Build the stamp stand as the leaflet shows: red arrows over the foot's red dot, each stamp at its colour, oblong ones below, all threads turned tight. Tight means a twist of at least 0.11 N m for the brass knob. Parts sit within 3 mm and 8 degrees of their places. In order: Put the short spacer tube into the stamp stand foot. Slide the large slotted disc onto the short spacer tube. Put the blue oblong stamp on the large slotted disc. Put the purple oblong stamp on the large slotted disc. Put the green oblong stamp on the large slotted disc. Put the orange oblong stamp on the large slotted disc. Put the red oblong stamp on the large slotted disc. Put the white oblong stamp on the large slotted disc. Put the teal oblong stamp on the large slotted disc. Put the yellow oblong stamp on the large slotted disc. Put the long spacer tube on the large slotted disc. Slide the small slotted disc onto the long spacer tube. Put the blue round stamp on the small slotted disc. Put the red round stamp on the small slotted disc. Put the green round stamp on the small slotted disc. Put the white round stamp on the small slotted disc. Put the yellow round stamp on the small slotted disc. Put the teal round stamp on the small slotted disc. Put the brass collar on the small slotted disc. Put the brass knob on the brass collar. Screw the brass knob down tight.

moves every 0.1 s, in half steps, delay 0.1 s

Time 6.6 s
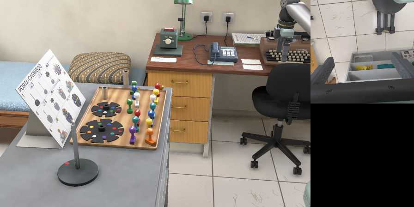C528 R636657652500600500490500401110e673642582

hold
B504500500
B513500500
B525500500
B537500500
B548500500
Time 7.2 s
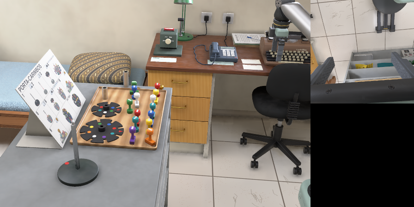C528 R626657653500600500490500401110e663642583

B555500500
B560500501
B562500501
B562500500
B558500500
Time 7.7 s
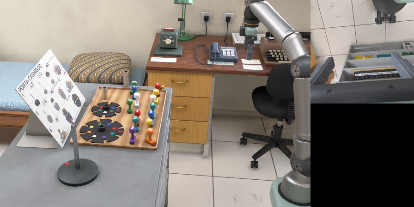C528 R593657656500600500490500400110e631642587

B552500500
B544500500
B534500500
B522500500
B510500500
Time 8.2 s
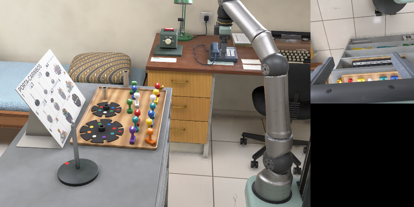C528 R571657658500600500490500400110e608642589

hold
hold
hold
hold
hold
R500496500
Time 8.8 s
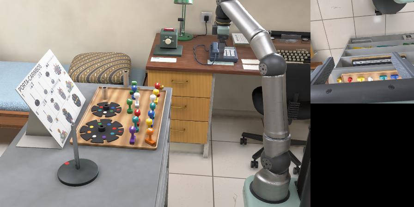C528 R570657658500600500490500401110e608642589

R500490500e500490500
R500482500e502478499
R500474500e501470497
R500466500e499464498
R500458500e498460501
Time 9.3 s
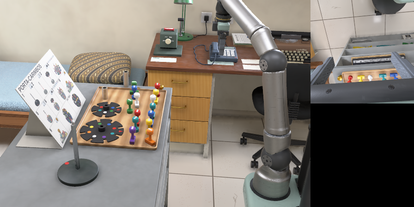C528 R570651658500600500490500401110e608636589

R500452500e498460505
R500450500e497462508
R500454500e497462503
R500460500e500460500
R500462500e502460499
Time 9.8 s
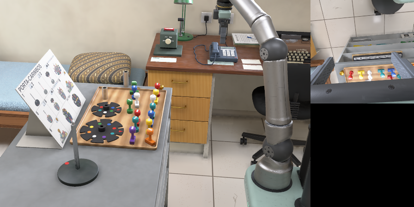C528 R570638658500600500490500400110e607625590

R500460500e500460500
R500462500e499460498
R500460500e500460500
R500460500e502460499
R500460500e500460500
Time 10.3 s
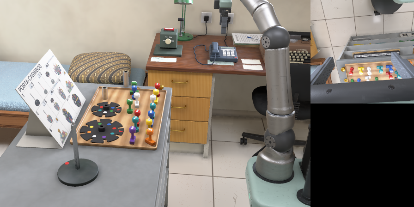C528 R570627658500600500490500400110e607614590

R500460500e500460500
R500462500e501460497
R500460500e500460500
R500460500e500460500
R500462500e501460497
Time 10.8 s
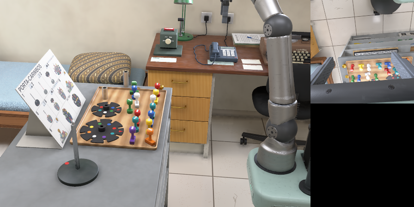C528 R570615658500600500490500401110e607603590

R500460500e500460500
R500458500e500460500
R500462500e502458499
R500460500e500460500
R500460500e500460500
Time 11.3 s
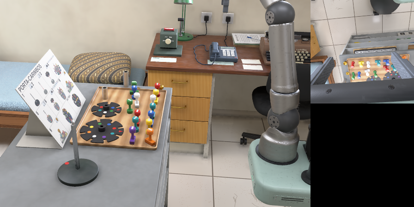C528 R570604658500600500490500401110e607592590

R500460500e500460500
R500460500e500460500
R500460500e500460500
R500462500e500460500
R500462500e500460500
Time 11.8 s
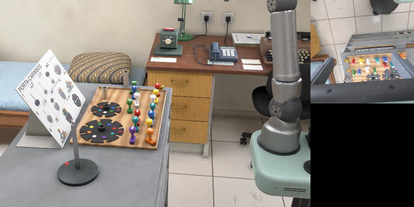C528 R570593658500600500490500401110e607581590

R500462500e501460497
R500466500e502458495
R500474500e503460492
R500482500e503474497
Re502490499
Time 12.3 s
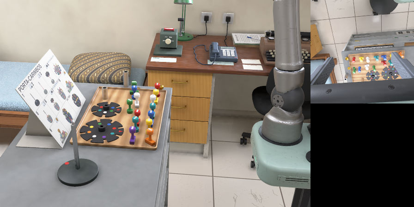C528 R570585658500600500490500400110e608570589

R500496500
hold
hold
R498502501
R488512502
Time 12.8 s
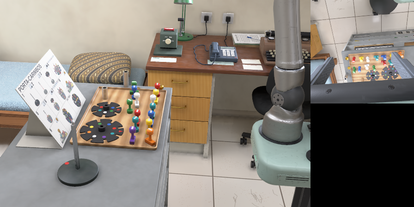C528 R570585658500600500490500401110e608570589

R476524505
R460538507
R448550509501500502490
R436562511500500506500
R428570512502502510491
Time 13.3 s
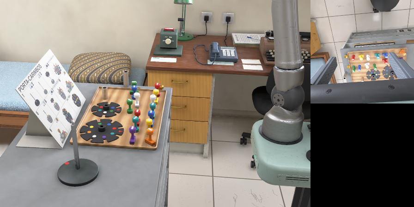C528 R558597660498600500490500401100e605571590

R424572514502502510500
R424574514502502512490
R427574515501502515500
R426572513501500515491
R424574514501500515500
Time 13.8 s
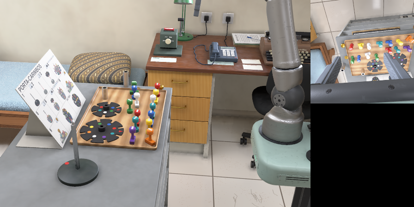C528 R537618664487599501489500401072e600573593

R424574514501502515490
R426572513504502516500
R426574513505502518491
R426572513503502518500
R424572514502502516491
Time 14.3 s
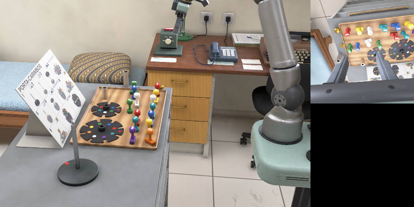C528 R517638668473596503487500401053e593576599

R424572514503502518500
R424574514503502518500
R427574515503504518500
R425572516505502518500
R426572513505502518500
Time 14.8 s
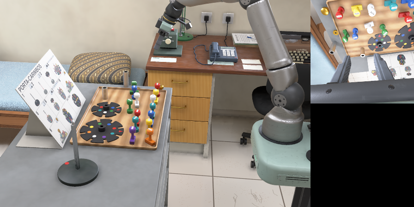C528 R496659672458591506485500401044e583583607

R424572514505502518500
R425572516504502516500
R425572516502502516500
R427572515502502516500
R427572517503502514500
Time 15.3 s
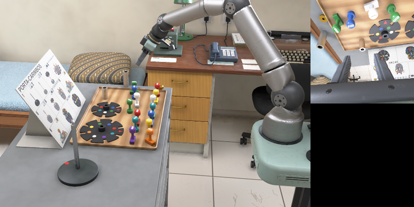C528 R475679675446583509483499401044e572596617

R427572515505502513500
R424572514503502514500
R427572515502502512500
R428570514502500510500
R434562512503500507500
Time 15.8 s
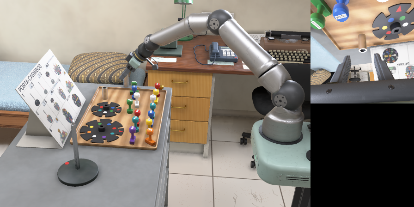C528 R455700679437577511482499402044e559616626

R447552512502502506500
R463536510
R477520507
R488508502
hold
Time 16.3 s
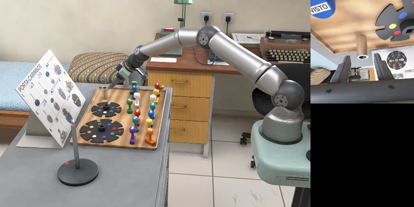C528 R445709681436576512481500402044e552628627

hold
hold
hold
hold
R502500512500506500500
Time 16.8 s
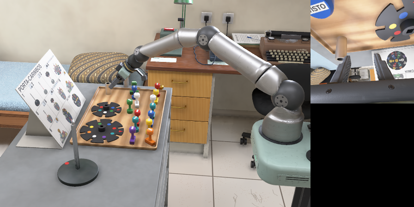C528 R445709681436576512481500402044e552628627

R502500523500514500500
R503500525500524500500
R502500523500530500500
R502500523500532500500
R503500525500530500500
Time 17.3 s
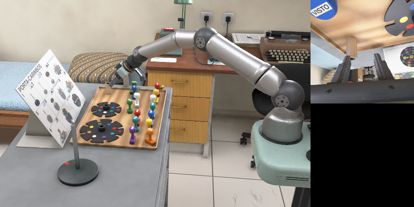C528 R446709687440576526459500409044e547629621

R501500521502522499500
R503498518502514499500
R502500510
R501500504500502500500
hold
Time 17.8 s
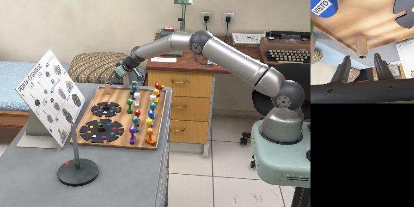C528 R447708691444576534449500414044e544630618

hold
R493512505
R485522510
R479528512
R479528512
R481528512
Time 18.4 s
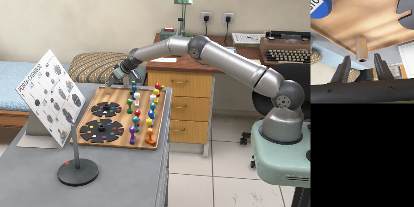C528 R443713693444576534449500414044e542640620

R482526513
R485520510
R488516509
hold
hold
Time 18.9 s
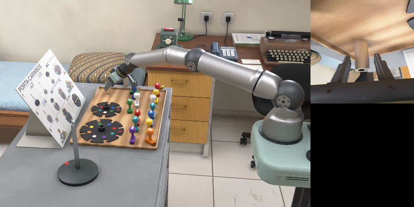C528 R439719696444576534449500414044e541652622

hold
R500500500500500500460
R498500501500500500460
R500500500500500500461
hold
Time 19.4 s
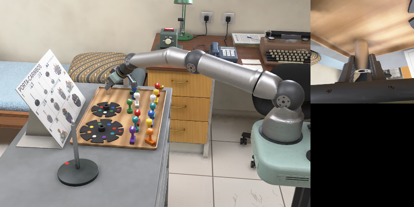C528 R439719696444576534449500414026e541652622

R500500500
hold
hold
hold
hold
R500484500
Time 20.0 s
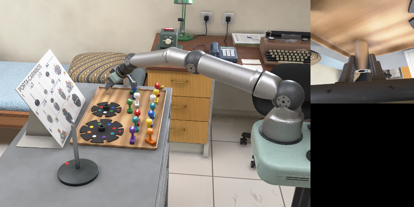C528 R439719696444576534449500414026e541652622

R500466496
R503452480
R505452457
R509456428
R515462409499500498500
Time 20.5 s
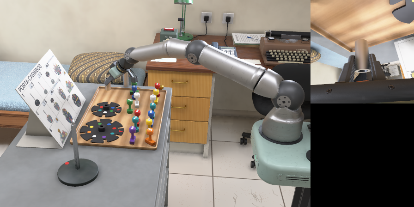C528 R440708687443575534449500414026e541634615

R516462400499500496500
R515464398498500494500
R515466398
R513464399497500497500
R513464399496500495500
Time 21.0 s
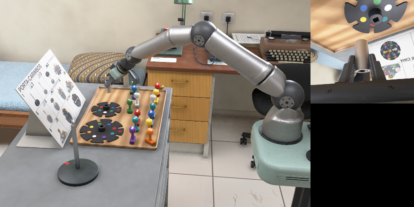C528 R444698658445577532449500414026e544612595

R513464399497500493500
R513464399498500494500
R515464398496500495500
R515464398496500495500
R513464399498502494500e520474418
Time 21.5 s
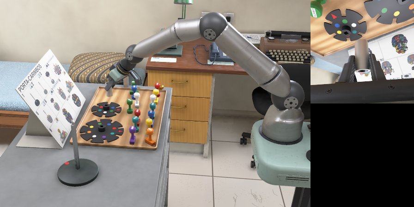C528 R448688630449581530449500414026e549599574

R513466399497502493500e520478418
R512464397497500493500e525478426
R513462399498500494500e530480433
R513466399496500495500e532482437
R513464399496500495500e532484443
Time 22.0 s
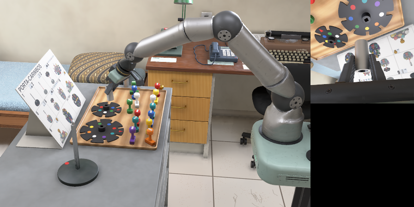C528 R452678602454584527449500414026e557593554

R513466399498500494500
R513464399498500494500
R513464399
R516464400499500496500
R515464398498500494500
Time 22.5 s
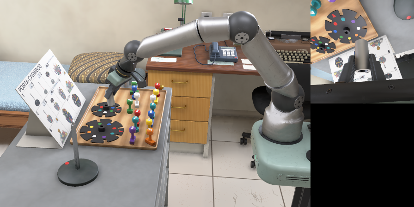C528 R456668574457587526449500414026e566590541

R512464397
R512466401497500497500
R513470410
R510474426
R507482446
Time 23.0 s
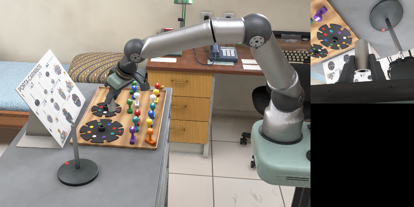C528 R460659548459588524449500414026e573590532

R505490468499500498500
R501494487
hold
hold
hold
R481500496501500504500
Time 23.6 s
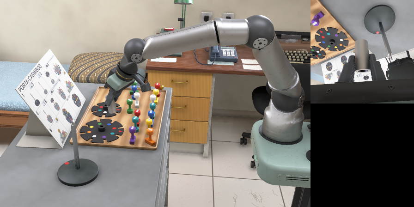C528 R461657544460588524449500414026e573590531

R460500491505500507500
R439502487508500510500
R424500486508500514500
R416498483508498516500
R414498483508498516500e446564482
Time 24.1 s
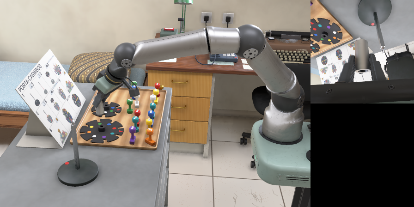C528 R446657541453583529449500414026e562601527

R423500484508500516500e449562485
R435502486508500514500
R458514490505500509500
R477528496
R491536499
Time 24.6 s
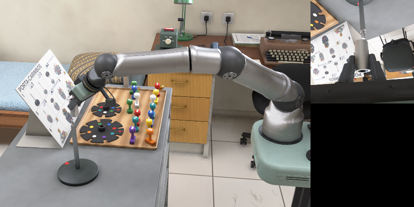C528 R429660537444576534449501414026e552614525

R498538501
R502532499
R502526499
R500530500
R500540500
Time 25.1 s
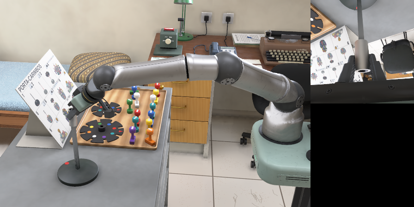C528 R428669537444576534449500414026e551617523

R499552498
R499562498
R500566500
R502566499
R502566499
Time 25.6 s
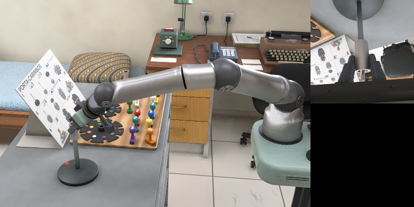C528 R428685537444576534449500414026e549622520

R500568500
R500568500
R500566500
R500564500
R500560500
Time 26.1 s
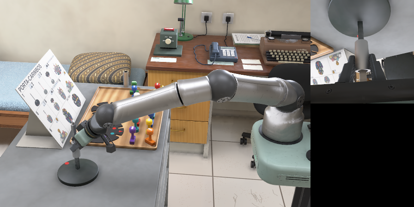C528 R428703537444576534449500414026e547631518

R501546502
R501530502
R502520499
R500516500
R500508500
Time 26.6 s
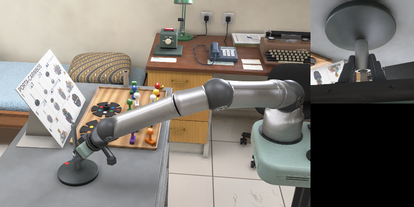C528 R428714537444576534449500414026e545636517

R500502500
hold
hold
R510500498
R523500498
R537500501
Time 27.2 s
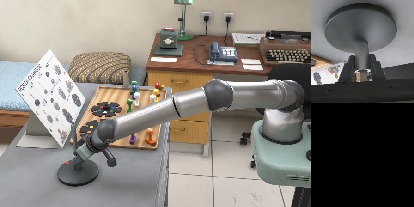C528 R429714537443575533449500414025e546635516

R549500500
R555500498
R552500497
R552500497
R552500497
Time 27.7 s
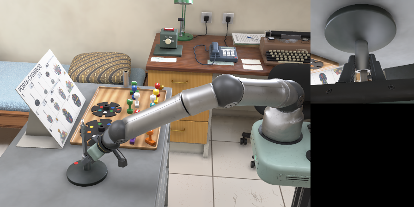C528 R439714537443575533449500414025e554628511

R551500498
R551500498
R551500498
R547500499
R536500499
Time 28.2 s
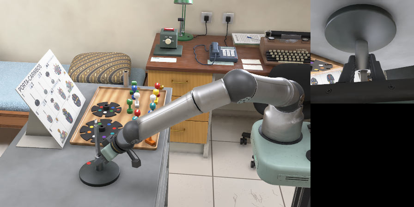C528 R451714537443575533449500414025e561622507

R525500499
R513500499
R504500500
hold
hold
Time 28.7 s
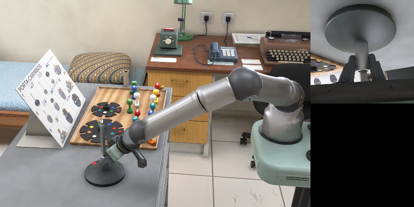C528 R454714537443575533449500414025e562621506

R504500500500500500514
hold
hold
R498500501
hold
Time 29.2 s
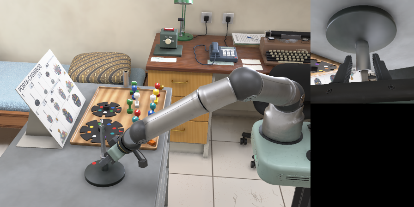C528 R454714537443575533449500414039e563621506

hold
hold
R509490495
R517476489
R527462486499500498500
R534452489499500498503
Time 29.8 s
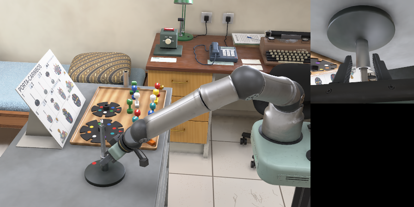C528 R456711535443575533449500414039e567617506

R534438506498500494500
R535430523494500489504
R533428537492502486500e522426554
R534426538492502484500e522430558
R532426539492500484500e522434564
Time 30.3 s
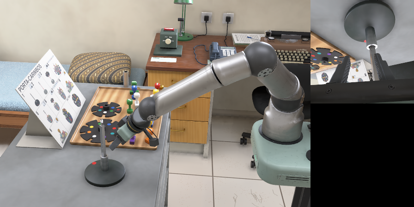C528 R466693540450581530449500414046e574598517

R531428542491500486500e523440562
R528438534493502488500e522454552
R523450526496500491500e519466538
R515466518498500494500e516478524
R509478514e511488513
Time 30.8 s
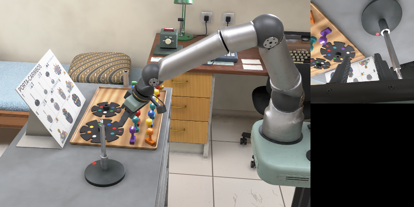C528 R474676549459588524449500414046e580586529

R504490505
hold
hold
hold
R492510514
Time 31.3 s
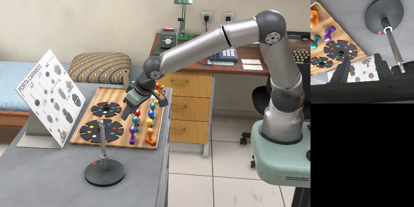C528 R475674550460588524448500414046e581586530

R485520527
R477532541501506502500
R470542552502512506500
R464552563505518507500
R460558571507524508503
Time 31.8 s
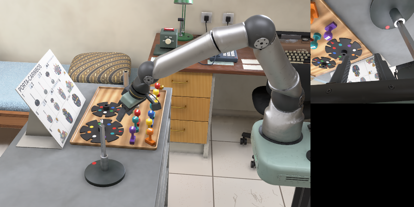C528 R468683562460587530441500419046e571592529

R457560574508526510500
R457560574508528510500
R458560576508530510500
R457560574510528509500
R457558574510526509500
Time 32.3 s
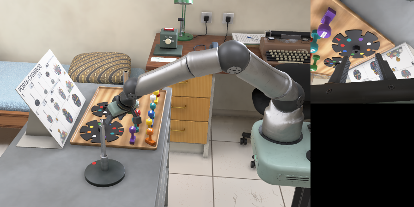C528 R456700583463580547422500438049e553613525

R459558571509524507500
R464552563508520505500
R470542552506512504500
R479528536503506503500
R487518522
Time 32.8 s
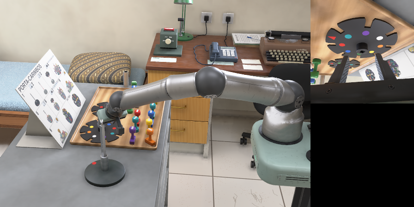C528 R447713599468575557413500451049e540632529

R495508510
hold
hold
hold
R495510508
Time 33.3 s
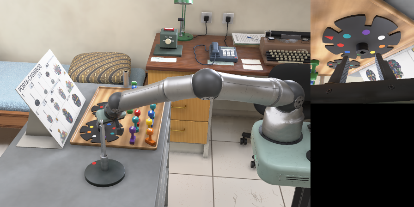C528 R446714600468575557413500451049e539633530

R489520517
R487528522
R487528522
R489528521
R490526519
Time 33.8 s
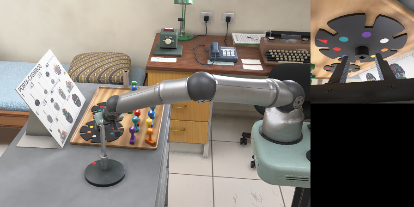C528 R443721605468575557413500451049e535638535

R491522516
R492516512
hold
R501502502
R500500500500500500460
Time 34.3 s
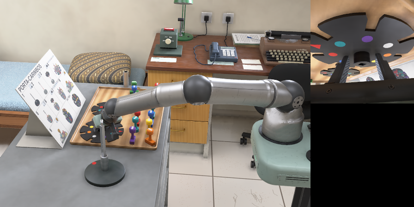C528 R441724608468575557413500451049e533642537

R500500500500500500460
R500500500500500500469
hold
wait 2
R500484500
R499464498
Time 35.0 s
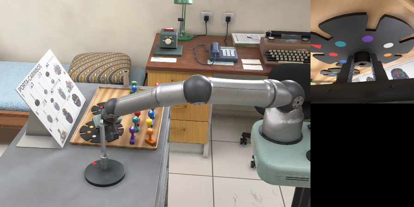C528 R441723608468575557413500451031e533641537

R502442489
R505430474
R507420457
R508414443
R511412438
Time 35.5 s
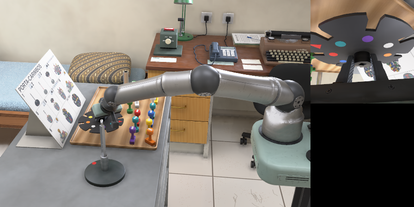C528 R443704599468575557413500451031e540629532

R509414439500500500500
R507426446500496500500e534464472
R506436455500488500500e535462478
R505450464500476500500
R506458472500468500500
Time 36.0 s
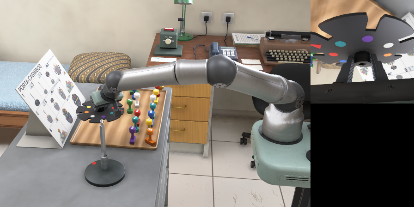C528 R445685585462575554418500442031e550616526

R505464474500464500500
R504468477500464500500
R503470480500464500500
R504472481500464500500
R504474481500464500500
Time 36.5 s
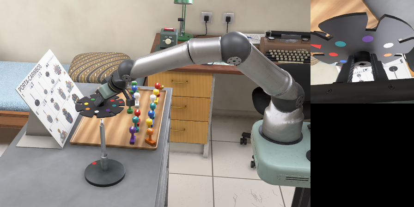C528 R446676579446575538443500418031e559600533

R504474481500464500500
R502476482500464500500
R502476482500464500500
R504478481498464501500
R504478481498464501500
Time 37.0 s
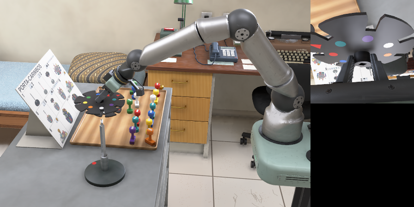C528 R447670574436575517475500403031e565588550

R504480481500464500500
R505482479500464500500
R505484479500462500500
R503484480500462500500
R502486478499464498500
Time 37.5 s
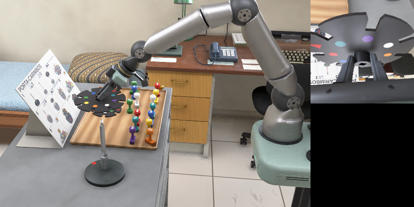C528 R448665568434575494510501400031e569583569

R504486477497464499500
R504486477498464501500
R504488477498464501500
R503492473500462500500
R503494475500462500500
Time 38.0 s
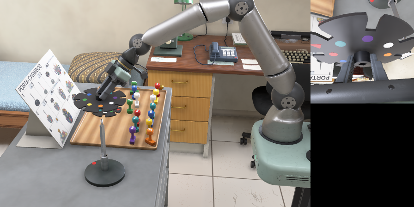C528 R449662561441575472544500410031e568584582

R505494474500464500500
R505494473500464500500
R505496473498464501500
R505498473498464501500
R505498473500464500500
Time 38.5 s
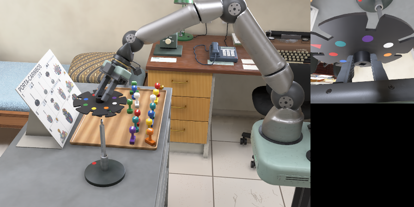C528 R450660554454575452572500431031e563589589

R504500471500464500500
R503500469500464500500
R505500468500464500500
R505500464500464500500
R507500463498464501500
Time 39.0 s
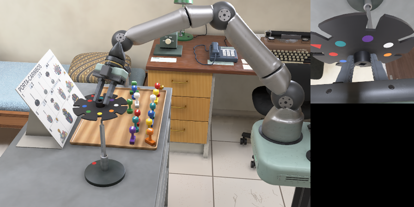C528 R452660545474576440592500460031e555597591

R507504461498464501500
R507508461500466500500
R505516473500474500500
R501518487500482500500
R499512498500490500500
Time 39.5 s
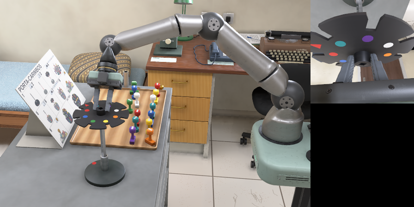C528 R453664537491575435599500487031e546606590

hold
hold
hold
R500514500
R500528500
R500536500
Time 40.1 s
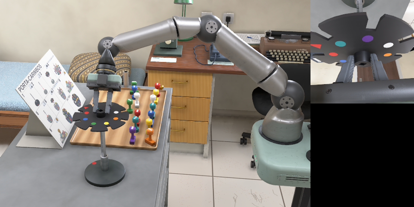C528 R453666537492575435599500488031e545607590

R500534500
R500528500
R501518502
R501508502
hold
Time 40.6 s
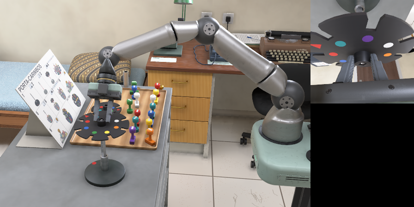C528 R453674537492575435599500488031e544609591

R500500500
hold
R500502500
R500516500
R500532500
R500550500
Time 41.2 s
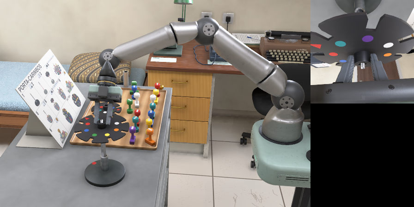C528 R453678537492575435599500488031e544610591

R501560502
R500564500
R500564500
R500562500
R500560500e485526499
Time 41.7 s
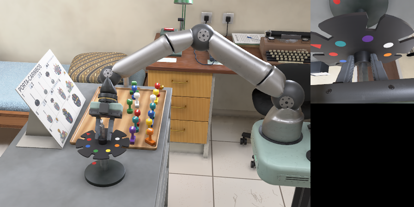C528 R453695537492575435599500488031e540618593

R500548500e487522499
R500534500e492516501
R500522500e494510500
R500516500
hold
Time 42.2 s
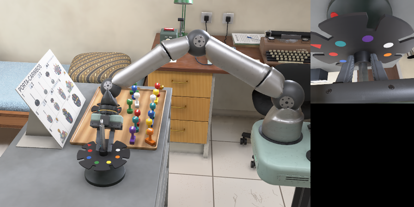C528 R453705537492575435599500488031e537622593

hold
hold
R500500500
R500500500500500500512
hold
hold
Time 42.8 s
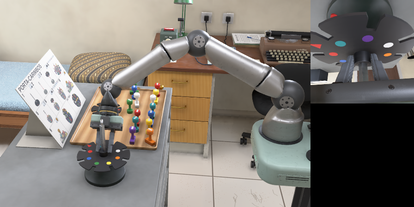C528 R453705537492575435599500488043e537622593

hold
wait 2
R501488513
R503472525
R504454533
R504442533500504500500
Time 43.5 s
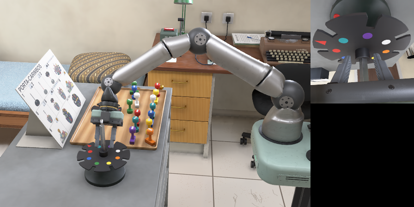C528 R454699541492575435599500488043e540619595

R504436526500516500500
R508440516500530500500
R513456518502536499500
R520474531502536499500
R523488538501536497500
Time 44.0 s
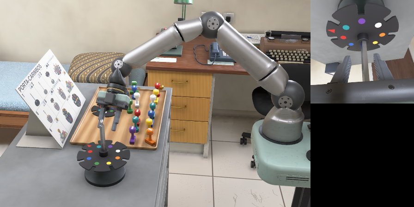C528 R456686548475576440593500463043e552602597

R523496538501536497500
R522500535502534499500
R522502535502534499500
R521502533502536499500
R520500531501536497500
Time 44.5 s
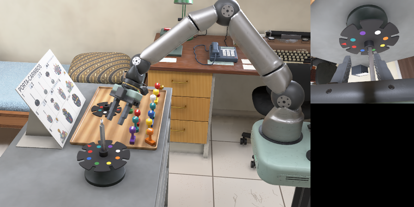C528 R463685558457577453574500433043e563591597

R520500531501536497500
R518500532502536499500
R518500530502536499500
R519500527501534497500
R519500527501534497500
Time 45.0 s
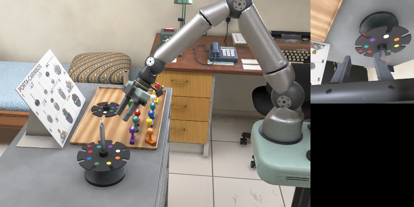C528 R468685567445578470547500412043e571584591

R517500528501536497500
R517502528501536497500
R518502525501536497500
R519502527501536497500
R517504528501536497500
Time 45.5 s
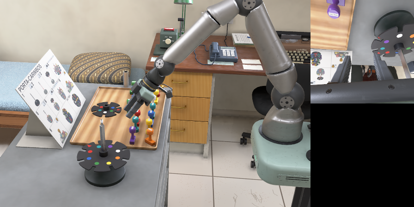C528 R473686574440580491515499401043e576579579

R515504528501536497500
R516506526501536497500
R517506528501536497500
R517508528501536497500
R517508528501536497500
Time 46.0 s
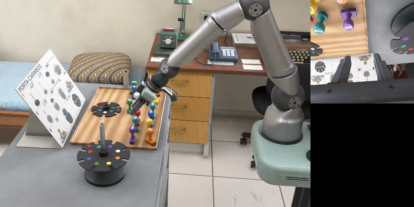C528 R477687582442581511480499402043e577579560

R517508528501536497500
R516508530499536498500
R516510530499536498500
R516512530501536497500
R515512528502536499500
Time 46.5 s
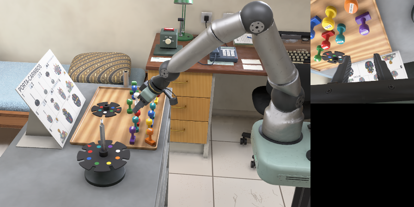C528 R482689590451582529448500415043e574585540

R515512528500536500500e481546426
R518514530499536498500e476550432
R518516530499536498500e474552443
R519518533499536498500
R517518534499536498500
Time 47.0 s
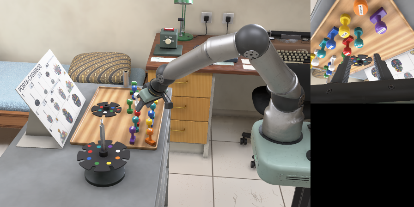C528 R487693598465583544422500437043e568598523

R517518534499536498500
R521520539499536498500
R525522542499536498500
R525526544497534499500
R526524546498530501500
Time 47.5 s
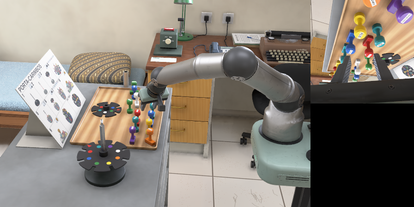C528 R493699609482584552405500467043e558612518

R521520539500518500500
R514514525
R506506511
R503500503500500500500
R500500500
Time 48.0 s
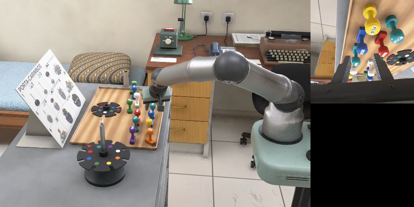C528 R496702615487584553403500475043e555614520

hold
R501502502
R498512507
R495522515
R494530519
R495532521
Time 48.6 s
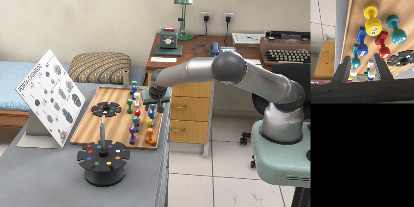C528 R495706617487584553403500475043e552616523

R494530519
R496528517e481518512
R497522514e485516510
R498516511e489508511
R498510507e495500508
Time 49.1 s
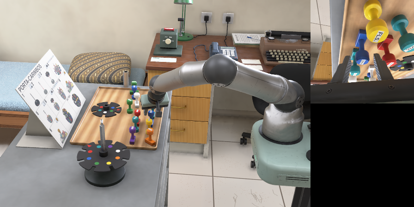C528 R494713622487584553403500475043e547619527

hold
hold
R500498500500500500460
R500500500500500500460
R500500500500500500466
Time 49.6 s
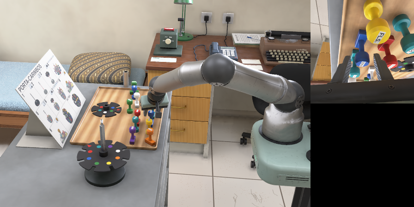C528 R494714623487584553403500475026e547619528

hold
hold
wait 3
R500484500
R500464500
R502444499
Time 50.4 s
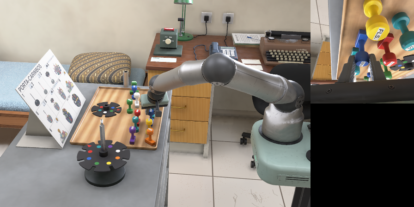C528 R494710623487584553403500475026e548617527

R499428498
R497420493
R494420485
R490442461500498500500e530490467
R484470435500494500500e530506454
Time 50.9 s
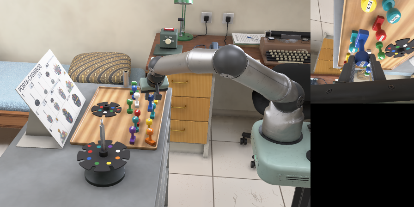C528 R493691618486584552403500475026e556611522

R476492415502494499500e529518446
R472504404500494500500e529522446
R472510399500492500500
R474510397500492500500
R474510397500490500500
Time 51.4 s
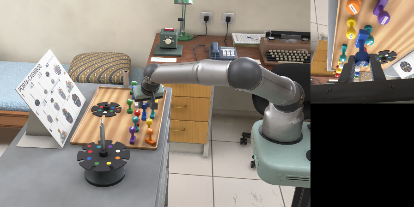C528 R486691592482584552405500468026e565616508

R474510399500490500500
R482510398500490500500e534522459
R494510395500490500500e539522457
R505508395498490501500e548516458
R517510397497490499500
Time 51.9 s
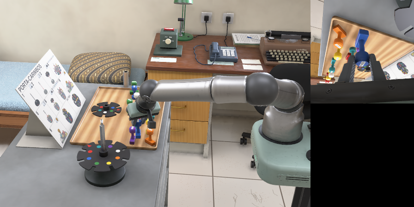C528 R483693563477584550409500459026e575622496

R526508400500488500500
R531508401500488500500
R524510399500490500500
R508510397500490500500
R491510397500488500500e522530479
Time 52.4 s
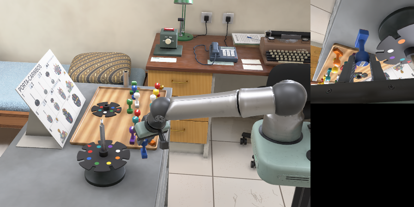C528 R489696535472584547414500449026e591625487

R474510399499488498500e503534484
R457510405499488498500
R443510412500488500500
R429510424498490501500
R418510435498490501500
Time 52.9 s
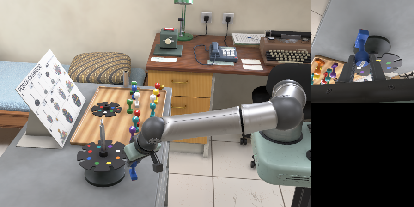C528 R476699509468584544420501441026e584634486

R407510452498490501500
R400510467498490501500
R393510489498490501500e399550555
R393508506498490501500
R401510531500490500500
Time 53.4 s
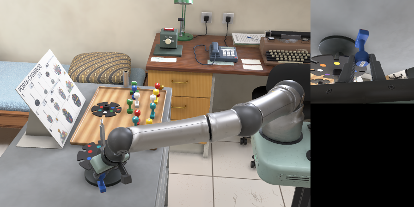C528 R449701502465584541425501434026e558647499

R410508556501492502500
R427508568499494503500
R446508572498494501500
R458504569
R465504560
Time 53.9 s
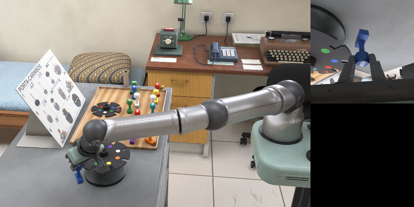C528 R431704518462584539429500430026e541652517

R474504544500498500500
R484502530
R493500515
R498500505501500502500
hold
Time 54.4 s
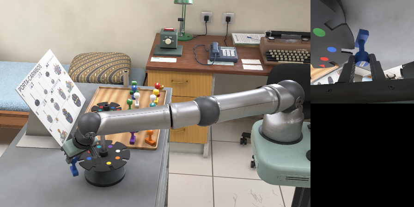C528 R427704526462584538429500429026e538653522

hold
R508500505500498500500
R517500511
R523498509
R521502511
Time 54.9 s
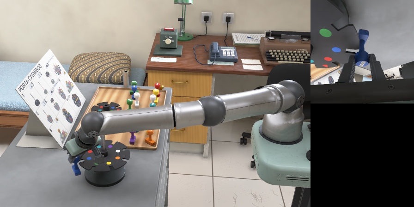C528 R430704527461584538430500428026e543649516

R521502509
R518500508
R514504508
R508506503
hold
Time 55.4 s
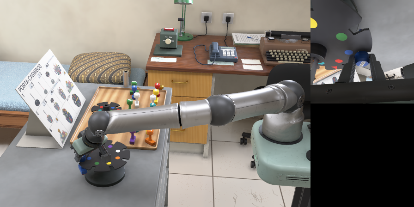C528 R434705529461584538430500429026e547646511

R500500500
hold
hold
R500500500500498500513
Re500506496
hold
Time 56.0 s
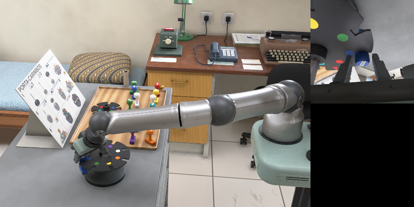C528 R434705529461584538431500428039e547646510

hold
hold
hold
R508486493
R515468488
R514446486
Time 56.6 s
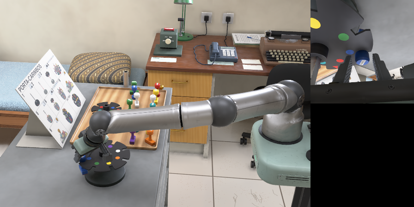C528 R436702528461584538431500428039e549644509

R509430490
R500420500
R488424513500500500503
R463446533
R448470550
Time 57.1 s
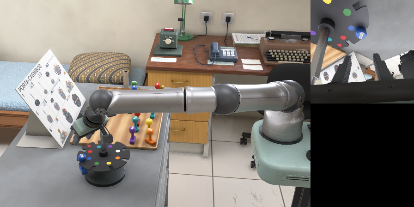C528 R433683530460584538431500428042e547636515

R454494565
R475506569499500498500
R512516570497500497500e509482496
R549524571493502494503e537458467
R572524565490502491500e542444469
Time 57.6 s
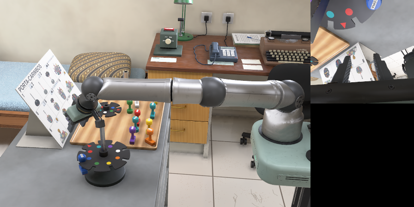C528 R432685549463586536430500428045e544633521

R579528566487502488500e536442487
R581530568485502484500e527444503
R581528566483502483500e517448517
R579526566483502483500
R581528566482502481500
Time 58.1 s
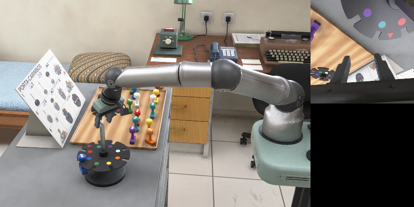C528 R454693568476594523429499429045e551618522

R581528566485502482500
R576526565485502484500
R570524559489502487500
R557520549492500490500e499482526
R540514532495500493500e499490515
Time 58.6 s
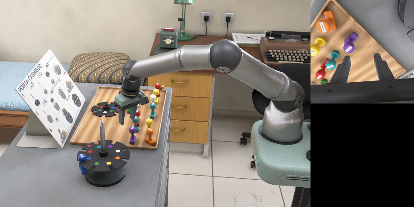C528 R474700584489599511429500430045e551609532

R525508520497502497500e500494511
R512504510
hold
hold
R499514503
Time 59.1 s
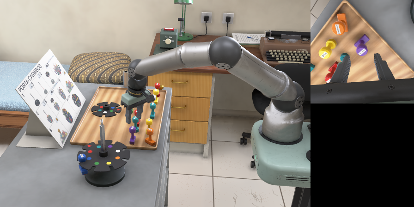C528 R477701587490599510428500431045e552608534

R498528505
R496536506
R495536504
R497536503
R497532503
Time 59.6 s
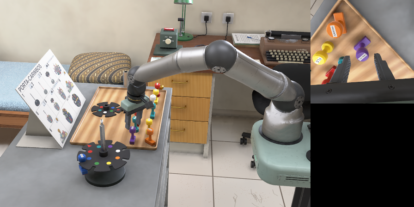C528 R476710588490599510428500431045e548612535

R497526503
R496520501
R500512500
hold
R500500500
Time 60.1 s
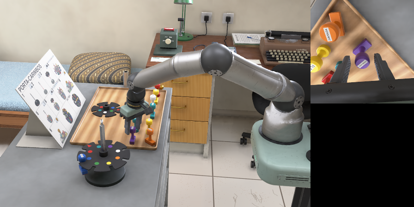C528 R476715588490599510428500431045e546614535

R500500500500498500460
R500500500499500498460
R500500500500500500460
R500500500500500500490
R500500500500500500490
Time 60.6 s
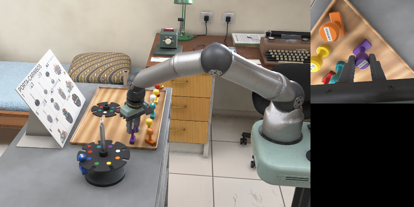C528 R476715588490599510428500430026e546614536

R500500500500500500490
R500500500
hold
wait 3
R500484500e504496494
R499466498e510490492
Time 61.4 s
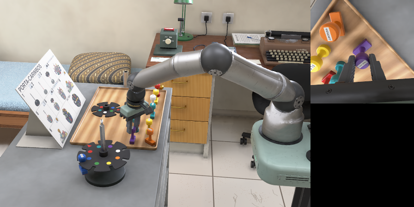C528 R476714589490599510428500430026e546614535

R493460488500496500500
R487466477500490500500
R485480472500480500500
R486492473500468500500
R484498476500464500500
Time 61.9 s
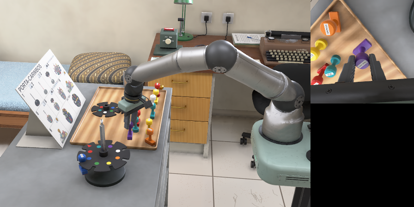C528 R473706583489599508440500420026e549610535

R488498479500464500500
R490498480500464500500
R489498483500464500500
R489498483500464500500
R491498482500464500500e500496506
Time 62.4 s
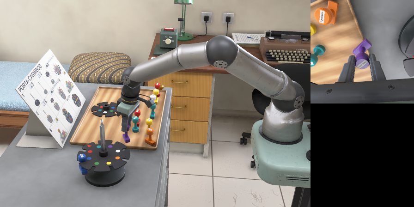C528 R470706577487599504471500404026e549608538

R491498482500464500500
R491500482500464500500
R490498485498464501500
R491498482498464501500
R491498482500466500500
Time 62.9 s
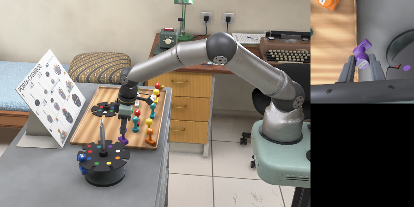C528 R467706572486599499506499400026e549606541

R491498482500466500500
R488498481500464500500
R488498481500464500500e496504506
R487498477500464500500e494506502
R486498475500466500500
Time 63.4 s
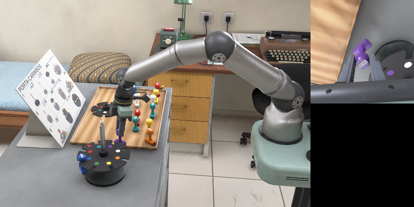C528 R464705567487599494539500408026e548607543

R488500479500476500500
R491500482500486500500
R496498489500492500500
hold
hold
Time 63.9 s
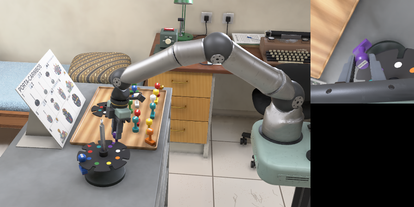C528 R462705563488599493551500414026e547608544

hold
R496502491
R493504481
R493504475
R493502477
R492500479
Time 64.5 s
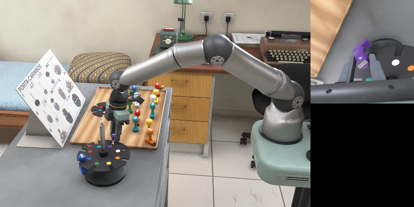C528 R461706559489599493551500414026e547609542

R492502479
R496504484
R497506493
hold
R500502500
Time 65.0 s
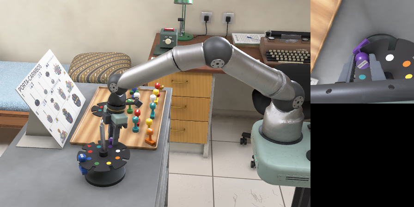C528 R459707555489599493551500414026e546610541

hold
hold
R500500500500500500513
hold
hold
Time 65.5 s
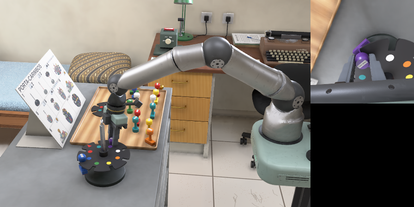C528 R459707555488599493551500414039e546610541

hold
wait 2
R501484502
R505468507
R507464525
R508472544
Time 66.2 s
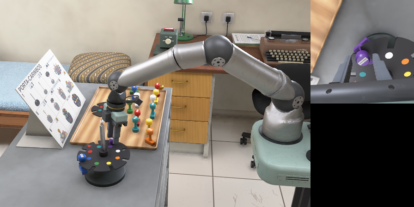C528 R460702556488599493551500414039e548607542

R510486567498502501500e501486525
R512498583499504503500
R511502596500506504500
R512502600498508505503
R513502602496510506500
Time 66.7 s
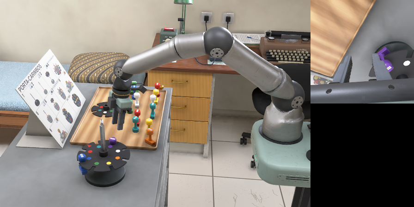C528 R463700578486599492548500412039e547603553

R513502602496512506500e496496551
R513502602497514508500e496498546
R513502602497514508500
R514500604497514508500
R513502602497516510500
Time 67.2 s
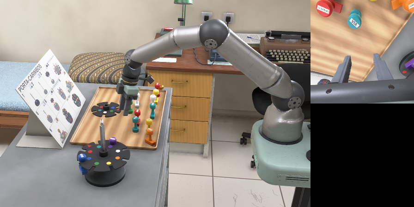C528 R466700606478597491537499407042e546603568

R513502602497516510500
R513502602497516510500e496508553
R511502603497516510500e496512551
R513502602499516509500
R514502604500516511500
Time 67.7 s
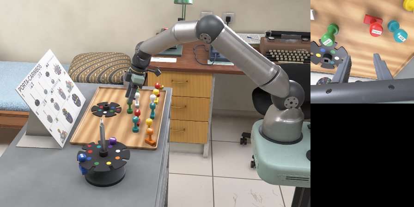C528 R470701635468594492523500403042e546605584

R513502602500516511500
R513502602499516509500
R514502604499514509500e499528560
R514502604499512509500e501532559
R512502605499512509500e505534564
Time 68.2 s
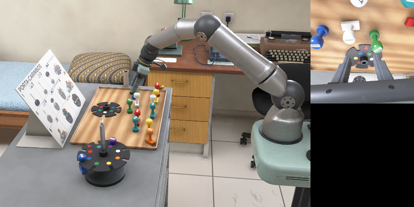C528 R474701664459591496508500400042e546611601

R514502604499512509500e508536566
R512502600500510506500
R512502587501508504500
R509502574501506504500
R507500551
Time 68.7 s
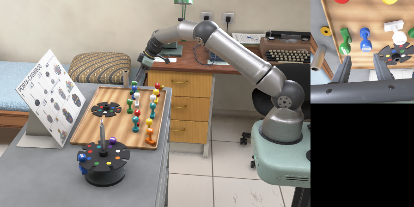C528 R477702690454589500499500400042e549622618

R503500531
R501502513
hold
hold
hold
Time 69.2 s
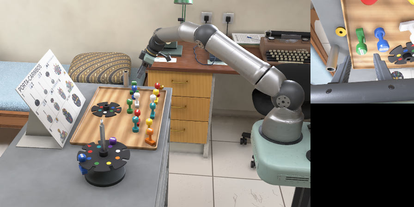C528 R478702696453588501498500400042e549625621

R494510500
R488524502
R484532502
R484532502
R484532502
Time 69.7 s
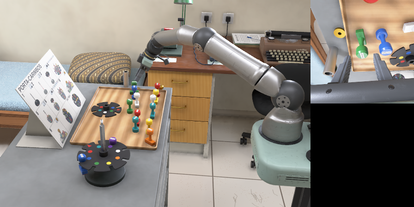C528 R475708696453588501499500400042e548630623

R485530501
R487524499
R489516500
R494510500
hold
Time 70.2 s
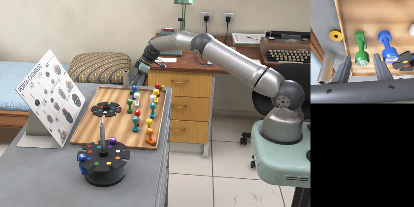C528 R471714697453588501499500400042e547635624

hold
R502500499500500500460
R500500500500500500460
R500500500500500500473
hold
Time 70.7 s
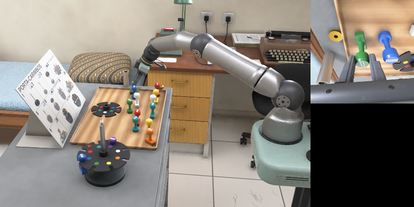C528 R471714697453588501498500400026e547635624

hold
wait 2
R500484500
R500464500
R500442500
R500426500e505472490
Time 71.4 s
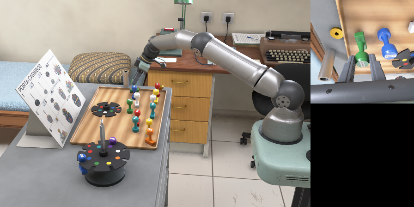C528 R472709697453588501498500400026e548632623

R499410498e506466487
R499404492e510460486
R499412475500502500500e506448472
R499430451498504501500e502440450
R497456424500504500500
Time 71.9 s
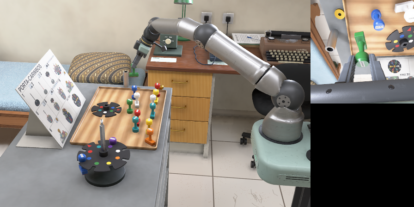C528 R471685693453588501497500400026e549619616

R498482405500504500500
R497494396500504500500
R497498396499504498500
R497500396499506498500
R498500394499506498500e512458418
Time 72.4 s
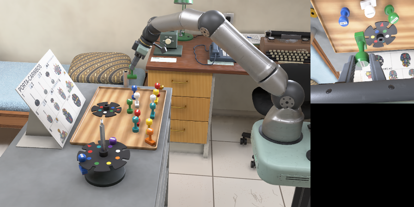C528 R471681666453588503493500400026e551601593

R498500394499506498500e513464420
R496500394500506500500e517466425
R497500396500506500500
R497500396500506500500
R497500396499508498500
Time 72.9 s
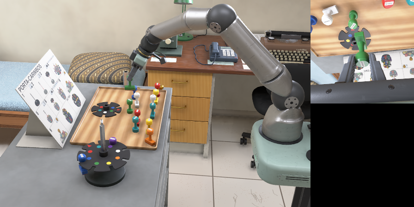C528 R470681637453588506487500401026e557592573

R497500396499508498500
R496500394500506500500e523486431
R496500394500506500500e522490429
R496500394500508500500e523494431
R497500396500508500500e524498433
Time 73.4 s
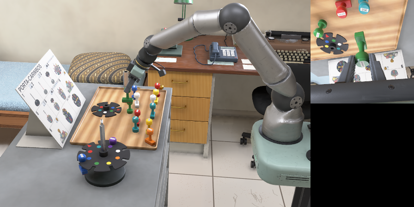C528 R469681607454588509480500402026e563588554

R497500396499506498500e521502432
R496500394500506500500e521506430
R496502394500508500500
R497500396500508500500
R497500396500508500500
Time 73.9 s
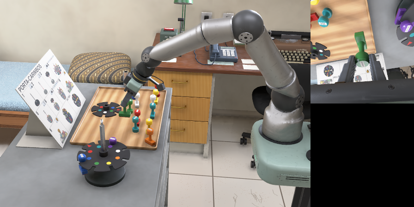C528 R468681578455588513473500404026e570590535

R499500396500506500500
R496500394500506500500e522530428
R496500394500508500500
R496502393500506500500
R497500396500506500500
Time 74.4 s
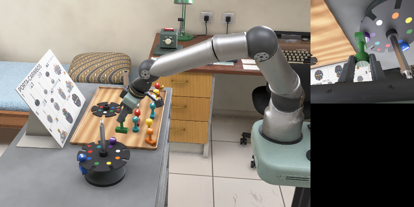C528 R468681549456588516466500406026e576598516

R498500398500506500500
R496500394500506500500e517544444
R496500394500506500500e514548448
R494502395500506500500e509546456
R487510404500504500500e497548465
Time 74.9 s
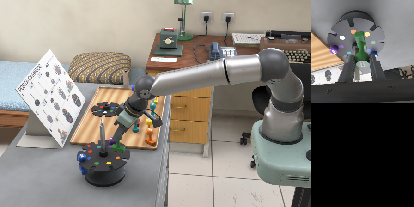C528 R467681520457588519460500408026e580610501

R476522415500504500500e483554472
R460540445e460558485
R444554476498504501500
R436560507
R438560523498502501500
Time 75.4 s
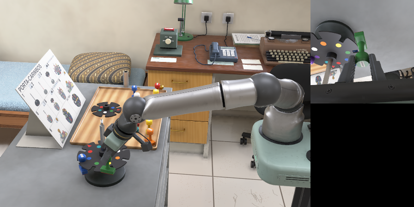C528 R457691504458588521456500410026e569626499

R445554529
R452546527
R467532519500500500500
R479522512
R489510506
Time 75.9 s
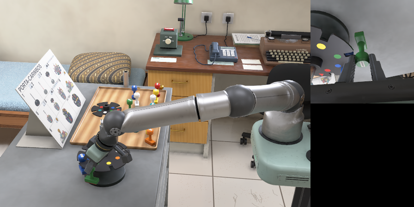C528 R444703511458589521455500410026e557635504

hold
hold
R501500502
hold
R502500510
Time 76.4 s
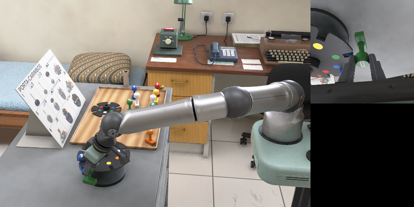C528 R443704511458588521456500410026e557635504

R505502519500502500500
R509502522
R509502522
R508502521
R507502519
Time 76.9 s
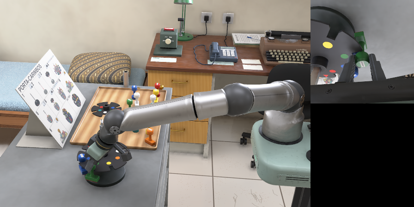C528 R445705517458588521455500411026e558632505

R505504513
R503504507e504504494
R501504504
R500502500
hold
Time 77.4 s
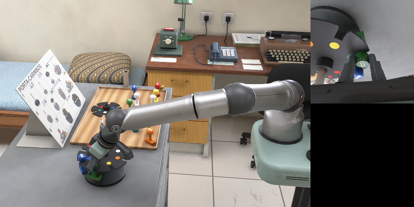C528 R446705519458588521455500411026e558632504

hold
R500500500501500502513
hold
R500500500500500500500
hold
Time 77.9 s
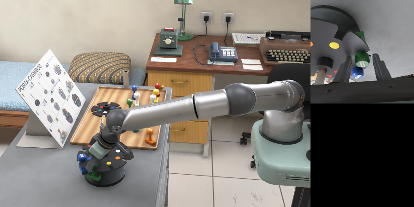C528 R446705519458588521455500411039e558632504

hold
hold
R507484497
R518470495
R530468510
R537478529500498500500
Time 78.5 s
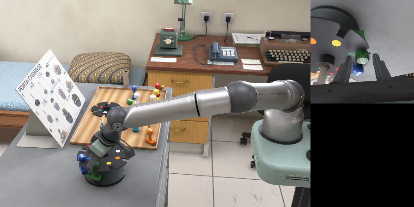C528 R448701519458588521455500411039e562627503

R539488545499492496500
R540498553498482494500
R538502560497474493500
R540502560497470493503
R540502560498468490500e499438560
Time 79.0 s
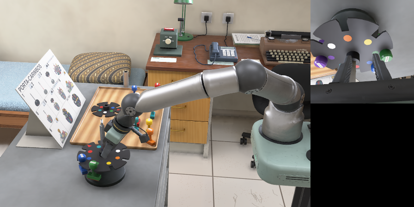C528 R459699533459590513469500405040e566609513

R538502556498468490500
R535502553498466490500
R535500553500464489500
R534500551500466489500
R533502547500466489500
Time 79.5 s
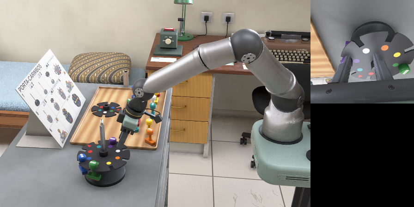C528 R469700548465594500502500400042e564596531

R532502550500466489500
R532502550503466490500
R534502549503464490500
R534502549503464490500e495490538
R535502553505466490500
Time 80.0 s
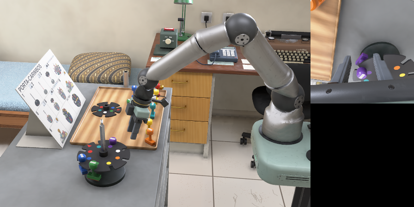C528 R479700561476597491535500406042e563591545

R538502554505466490500
R540502560505466492500
R541502564505468492500
R541502562503470492500
R540502560504476494500
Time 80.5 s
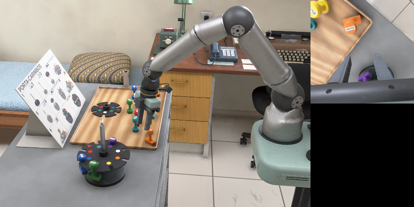C528 R489701577487599490563500422042e563588556

R530502546503486497500
R519502527
R509500514
hold
hold
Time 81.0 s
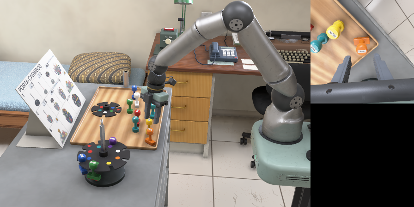C528 R495701587490599490570500428042e564587559

hold
R497514499e490510491
R497528497
R497536497
R497538499
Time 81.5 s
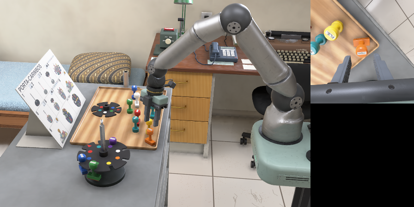C528 R495706586490599490570500428042e561589558

R497536497
R497534497
R499526498
R499520498
R499510498
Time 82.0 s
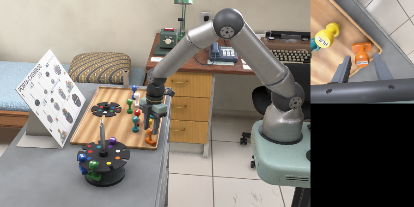C528 R494714585490599490569500428042e556593559

hold
R500500500
R500500500500500500460
R500500500500500500460
R500500500500500500473
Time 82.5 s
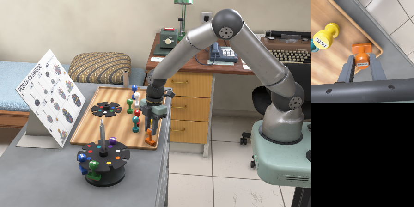C528 R494715585490599490569500428026e556593559

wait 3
R499484498
R499466496
R499460479
R496466461500504500500
R493478443500518500500
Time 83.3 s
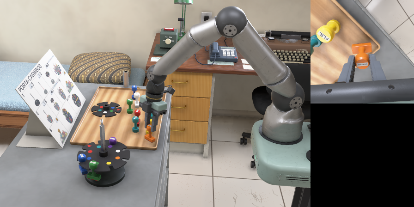C528 R494708582490599490569500428026e561590556

R493490430500530500500e515500445
R492496433500534500500
R494498438502536499500
R492498445500538500500
R491498448500536500500
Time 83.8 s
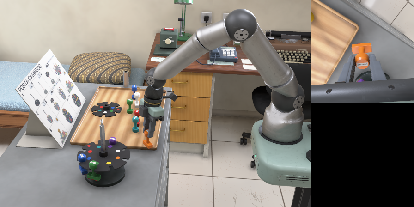C528 R492706565487599494545500411026e565590542

R490498452500536500500
R490498452500536500500
R488498451500536500500
R486498452500538500500
R484498453500538500500e506526448
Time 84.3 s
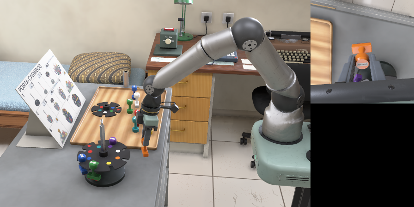C528 R489705551486599499511500401026e567594530

R483500451498536501500e506528448
R480500448498536501500
R478500446500536500500
R474500443500534500500
R472500442500530500500
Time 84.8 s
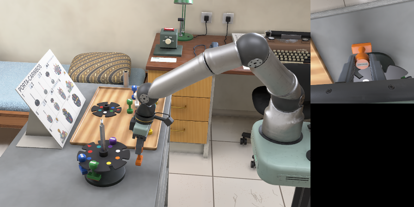C528 R483705537487599503476500403026e568603517

R477500455500520500500
R486500469
R493500488
R499500496
R500500500500502500500
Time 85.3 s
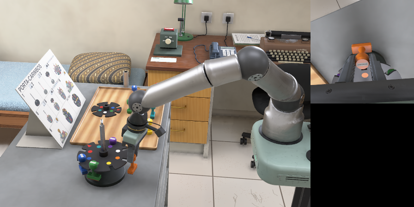C528 R479705528487599505464500407026e567608513

hold
hold
R491504504
R481506507500502500500
R478504509
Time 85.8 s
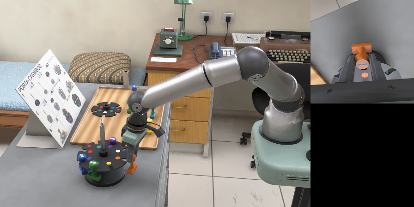C528 R478705528487599505463500407026e565609513

R478500509
R479500508
R481502505
R486504503
R493506503
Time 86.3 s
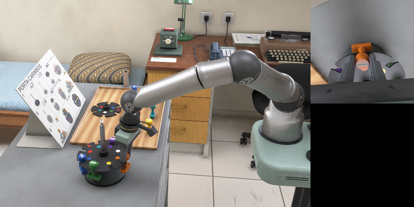C528 R472706530487599505463500407026e561612515

R496504501
hold
hold
R500500500500500500513
hold
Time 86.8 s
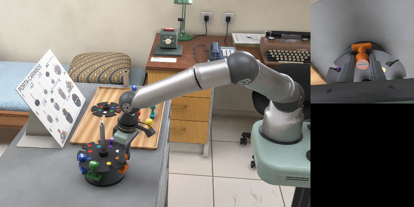C528 R471707530487599505463500407026e561612515

hold
hold
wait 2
R502482499e507496495
R505466502
R508466521
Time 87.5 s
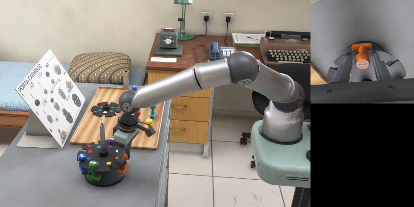C528 R471704530487599505463500407039e562611515

R508474544500498500500
R506486562501490502500
R507498570501482502500
R508502578501474504500e492474541
R507502581502466506503e494472547
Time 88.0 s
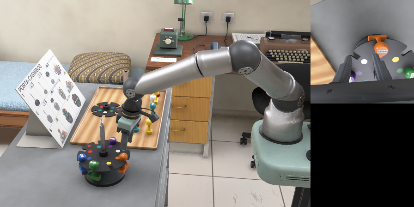C528 R474700545485599504472500404039e562603523

R507502574500464506500e492470552
R507502568500464506500
R507502564501464504500
R506500562501464504500
R506500560500464506500
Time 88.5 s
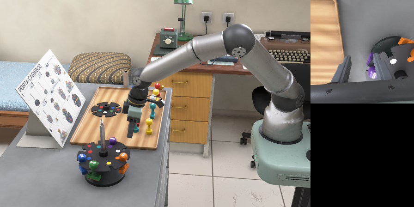C528 R475700565480598499506500400042e560596539

R505500558498464507500
R504502556498462505500
R505502558498464505500
R507500557498464505500e491496555
R506500555498464505500
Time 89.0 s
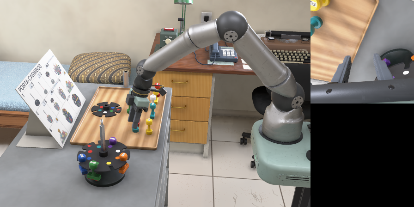C528 R477701581476597489540500409042e558592556

R504502556498464505500
R505502558498464505500
R505502558497464503500
R506502560495464504500
R507500564495464504500
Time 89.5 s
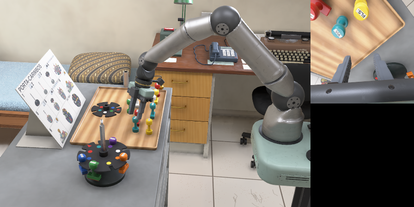C528 R478701597478595479570500428042e554594572

R508500566495464504500
R505502571495464504500e481528556
R506504577497464503500
R508504576496468501500
R508502572496476501500
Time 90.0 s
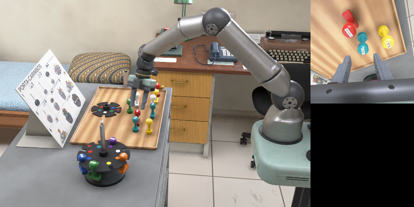C528 R480701616484593468590500456042e550601589

R506502555498486501500
R502500533
R499500515
hold
R500500500
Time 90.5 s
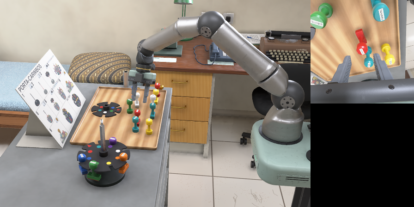C528 R481702627487593465594500465042e549605595

hold
R500502500
R499512496
R496524491
R495532487
R497536486
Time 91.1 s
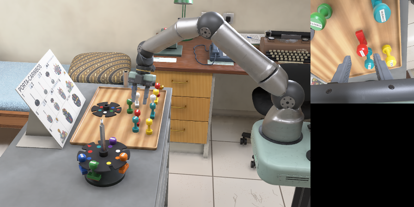C528 R481705626487593465593500464042e547606595

R498534488
R496530489e487514494
R496526491
R497520493
hold
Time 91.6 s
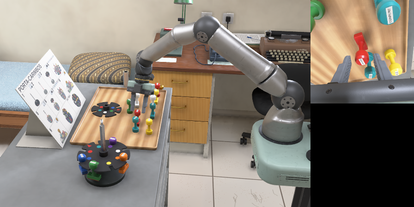C528 R480714623487593465593500464042e545610594

R499502498
R500500500500500500460
R500500500500500500460
R500500500500500500463
hold
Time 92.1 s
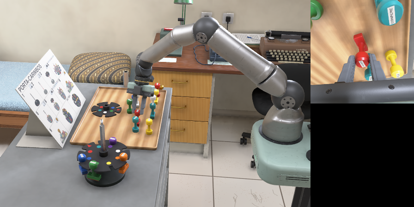C528 R480714622487593465593500464026e545610594

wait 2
R500484500
R497470499
R486462490
R473466480500502500500
R458480469500504500500
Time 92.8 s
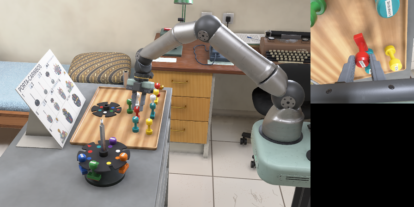C528 R477708621487593465593500464026e546607592

R446492459500506500500
R433498448498510501500
R422498442498512501500e473532468
R419498439500514500500
R416500438501514502500
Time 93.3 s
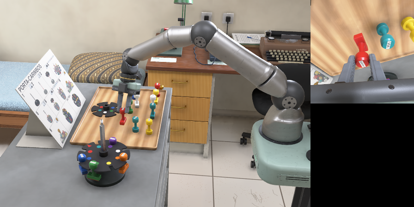C528 R460706608484593466590499456026e539615585

R416498438501514502500
R418498437500514500500
R419498434501512502500
R423498433499510503500
R431498426498508501500
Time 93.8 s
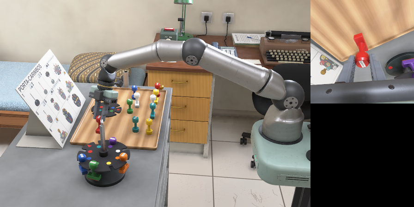C528 R437705590480593469584500446026e531630578

R445498416
R463498407
R478498402501500502500
R488496402
R499498406
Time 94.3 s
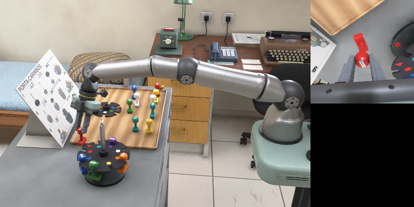C528 R426705565479593469582500443026e527640569

R504498419e506488448
R503498435e505494457
R501498452
R499498470
R501500485
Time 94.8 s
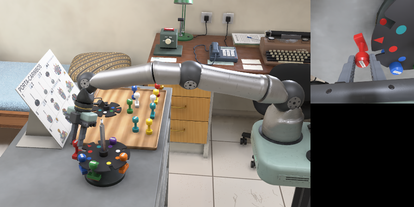C528 R426704547479593469582500443026e528639559

R500500496
hold
hold
R510502498
R521502494
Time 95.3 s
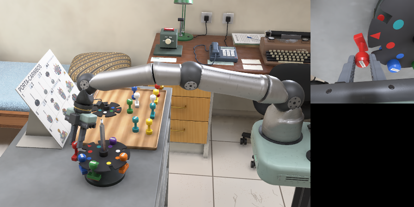C528 R426704545479593469582500443026e529637558

R525500493
R523502493
R521502494
R521502492
R515504494
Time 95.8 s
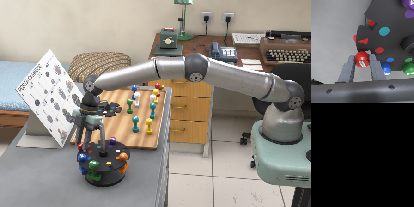C528 R433705544479593469582500443026e533627554

R507504497
R502504499
R500502500
hold
hold
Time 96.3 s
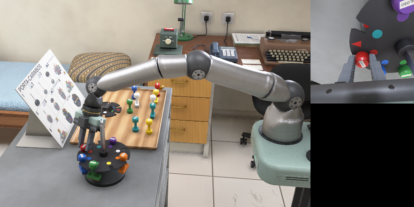C528 R434706543479593469582500443026e534626554

R500500500500500500513
hold
hold
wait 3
R505484507
R508468516
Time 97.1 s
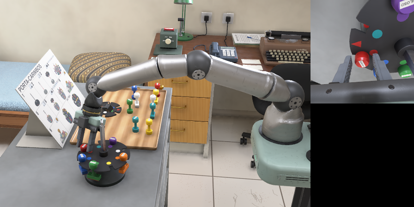C528 R435705543479593469582500443039e534625554

R516466537
R522476558
R529488581e512466525
R534498596503500497500
R536502602505500496500
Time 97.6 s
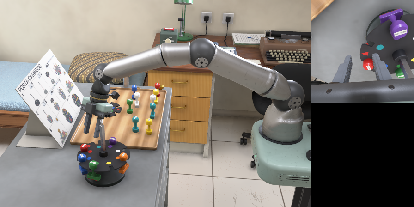C528 R441699561479593470582500443039e537616560

R536502602505500496503
R536502602505500496500
R535502602505500496500
R535502604507500495500e505494535
R535502604507500495500e504498533
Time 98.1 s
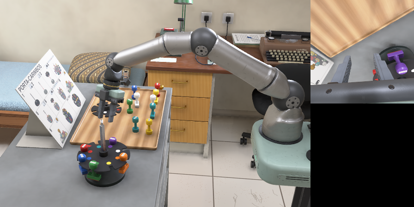C528 R451700590482595475582500443042e539612571

R535502602507502495500
R535502604507502495500
R537502604509500495500
R537502604509500495500
R535502602507502495500e499512541
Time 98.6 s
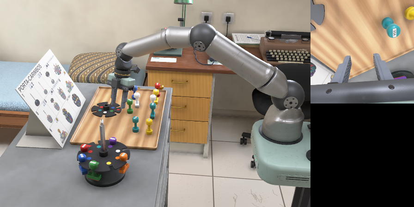C528 R461700619487597482582500443042e541612583

R535504602505502496500e499516543
R535504602507500495500e501518547
R535502604507500495500e502520551
R535502604505502496500e503522554
R534502601505502496500e506524555
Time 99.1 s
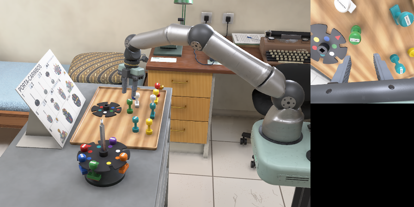C528 R471701647491599487581500442042e541617597

R531502589e507524551
R526502574502500499500
R518502553
R510500532
R506500515
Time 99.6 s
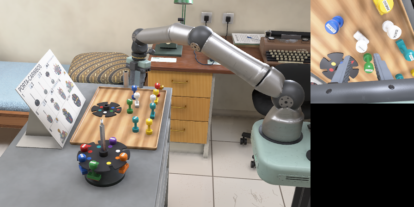C528 R477701665492599488581500441042e543623608

hold
hold
hold
R499512498
R499526496
R499536496
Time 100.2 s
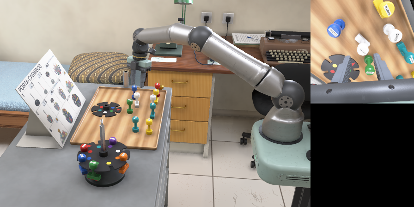C528 R478703666492599488581500441042e542624608

R499536496
R499534496
R499532496
R499528496
R499522496
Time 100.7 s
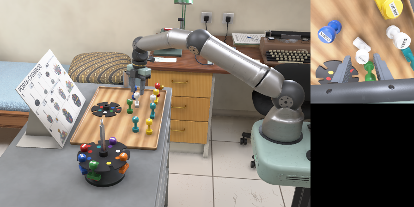C528 R477713665492599488581500441042e541627609

hold
R498502501
R500500500500500500460
R500500500500500500460
R500500500500500500472
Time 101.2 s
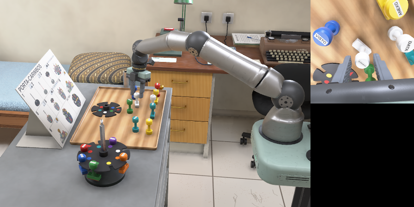C528 R477715664492599488581500441027e540628609

hold
hold
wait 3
R500482500
R500464500
R500442500e507478489
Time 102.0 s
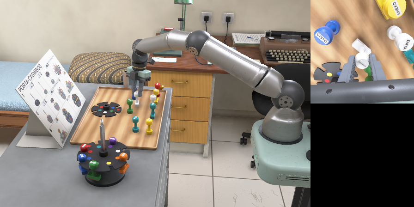C528 R477711664492599488581500441026e541626608

R500426500
R499416492500498500500
R499418481500496500500
R499440453500494500500
R498468426500494500500
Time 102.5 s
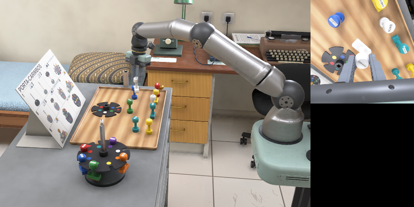C528 R477691659492599488582500443026e544615603

R498486405500492500500e505452430
R497496396499490498500
R497500392501490497500
R497500392500490500500
R497498392500490500500
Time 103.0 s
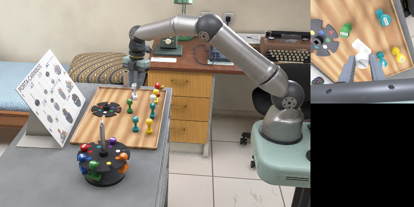C528 R476689631493599488587500451026e547603584

R498500394500490500500e513472439
R496500393500488500500e513476439
R497500392500488500500e515478445
R498500394499488498500e516482451
R497504392499488498500e514486452
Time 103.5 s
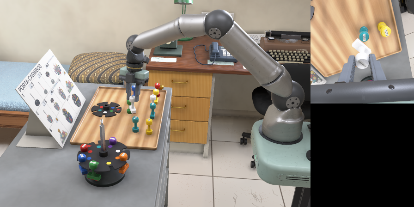C528 R475689601494599487592500461026e552596568

R498510394500490500500e514490452
R503518394500490500500e513494455
R504524398500490500500e510496458
R504530398500490500500e507500457
R507538399498492501500e503506458
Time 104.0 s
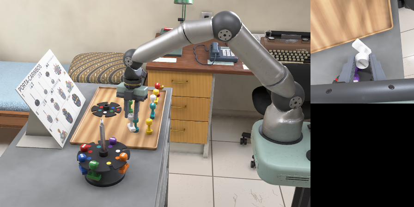C528 R476695572496599487595500470026e555595556

R508540403498494501500
R509536415500494500500
R506530427
R504524449500498500500
R501514470
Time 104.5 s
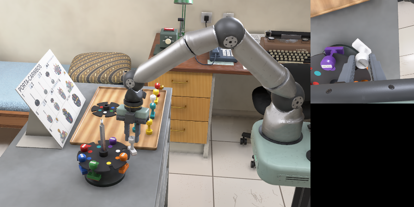C528 R478704550496599487597500474026e555597547

R501506485
hold
hold
hold
R490502497
R482504492
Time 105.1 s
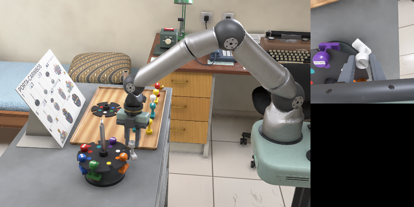C528 R478705548496599487597500474026e555598546

R479504489
R479502491
R479500491
R481502490
R487504494
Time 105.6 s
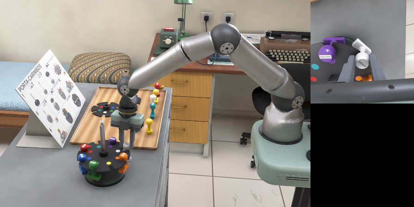C528 R472706546496599487597500474026e551602545

R493506498
hold
R499502498
hold
hold
hold
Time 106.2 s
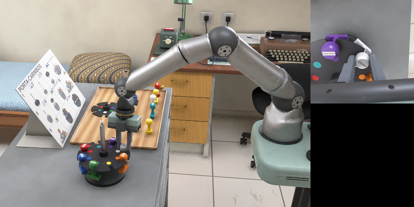C528 R471707545496599487597500474026e551603545

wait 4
R502502499500500500513
hold
R500500500
hold
hold
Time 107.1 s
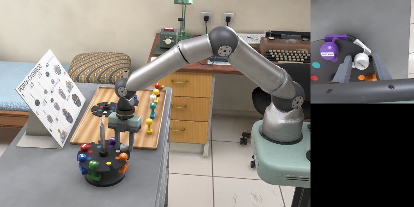C528 R471707545496599487597500474039e551603545

hold
R501482502e505496496
R501466508e510488498
R508464527
R514474548
R519486574500508500500
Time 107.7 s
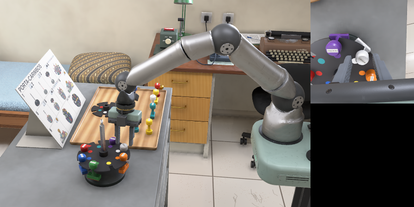C528 R472701549496599487597501474039e553599547

R525496589500516500503
R529502598499522498500
R529502600499528498500e505488530
R528502603500532500500e505490526
R528502601500534500500
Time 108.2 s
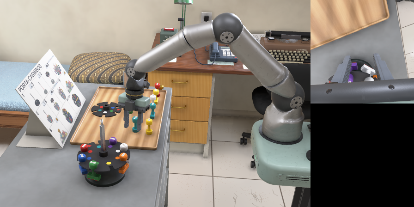C528 R479700575494599487590500456042e555594556

R528502601502536499500
R528504596502536499500
R527502594500536500500
R528502596500536500500
R529502600500534500500e492504531
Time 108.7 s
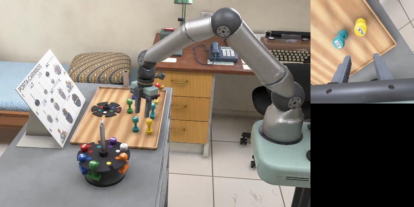C528 R487700602490599490569500428042e556593566

R529502600500532500500
R528502601500532500500
R528502601500528500500
R525502589502522499500
R521502573502516499500e492514529
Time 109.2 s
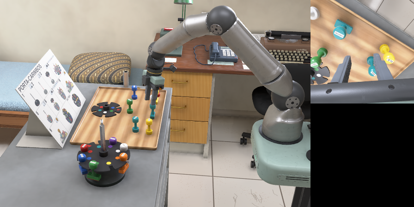C528 R495701630487599493546500411042e553595577

R515502550e493512522
R510500532e496506517
R504498516
R501500504
hold
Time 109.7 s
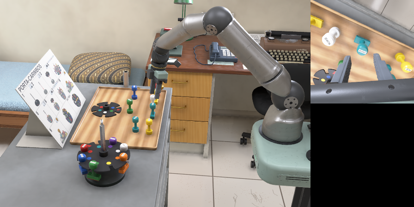C528 R498701640487599494541500409042e552597581

hold
R497514499
R497528497
R497536497
R497538497
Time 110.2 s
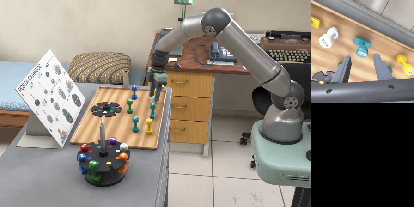C528 R497706639488599495541500409042e550599582

R495536498
R496534500
R496526500
R497520499
R499512498
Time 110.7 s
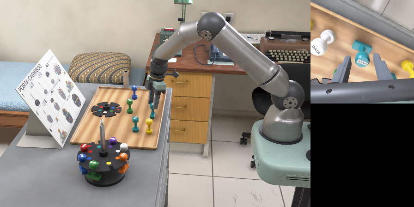C528 R496715639487599495541500409042e547603583

hold
hold
R500498500500500500460
R500498500500500500460
R500500500500500500473
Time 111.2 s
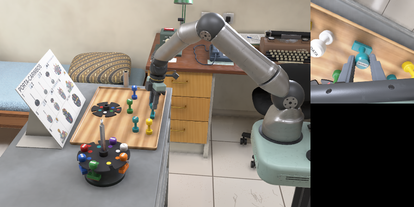C528 R496715639487599495541500409026e547603583

hold
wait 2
R500484500
R500466500e508488488
R500446500e516480485
R499432498500502500500e522472485
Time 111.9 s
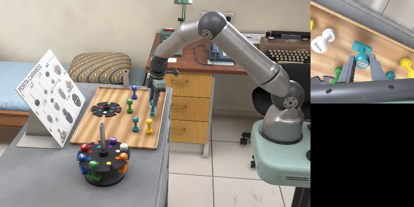C528 R496708639487599495541500409026e549600582

R499420496500506500500e525468482
R493418488500512500500e525470476
R480438469500516500500e516480468
R466462449500518500500e506492459
R454482430500524500500e496502450
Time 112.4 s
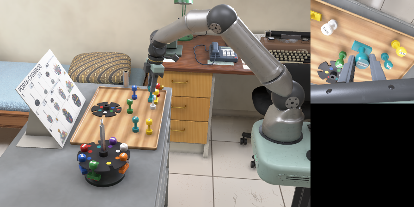C528 R492690632486599496530501405026e555594573

R448494419500528500500
R445500416500530500500
R444502414498532501500
R447502415498534501500
R447500415500534500500e484528440
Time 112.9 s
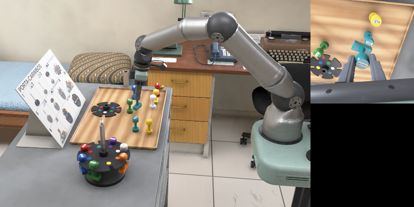C528 R477689609486599500500500400026e552597558

R445504416500534500500e481534439
R443508417500534500500e481538445
R444512421500534500500
R442518421498534501500
R440526422498532501500
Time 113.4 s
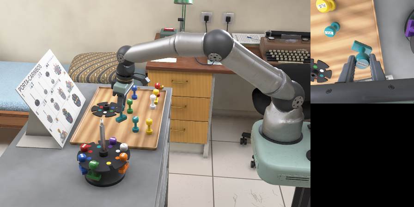C528 R461692586487599504468500405026e546609544

R440534427500530500500
R441538428501526502500
R442538432501522502500
R449534440498518501500e470568490
R456530452498512501500
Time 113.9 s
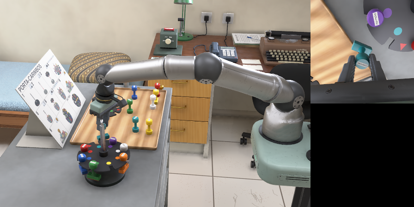C528 R445702567489599508446500416026e538627538

R470522466
R481512479
R492506490
R497502497500502500500
hold
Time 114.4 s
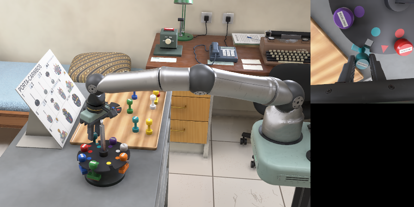C528 R441705562488599508444500417026e535633539

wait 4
R500498500
hold
hold
hold
R506502493
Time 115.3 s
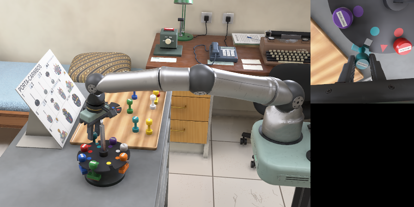C528 R441705562489599508444500417026e535633539

R511504485
R511502479
R510502481
R510502481
R510502481
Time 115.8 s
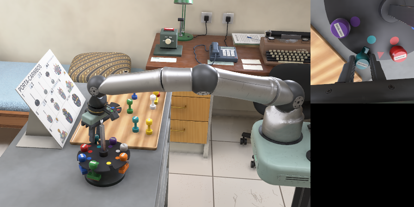C528 R443706557488599508444500417026e537631535

R506504487
R503506492
hold
hold
hold
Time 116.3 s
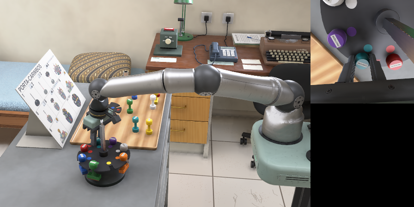C528 R445707555489599508444500417026e538631533

R500500500500500500513
hold
hold
hold
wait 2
R502484499
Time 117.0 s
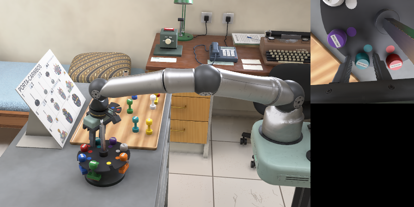C528 R445707555489599508444500417039e538631533

R505466502
R513464518
R522474536
R529486553
R534496566500498500500e511472507
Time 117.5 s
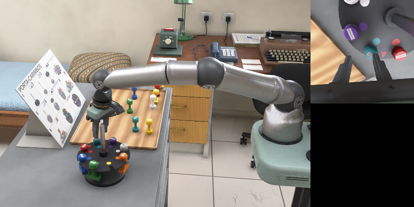C528 R449699562488599508444500417039e541623534

R538502582500494500500
R541502591500492500503
R545502596500492500500
R546502594502490499500
R546500594502490499500e503474537
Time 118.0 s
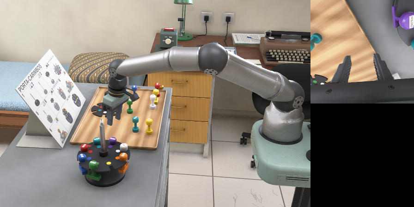C528 R461700587487599507450500413042e544613542

R545500596500490500500e501478542
R545502596500488500500e499478549
R545502596500488500500e500478551
R544500594500488500500
R544500594502486499500
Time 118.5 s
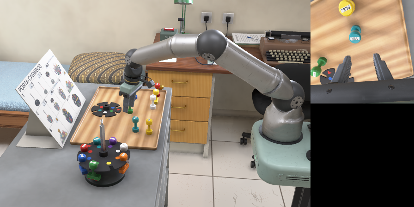C528 R473700613487599505460500408042e544607556

R545502596502486499500
R545502596500488500500
R545502596499488498500e499498560
R545500596500488500500e499502558
R544500594500490500500
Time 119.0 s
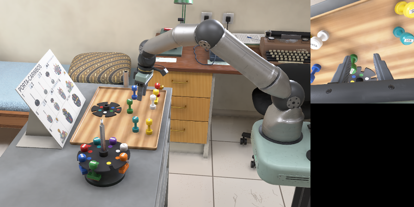C528 R486701640486599504473500404042e544605573

R545500596500490500500
R545502596500490500500
R544502593500492500500
R540502583500494500500e503514554
R533502569
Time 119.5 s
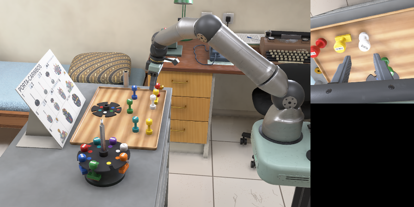C528 R498701666486599502481500402042e546607591

R523500549
R514500531
R507502512
R501500504
hold
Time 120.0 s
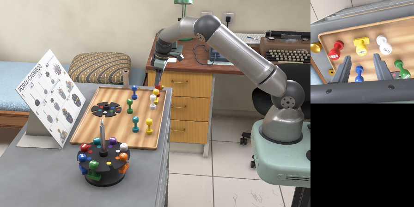C528 R501701673486599502481500402042e546609597

hold
R498514501
R496528501
R494536502
R494536502
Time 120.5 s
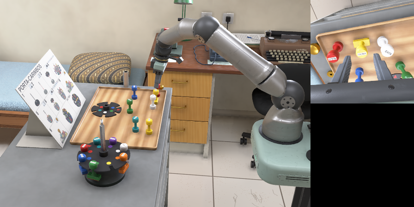C528 R501706674486599502481500402042e545611598

R496536501
R496532501
R496526501
R497520499
R499512498
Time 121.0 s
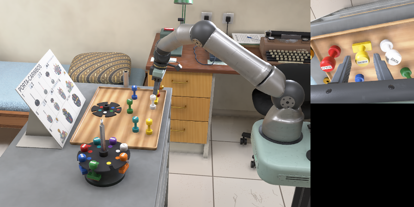C528 R500714674486599502481500402042e543615600

R500504500
hold
R500498500502498499460
R500498500502498499460
R500500500500500500472
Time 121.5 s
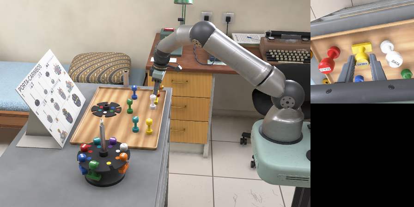C528 R500715674487599503482500402026e543615600

hold
hold
hold
R500482500
R500462500e505486490
R500440500e510478486
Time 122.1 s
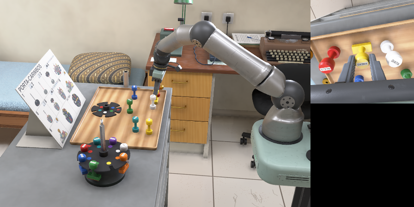C528 R500712674486599503481500402026e544614599

R499426498e516470485
R499416492500502500500e518464480
R499418479500506500500e519462471
R496442450500508500500e516462453
R496470422500510500500e514462435
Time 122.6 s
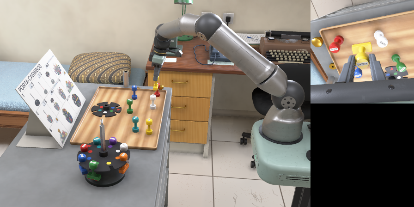C528 R499691670486599504478500402026e549604591

R493488402500512500500e513464422
R492496394499514498500e514468420
R493500391499516498500e516472419
R493502391500516500500e519476420
R493500391500518500500e522480423
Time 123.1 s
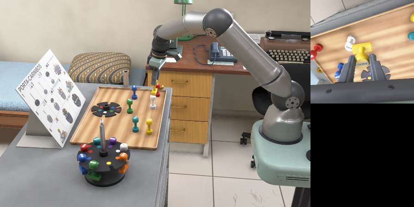C528 R498689642487599505466500406026e553595568

R493500391499520498500e525484424
R493500391497520499500e523490425
R492500394498520501500
R492500394500520500500
R493500391500522500500
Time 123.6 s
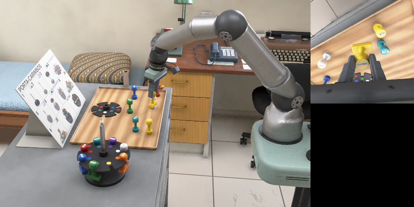C528 R495689612488599507448500414026e561592548

R493500391500522500500e527506425
R493500391499522498500e525512424
R493502391499522498500e527514430
R491502392500522500500e528516434
R491500392500522500500e529520436
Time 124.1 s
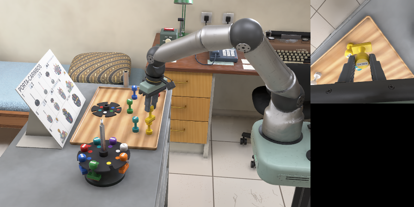C528 R494689582490599510431500427026e568595528

R493500391500522500500e528522438
R494500393500522500500e527524441
R493500391498520501500e524526444
R491500392498520501500
R491502392500518500500
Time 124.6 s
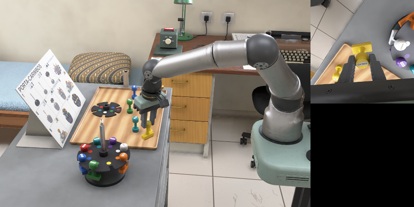C528 R492689552492599512418500443026e576602512

R489504391500518500500
R483508393500518500500e506542459
R467518401498516501500e487554464
R448530415498514501500
R434540438500514500500
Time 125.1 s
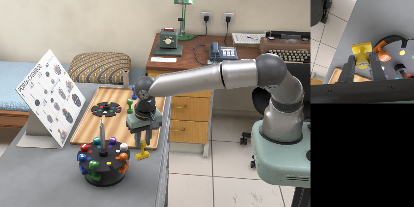C528 R485692523494599513409500458026e574615501

R425546456498512501500
R428546469498508501500
R439538480498504501500
R455528487
R469518492
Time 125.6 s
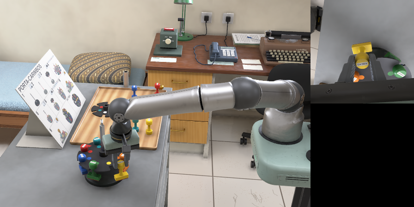C528 R468703513496599514406500466026e559630505

R484508497
hold
hold
hold
R495500510
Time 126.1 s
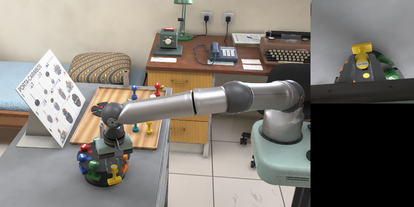C528 R465705512495599513406500465026e557632506

R491502521
R488502524
R491502521e489508506
R491500521
R491500521
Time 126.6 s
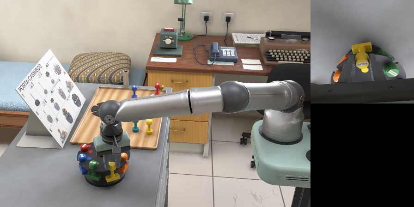C528 R462706518495599513406500465026e554633508

R493502515
R496506506
hold
R501502502
hold
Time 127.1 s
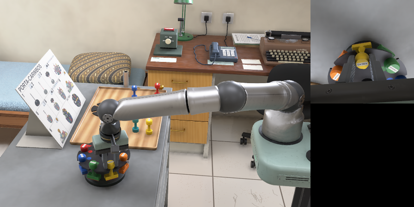C528 R461706520495599513406500465026e553633509

hold
R500502500500502500513
hold
R500500500
hold
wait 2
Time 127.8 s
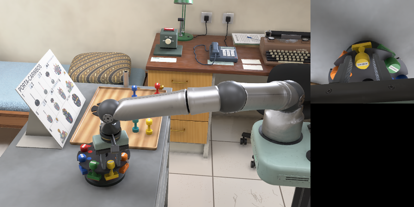C528 R461706520495599513406500466039e553633509

R501482497
R502464495
R502450495
R506448498
R526462505
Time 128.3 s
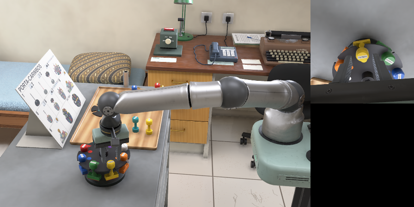C528 R462697519495599513406500466039e555628510

R550480513e544466475
R569492523503498501500
R579498539504498500500
R562502562506498500500
R534504583507498502500
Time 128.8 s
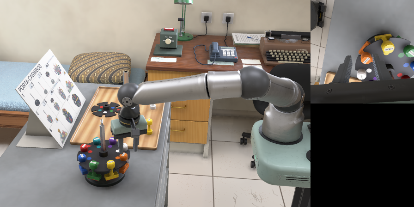C528 R479694528494599515406500465039e569617504

R507506598507496502500e494486513
R495504605507496502503e479496519
R490504609510498503500
R492504608510496503500
R491504606508496503500
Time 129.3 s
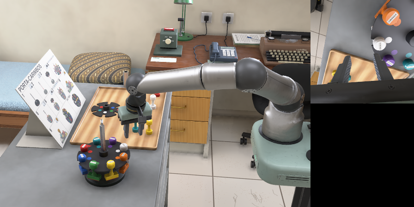C528 R479695557491597522408500461042e564614510

R491506606510496505500e471500530
R492506608510496505500e470506528
R491504606510496505500
R490504609510496505500
R491506606510496505500
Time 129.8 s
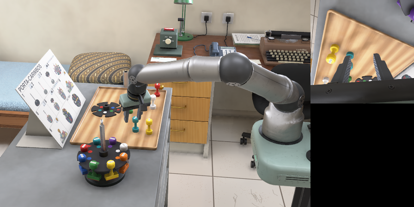C528 R476697587486594530409500458042e555614520

R491504606510494505500
R491504606511494507500e468504544
R491504606511496507500e466508547
R491506606511496507500e469506553
R492504608511494507500
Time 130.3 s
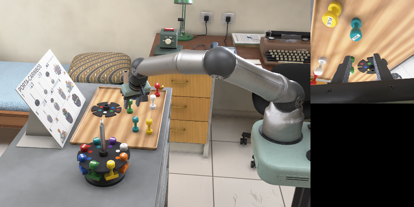C528 R473698616480590539411500454042e546615534

R491504606510496505500
R491504606510496505500
R491506606511494507500
R491502606509494507500e478508571
R491502606508496505500e478512572
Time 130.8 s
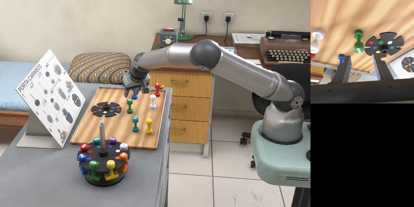C528 R471700646473585546414500449042e539617553

R490506604508496505500e482512577
R491506606508496505500
R491504606508496505500
R490504604507496506500
R490504604507496506500
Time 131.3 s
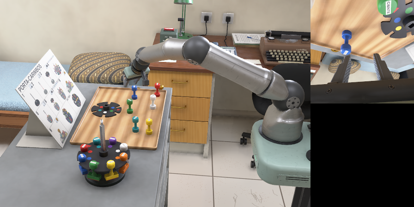C528 R468701676468580551416500446042e535621576

R491504606507496506500
R491504606507496506500e500540584
R492504602506498504500e500548579
R491504589e505546575
R492504576503498501500e508542567
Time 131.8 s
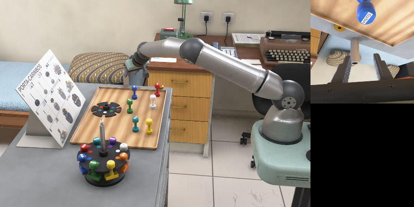C528 R466702704464576554417500445042e535633599

R495504553e508534550
R495502532501500502500e507522529
R497498514e503510514
Re501502504
hold
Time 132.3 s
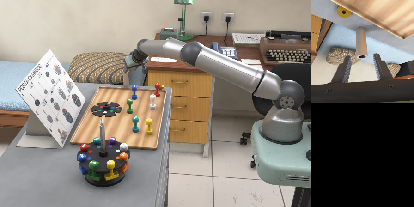C528 R465703712463575554417500444042e536638607

hold
R497512508
R491522516
R488528524
R485528523
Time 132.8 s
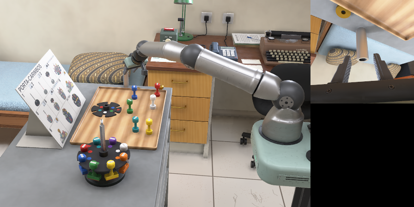C528 R463707715463576554417500444042e536644611

R486530520
R488526519
R489520517
R492516512
R495510504
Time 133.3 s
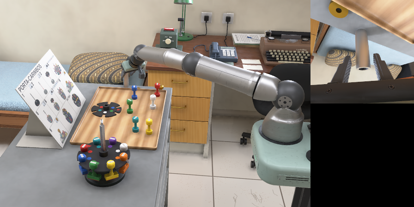C528 R460713720464576554417500444042e539655619

R499502503
hold
R500500500500500500460
R500500500500500500460
R500500500500500500463
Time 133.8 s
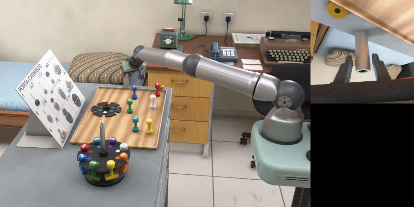C528 R460714720463575554417500444025e539655620

hold
R500500500
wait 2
R500484500
R499466498
R499454481
R498454462
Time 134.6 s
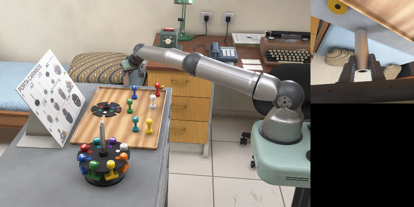C528 R460709720463575554417500444025e538650617

R497456435
R497462413e474428403
R497464401e478434397
R496464399e488440400
R497464401e494446406
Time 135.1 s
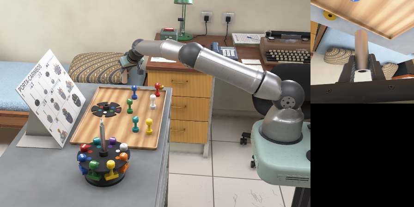C528 R459698698463575554417500444025e533632593

R496464399e501452408
R496464399e506458410
R497464401e508466409
R494464400
R494464400
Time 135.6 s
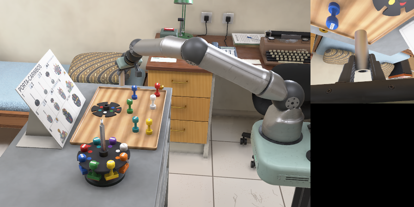C528 R458688671463575554417500444025e535620568

R497464401
R496464399
R494464400e523490419
R495464401e523494421
R497464401e527496424
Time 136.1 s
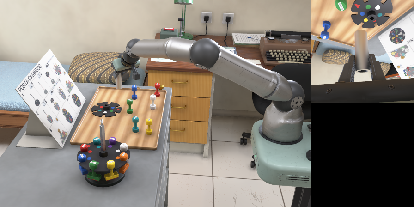C528 R457678643463575554417500444025e541615545

R496466399e530498427
R494466400e529500431
R495464401e531502435
R497466401e532504439
R497466401e532506443
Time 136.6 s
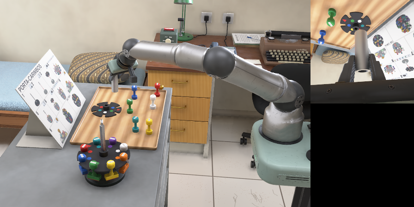C528 R456668615463575554417500444025e550615526

R494466400e530508448
R494466400e529508453
R495466401e529508457
R497464401e526508462
R496468399e525510465
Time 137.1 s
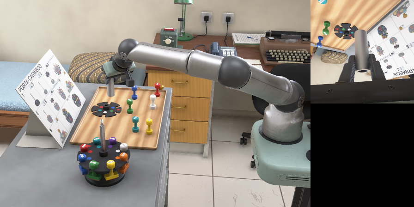C528 R455659587463575554417500444025e558617513

R496474399e522512468
R496478399e519514471
R495484397e516516475
R494490395e512520476
R496494399e509520479
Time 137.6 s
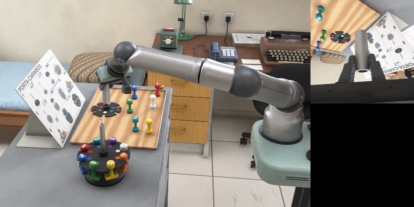C528 R454653558463575555417500444025e563621506

R498498409e509518484
R497500424e500518489
R497500446
R499502468
R501500485
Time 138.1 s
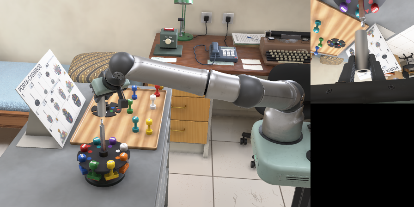C528 R453652538463575555417500444025e563625503

hold
hold
hold
hold
R499514503
R499528503
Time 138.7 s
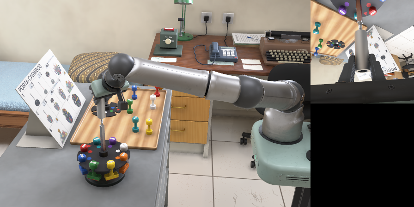C528 R453652537463575554417500444025e564626503

R498536501
R500536500
R500530500
R500524500
R500532500
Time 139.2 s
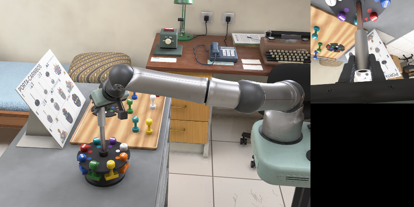C528 R453661537463575555417500444025e564629500

R502544499
R499554498
R500562500e503534484
R500564500
R500562500
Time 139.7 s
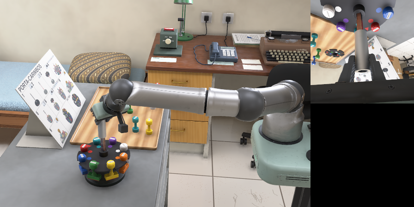C528 R453676537463575555417500444025e565636497

R500548500
R500534500
R502524499
R502516499
R500508500
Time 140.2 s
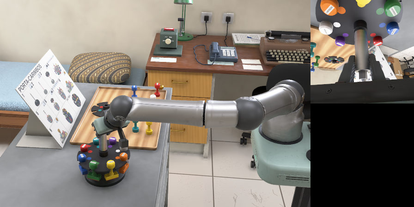C528 R453686537463575555417500444025e565640496

R500502500
hold
hold
R500500500500500500514
hold
hold
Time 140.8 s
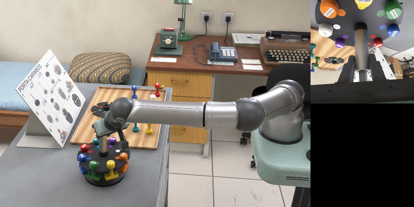C528 R453687537463575555417500444039e565640495

hold
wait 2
R505488492
R512472481
R519454471
R520440473
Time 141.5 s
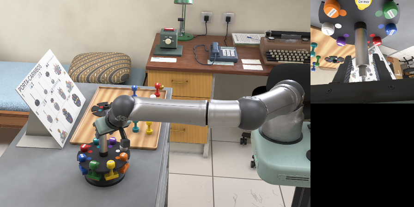C528 R455681533463575555417500444039e567637494

R513422484e512468504
R503414501499500498503e499466515
R495428527
R491452555497500499500
R487476578496500500500
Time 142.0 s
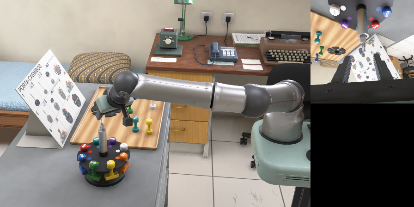C528 R456662537464576554417500444042e567628499

R482492594497500497500
R483504601497500497500e467484538
R483508603495500498503e467488538
R486514599495500498500
R488524599495500498500
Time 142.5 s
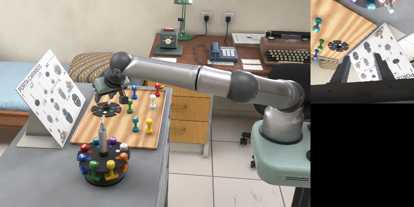C528 R452663564466579550417500444045e558622509

R489536596497500497500
R491542593497500497503
R491548589495500498500
R493552588494500496500e462510547
R494554586494500496500
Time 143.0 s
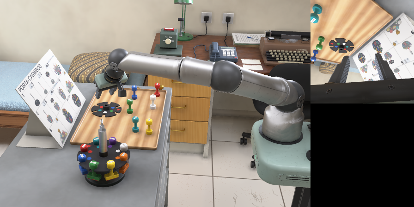C528 R449675590469583547417500444048e548622522

R493556584495500498500
R495554588495500498500
R495556588495498498500
R494556586495498498500e463522561
R494554586497500497500
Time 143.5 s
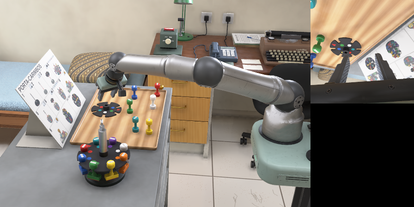C528 R447691614471586542417500444048e538626538

R492554586497500497500
R495554588495500498500
R495554588
R493554584497500499500
R494546575
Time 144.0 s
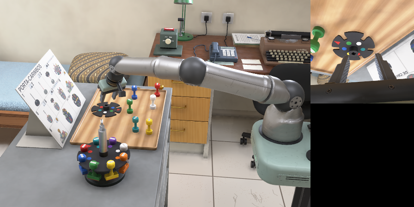C528 R446706638473588540417500444048e530635559

R496540563
R497528542
R497516525498500501500e495520521
R500506511e495512510
R501502504
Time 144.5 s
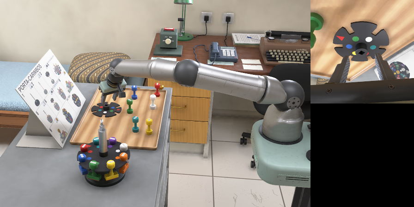C528 R445713649474588538417500444048e527641569

hold
R500500500
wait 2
R496512506
R492524512
R491532516
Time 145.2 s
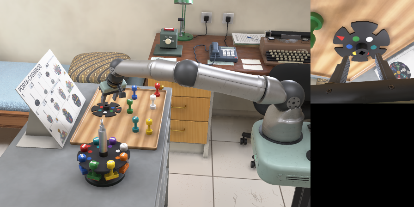C528 R444715650473588539417500444048e527643571

R490534514
R490532514
R490530514
R492524512
R495520508
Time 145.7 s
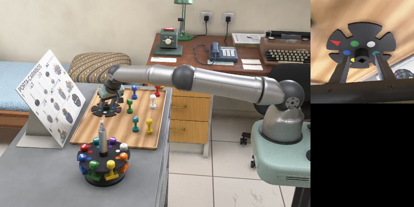C528 R442723654474588539417500444048e526651577

hold
hold
R500500500500500500460
R500502500500500500460
R500500500500500500460
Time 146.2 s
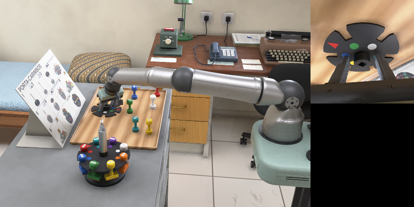C528 R441725655473588539417500444031e526652577

R500500500500500500490
R500500500500500500490
R500500500500500500490
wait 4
R500484500
R501464497
R503448480
R503440458500498500500
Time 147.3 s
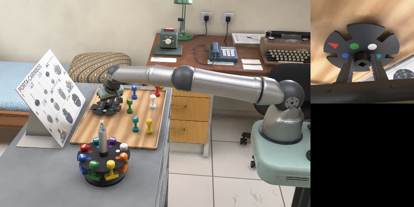C528 R441720654473588538417500444031e526647575

R506440436502486499500e510444436
R508442424502472499500
R508448424500466500500
R508456431499464498500
R506460438499464498500
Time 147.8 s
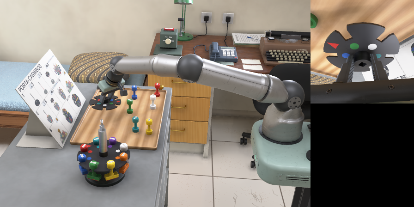C528 R443705636466588532431500427031e532628561

R506462442500464500500
R505464447500464500500
R505466447500462500500e526452495
R504466449500462500500
R506468453500464500500
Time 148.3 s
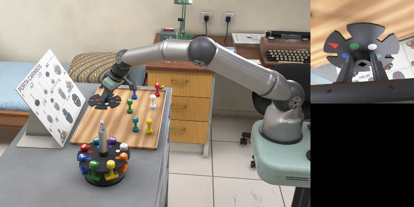C528 R445695620457588519461500408031e540613558

R506470455499464498500
R504470454499462498500
R505470456500462500500
R505470457500464500500
R505470456498464501500
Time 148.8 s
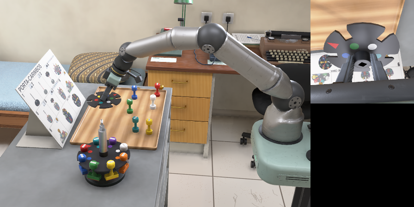C528 R446686607453588502496501400031e546603561

R503472456498462501500
R505472457500462500500
R505470456500464500500
R505472456499464498500e506492504
R503472458499462498500e504496505
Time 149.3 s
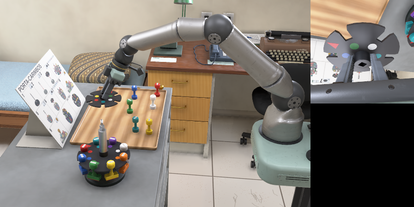C528 R447678595455588486531500405031e550598564

R503472456500462500500e505496507
R505472457500464500500
R505472457500464500500
R505472456498462501500
R506470453498462501500
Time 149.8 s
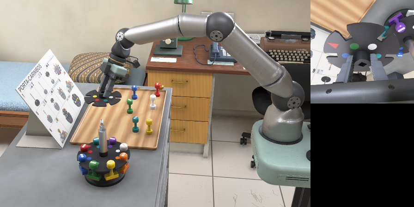C528 R448671583464589471563500422031e551597566

R506470453500464500500
R504474449500464500500
R505478447500462500500
R507482444500462500500
R505484440500464500500
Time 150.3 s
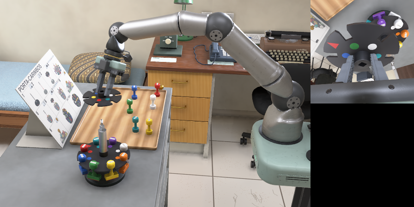C528 R450664569476589460586500450031e550599567

R506488436499464498500
R505490430497464499500e485520482
R508494424498464501500
R509498417500464500500
R508502424500470500500
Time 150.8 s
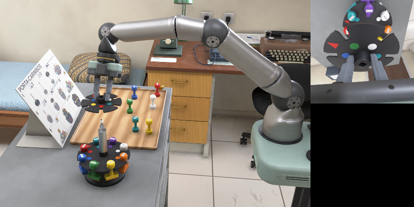C528 R452661549492588454598500482031e546604562

R507508433500476500500
R505514457
R503520480
R500514496
hold
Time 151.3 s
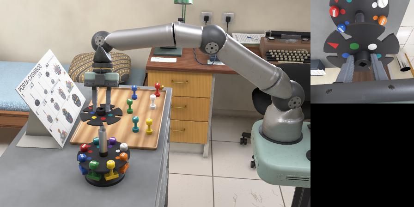C528 R453664537498588453600500496031e544606559

R500500500
hold
R500502500
R500514500
R500528500
R500534500
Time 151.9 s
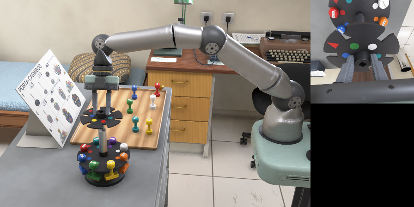C528 R453668537498588453600500496031e544607558

R498534501
R500528500500498500500
R500520500
hold
hold
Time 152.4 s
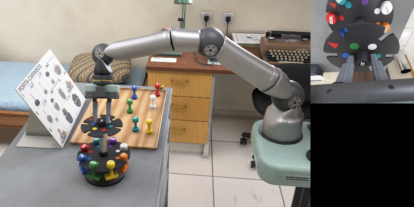C528 R453675537499588453600500497031e543608558

hold
R500508500
R500516500
R500518500
R501512502
R500506500
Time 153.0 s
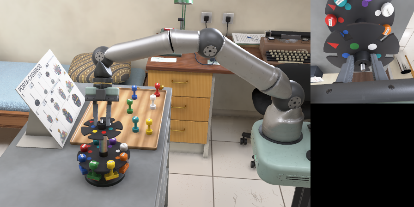C528 R453678537499588453600500497031e542609558

R500502500
hold
hold
R500500500500500500512
hold
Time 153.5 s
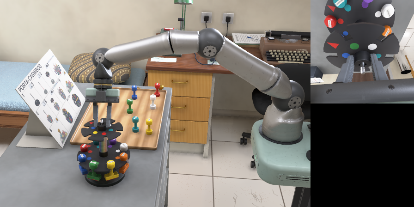C528 R453678537499588453600500497036e542609558

hold
hold
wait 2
R501484508e503498497
R501466519
R501458532
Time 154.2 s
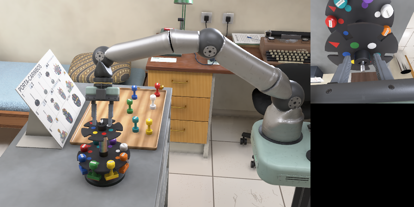C528 R453674539499588453600500497043e543608558

R503462548500502500500
R508484567500506500500
R516506586502510499500
R518522598502516499500
R518524602502520499500
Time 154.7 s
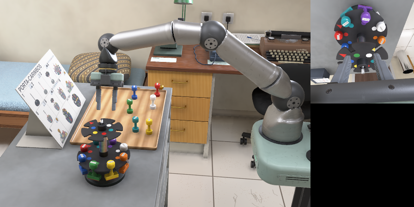C528 R456672559495589454599500489043e546603566

R519524606502524499500e511486528
R517524607502528499500e510488526
R518524604502530499500e511488528
R519526606504532499500
R518526604504534499500
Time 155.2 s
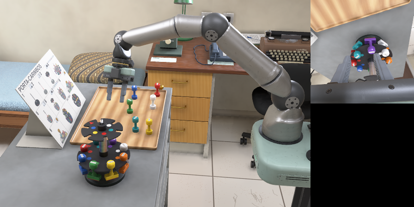C528 R461679588484590459593499463043e549600575

R517524607504534499500
R518524609504536499500
R519526606504536499500e500506528
R518526604502536499500e497510527
R516524605502536499500e495514532
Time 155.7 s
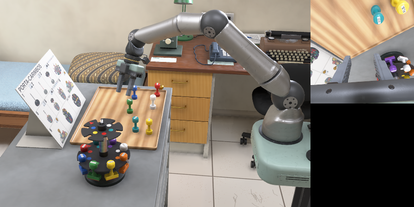C528 R466686618472591468575500434043e549601584

R520524608503536497500e494516534
R519524606503536497500e493520537
R517526607502536499500e491524540
R518526609502534499500
R519526606501530497500
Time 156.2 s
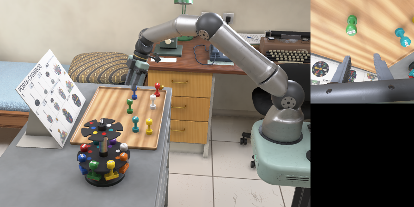C528 R471693648466592481548500412043e547607595

R519524606501528497500
R519524606502526499500
R518524604502522499500e495546553
R516522592502518499500e496548551
R512520577502512499500e501542549
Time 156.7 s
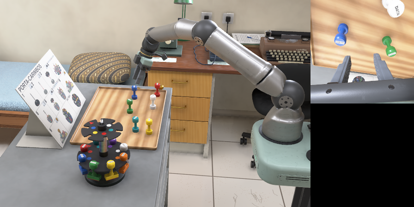C528 R476700676464593490527500404043e546619610

R510512554500506500500e504532539
R505508535
R502504516
hold
hold
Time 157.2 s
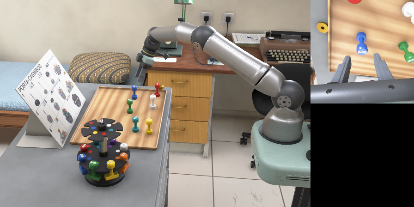C528 R478701685464593490525500403043e546625617

hold
R495512498
R490526497
R486534497
R486536497
R486534497
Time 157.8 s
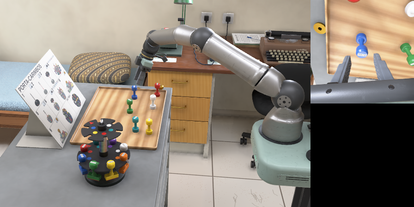C528 R475707684464593490525500403043e545629617

R488532496
R490524497
R493520498
R496512500
hold
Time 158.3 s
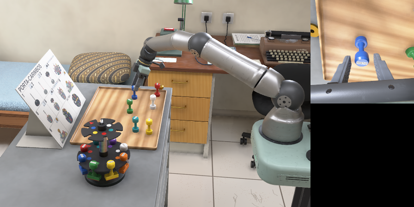C528 R473714683464593490525500403043e544633618

hold
R500498500500500500460
R500500500500500500460
R500500500500500500466
hold
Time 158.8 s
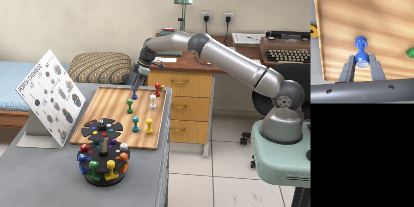C528 R472714683464593490525500403026e544633618

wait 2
R500484500
R499468496
R492458484
R483460466
R470468439e485470448
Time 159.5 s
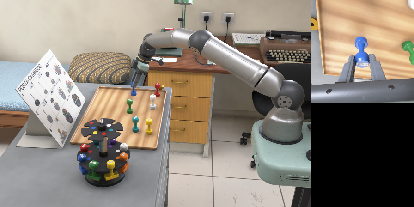C528 R471706679463593491525500403026e544628615

R458476418500502500500
R453480409
R454480408500502500500
R454480406500504500500
R453482404
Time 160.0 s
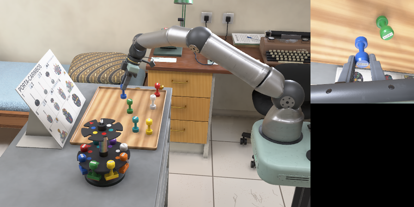C528 R458700655463593492522500402026e540620597

R454480408500504500500e488488434
R454480408500504500500
R453480404500504500500
R454480406500504500500
R454480406500506500500
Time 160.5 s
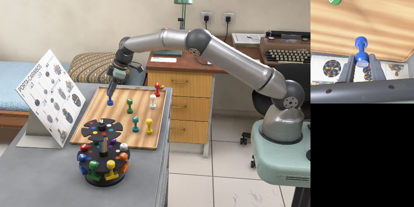C528 R446695629463593493518500402026e537617580

R454482406
R454482406500504500500e489514449
R453480409500506500500
R454480406500506500500
R455482410500504500500
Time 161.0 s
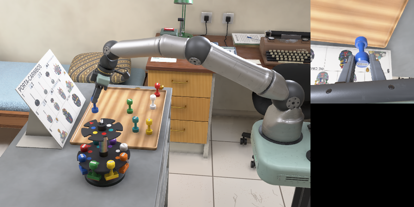C528 R433689603463593495513500401026e535620567

R456482407498504501500
R459480404498504501500
R469480403500504500500
R479480401500504500500e501518451
R493480398501504502500e508500441
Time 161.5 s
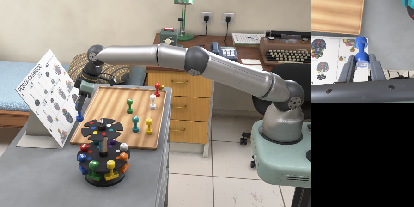C528 R423684576463593496509500400026e533627557

R505480395500504500500e518488442
R517478399500504500500e525480437
R525480403
R526482411500502500500
R520486428
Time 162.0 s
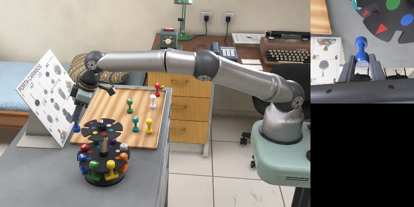C528 R428679549462593498506500400026e540621540

R513492450
R509494469
R504496488
R500498496
hold
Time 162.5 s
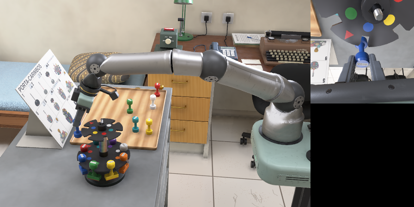C528 R430677541462593498506500400026e542620536

hold
R510502498500502500500
R523504498500504500500
R528502496
R526500495
R524502495
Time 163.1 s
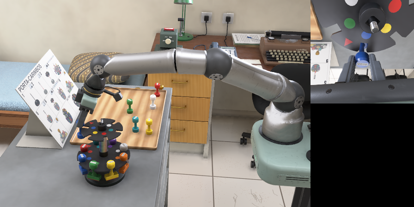C528 R435678541462593499504500400026e547615532

R522502496
R516504498
R507506497
hold
hold
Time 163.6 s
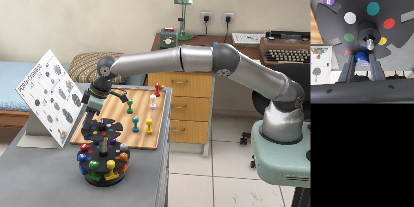C528 R439679540462593499504500400026e550612530

hold
R500500500500500500513
hold
hold
hold
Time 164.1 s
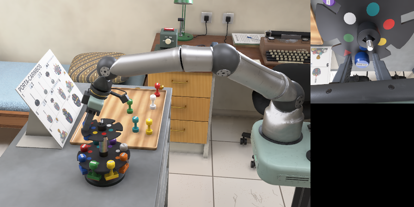C528 R439679540462593499504500400039e550612530

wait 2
R507484502e506494493
R515470505
R523470521
R528482541
R529496560
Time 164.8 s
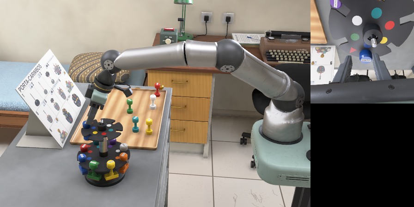C528 R443673544462593499504500400039e554606531

R531510570499500498500
R532516578
R532516580500500496500e505482526
R534514583e502486527
R535516585500500496503e501484532
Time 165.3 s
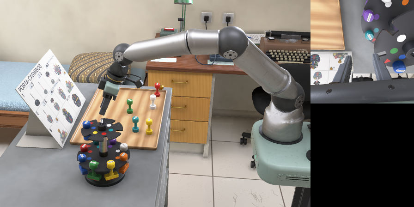C528 R452677566464593498504500400039e556600538

R537516593500500496500e498484539
R539520597500500496500e495486543
R539520597500500494500e493490543
R539518597502498493500e491494544
R539518598502498493500e492496546
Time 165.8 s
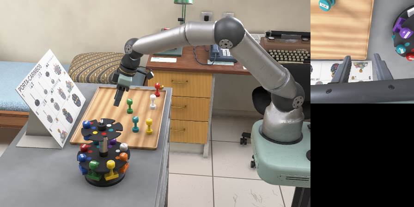C528 R463682592469595498505500400042e555596550

R541518598500500494500e490498547
R541518598500500494500e488502547
R539520598502500493500e487506550
R539520598502500493500e485508551
R539520597500498494500e486512552
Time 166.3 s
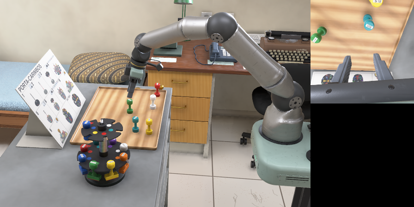C528 R474687619475597499505500400042e551597564

R539520598500498496500e485516555
R539518598500500496500
R541516598500500494500
R539520598502500493500
R539520597502500495500
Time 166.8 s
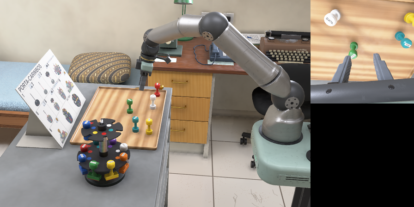C528 R485693647480598499506500400042e548602580

R539518597500498496500e487530561
R539518598500498496500
R539520598500500496500
R541520596500500496500
R540518594500500496500
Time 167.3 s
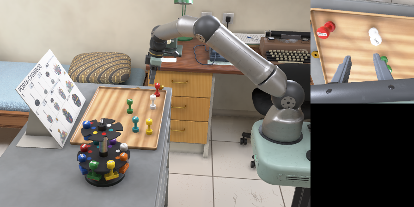C528 R496698674485599499507500400042e546611599

R535516585e502538561
R529514570
R519510550
R512506532
R506502515
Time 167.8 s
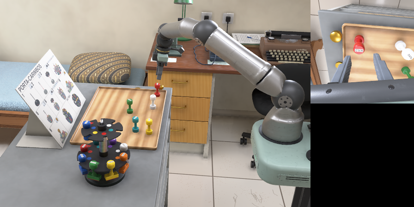C528 R503701691486599499507500400042e547618612

R501500504
hold
hold
R497514499
R496528500
R496536500
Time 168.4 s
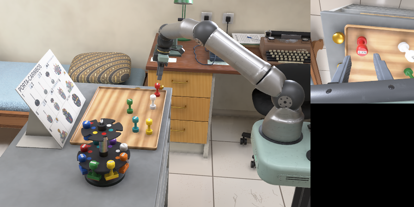C528 R503704691486599499507500400042e547620613

R496536500
R496536500
R496534500
R496528500
R497520499
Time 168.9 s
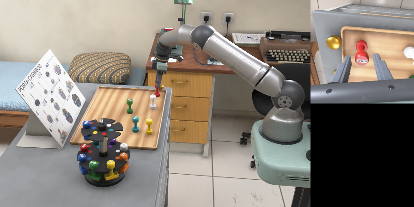C528 R501713691486599499507500400042e545624615

R498510501
R500504500
hold
R500500500500500500460
R500498500500500500460
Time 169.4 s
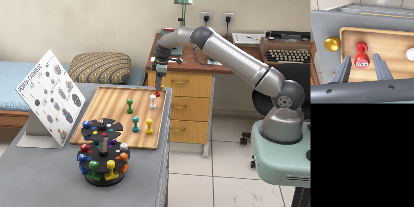C528 R501715691486599499507500400026e545625615

R500500500500500500474
hold
R500500500
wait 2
R500484500
R500464500
R500440500e504478488
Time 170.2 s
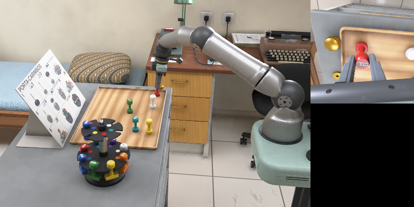C528 R501712691486599499507500400026e546623614

R499426498
R498430484
R495444465499504498500
R490464435499508498500
R487480411500510500500
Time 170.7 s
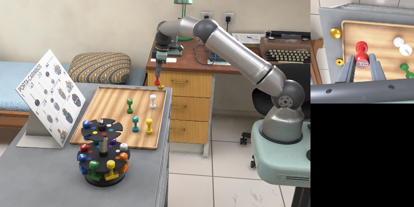C528 R501696686486599499505500400026e547613605

R487486398500512500500e498454409
R487488394499514498500
R487488392499516498500
R487486394500518500500
R486488394500520500500e514472413
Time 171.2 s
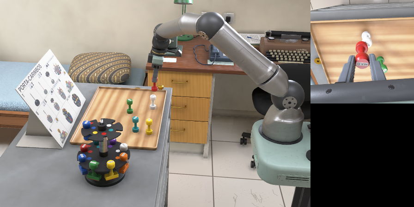C528 R497692657486599501491500400026e549600581

R486488394499520498500e515478415
R486488394499520498500e518478418
R488488395500520500500e521480421
R487490394500522500500e524486422
R486488394499522498500e525490424
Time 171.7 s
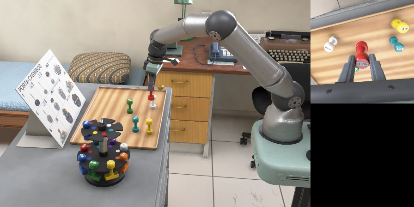C528 R493688627486599504472500404026e555595558

R486488394499524498500e525494426
R486488394500524500500e526498428
R487488394498524501500e526502428
R486488394498524501500
R486490394500522500500
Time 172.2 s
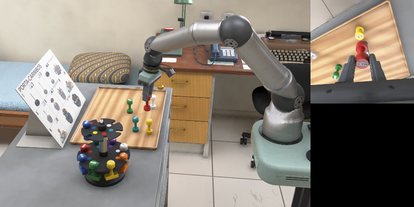C528 R490685598488599507450500413026e562594538

R486488394500522500500
R486488394500524500500e523518436
R486488394499524498500e521524436
R487490394499522498500e521524443
R486488394500522500500e521524447
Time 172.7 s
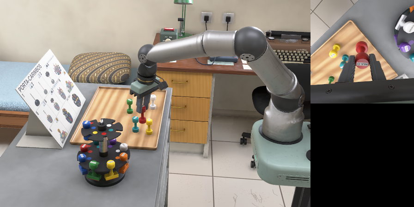C528 R486682568490599510432500426026e569599521

R486488394500520500500e520526452
R486490394498520501500e517528455
R486490394498520501500
R486488394500518500500
R480488396500516500500
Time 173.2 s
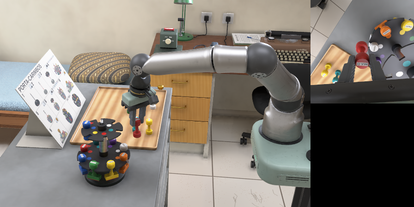C528 R482678539492599511419500441026e573607509

R468488403500516500500
R443488423498514501500e456548495
R423488444498512501500
R421494468498508501500
R433500482498504501500
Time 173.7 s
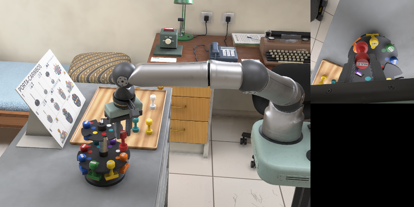C528 R468675517494599513412501453026e560619510

R459512492
R480520497
R494514500
hold
hold
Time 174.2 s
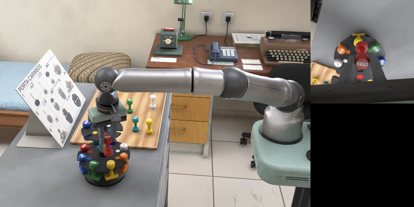C528 R460678515494599512411500454026e554624513

hold
R496500512
R493502522
R491502527500502500500
R492502524
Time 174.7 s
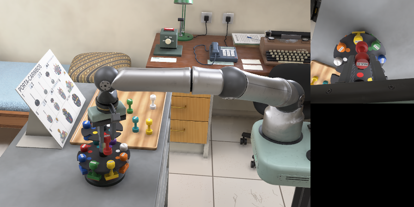C528 R459678518493599512411500454026e553624515

R492502524
R493502522
R495504515
R497504510
R500504504
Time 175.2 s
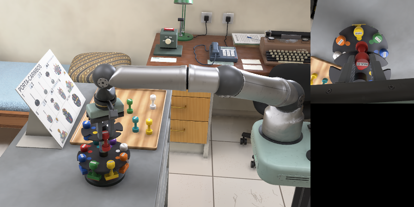C528 R457679524494599512411500454026e551624516

hold
hold
hold
hold
R500500500500500500513
hold
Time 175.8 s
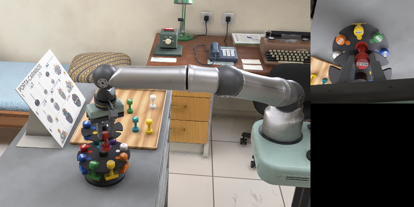C528 R457679524493599512411500454029e551624516

hold
hold
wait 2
R501482497
R500462496e500494506
R501438497e497488514
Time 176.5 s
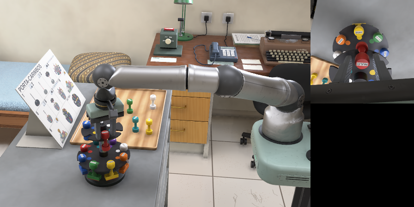C528 R457677524493599512411500454039e552623517

R501424497e493482522
R502422506
R503434518
R504466545
R507498570500498500503
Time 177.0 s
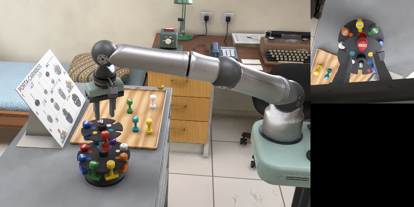C528 R458658526493599512411500454039e551617523

R510522588
R512534598e507488502
R510538601
R510538601
R511536603
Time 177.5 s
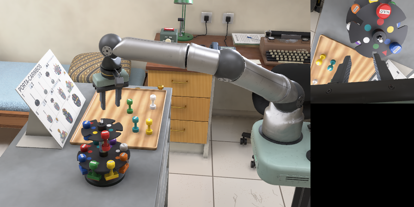C528 R460666552493599512412500453042e552613525

R511538603e487498522
R510538601500498500500e484502525
R510538601e480502531
R510536601e477504536
R510538599
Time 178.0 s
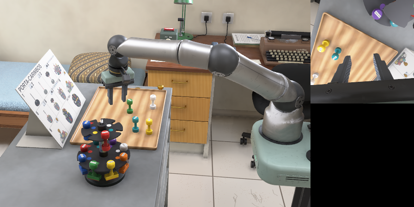C528 R464676580493599512412499453042e547613534

R510538601
R511538603502498499500
R512538600e472516549
R510538601e472520551
R510538601e473520557
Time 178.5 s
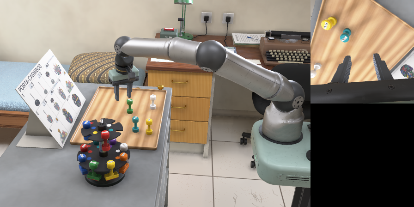C528 R467687608494599512412500452042e540616548

R511538603e475520563
R510538601e476524567
R510536599e479526568
R510534588e483524562
R507528574501498502500e486522554
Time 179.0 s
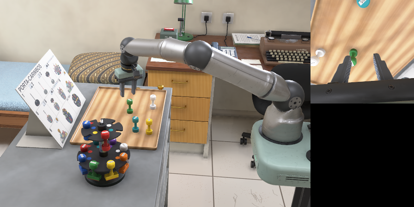C528 R470697636494599512412501452042e534623566

R505520552
R504510533
R504504516
hold
hold
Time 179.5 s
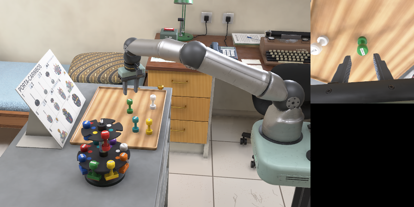C528 R471701647493599512413500451042e533625572

hold
R498514501
R497528503
R495536504
R495536504
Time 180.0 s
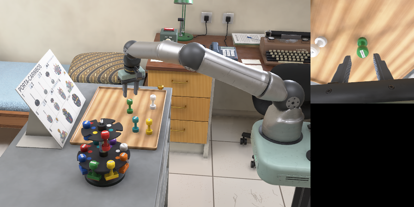C528 R470706647493599512413500451042e532628573

R495536504
R497534503
R499528503
R499520503
R501512502
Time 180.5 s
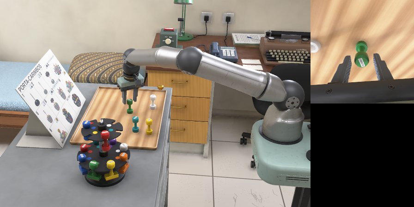C528 R469714648493599512413500451042e530632575

hold
hold
R500500500500500500460
R500500500500500500460
R500500500500500500460
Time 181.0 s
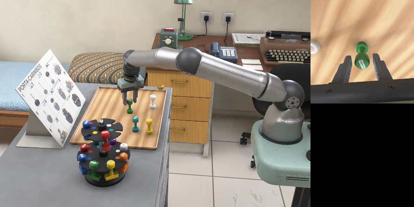C528 R469715648493599513413500451027e530632575

hold
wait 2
R500482500e499498498
R499466496
R495456481
R490456461
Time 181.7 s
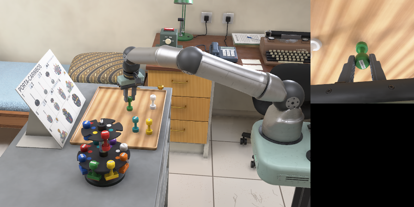C528 R469709647493599512413500451026e531630573

R481458434499490498500
R476464413499478498500e512474446
R475468405500470500500e514474441
R477472406500466500500e517474449
R478472414500464500500e518474457
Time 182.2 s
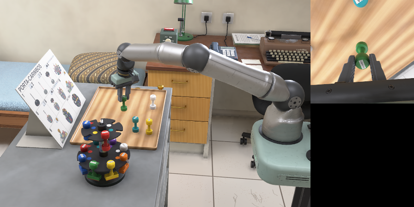C528 R463699624491599511425500434026e535622559

R478474420500464500500e516478464
R479474422500464500500e516480468
R480476424499464498500
R481476426497464499500
R481478428498464501500
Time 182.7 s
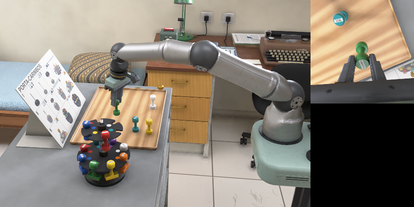C528 R457692602488599507452500412026e539616551

R479476429501464502500
R480474424500464500500
R479474422500464500500e509496477
R478474420500464500500
R477474412500466500500
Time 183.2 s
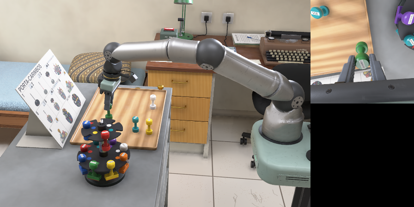C528 R452685581486599502486500401026e542614545

R477470410500466500500
R478472414500472500500
R481476428500480500500
R485484450498490501500
R491490469
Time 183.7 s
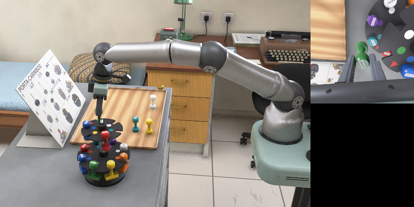C528 R446678561486599499508500400026e543615542

R497496486
hold
R500500500
hold
R499500498e497506493
R504502488
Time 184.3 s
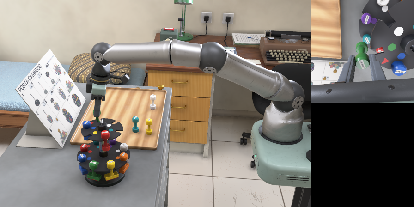C528 R446678559486599499508500400026e542615541

R507504478502498499500
R508504476
R508502476
R509500477
R507500480
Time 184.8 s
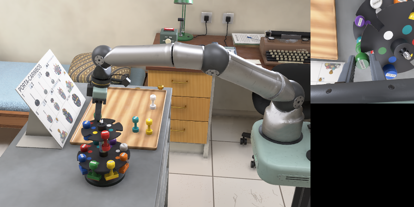C528 R447679553486599499509500400026e545614537

R505504485
R503506490
hold
hold
hold
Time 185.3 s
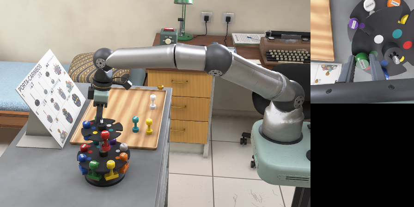C528 R448679550486599499509500400026e546614535

R500500500500500500513
hold
hold
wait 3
R503484501
R506470504
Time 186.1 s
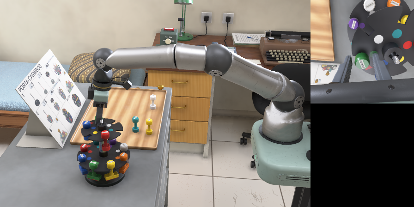C528 R449679550486599499509500400039e546614536

R513470518
R519482533
R521494543
R524508551
R528516562e511482511
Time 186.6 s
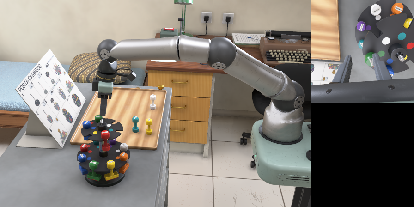C528 R453674558486599499509500400039e549607538

R532520573e509482514
R536522583e508480521
R540524589500500500503e505480526
R541524591e503482531
R541524591500502500500e500486534
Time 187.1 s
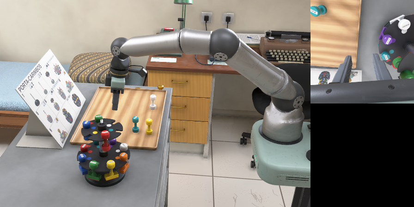C528 R463680580486599499509500400042e551602544

R541524591e498488535
R541524591e495492538
R539524592e494494541
R539524590e493496543
R541524591e491498544
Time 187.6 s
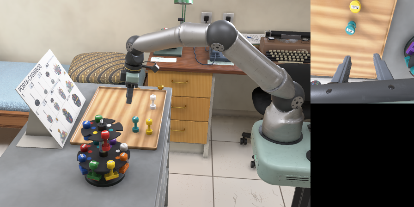C528 R474687605486599499508500400042e550600555

R541524591e490502547
R541524591e491504548
R541524591
R541524591
R539524592500502500500
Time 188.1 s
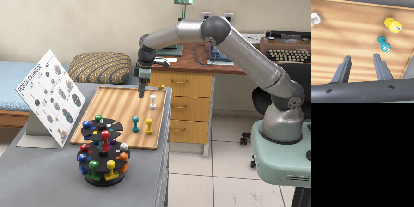C528 R485694631486599499508500400042e548601570

R539524590e489518556
R540524588e488520554
R536520578
R529516564
R519512544
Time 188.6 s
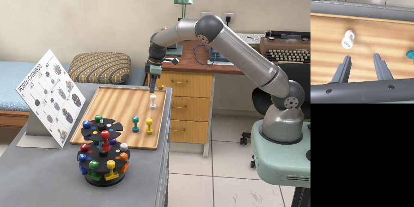C528 R496700654486599499507500400042e546605585

R513508527
R506504515
R501500504
hold
hold
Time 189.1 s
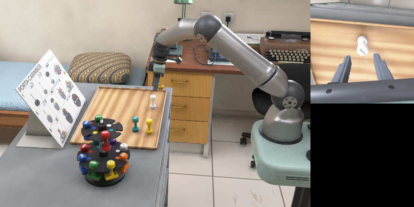C528 R498701659486599499507500400042e546606587

R498514501
R496528500
R496534500
R496534500
R496536500
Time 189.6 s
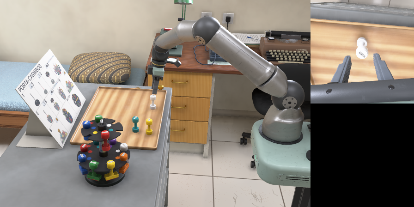C528 R497707659486599499507500400042e544609589

R496534500e485522501
R496526500
R497520497
R500510500
hold
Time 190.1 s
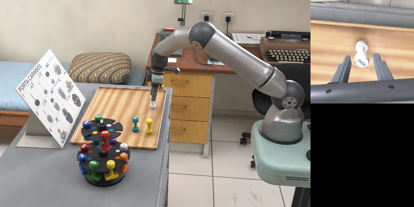C528 R496715659486599499507500400042e541613589

R500500500
R498500501500500500460
R500500500500500500460
R500500500500500500463
hold
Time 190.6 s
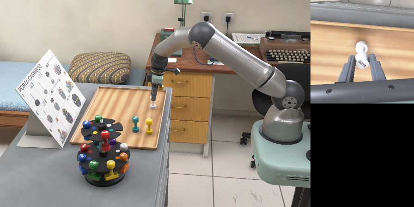C528 R496715659486599499507500400026e541613589

hold
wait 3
R500484500
R499466496
R496456478
R490456457500502500500
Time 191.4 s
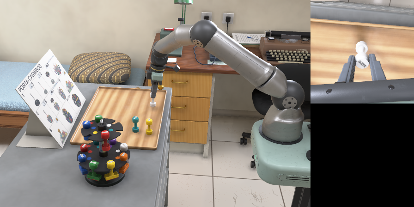C528 R496709657486599499507500400026e543609587

R484462429499512498500
R480470409499522498500e508476420
R478474403500530500500
R477474406500534500500
R480476413499536498500
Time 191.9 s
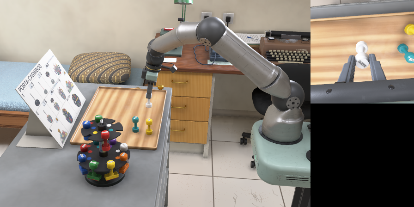C528 R490700634486599502485500401026e547602567

R480478418499536498500e510496426
R482480424500536500500e511502427
R483482427500538500500e513502433
R484482429500538500500e513504437
R485482431500536500500e511508440
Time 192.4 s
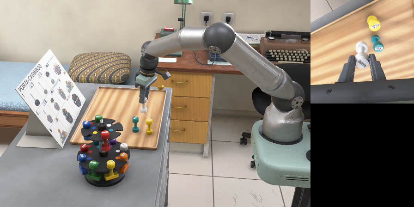C528 R485694613488599507451500413026e550602548

R485482431500536500500e512512442
R485482431500536500500e511514444
R482482430500538500500e512516446
R482482430500538500500e511518449
R484482429500536500500e511518451
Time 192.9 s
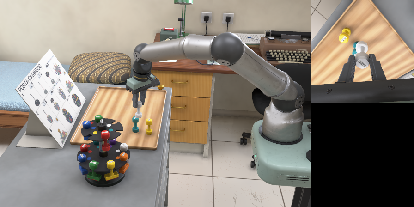C528 R481689593491599511424500435026e554606532

R483480427498536501500e511520455
R482480424498536501500
R480478420500536500500
R479476412500536500500
R476476409500536500500e505526464
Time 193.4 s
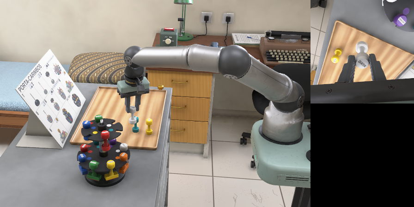C528 R476683571495599513406500466026e557611520

R471478417499530498500e497530475
R467480431499520498500e490524491
R472486455498510501500e490516497
R481492473
R489496487
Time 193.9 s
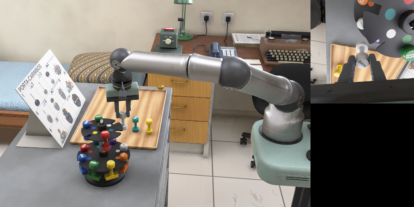C528 R469678555498599514402500482026e555617517

hold
hold
hold
R493500492
R485502484
R482504481
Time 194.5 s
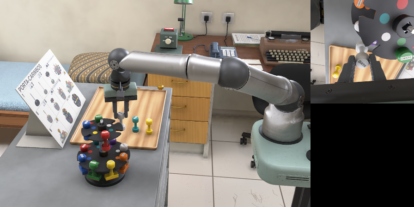C528 R467678553497599513402500481026e554618517

R482504481
R484502480
R487500483
R489502489
R493506494
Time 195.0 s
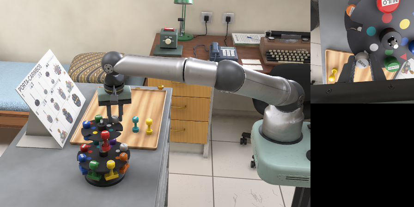C528 R463678548498599514402500481026e552621518

R497506497
hold
hold
hold
R500500500500500500513
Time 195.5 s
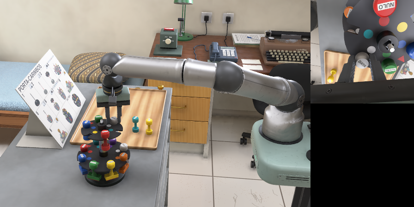C528 R462679548497599513402500481026e551621518

hold
hold
hold
hold
hold
R501484497
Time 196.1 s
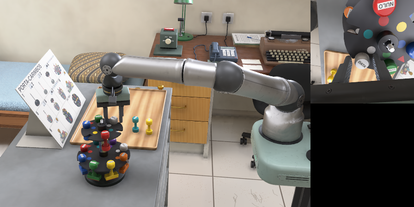C528 R462679548497599513402500481039e552621518

R504468499
R514466510
R528472524
R542484542503498501500e529476487
R549500556507496502503
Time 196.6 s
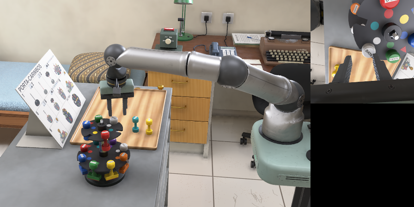C528 R468672553497599514402499481039e556615517

R553518566509496501500
R552532574511494500500
R546546581513492501500e515498484
R541554579514492503500e507506485
R538556578514492503500e504508488
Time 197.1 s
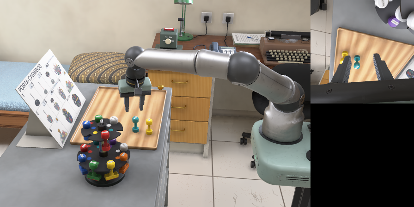C528 R481682573494597524403500475042e562613513

R538556578514492503500
R538558578514492503500
R537556576512494504500
R532548567510496503500
R525538555507496502500e485504512
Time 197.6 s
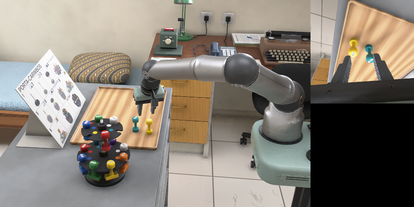C528 R491697594489593534405500468042e560613515

R519526538e487504511
R513518523
R506508511
hold
R500500500
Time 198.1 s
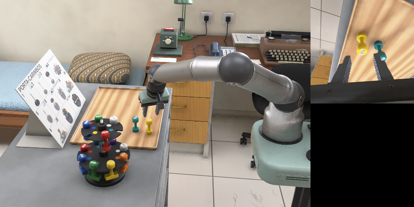C528 R494702600488593535405500467042e558614517

hold
R498502501
R498512505
R497524510
R496532512
R494534513
R496534512
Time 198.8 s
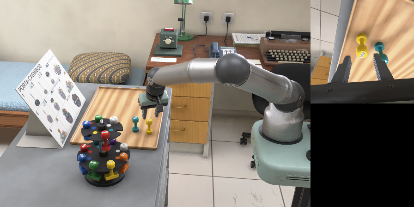C528 R493707602488593535405500467042e554616519

R496530512
R497526510
R498520507
R500510504
hold
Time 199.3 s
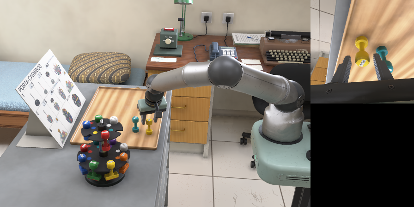C528 R492714605488593535405500467042e551619522

R500500500
R500500500500500500460
R500500500500500500460
R500500500500500500466
hold
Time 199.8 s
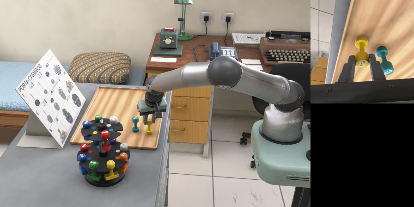C528 R492714605488593535405500467026e551619522

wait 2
R500484500e506498493
R499468496e512492491
R489454487e517488487
R477446474500498500500e519492482
R461444453500494500500
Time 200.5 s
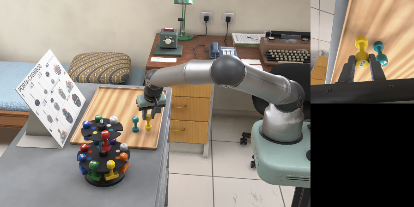C528 R490705602488593535406500467026e554617519

R449446438500490500500
R442448432500484500500
R442448432500480500500
R444446431500478500500
R442446432500476500500e509494495
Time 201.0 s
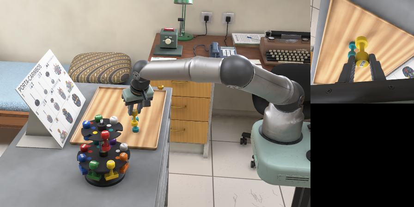C528 R475690584483593533412500452026e558615515

R438448432500474500500e502498499
R434454433500472500500e495498508
R425462443498470501500e480504520
R414470454499470503500
R405484463499470503500
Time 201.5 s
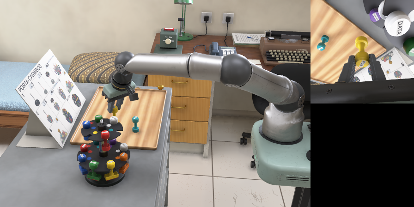C528 R455678567474593527428500431026e554616519

R400494467500470500500
R403500460500470500500
R411502446498470501500
R425502428499470503500
R443502417499472503500
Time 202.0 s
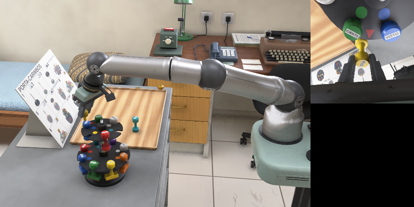C528 R430677553468593519450501413026e539628534

R468502405498474501500
R493500402498478501500
R516500413500482500500e523498455
R534500427500484500500e539478434
R539500440498488501500
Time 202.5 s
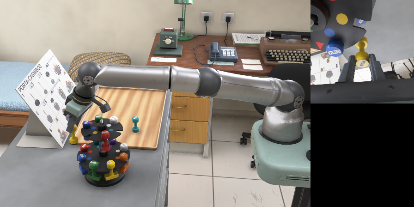C528 R430677529465593512469500405026e541630527

R537500452500494500500
R530500465
R521500477500498500500
R509500490
R503500497
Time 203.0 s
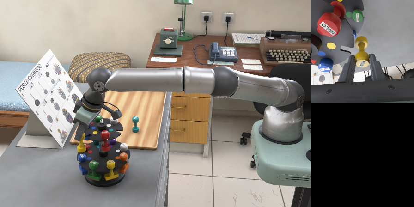C528 R437677520464593510472500404026e549625519

hold
hold
R505500509
R513502518
R517502521
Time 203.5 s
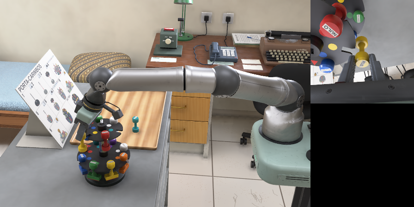C528 R439677522464593510472500404026e550623518

R516502520
R515502518
R515502516502502499500
R511504513
R507506506
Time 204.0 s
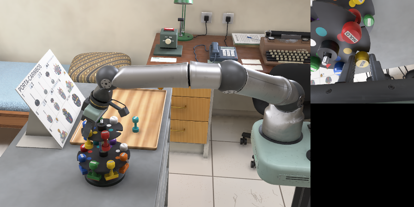C528 R443678527464593511471500404026e554620516

hold
hold
hold
R501500502498500501513
hold
hold
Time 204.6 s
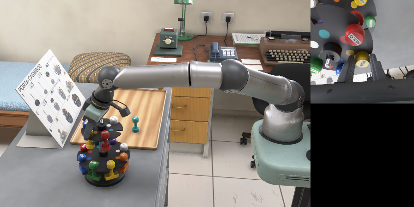C528 R443679527464593510471500404039e554619516

hold
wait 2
R506484498
R511466496
R513444495e513482501
R510432498e508482505
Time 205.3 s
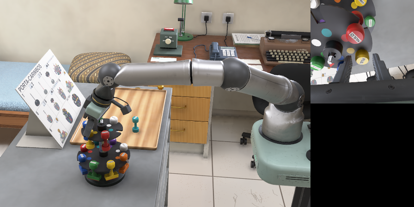C528 R445673526464593510471499404039e557616516

R508426503501500497500
R508430514
R513460536499500496500
R523492555499500496503
R530520574498498494500
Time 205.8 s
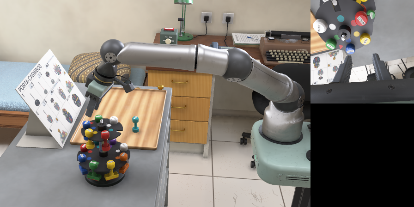C528 R448658532466593510471500404039e559609521

R536534583498498494500e512476510
R537540591499500492500
R538542588499500492500
R537542591497500493500
R539542590497500493500
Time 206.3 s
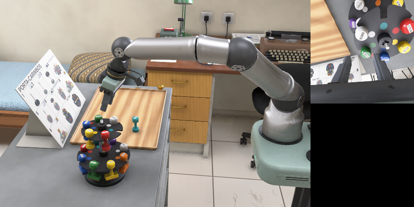C528 R458668555472596508472500404042e561602526

R539542590498500490500e489490528
R538542588498500490500e484496530
R536542589499500492500e483496534
R537540591497500493500e483498539
R539540590497500493500e479500540
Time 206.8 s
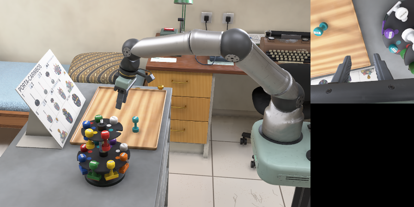C528 R468680580479598506473500404042e557601536

R539542590499500492500
R538544588500500494500
R534546583498500494500
R526552563499500496500
R517556539500500496500e475524518
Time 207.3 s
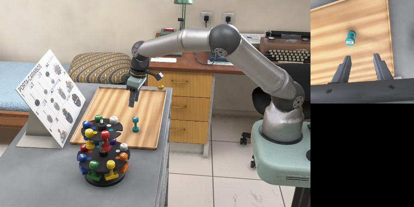C528 R478692604485599504473499404042e550602548

R509546518e479522506
R503532507e488514502
R501514502e494506502
Re498502501
R500500500
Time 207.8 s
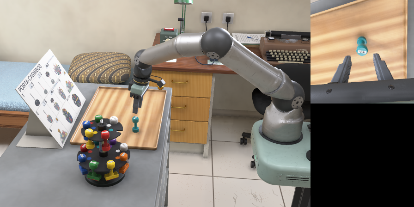C528 R480701608487599504473500404042e547605549

hold
R498502501
R498514501
R496526501
R494534502
R494536502
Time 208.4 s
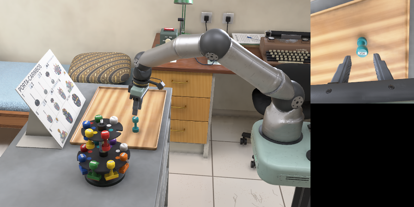C528 R479705608487599504473500404042e545608550

R496536501
R496534500
R496528501e489518500
R496520501e491514499
R497510499e496506500
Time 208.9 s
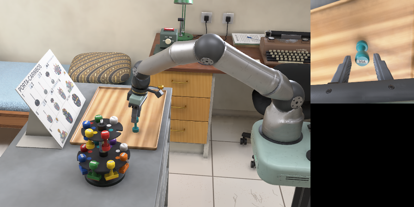C528 R478714609487599504473500404042e542612550

hold
hold
R502500499500500500460
R500500500500500500460
R500500500500500500460
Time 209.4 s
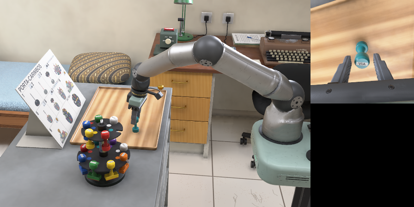C528 R478715608487599504473500404027e542612550

hold
hold
hold
R500484500
R499468498
R501456485
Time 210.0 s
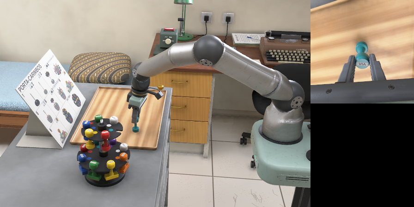C528 R478713608487599504473500404026e543611550

R502454467
R503456439500498500500e531476458
R503462418500494500500e536476448
R505466406500492500500e540476448
R505464406500490500500e544476451
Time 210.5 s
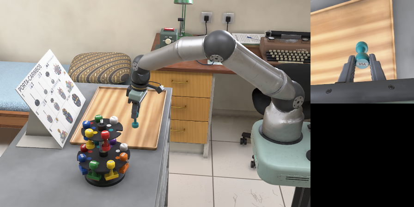C528 R478701593486599504476500403026e552603539

R505464406500488500500e543478456
R504464404499488498500e543480460
R504464404499488498500e542482463
R502464405500488500500e540486465
R498464405500488500500e537490467
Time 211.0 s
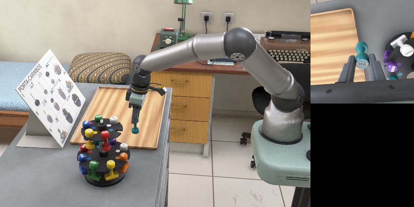C528 R480691567486599502486500401026e564598528

R496464405500488500500e531494469
R490464407498490501500e526498473
R487466411498492501500e517504477
R485470422500492500500
R484476435500494500500
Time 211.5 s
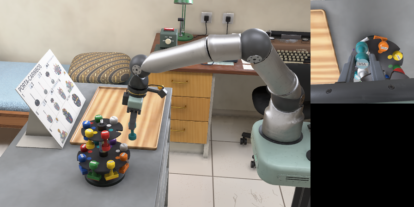C528 R478681541486599501496500400026e571598520

R487484456
R494490472
R497494486
hold
hold
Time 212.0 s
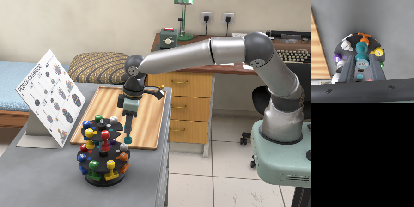C528 R475678532486599500498500400026e571599519

hold
R488502502
R477504507
R472504506
R474502505500502500500
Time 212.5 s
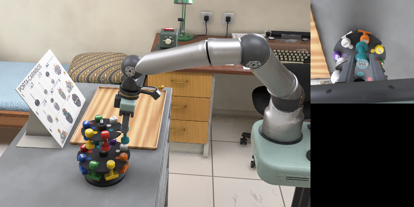C528 R471678533486599500498500400026e567601520

R476502505
R478502504500500500500
R484504504
R491506504
hold
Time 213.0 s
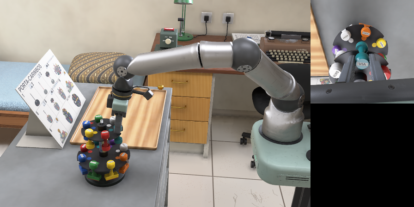C528 R466679534486599500497500400026e563604521

hold
hold
hold
R499500498500500500513
hold
hold
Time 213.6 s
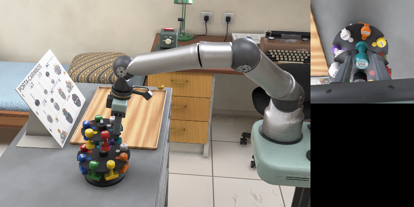C528 R466679534486599500497500400039e563604521

hold
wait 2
R503484501e505498496
R508470503
R516470515
R527482531
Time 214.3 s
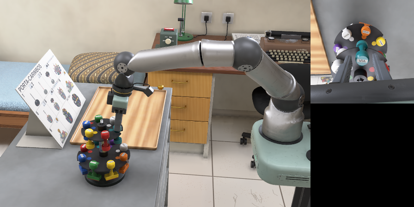C528 R468674535486599500497500400039e565602521

R531496542
R535508547500502500500
R537518559501508502500
R537522574501514504503e519480510
R529524587500518506500e507488512
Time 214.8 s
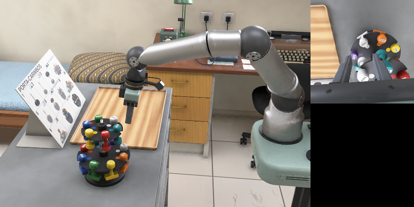C528 R478677551484599501492500400042e570595525

R517526596500524506500
R507526602503526507500
R499526603503528507500
R496526602503530507500e468514518
R496526602504532509503e467518515
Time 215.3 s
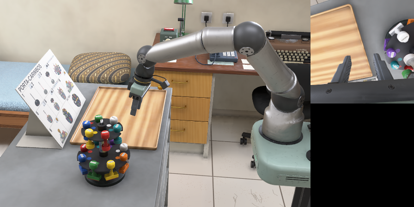C528 R479684579478597507467500406042e565596531

R496524598506534511500e467520515
R498524597505534509500e466522517
R498524595505534509500e462526519
R497522593506534511500e462528519
R496522591508534510500
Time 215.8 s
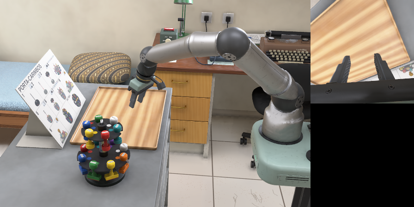C528 R479691605474594520438500421045e555602536

R495524589507534508500
R497524589507532506500
R498522591509532507500
R497522589509534507500e456554519
R497524589508534505500
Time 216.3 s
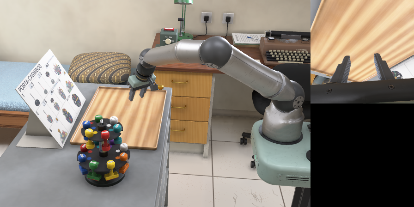C528 R478698630477591535416500445045e543614542

R496524591510534505500
R498522595510534505500
R496524596510532505500
R496524598510532505500e458576548
R497526599510532503500
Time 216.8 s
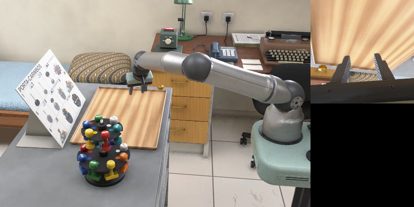C528 R477704657487586549403500475045e531632554

R496526602511530502500
R497526604511528502500
R498526601509528501500
R498526601507524502500
R496524598507520502500e500560603
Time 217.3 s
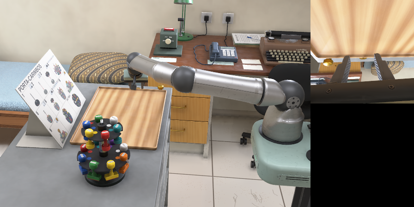C528 R476712685501582558400500502045e526651577

R497522587506514500500e508556595
R497518572504508500500
R498512550501504502500
R499508530
R499504513
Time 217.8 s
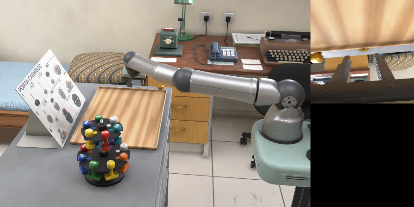C528 R475716702506580559401500511045e529661598

R500500504
hold
hold
R499510509
R500522517
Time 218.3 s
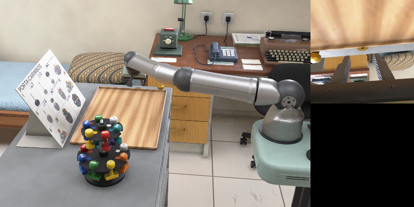C528 R475717704506580560401500510045e529661599

R503530525
R500528523
R502528523
R501528521
R502524516
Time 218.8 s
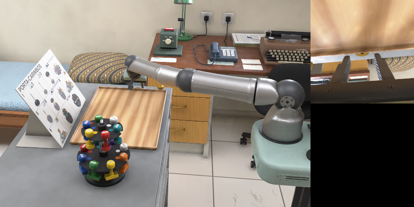C528 R476725710506580560401500510045e533667609

R503518514
R500508506
hold
hold
R500500500500500500460
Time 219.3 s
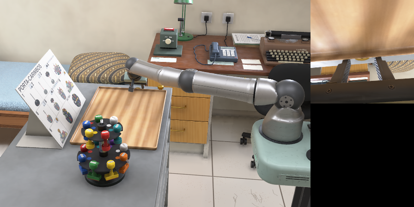C528 R476727712506580560401500510045e535669612

R500500500500500500460
R500500500500500500460
R500500500500500500490
R500500500500500500490
R500500500500500500490
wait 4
R500484500
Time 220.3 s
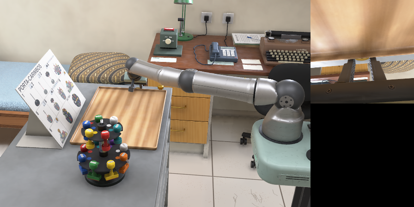C528 R476727712506580560401500510027e535669612

R499468498
R498456484
R495454465
R491460437e469470418
R490466416501498497500e467474397
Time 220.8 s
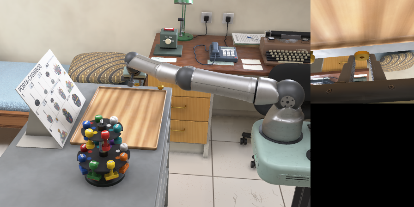C528 R475717704505580559401499510027e530661600

R487466404501496497500e473472390
R486466402500496500500e482470396
R487468402500496500500
R486468401499494498500
R486468401499494498500
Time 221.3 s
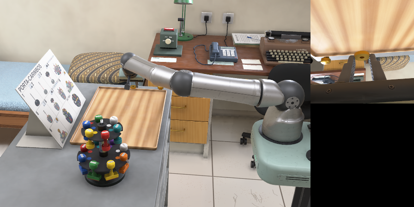C528 R471708677503580560400500505027e525652571

R486468402500494500500
R486470402500492500500e512482412
R486468402500492500500
R486468402501492497500
R488468402499492498500
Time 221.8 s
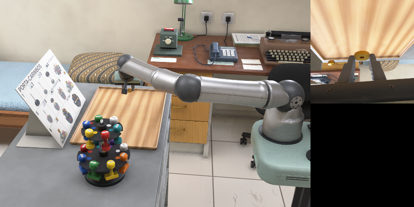C528 R468699650498580560400500497027e529646547

R486468402500492500500
R486468402500492500500e528486432
R486468402500490500500e528492434
R486470402500490500500
R486468402500492500500
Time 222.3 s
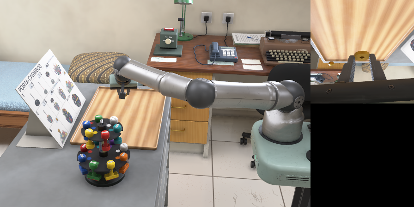C528 R464690622493580560401500488027e537641528

R486468402500492500500
R486468402499490498500
R486468402499490498500e530492456
R486470402500492500500e529496459
R486470401500492500500e531494463
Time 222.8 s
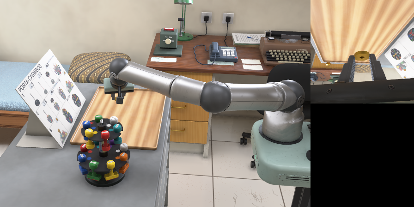C528 R460681595488580559402500480027e546638515

R486468402500492500500e528494468
R486468402500492500500e527496470
R486468402500492500500e523494476
R486468402500492500500e518496480
R486470402500492500500
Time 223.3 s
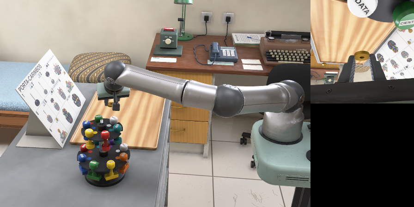C528 R457672568483580558404500472027e553636508

R486470402499494498500
R487468404499496498500
R487472411498496501500
R491482424498496501500
R493490443
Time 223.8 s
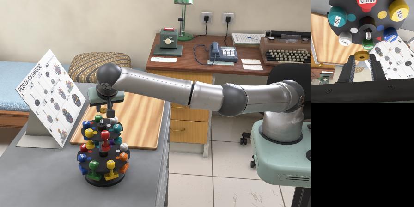C528 R453665542481580557405500468027e554635507

R494504468500498500500
R497516486e498516494
R500514494
hold
hold
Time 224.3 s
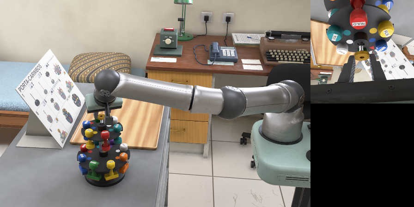C528 R453666538480580557406500467027e553637507

hold
R499506503
R500510504
R499512503
R500510500
R500510500
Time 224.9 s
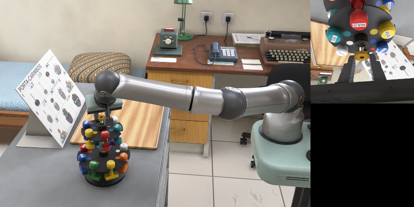C528 R453669538480580557406500467027e553638506

R500508500
R500506500
hold
hold
hold
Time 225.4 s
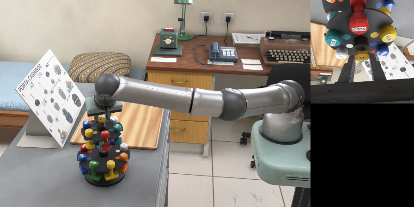C528 R453670538480580557406500467027e554638506

R500506500
R500512500
R500516500
R500514500
hold
hold
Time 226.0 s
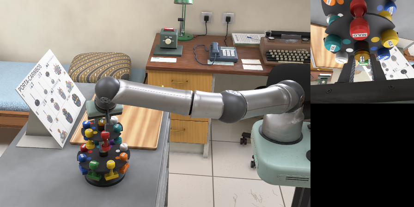C528 R453673538480580557406500467027e554640505

hold
R500500500500500500514
hold
hold
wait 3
R503486490
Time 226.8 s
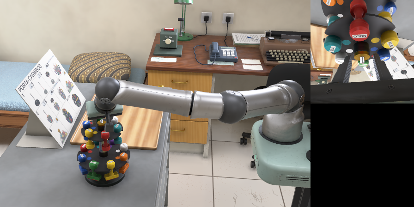C528 R453673538480580557406500467041e554640505

R506472481
R507458480
R508454488
R511470511
R514494537e513494489
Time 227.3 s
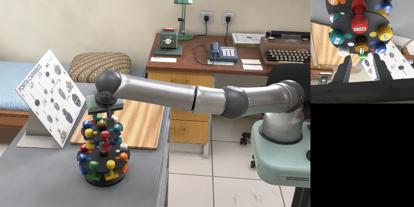C528 R454664535480580557406500467041e555635506

R520512563497496499500e523494481
R525520583497492499503e528486479
R528524592495488498500e527478486
R529526594495486498500
R530526596495486498500
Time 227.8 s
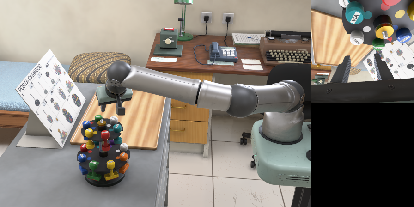C528 R461668555477582552408500460044e562630502

R529526594494484496500
R529526594494482496500e500458523
R528526592492482497503e497456531
R530526591492480497500e492448546
R529524594493480494500e487444556
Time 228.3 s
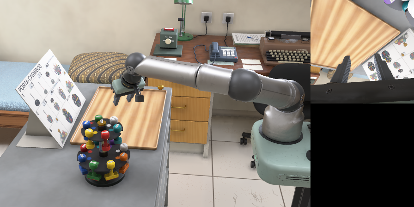C528 R469676581472586543416500445047e562617510

R529524594493478494500e482446567
R529526594492478495500e482448575
R529526594491478493500
R528524592493478492500
R529526594493476492500
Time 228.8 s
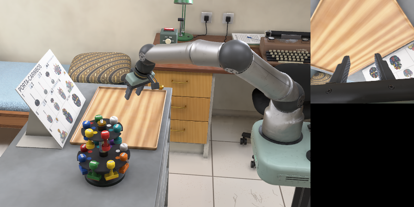C528 R477683608470591530430500429047e556603532

R529526594493476492500e477476592
R529524594495476491500e475488591
R528526592495476491500e476494590
R530526596495476491500e475502593
R530526596495478491500e477510592
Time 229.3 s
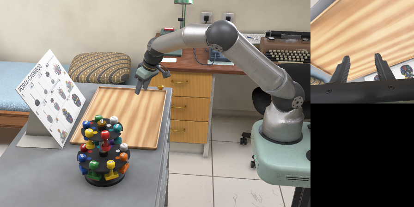C528 R485691634472594517448500415047e549600558

R529526594495478491500e478518590
R530526596496478491500e480524589
R529526594497480493500e482528588
R529528594497480493500e484534587
R530528596497480493500e488540588
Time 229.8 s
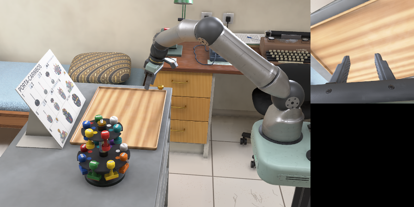C528 R493698660477597508467500406047e544607583

R530526596497482493500e493544588
R532526595499482492500e497546587
R530526596500484494500e501548587
R530528596498486494500e508554589
R529526594499488496500e514556587
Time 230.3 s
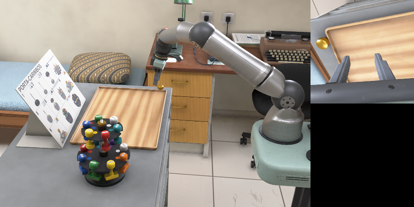C528 R501705687484599503483500401047e543621608

R525524583501490497500
R522520569501494497500
R517514549
R509508531
R502502512
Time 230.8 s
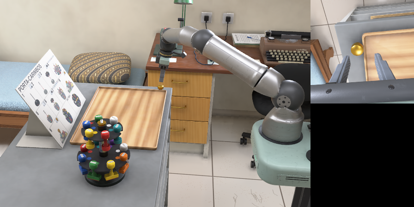C528 R507711705486599501490500401047e548632623

hold
R500500500
hold
R500502500
R498514501
R494526502
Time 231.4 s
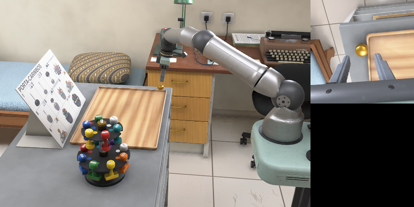C528 R507712706486599501490500401047e548632624

R495534504
R496536501
R496536501
R494534500
R496528500
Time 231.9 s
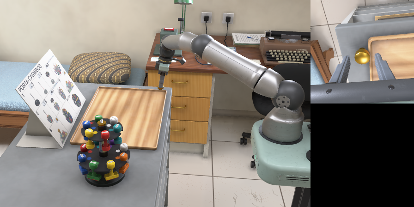C528 R506722707486599501489500401047e547638626

R497520499
R498512501
hold
hold
R501498502500500500460
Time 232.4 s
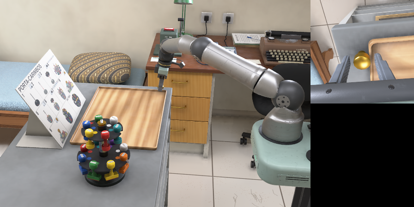C528 R506725707486599501490500401047e547640626

R500498500500500500460
R503500501500500500467
hold
hold
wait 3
R500484500
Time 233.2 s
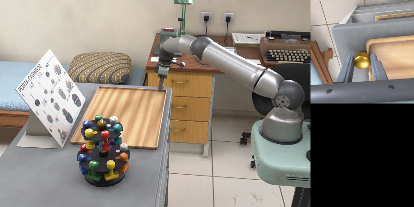C528 R506725707486599501490500401031e547640626

R499466498e496488489
R493454481e491472476
R487452460
R480454435
R473460412
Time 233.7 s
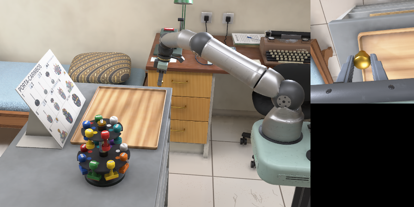C528 R503714699486599501490500401031e544630617

R469464403
R469462403e484452414
R469462403
R469462401
R469462403
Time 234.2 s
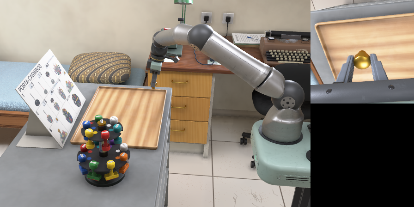C528 R495703671486599502490500401031e541615594

R469464403e502464422
R469464403e504468421
R469462403e511470427
R469462403e514472430
R469464403e518474433
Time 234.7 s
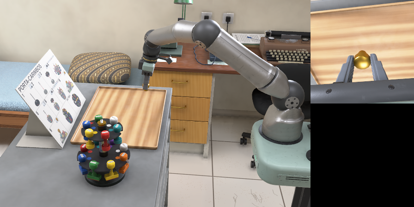C528 R486693644486599501490500401031e544606573

R469462403e518476435
R471464402e519480437
R469464403e520484441
R469464403e520488445
R469462403e521488447
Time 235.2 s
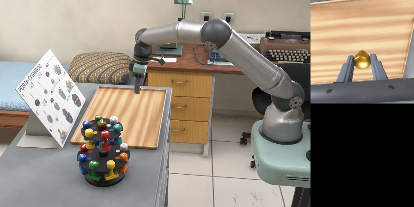C528 R478683617486599501490500401031e549601556

R469462403e519492450
R469464403
R469464403
R469462403
R469462403e510504460
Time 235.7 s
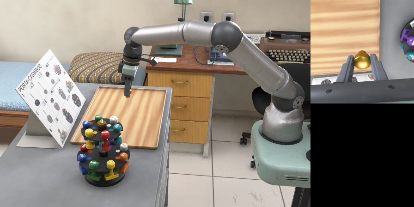C528 R469673590486599502490500401031e554599544

R469466401e507510461
R468470399e504512466
R469476401e499516468
R468482399e495520470
R467488397e492526473
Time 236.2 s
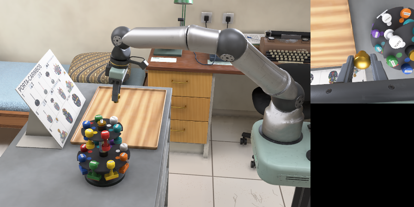C528 R461665562486599502489500401031e555603534

R468494399e487530477
R470498409e486530480
R475498424
R482500447
R488500468
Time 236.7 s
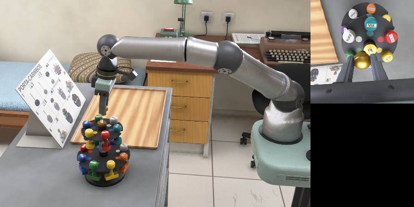C528 R453664539486599502490500401031e551611529

R494500485
hold
hold
hold
R502506499
R502512499
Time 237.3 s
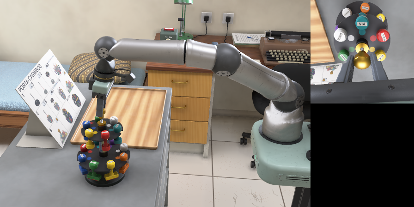C528 R453665537486599501490500401031e551611529

R500512500
R500512500
R500510500
R500508500
R500506500500508500500
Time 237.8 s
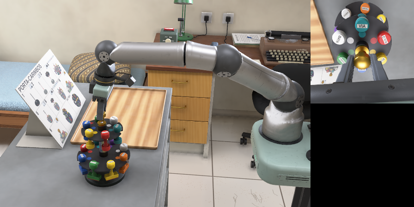C528 R453668537486599501490500401031e551612528

R500502500500516500500
R501500502500524500500
R501500502500528500500
R501500502500530500500
R501500502500528500500
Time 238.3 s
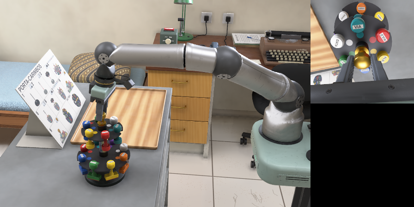C528 R453668537487599504470500404031e551613527

R501500502500522500500
R501500502500516500500
hold
hold
R500502500500500500512
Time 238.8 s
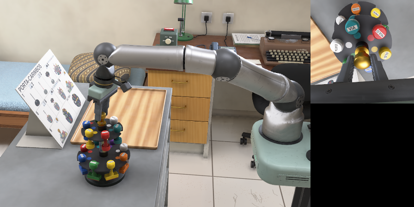C528 R453668537487599506456500410031e550614526

hold
hold
R500500500
R500500500499500498500
R500502500496500491500
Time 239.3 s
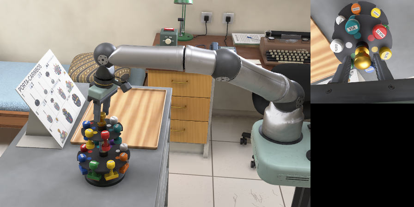C528 R453669537488599506456500410043e550615527

R502506499492500486500
R500508500492500484500
R502506499492492486500
R500504500496460491500e486516518
R500500500499424498500
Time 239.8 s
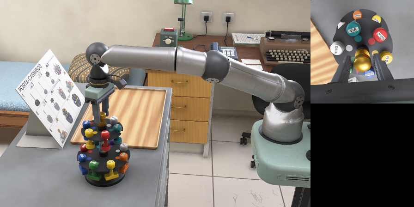C528 R453670537500600500469500405043e543620534

R502500499500408500500
R501500502500404500500
R500500500500404500500
R500500500500404500500e500496504
R500500500500406500500
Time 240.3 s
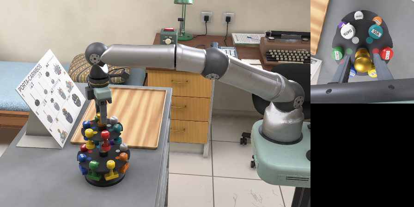C528 R453670537500600500556500417043e543618536

R499500498500406500500
R500498500500406500500
R500500500500404500500
R500500500500404500500e502494506
R500500500500404500500
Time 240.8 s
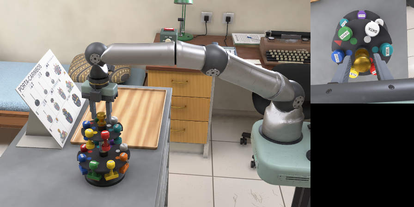C528 R453670537500600500600500493043e543616539

R500500500500404500500
R501500502501406502500
R500500500498406501500e503494507
R500500500500404500500
R498500501500404500500
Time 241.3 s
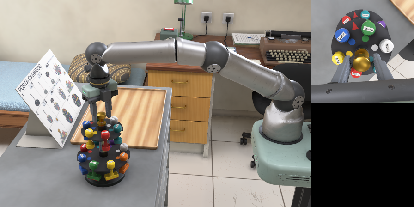C528 R453670537500600500566500575043e543614541

R500498500500412500500
R500500500500446500500
R499500498500482500500
R500500500
hold
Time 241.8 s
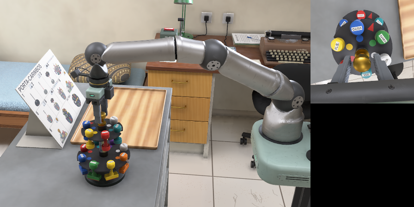C528 R453670537500600500529500596043e543613543

R500500500500500500484
hold
hold
hold
R500502500500508500495
R501502502500546500500
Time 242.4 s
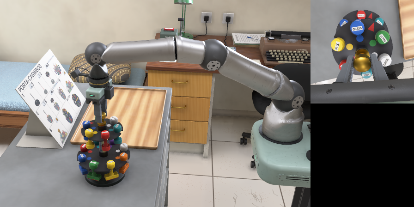C528 R453670537500600500529500596031e543613543

R501502502500586500500e503506484
R500502500500602500500
R500502500500606500500
R500502500500604500500
R500502500500604500500
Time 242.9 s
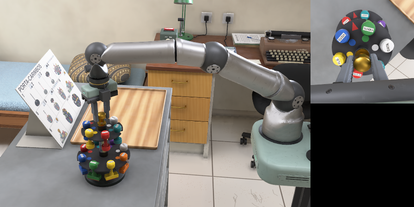C528 R453670537500600500591500542031e543615540

R500502500500606500500e501510485
R500502500500606500500
R500502500500604500500
R500502500500604500500
R500502500500606500500
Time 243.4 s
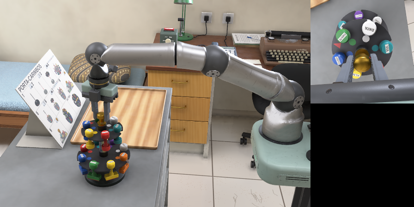C528 R453670537500600500584500446031e544616537

R500502500500606500500e499512485
R500502500500604500500
R500502500500604500500
R500502500499606498500
R500502500499606498500
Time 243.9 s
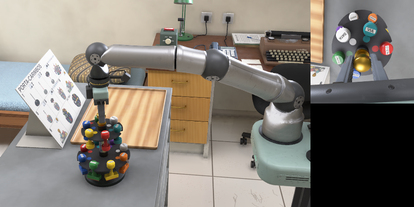C528 R453670537500600500499500400031e543619534

R498502501500604500500e498512488
R498502501500606500500
R499502503500606500500
R501502502500604500500
R501502502500604500500e498514490
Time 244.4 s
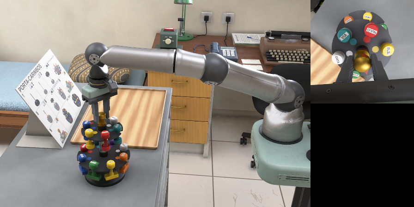C528 R453670537500600500415500448031e543621532

R501502502500606500500
R501502502502606499500
R501502502502606499500
R501502502500606500500
R501502502500598500500e497510493
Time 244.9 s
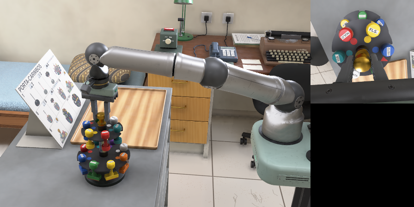C528 R453670537500600500411500545031e543624531

R501502502500560500500
hold
hold
hold
R501502502500500500512
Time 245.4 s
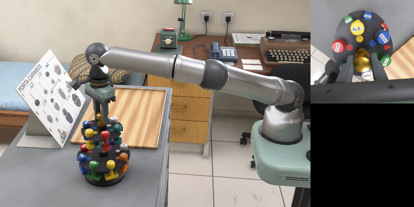C528 R453670537500600500433500574031e543625530

hold
hold
hold
R500500500502474499500
R500500500502432499500
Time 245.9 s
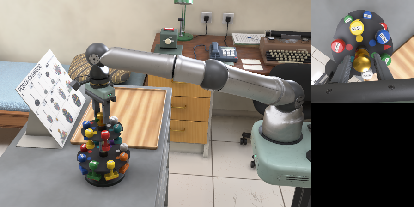C528 R453671537500600500427500569043e543625530

R500500500500404500500
R500500500500396500500e500494504
R500498500500396500500
R500500500500394500500
R500500500500394500500e500492506
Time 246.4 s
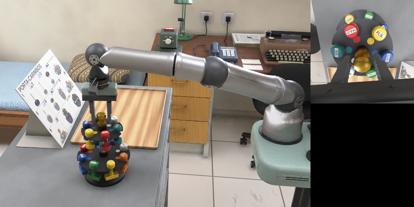C528 R453671537500600500402500479043e543622531

R500500500500396500500
R500500500500396500500
R500498500500394500500e500494506
R500500500500394500500
R500502500500394500500
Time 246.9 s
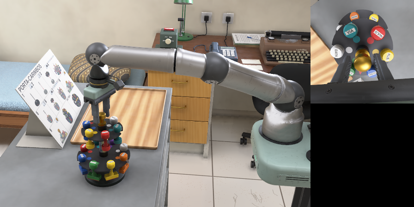C528 R453671537500600500466500406043e543620533

R501500502500396500500
R500498500502396499500e500494506
R499500498502394499500
R500502500500394500500
R501500502500396500500
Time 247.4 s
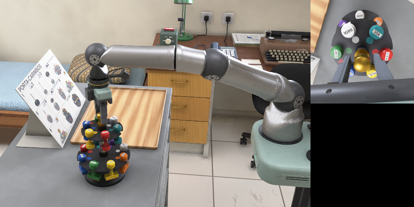C528 R453671537500600500562500421043e543617536

R500498500500396500500e501496508
R499500498500394500500
R500502500500394500500
R501500502500396500500
R500498500500396500500e501494508
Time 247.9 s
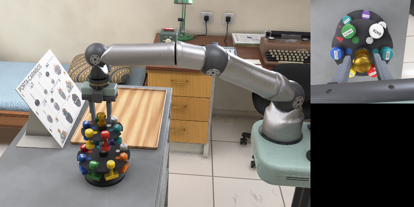C528 R453671537500600500600500510043e543615539

R500498500500396500500
R500500500500396500500
R500500500498394501500
R500500500500394500500e503494507
R500500500500420500500
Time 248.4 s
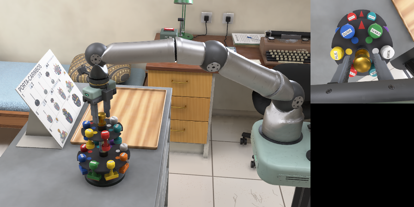C528 R453671537500600500544500590043e543614542

R499500498500462500500
hold
hold
R500500500500500500484
hold
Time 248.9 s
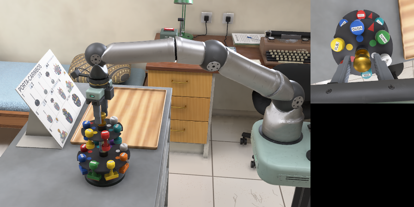C528 R453671537500600500528500596041e543614543

hold
hold
R501500502500526500500
R501500502500568500495
R500500500500596500500
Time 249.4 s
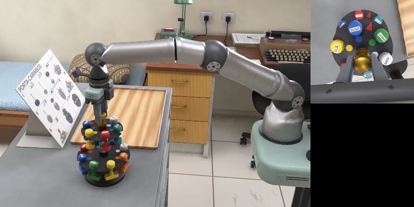C528 R453671537500600500551500586031e543614542

R500500500500604500500
R500500500500604500500e502508482
R500500500500606500500
R500500500500606500500
R500500500500604500500
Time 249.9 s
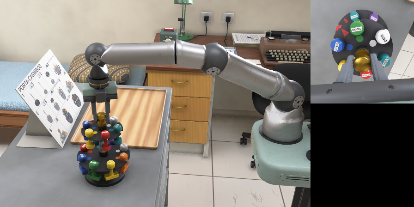C528 R453671537500600500600500503031e543615539

R500500500500604500500
R500502500500606500500e501512485
R500502500500606500500
R500502500502604499500
R500502500500604500500
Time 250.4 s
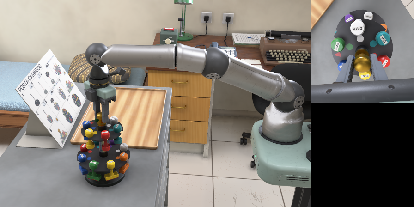C528 R453671537500600500556500417031e544618536

R500502500500606500500
R500502500500606500500e497514486
R500502500500606500500
R500502500500604500500
R499502503500604500500
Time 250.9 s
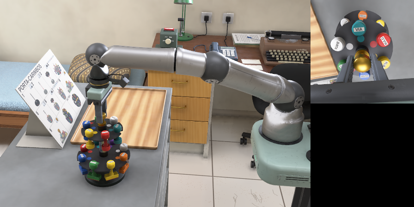C528 R453671537500600500460500409031e543620533

R499502503500606500500
R501502502500606500500e496512489
R501502502500604500500
R501502502500604500500
R501502502500606500500
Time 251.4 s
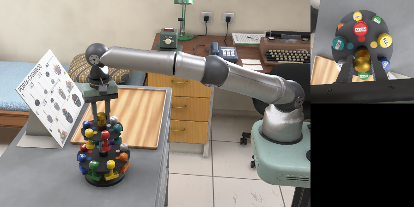C528 R453671537500600500401500485031e543622531

R501502502500606500500
R501502502500606500500e496514491
R501502502500606500500
R501502502500582500500
R501502502500538500500
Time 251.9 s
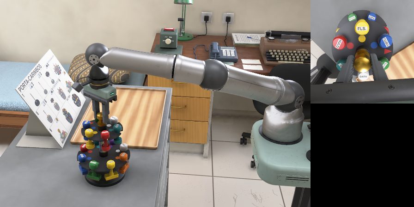C528 R453671537500600500430500571031e543625530

hold
hold
R501502502500500500512
hold
hold
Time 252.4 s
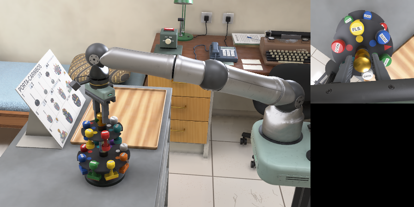C528 R453671537500600500433500575043e543625529

hold
R500498500500492500500
R500498500500454500500
R500500500500414500500
R500500500500398500500e500496504
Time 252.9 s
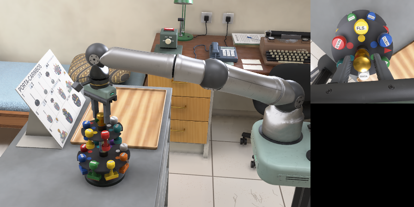C528 R453671537500600500412500547043e543624530

R500500500500396500500
R500500500500394500500
R500498500500394500500
R500500500500396500500e501494504
R500502500500396500500
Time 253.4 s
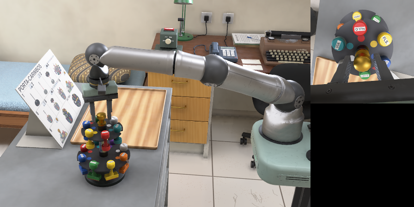C528 R453671537500600500413500451043e543622532

R500500500500396500500
R500498500500394500500
R500500500500394500500e503494507
R500502500500396500500
R500500500500396500500
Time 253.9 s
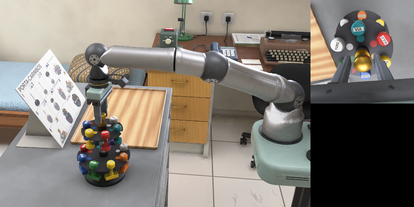C528 R453671537500600500495500400043e543619534

R500498500501394502500
R500500500501394502500e503492503
R500500500500396500500
R500500500500396500500
R501498502500394500500
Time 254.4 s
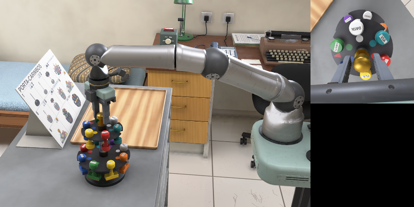C528 R453671537500600500582500443043e544617537

R502500499500394500500e500494506
R500502500500396500500
R500500500500396500500
R499498503501396502500
R500500500501394502500
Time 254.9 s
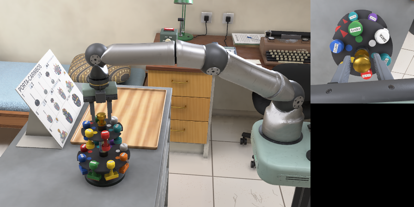C528 R453671537500600500592500539043e544614540

R499500498500394500500e499498509
R500500500500396500500
R500500500500402500500
R500498500500440500500
R498500501500480500500
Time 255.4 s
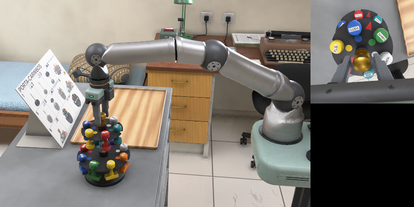C528 R453671537500600500530500595043e543613543

hold
R500500500500500500484
hold
hold
hold
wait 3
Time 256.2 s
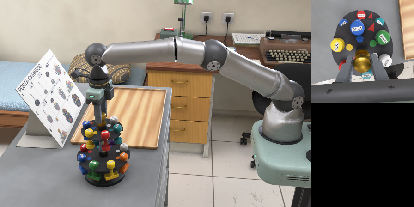C528 R453671537500600500529500596031e543613543

hold
R501500502500508500495
R501500502500546500500
R501500502500586500500e503504484
R502500499500602500500
R500500500500606500500
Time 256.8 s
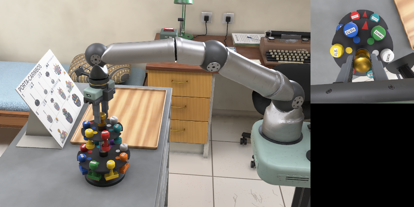C528 R453671537500600500567500574031e544614540

R500500500500604500500
R500502500500604500500
R500502500500606500500e501512485
R500502500500606500500
R500502500500604500500
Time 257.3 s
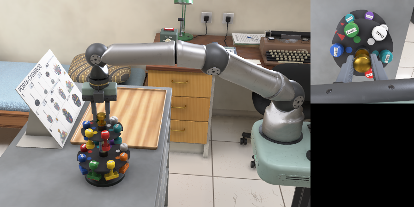C528 R453671537500600500599500483031e544616537

R500502500500604500500
R500502500500606500500
R500502500500606500500e496512484
R500502500499604498500
R500502500500604500500
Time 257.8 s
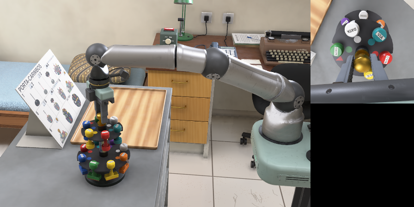C528 R453671537500600500538500407031e543618534

R500502500500606500500
R498502501500606500500
R498502501500604500500e496514491
R499502503500606500500
R499502503500606500500
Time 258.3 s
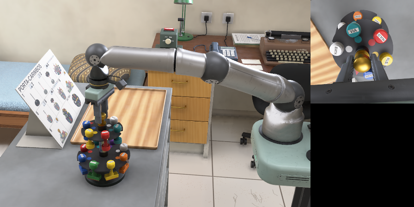C528 R453671537500600500442500418031e543621532

R499502503500604500500
R501502502500606500500e498512490
R501502502500606500500
R501502502500604500500
R501502502500606500500
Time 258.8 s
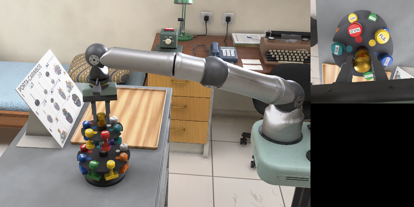C528 R453671537500600500400500506031e543623531

R501502502500606500500e496512491
R501502502500598500500
R501502502500560500500
hold
hold
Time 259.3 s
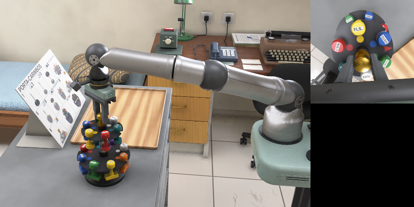C528 R453671537500600500432500574031e543625529

R501502502502500499500
hold
R501502502500500500500
hold
R501502502500498500512
hold
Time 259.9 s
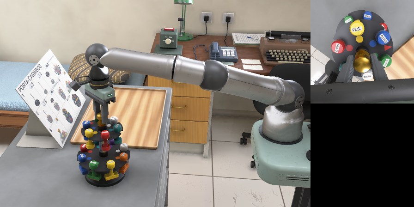C528 R453671537500600500433500574031e542625529

hold
R500500500500500500500
R500498500500492500500
R500498500500454500500
R500500500500416500500
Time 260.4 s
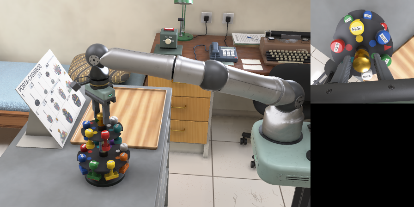C528 R453671537500600500428500569043e543624530

R500500500500398500500e501496504
R500500500500394500500
R500500500500396500500
R500500500500396500500
R500500500500394500500e501494504
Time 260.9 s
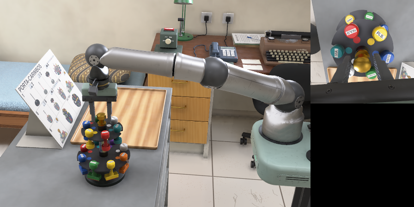C528 R453671537500600500402500479043e543622532

R500500500500394500500
R500500500500396500500
R500500500500396500500
R500500500500394500500
R500500500500394500500e502496506
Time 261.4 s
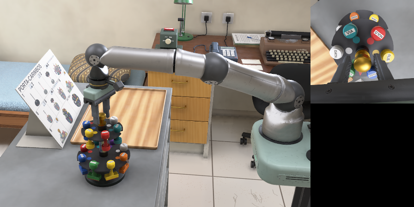C528 R453671537500600500466500406043e543620534

R500500500500396500500
R499500498500396500500
R500498500500394500500
R501500502500394500500
R500500500500396500500e504494505
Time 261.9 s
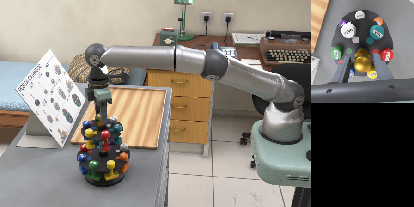C528 R453671537500600500562500421043e543617537

R500500500500396500500
R501500497500394500500
R500500500498394501500
R501500502500396500500e503492507
R500500500501396502500
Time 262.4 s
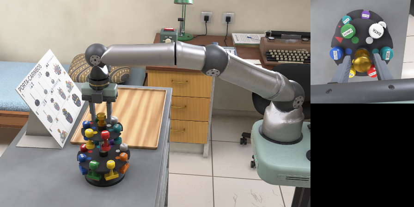C528 R453671537500600500599500510043e543615539

R499500498500394500500
R500500500500394500500
R499500503500396500500e501496508
R502498499500404500500
R500500500500440500500
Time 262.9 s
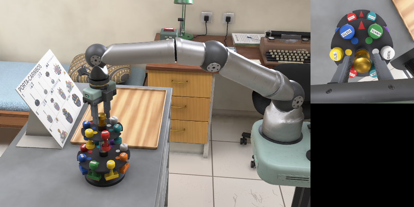C528 R453671537500600500545500589043e543614542

R498500501500480500500
hold
R499500498498500501484
R502500499
hold
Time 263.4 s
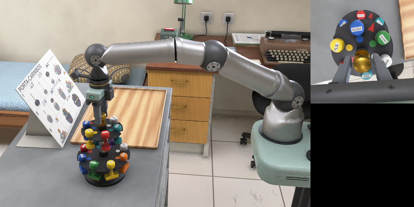C528 R453671537500600500529500596031e543613542

hold
R501500502500508500495
R501500502500546500500
R503500501500586500500
R502500499500602500500
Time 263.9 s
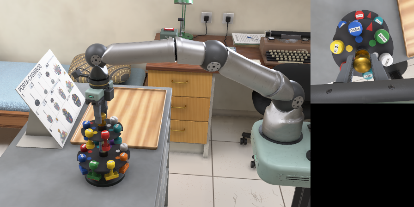C528 R453671537500600500551500586031e544613541

R502500499500606500500e498510484
R500500500500606500500
R500500500500606500500
R500500500500604500500
R500500500500604500500e499510485
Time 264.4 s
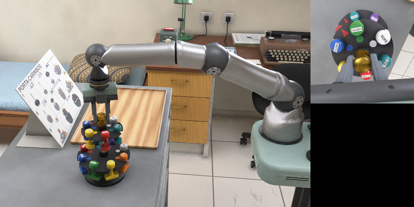C528 R453671537500600500600500503031e544616538

R500500500500604500500
R500500500500604500500
R500500500500606500500
R500500500500606500500e498512488
R500500500500604500500
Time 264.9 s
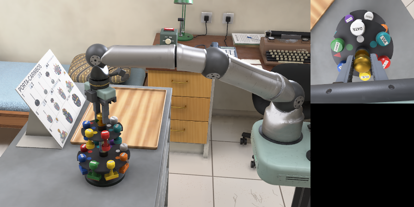C528 R453671537500600500556500417031e544618535

R500500500500604500500
R498500501500606500500
R498500501500606500500e496512491
R498500501500606500500
R498500501500606500500
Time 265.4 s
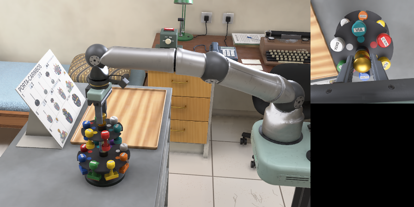C528 R453671537500600500460500409031e543621532

R499500503500604500500
R499500503500604500500e501512491
R499500503500606500500
R499500503500606500500
R501500502500606500500
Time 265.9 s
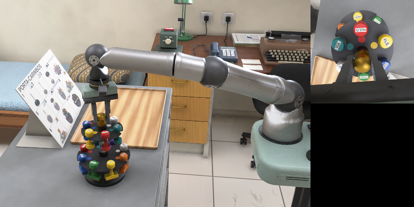C528 R453671537500600500401500486031e543623531

R501500502502606499500e499512492
R501500502502606499500
R501500502500598500500
R501500502500560500500
R501500502500520500500
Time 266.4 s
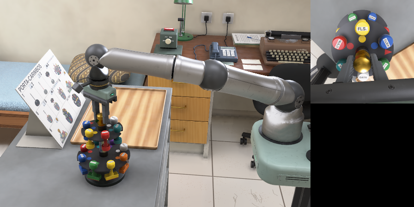C528 R453672537500600500430500572031e542625529

hold
hold
R501500502502500499512
hold
hold
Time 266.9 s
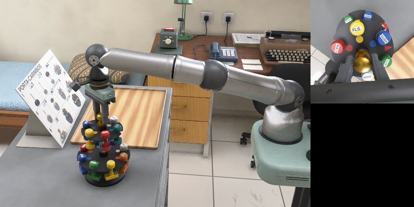C528 R453672537500600500433500574043e542625529

hold
R500500500500474500500
R500500500500432500500e502498499
R500500500500404500500
R500502500500396500500
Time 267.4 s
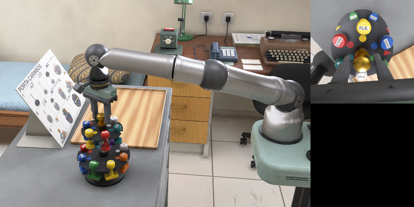C528 R453672537500600500408500538043e543624530

R500500500498396501500
R500500500500396500500e500494506
R500500500500394500500
R500500500500394500500
R501498502500396500500e500492504
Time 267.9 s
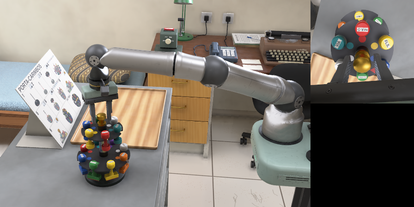C528 R453672537500600500418500442043e543621532

R502500499500396500500
R499502498500394500500
R500500500500394500500
R500500500500396500500
R500498500500396500500e500496506
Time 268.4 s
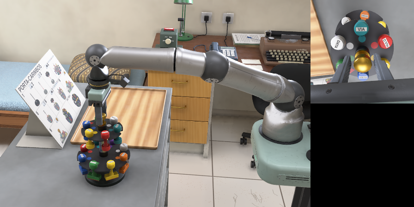C528 R453672537500600500505500400043e543619534

R500498500500396500500
R500502500500396500500
R500500500501394502500
R500500500501394502500
R502498499500394500500e500496506
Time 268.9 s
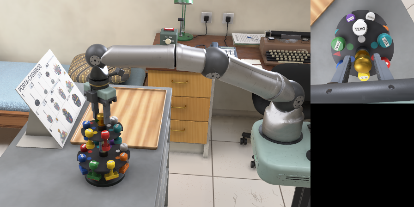C528 R453672537500600500588500452043e544616537

R500500500500396500500
R499502498500396500500
R500500500500396500500
R499498503501394502500
R500498500501394502500e501490508
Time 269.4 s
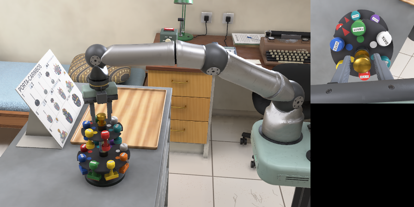C528 R453672537500600500588500548043e544615540

R500500500500396500500
R500502500500396500500
R500500500500418500500
R500498500500460500500
hold
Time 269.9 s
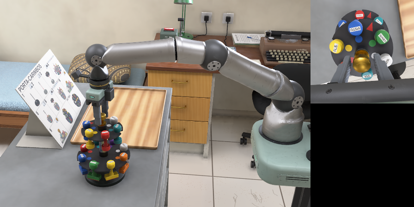C528 R453672537500600500529500596043e543613543

hold
R500500500500502500484
hold
hold
hold
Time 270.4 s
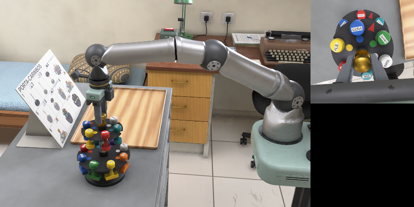C528 R453672537500600500529500596031e543613543

R500500500500524500500e503502490
R501500502500566500495
R500500500500596500500
R500500500500604500500
R500500500500606500500e501510485
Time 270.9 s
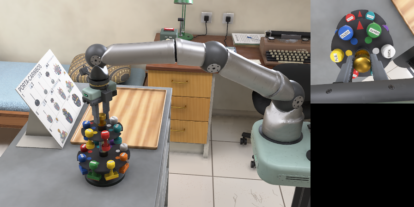C528 R453672537500600500580500560031e544614540

R500500500500606500500
R500500500500604500500
R500502500500604500500
R500502500500606500500e499510485
R500502500500606500500
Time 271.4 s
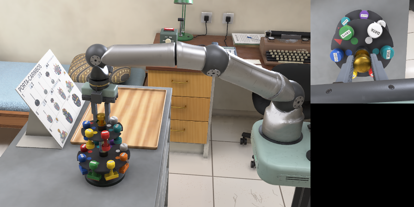C528 R453672537500600500593500463031e544616537

R500502500500604500500
R500502500499604498500
R500502500499606498500e496514489
R500502500500606500500
R500502500500604500500
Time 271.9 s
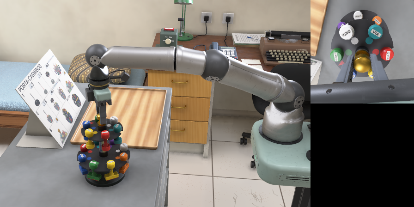C528 R453672537500600500518500402031e544619534

R500502500500604500500
R500502500500606500500
R501502502500606500500e496514489
R501502502500604500500
R501502502500604500500
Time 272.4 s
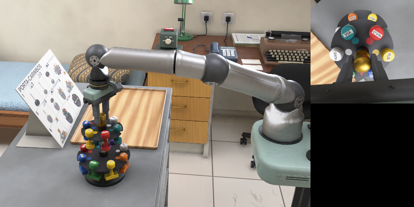C528 R453672537500600500427500432031e543622531

R501502502500606500500
R501502502500606500500
R501502502500606500500e496514491
R501502502500606500500
R501502502500606500500
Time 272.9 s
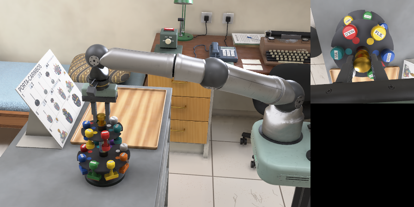C528 R453672537500600500403500526031e543624530

R501502502500606500500
R501502502500582500500
R501502502500538500500
R501502502500510500500
hold
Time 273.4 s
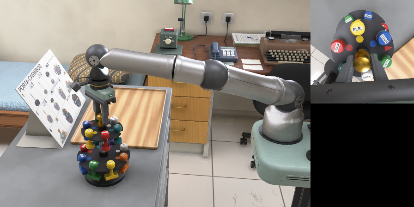C528 R453672537500600500432500574031e543625529

hold
R500502500500500500529
hold
hold
hold
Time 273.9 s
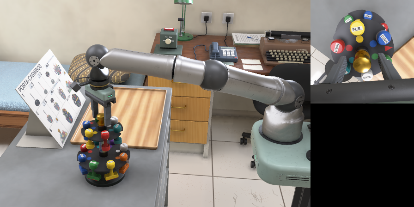C528 R453672537500600500433500574060e543625529

R500490500499500503500e504500494
R501474502499500509500
R504460499497500516500
R509452495497500520500
R526460484497500516500
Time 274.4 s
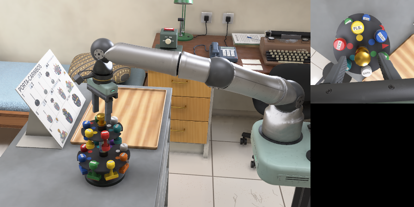C528 R454664537489599498433494574060e549619524

R550476468499500509500
R569488457e573468440
R580490451e578472440
R585490447
R586490446
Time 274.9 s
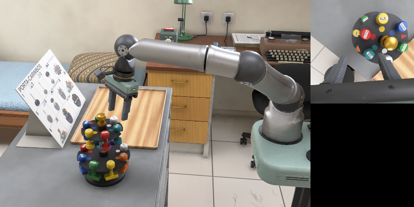C528 R473660525484599497433492574060e570609509

R586492446
R585492448e585480465
R580490451e579486470
R569492457e567490479
R552494467e551492487
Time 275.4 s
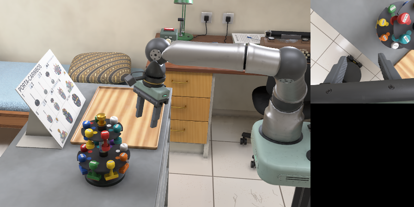C528 R495657511485599497433492574060e594603501

R535496478e531496492
R517498489
R507500495
hold
hold
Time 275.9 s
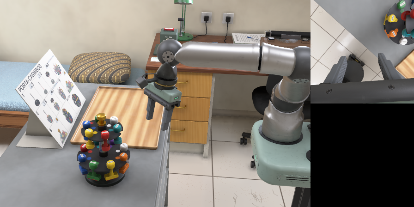C528 R500657508485599497433492574060e599602499

hold
hold
hold
hold
hold
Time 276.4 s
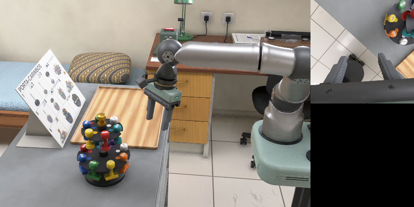C528 R500657508485599497433492574060e599602499

hold
hold
hold
hold
hold
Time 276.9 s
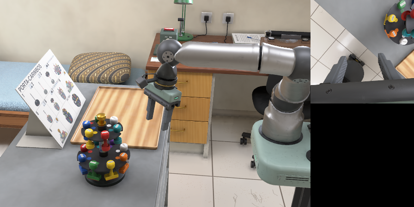C528 R500657508485599497433492574060e599602499

done
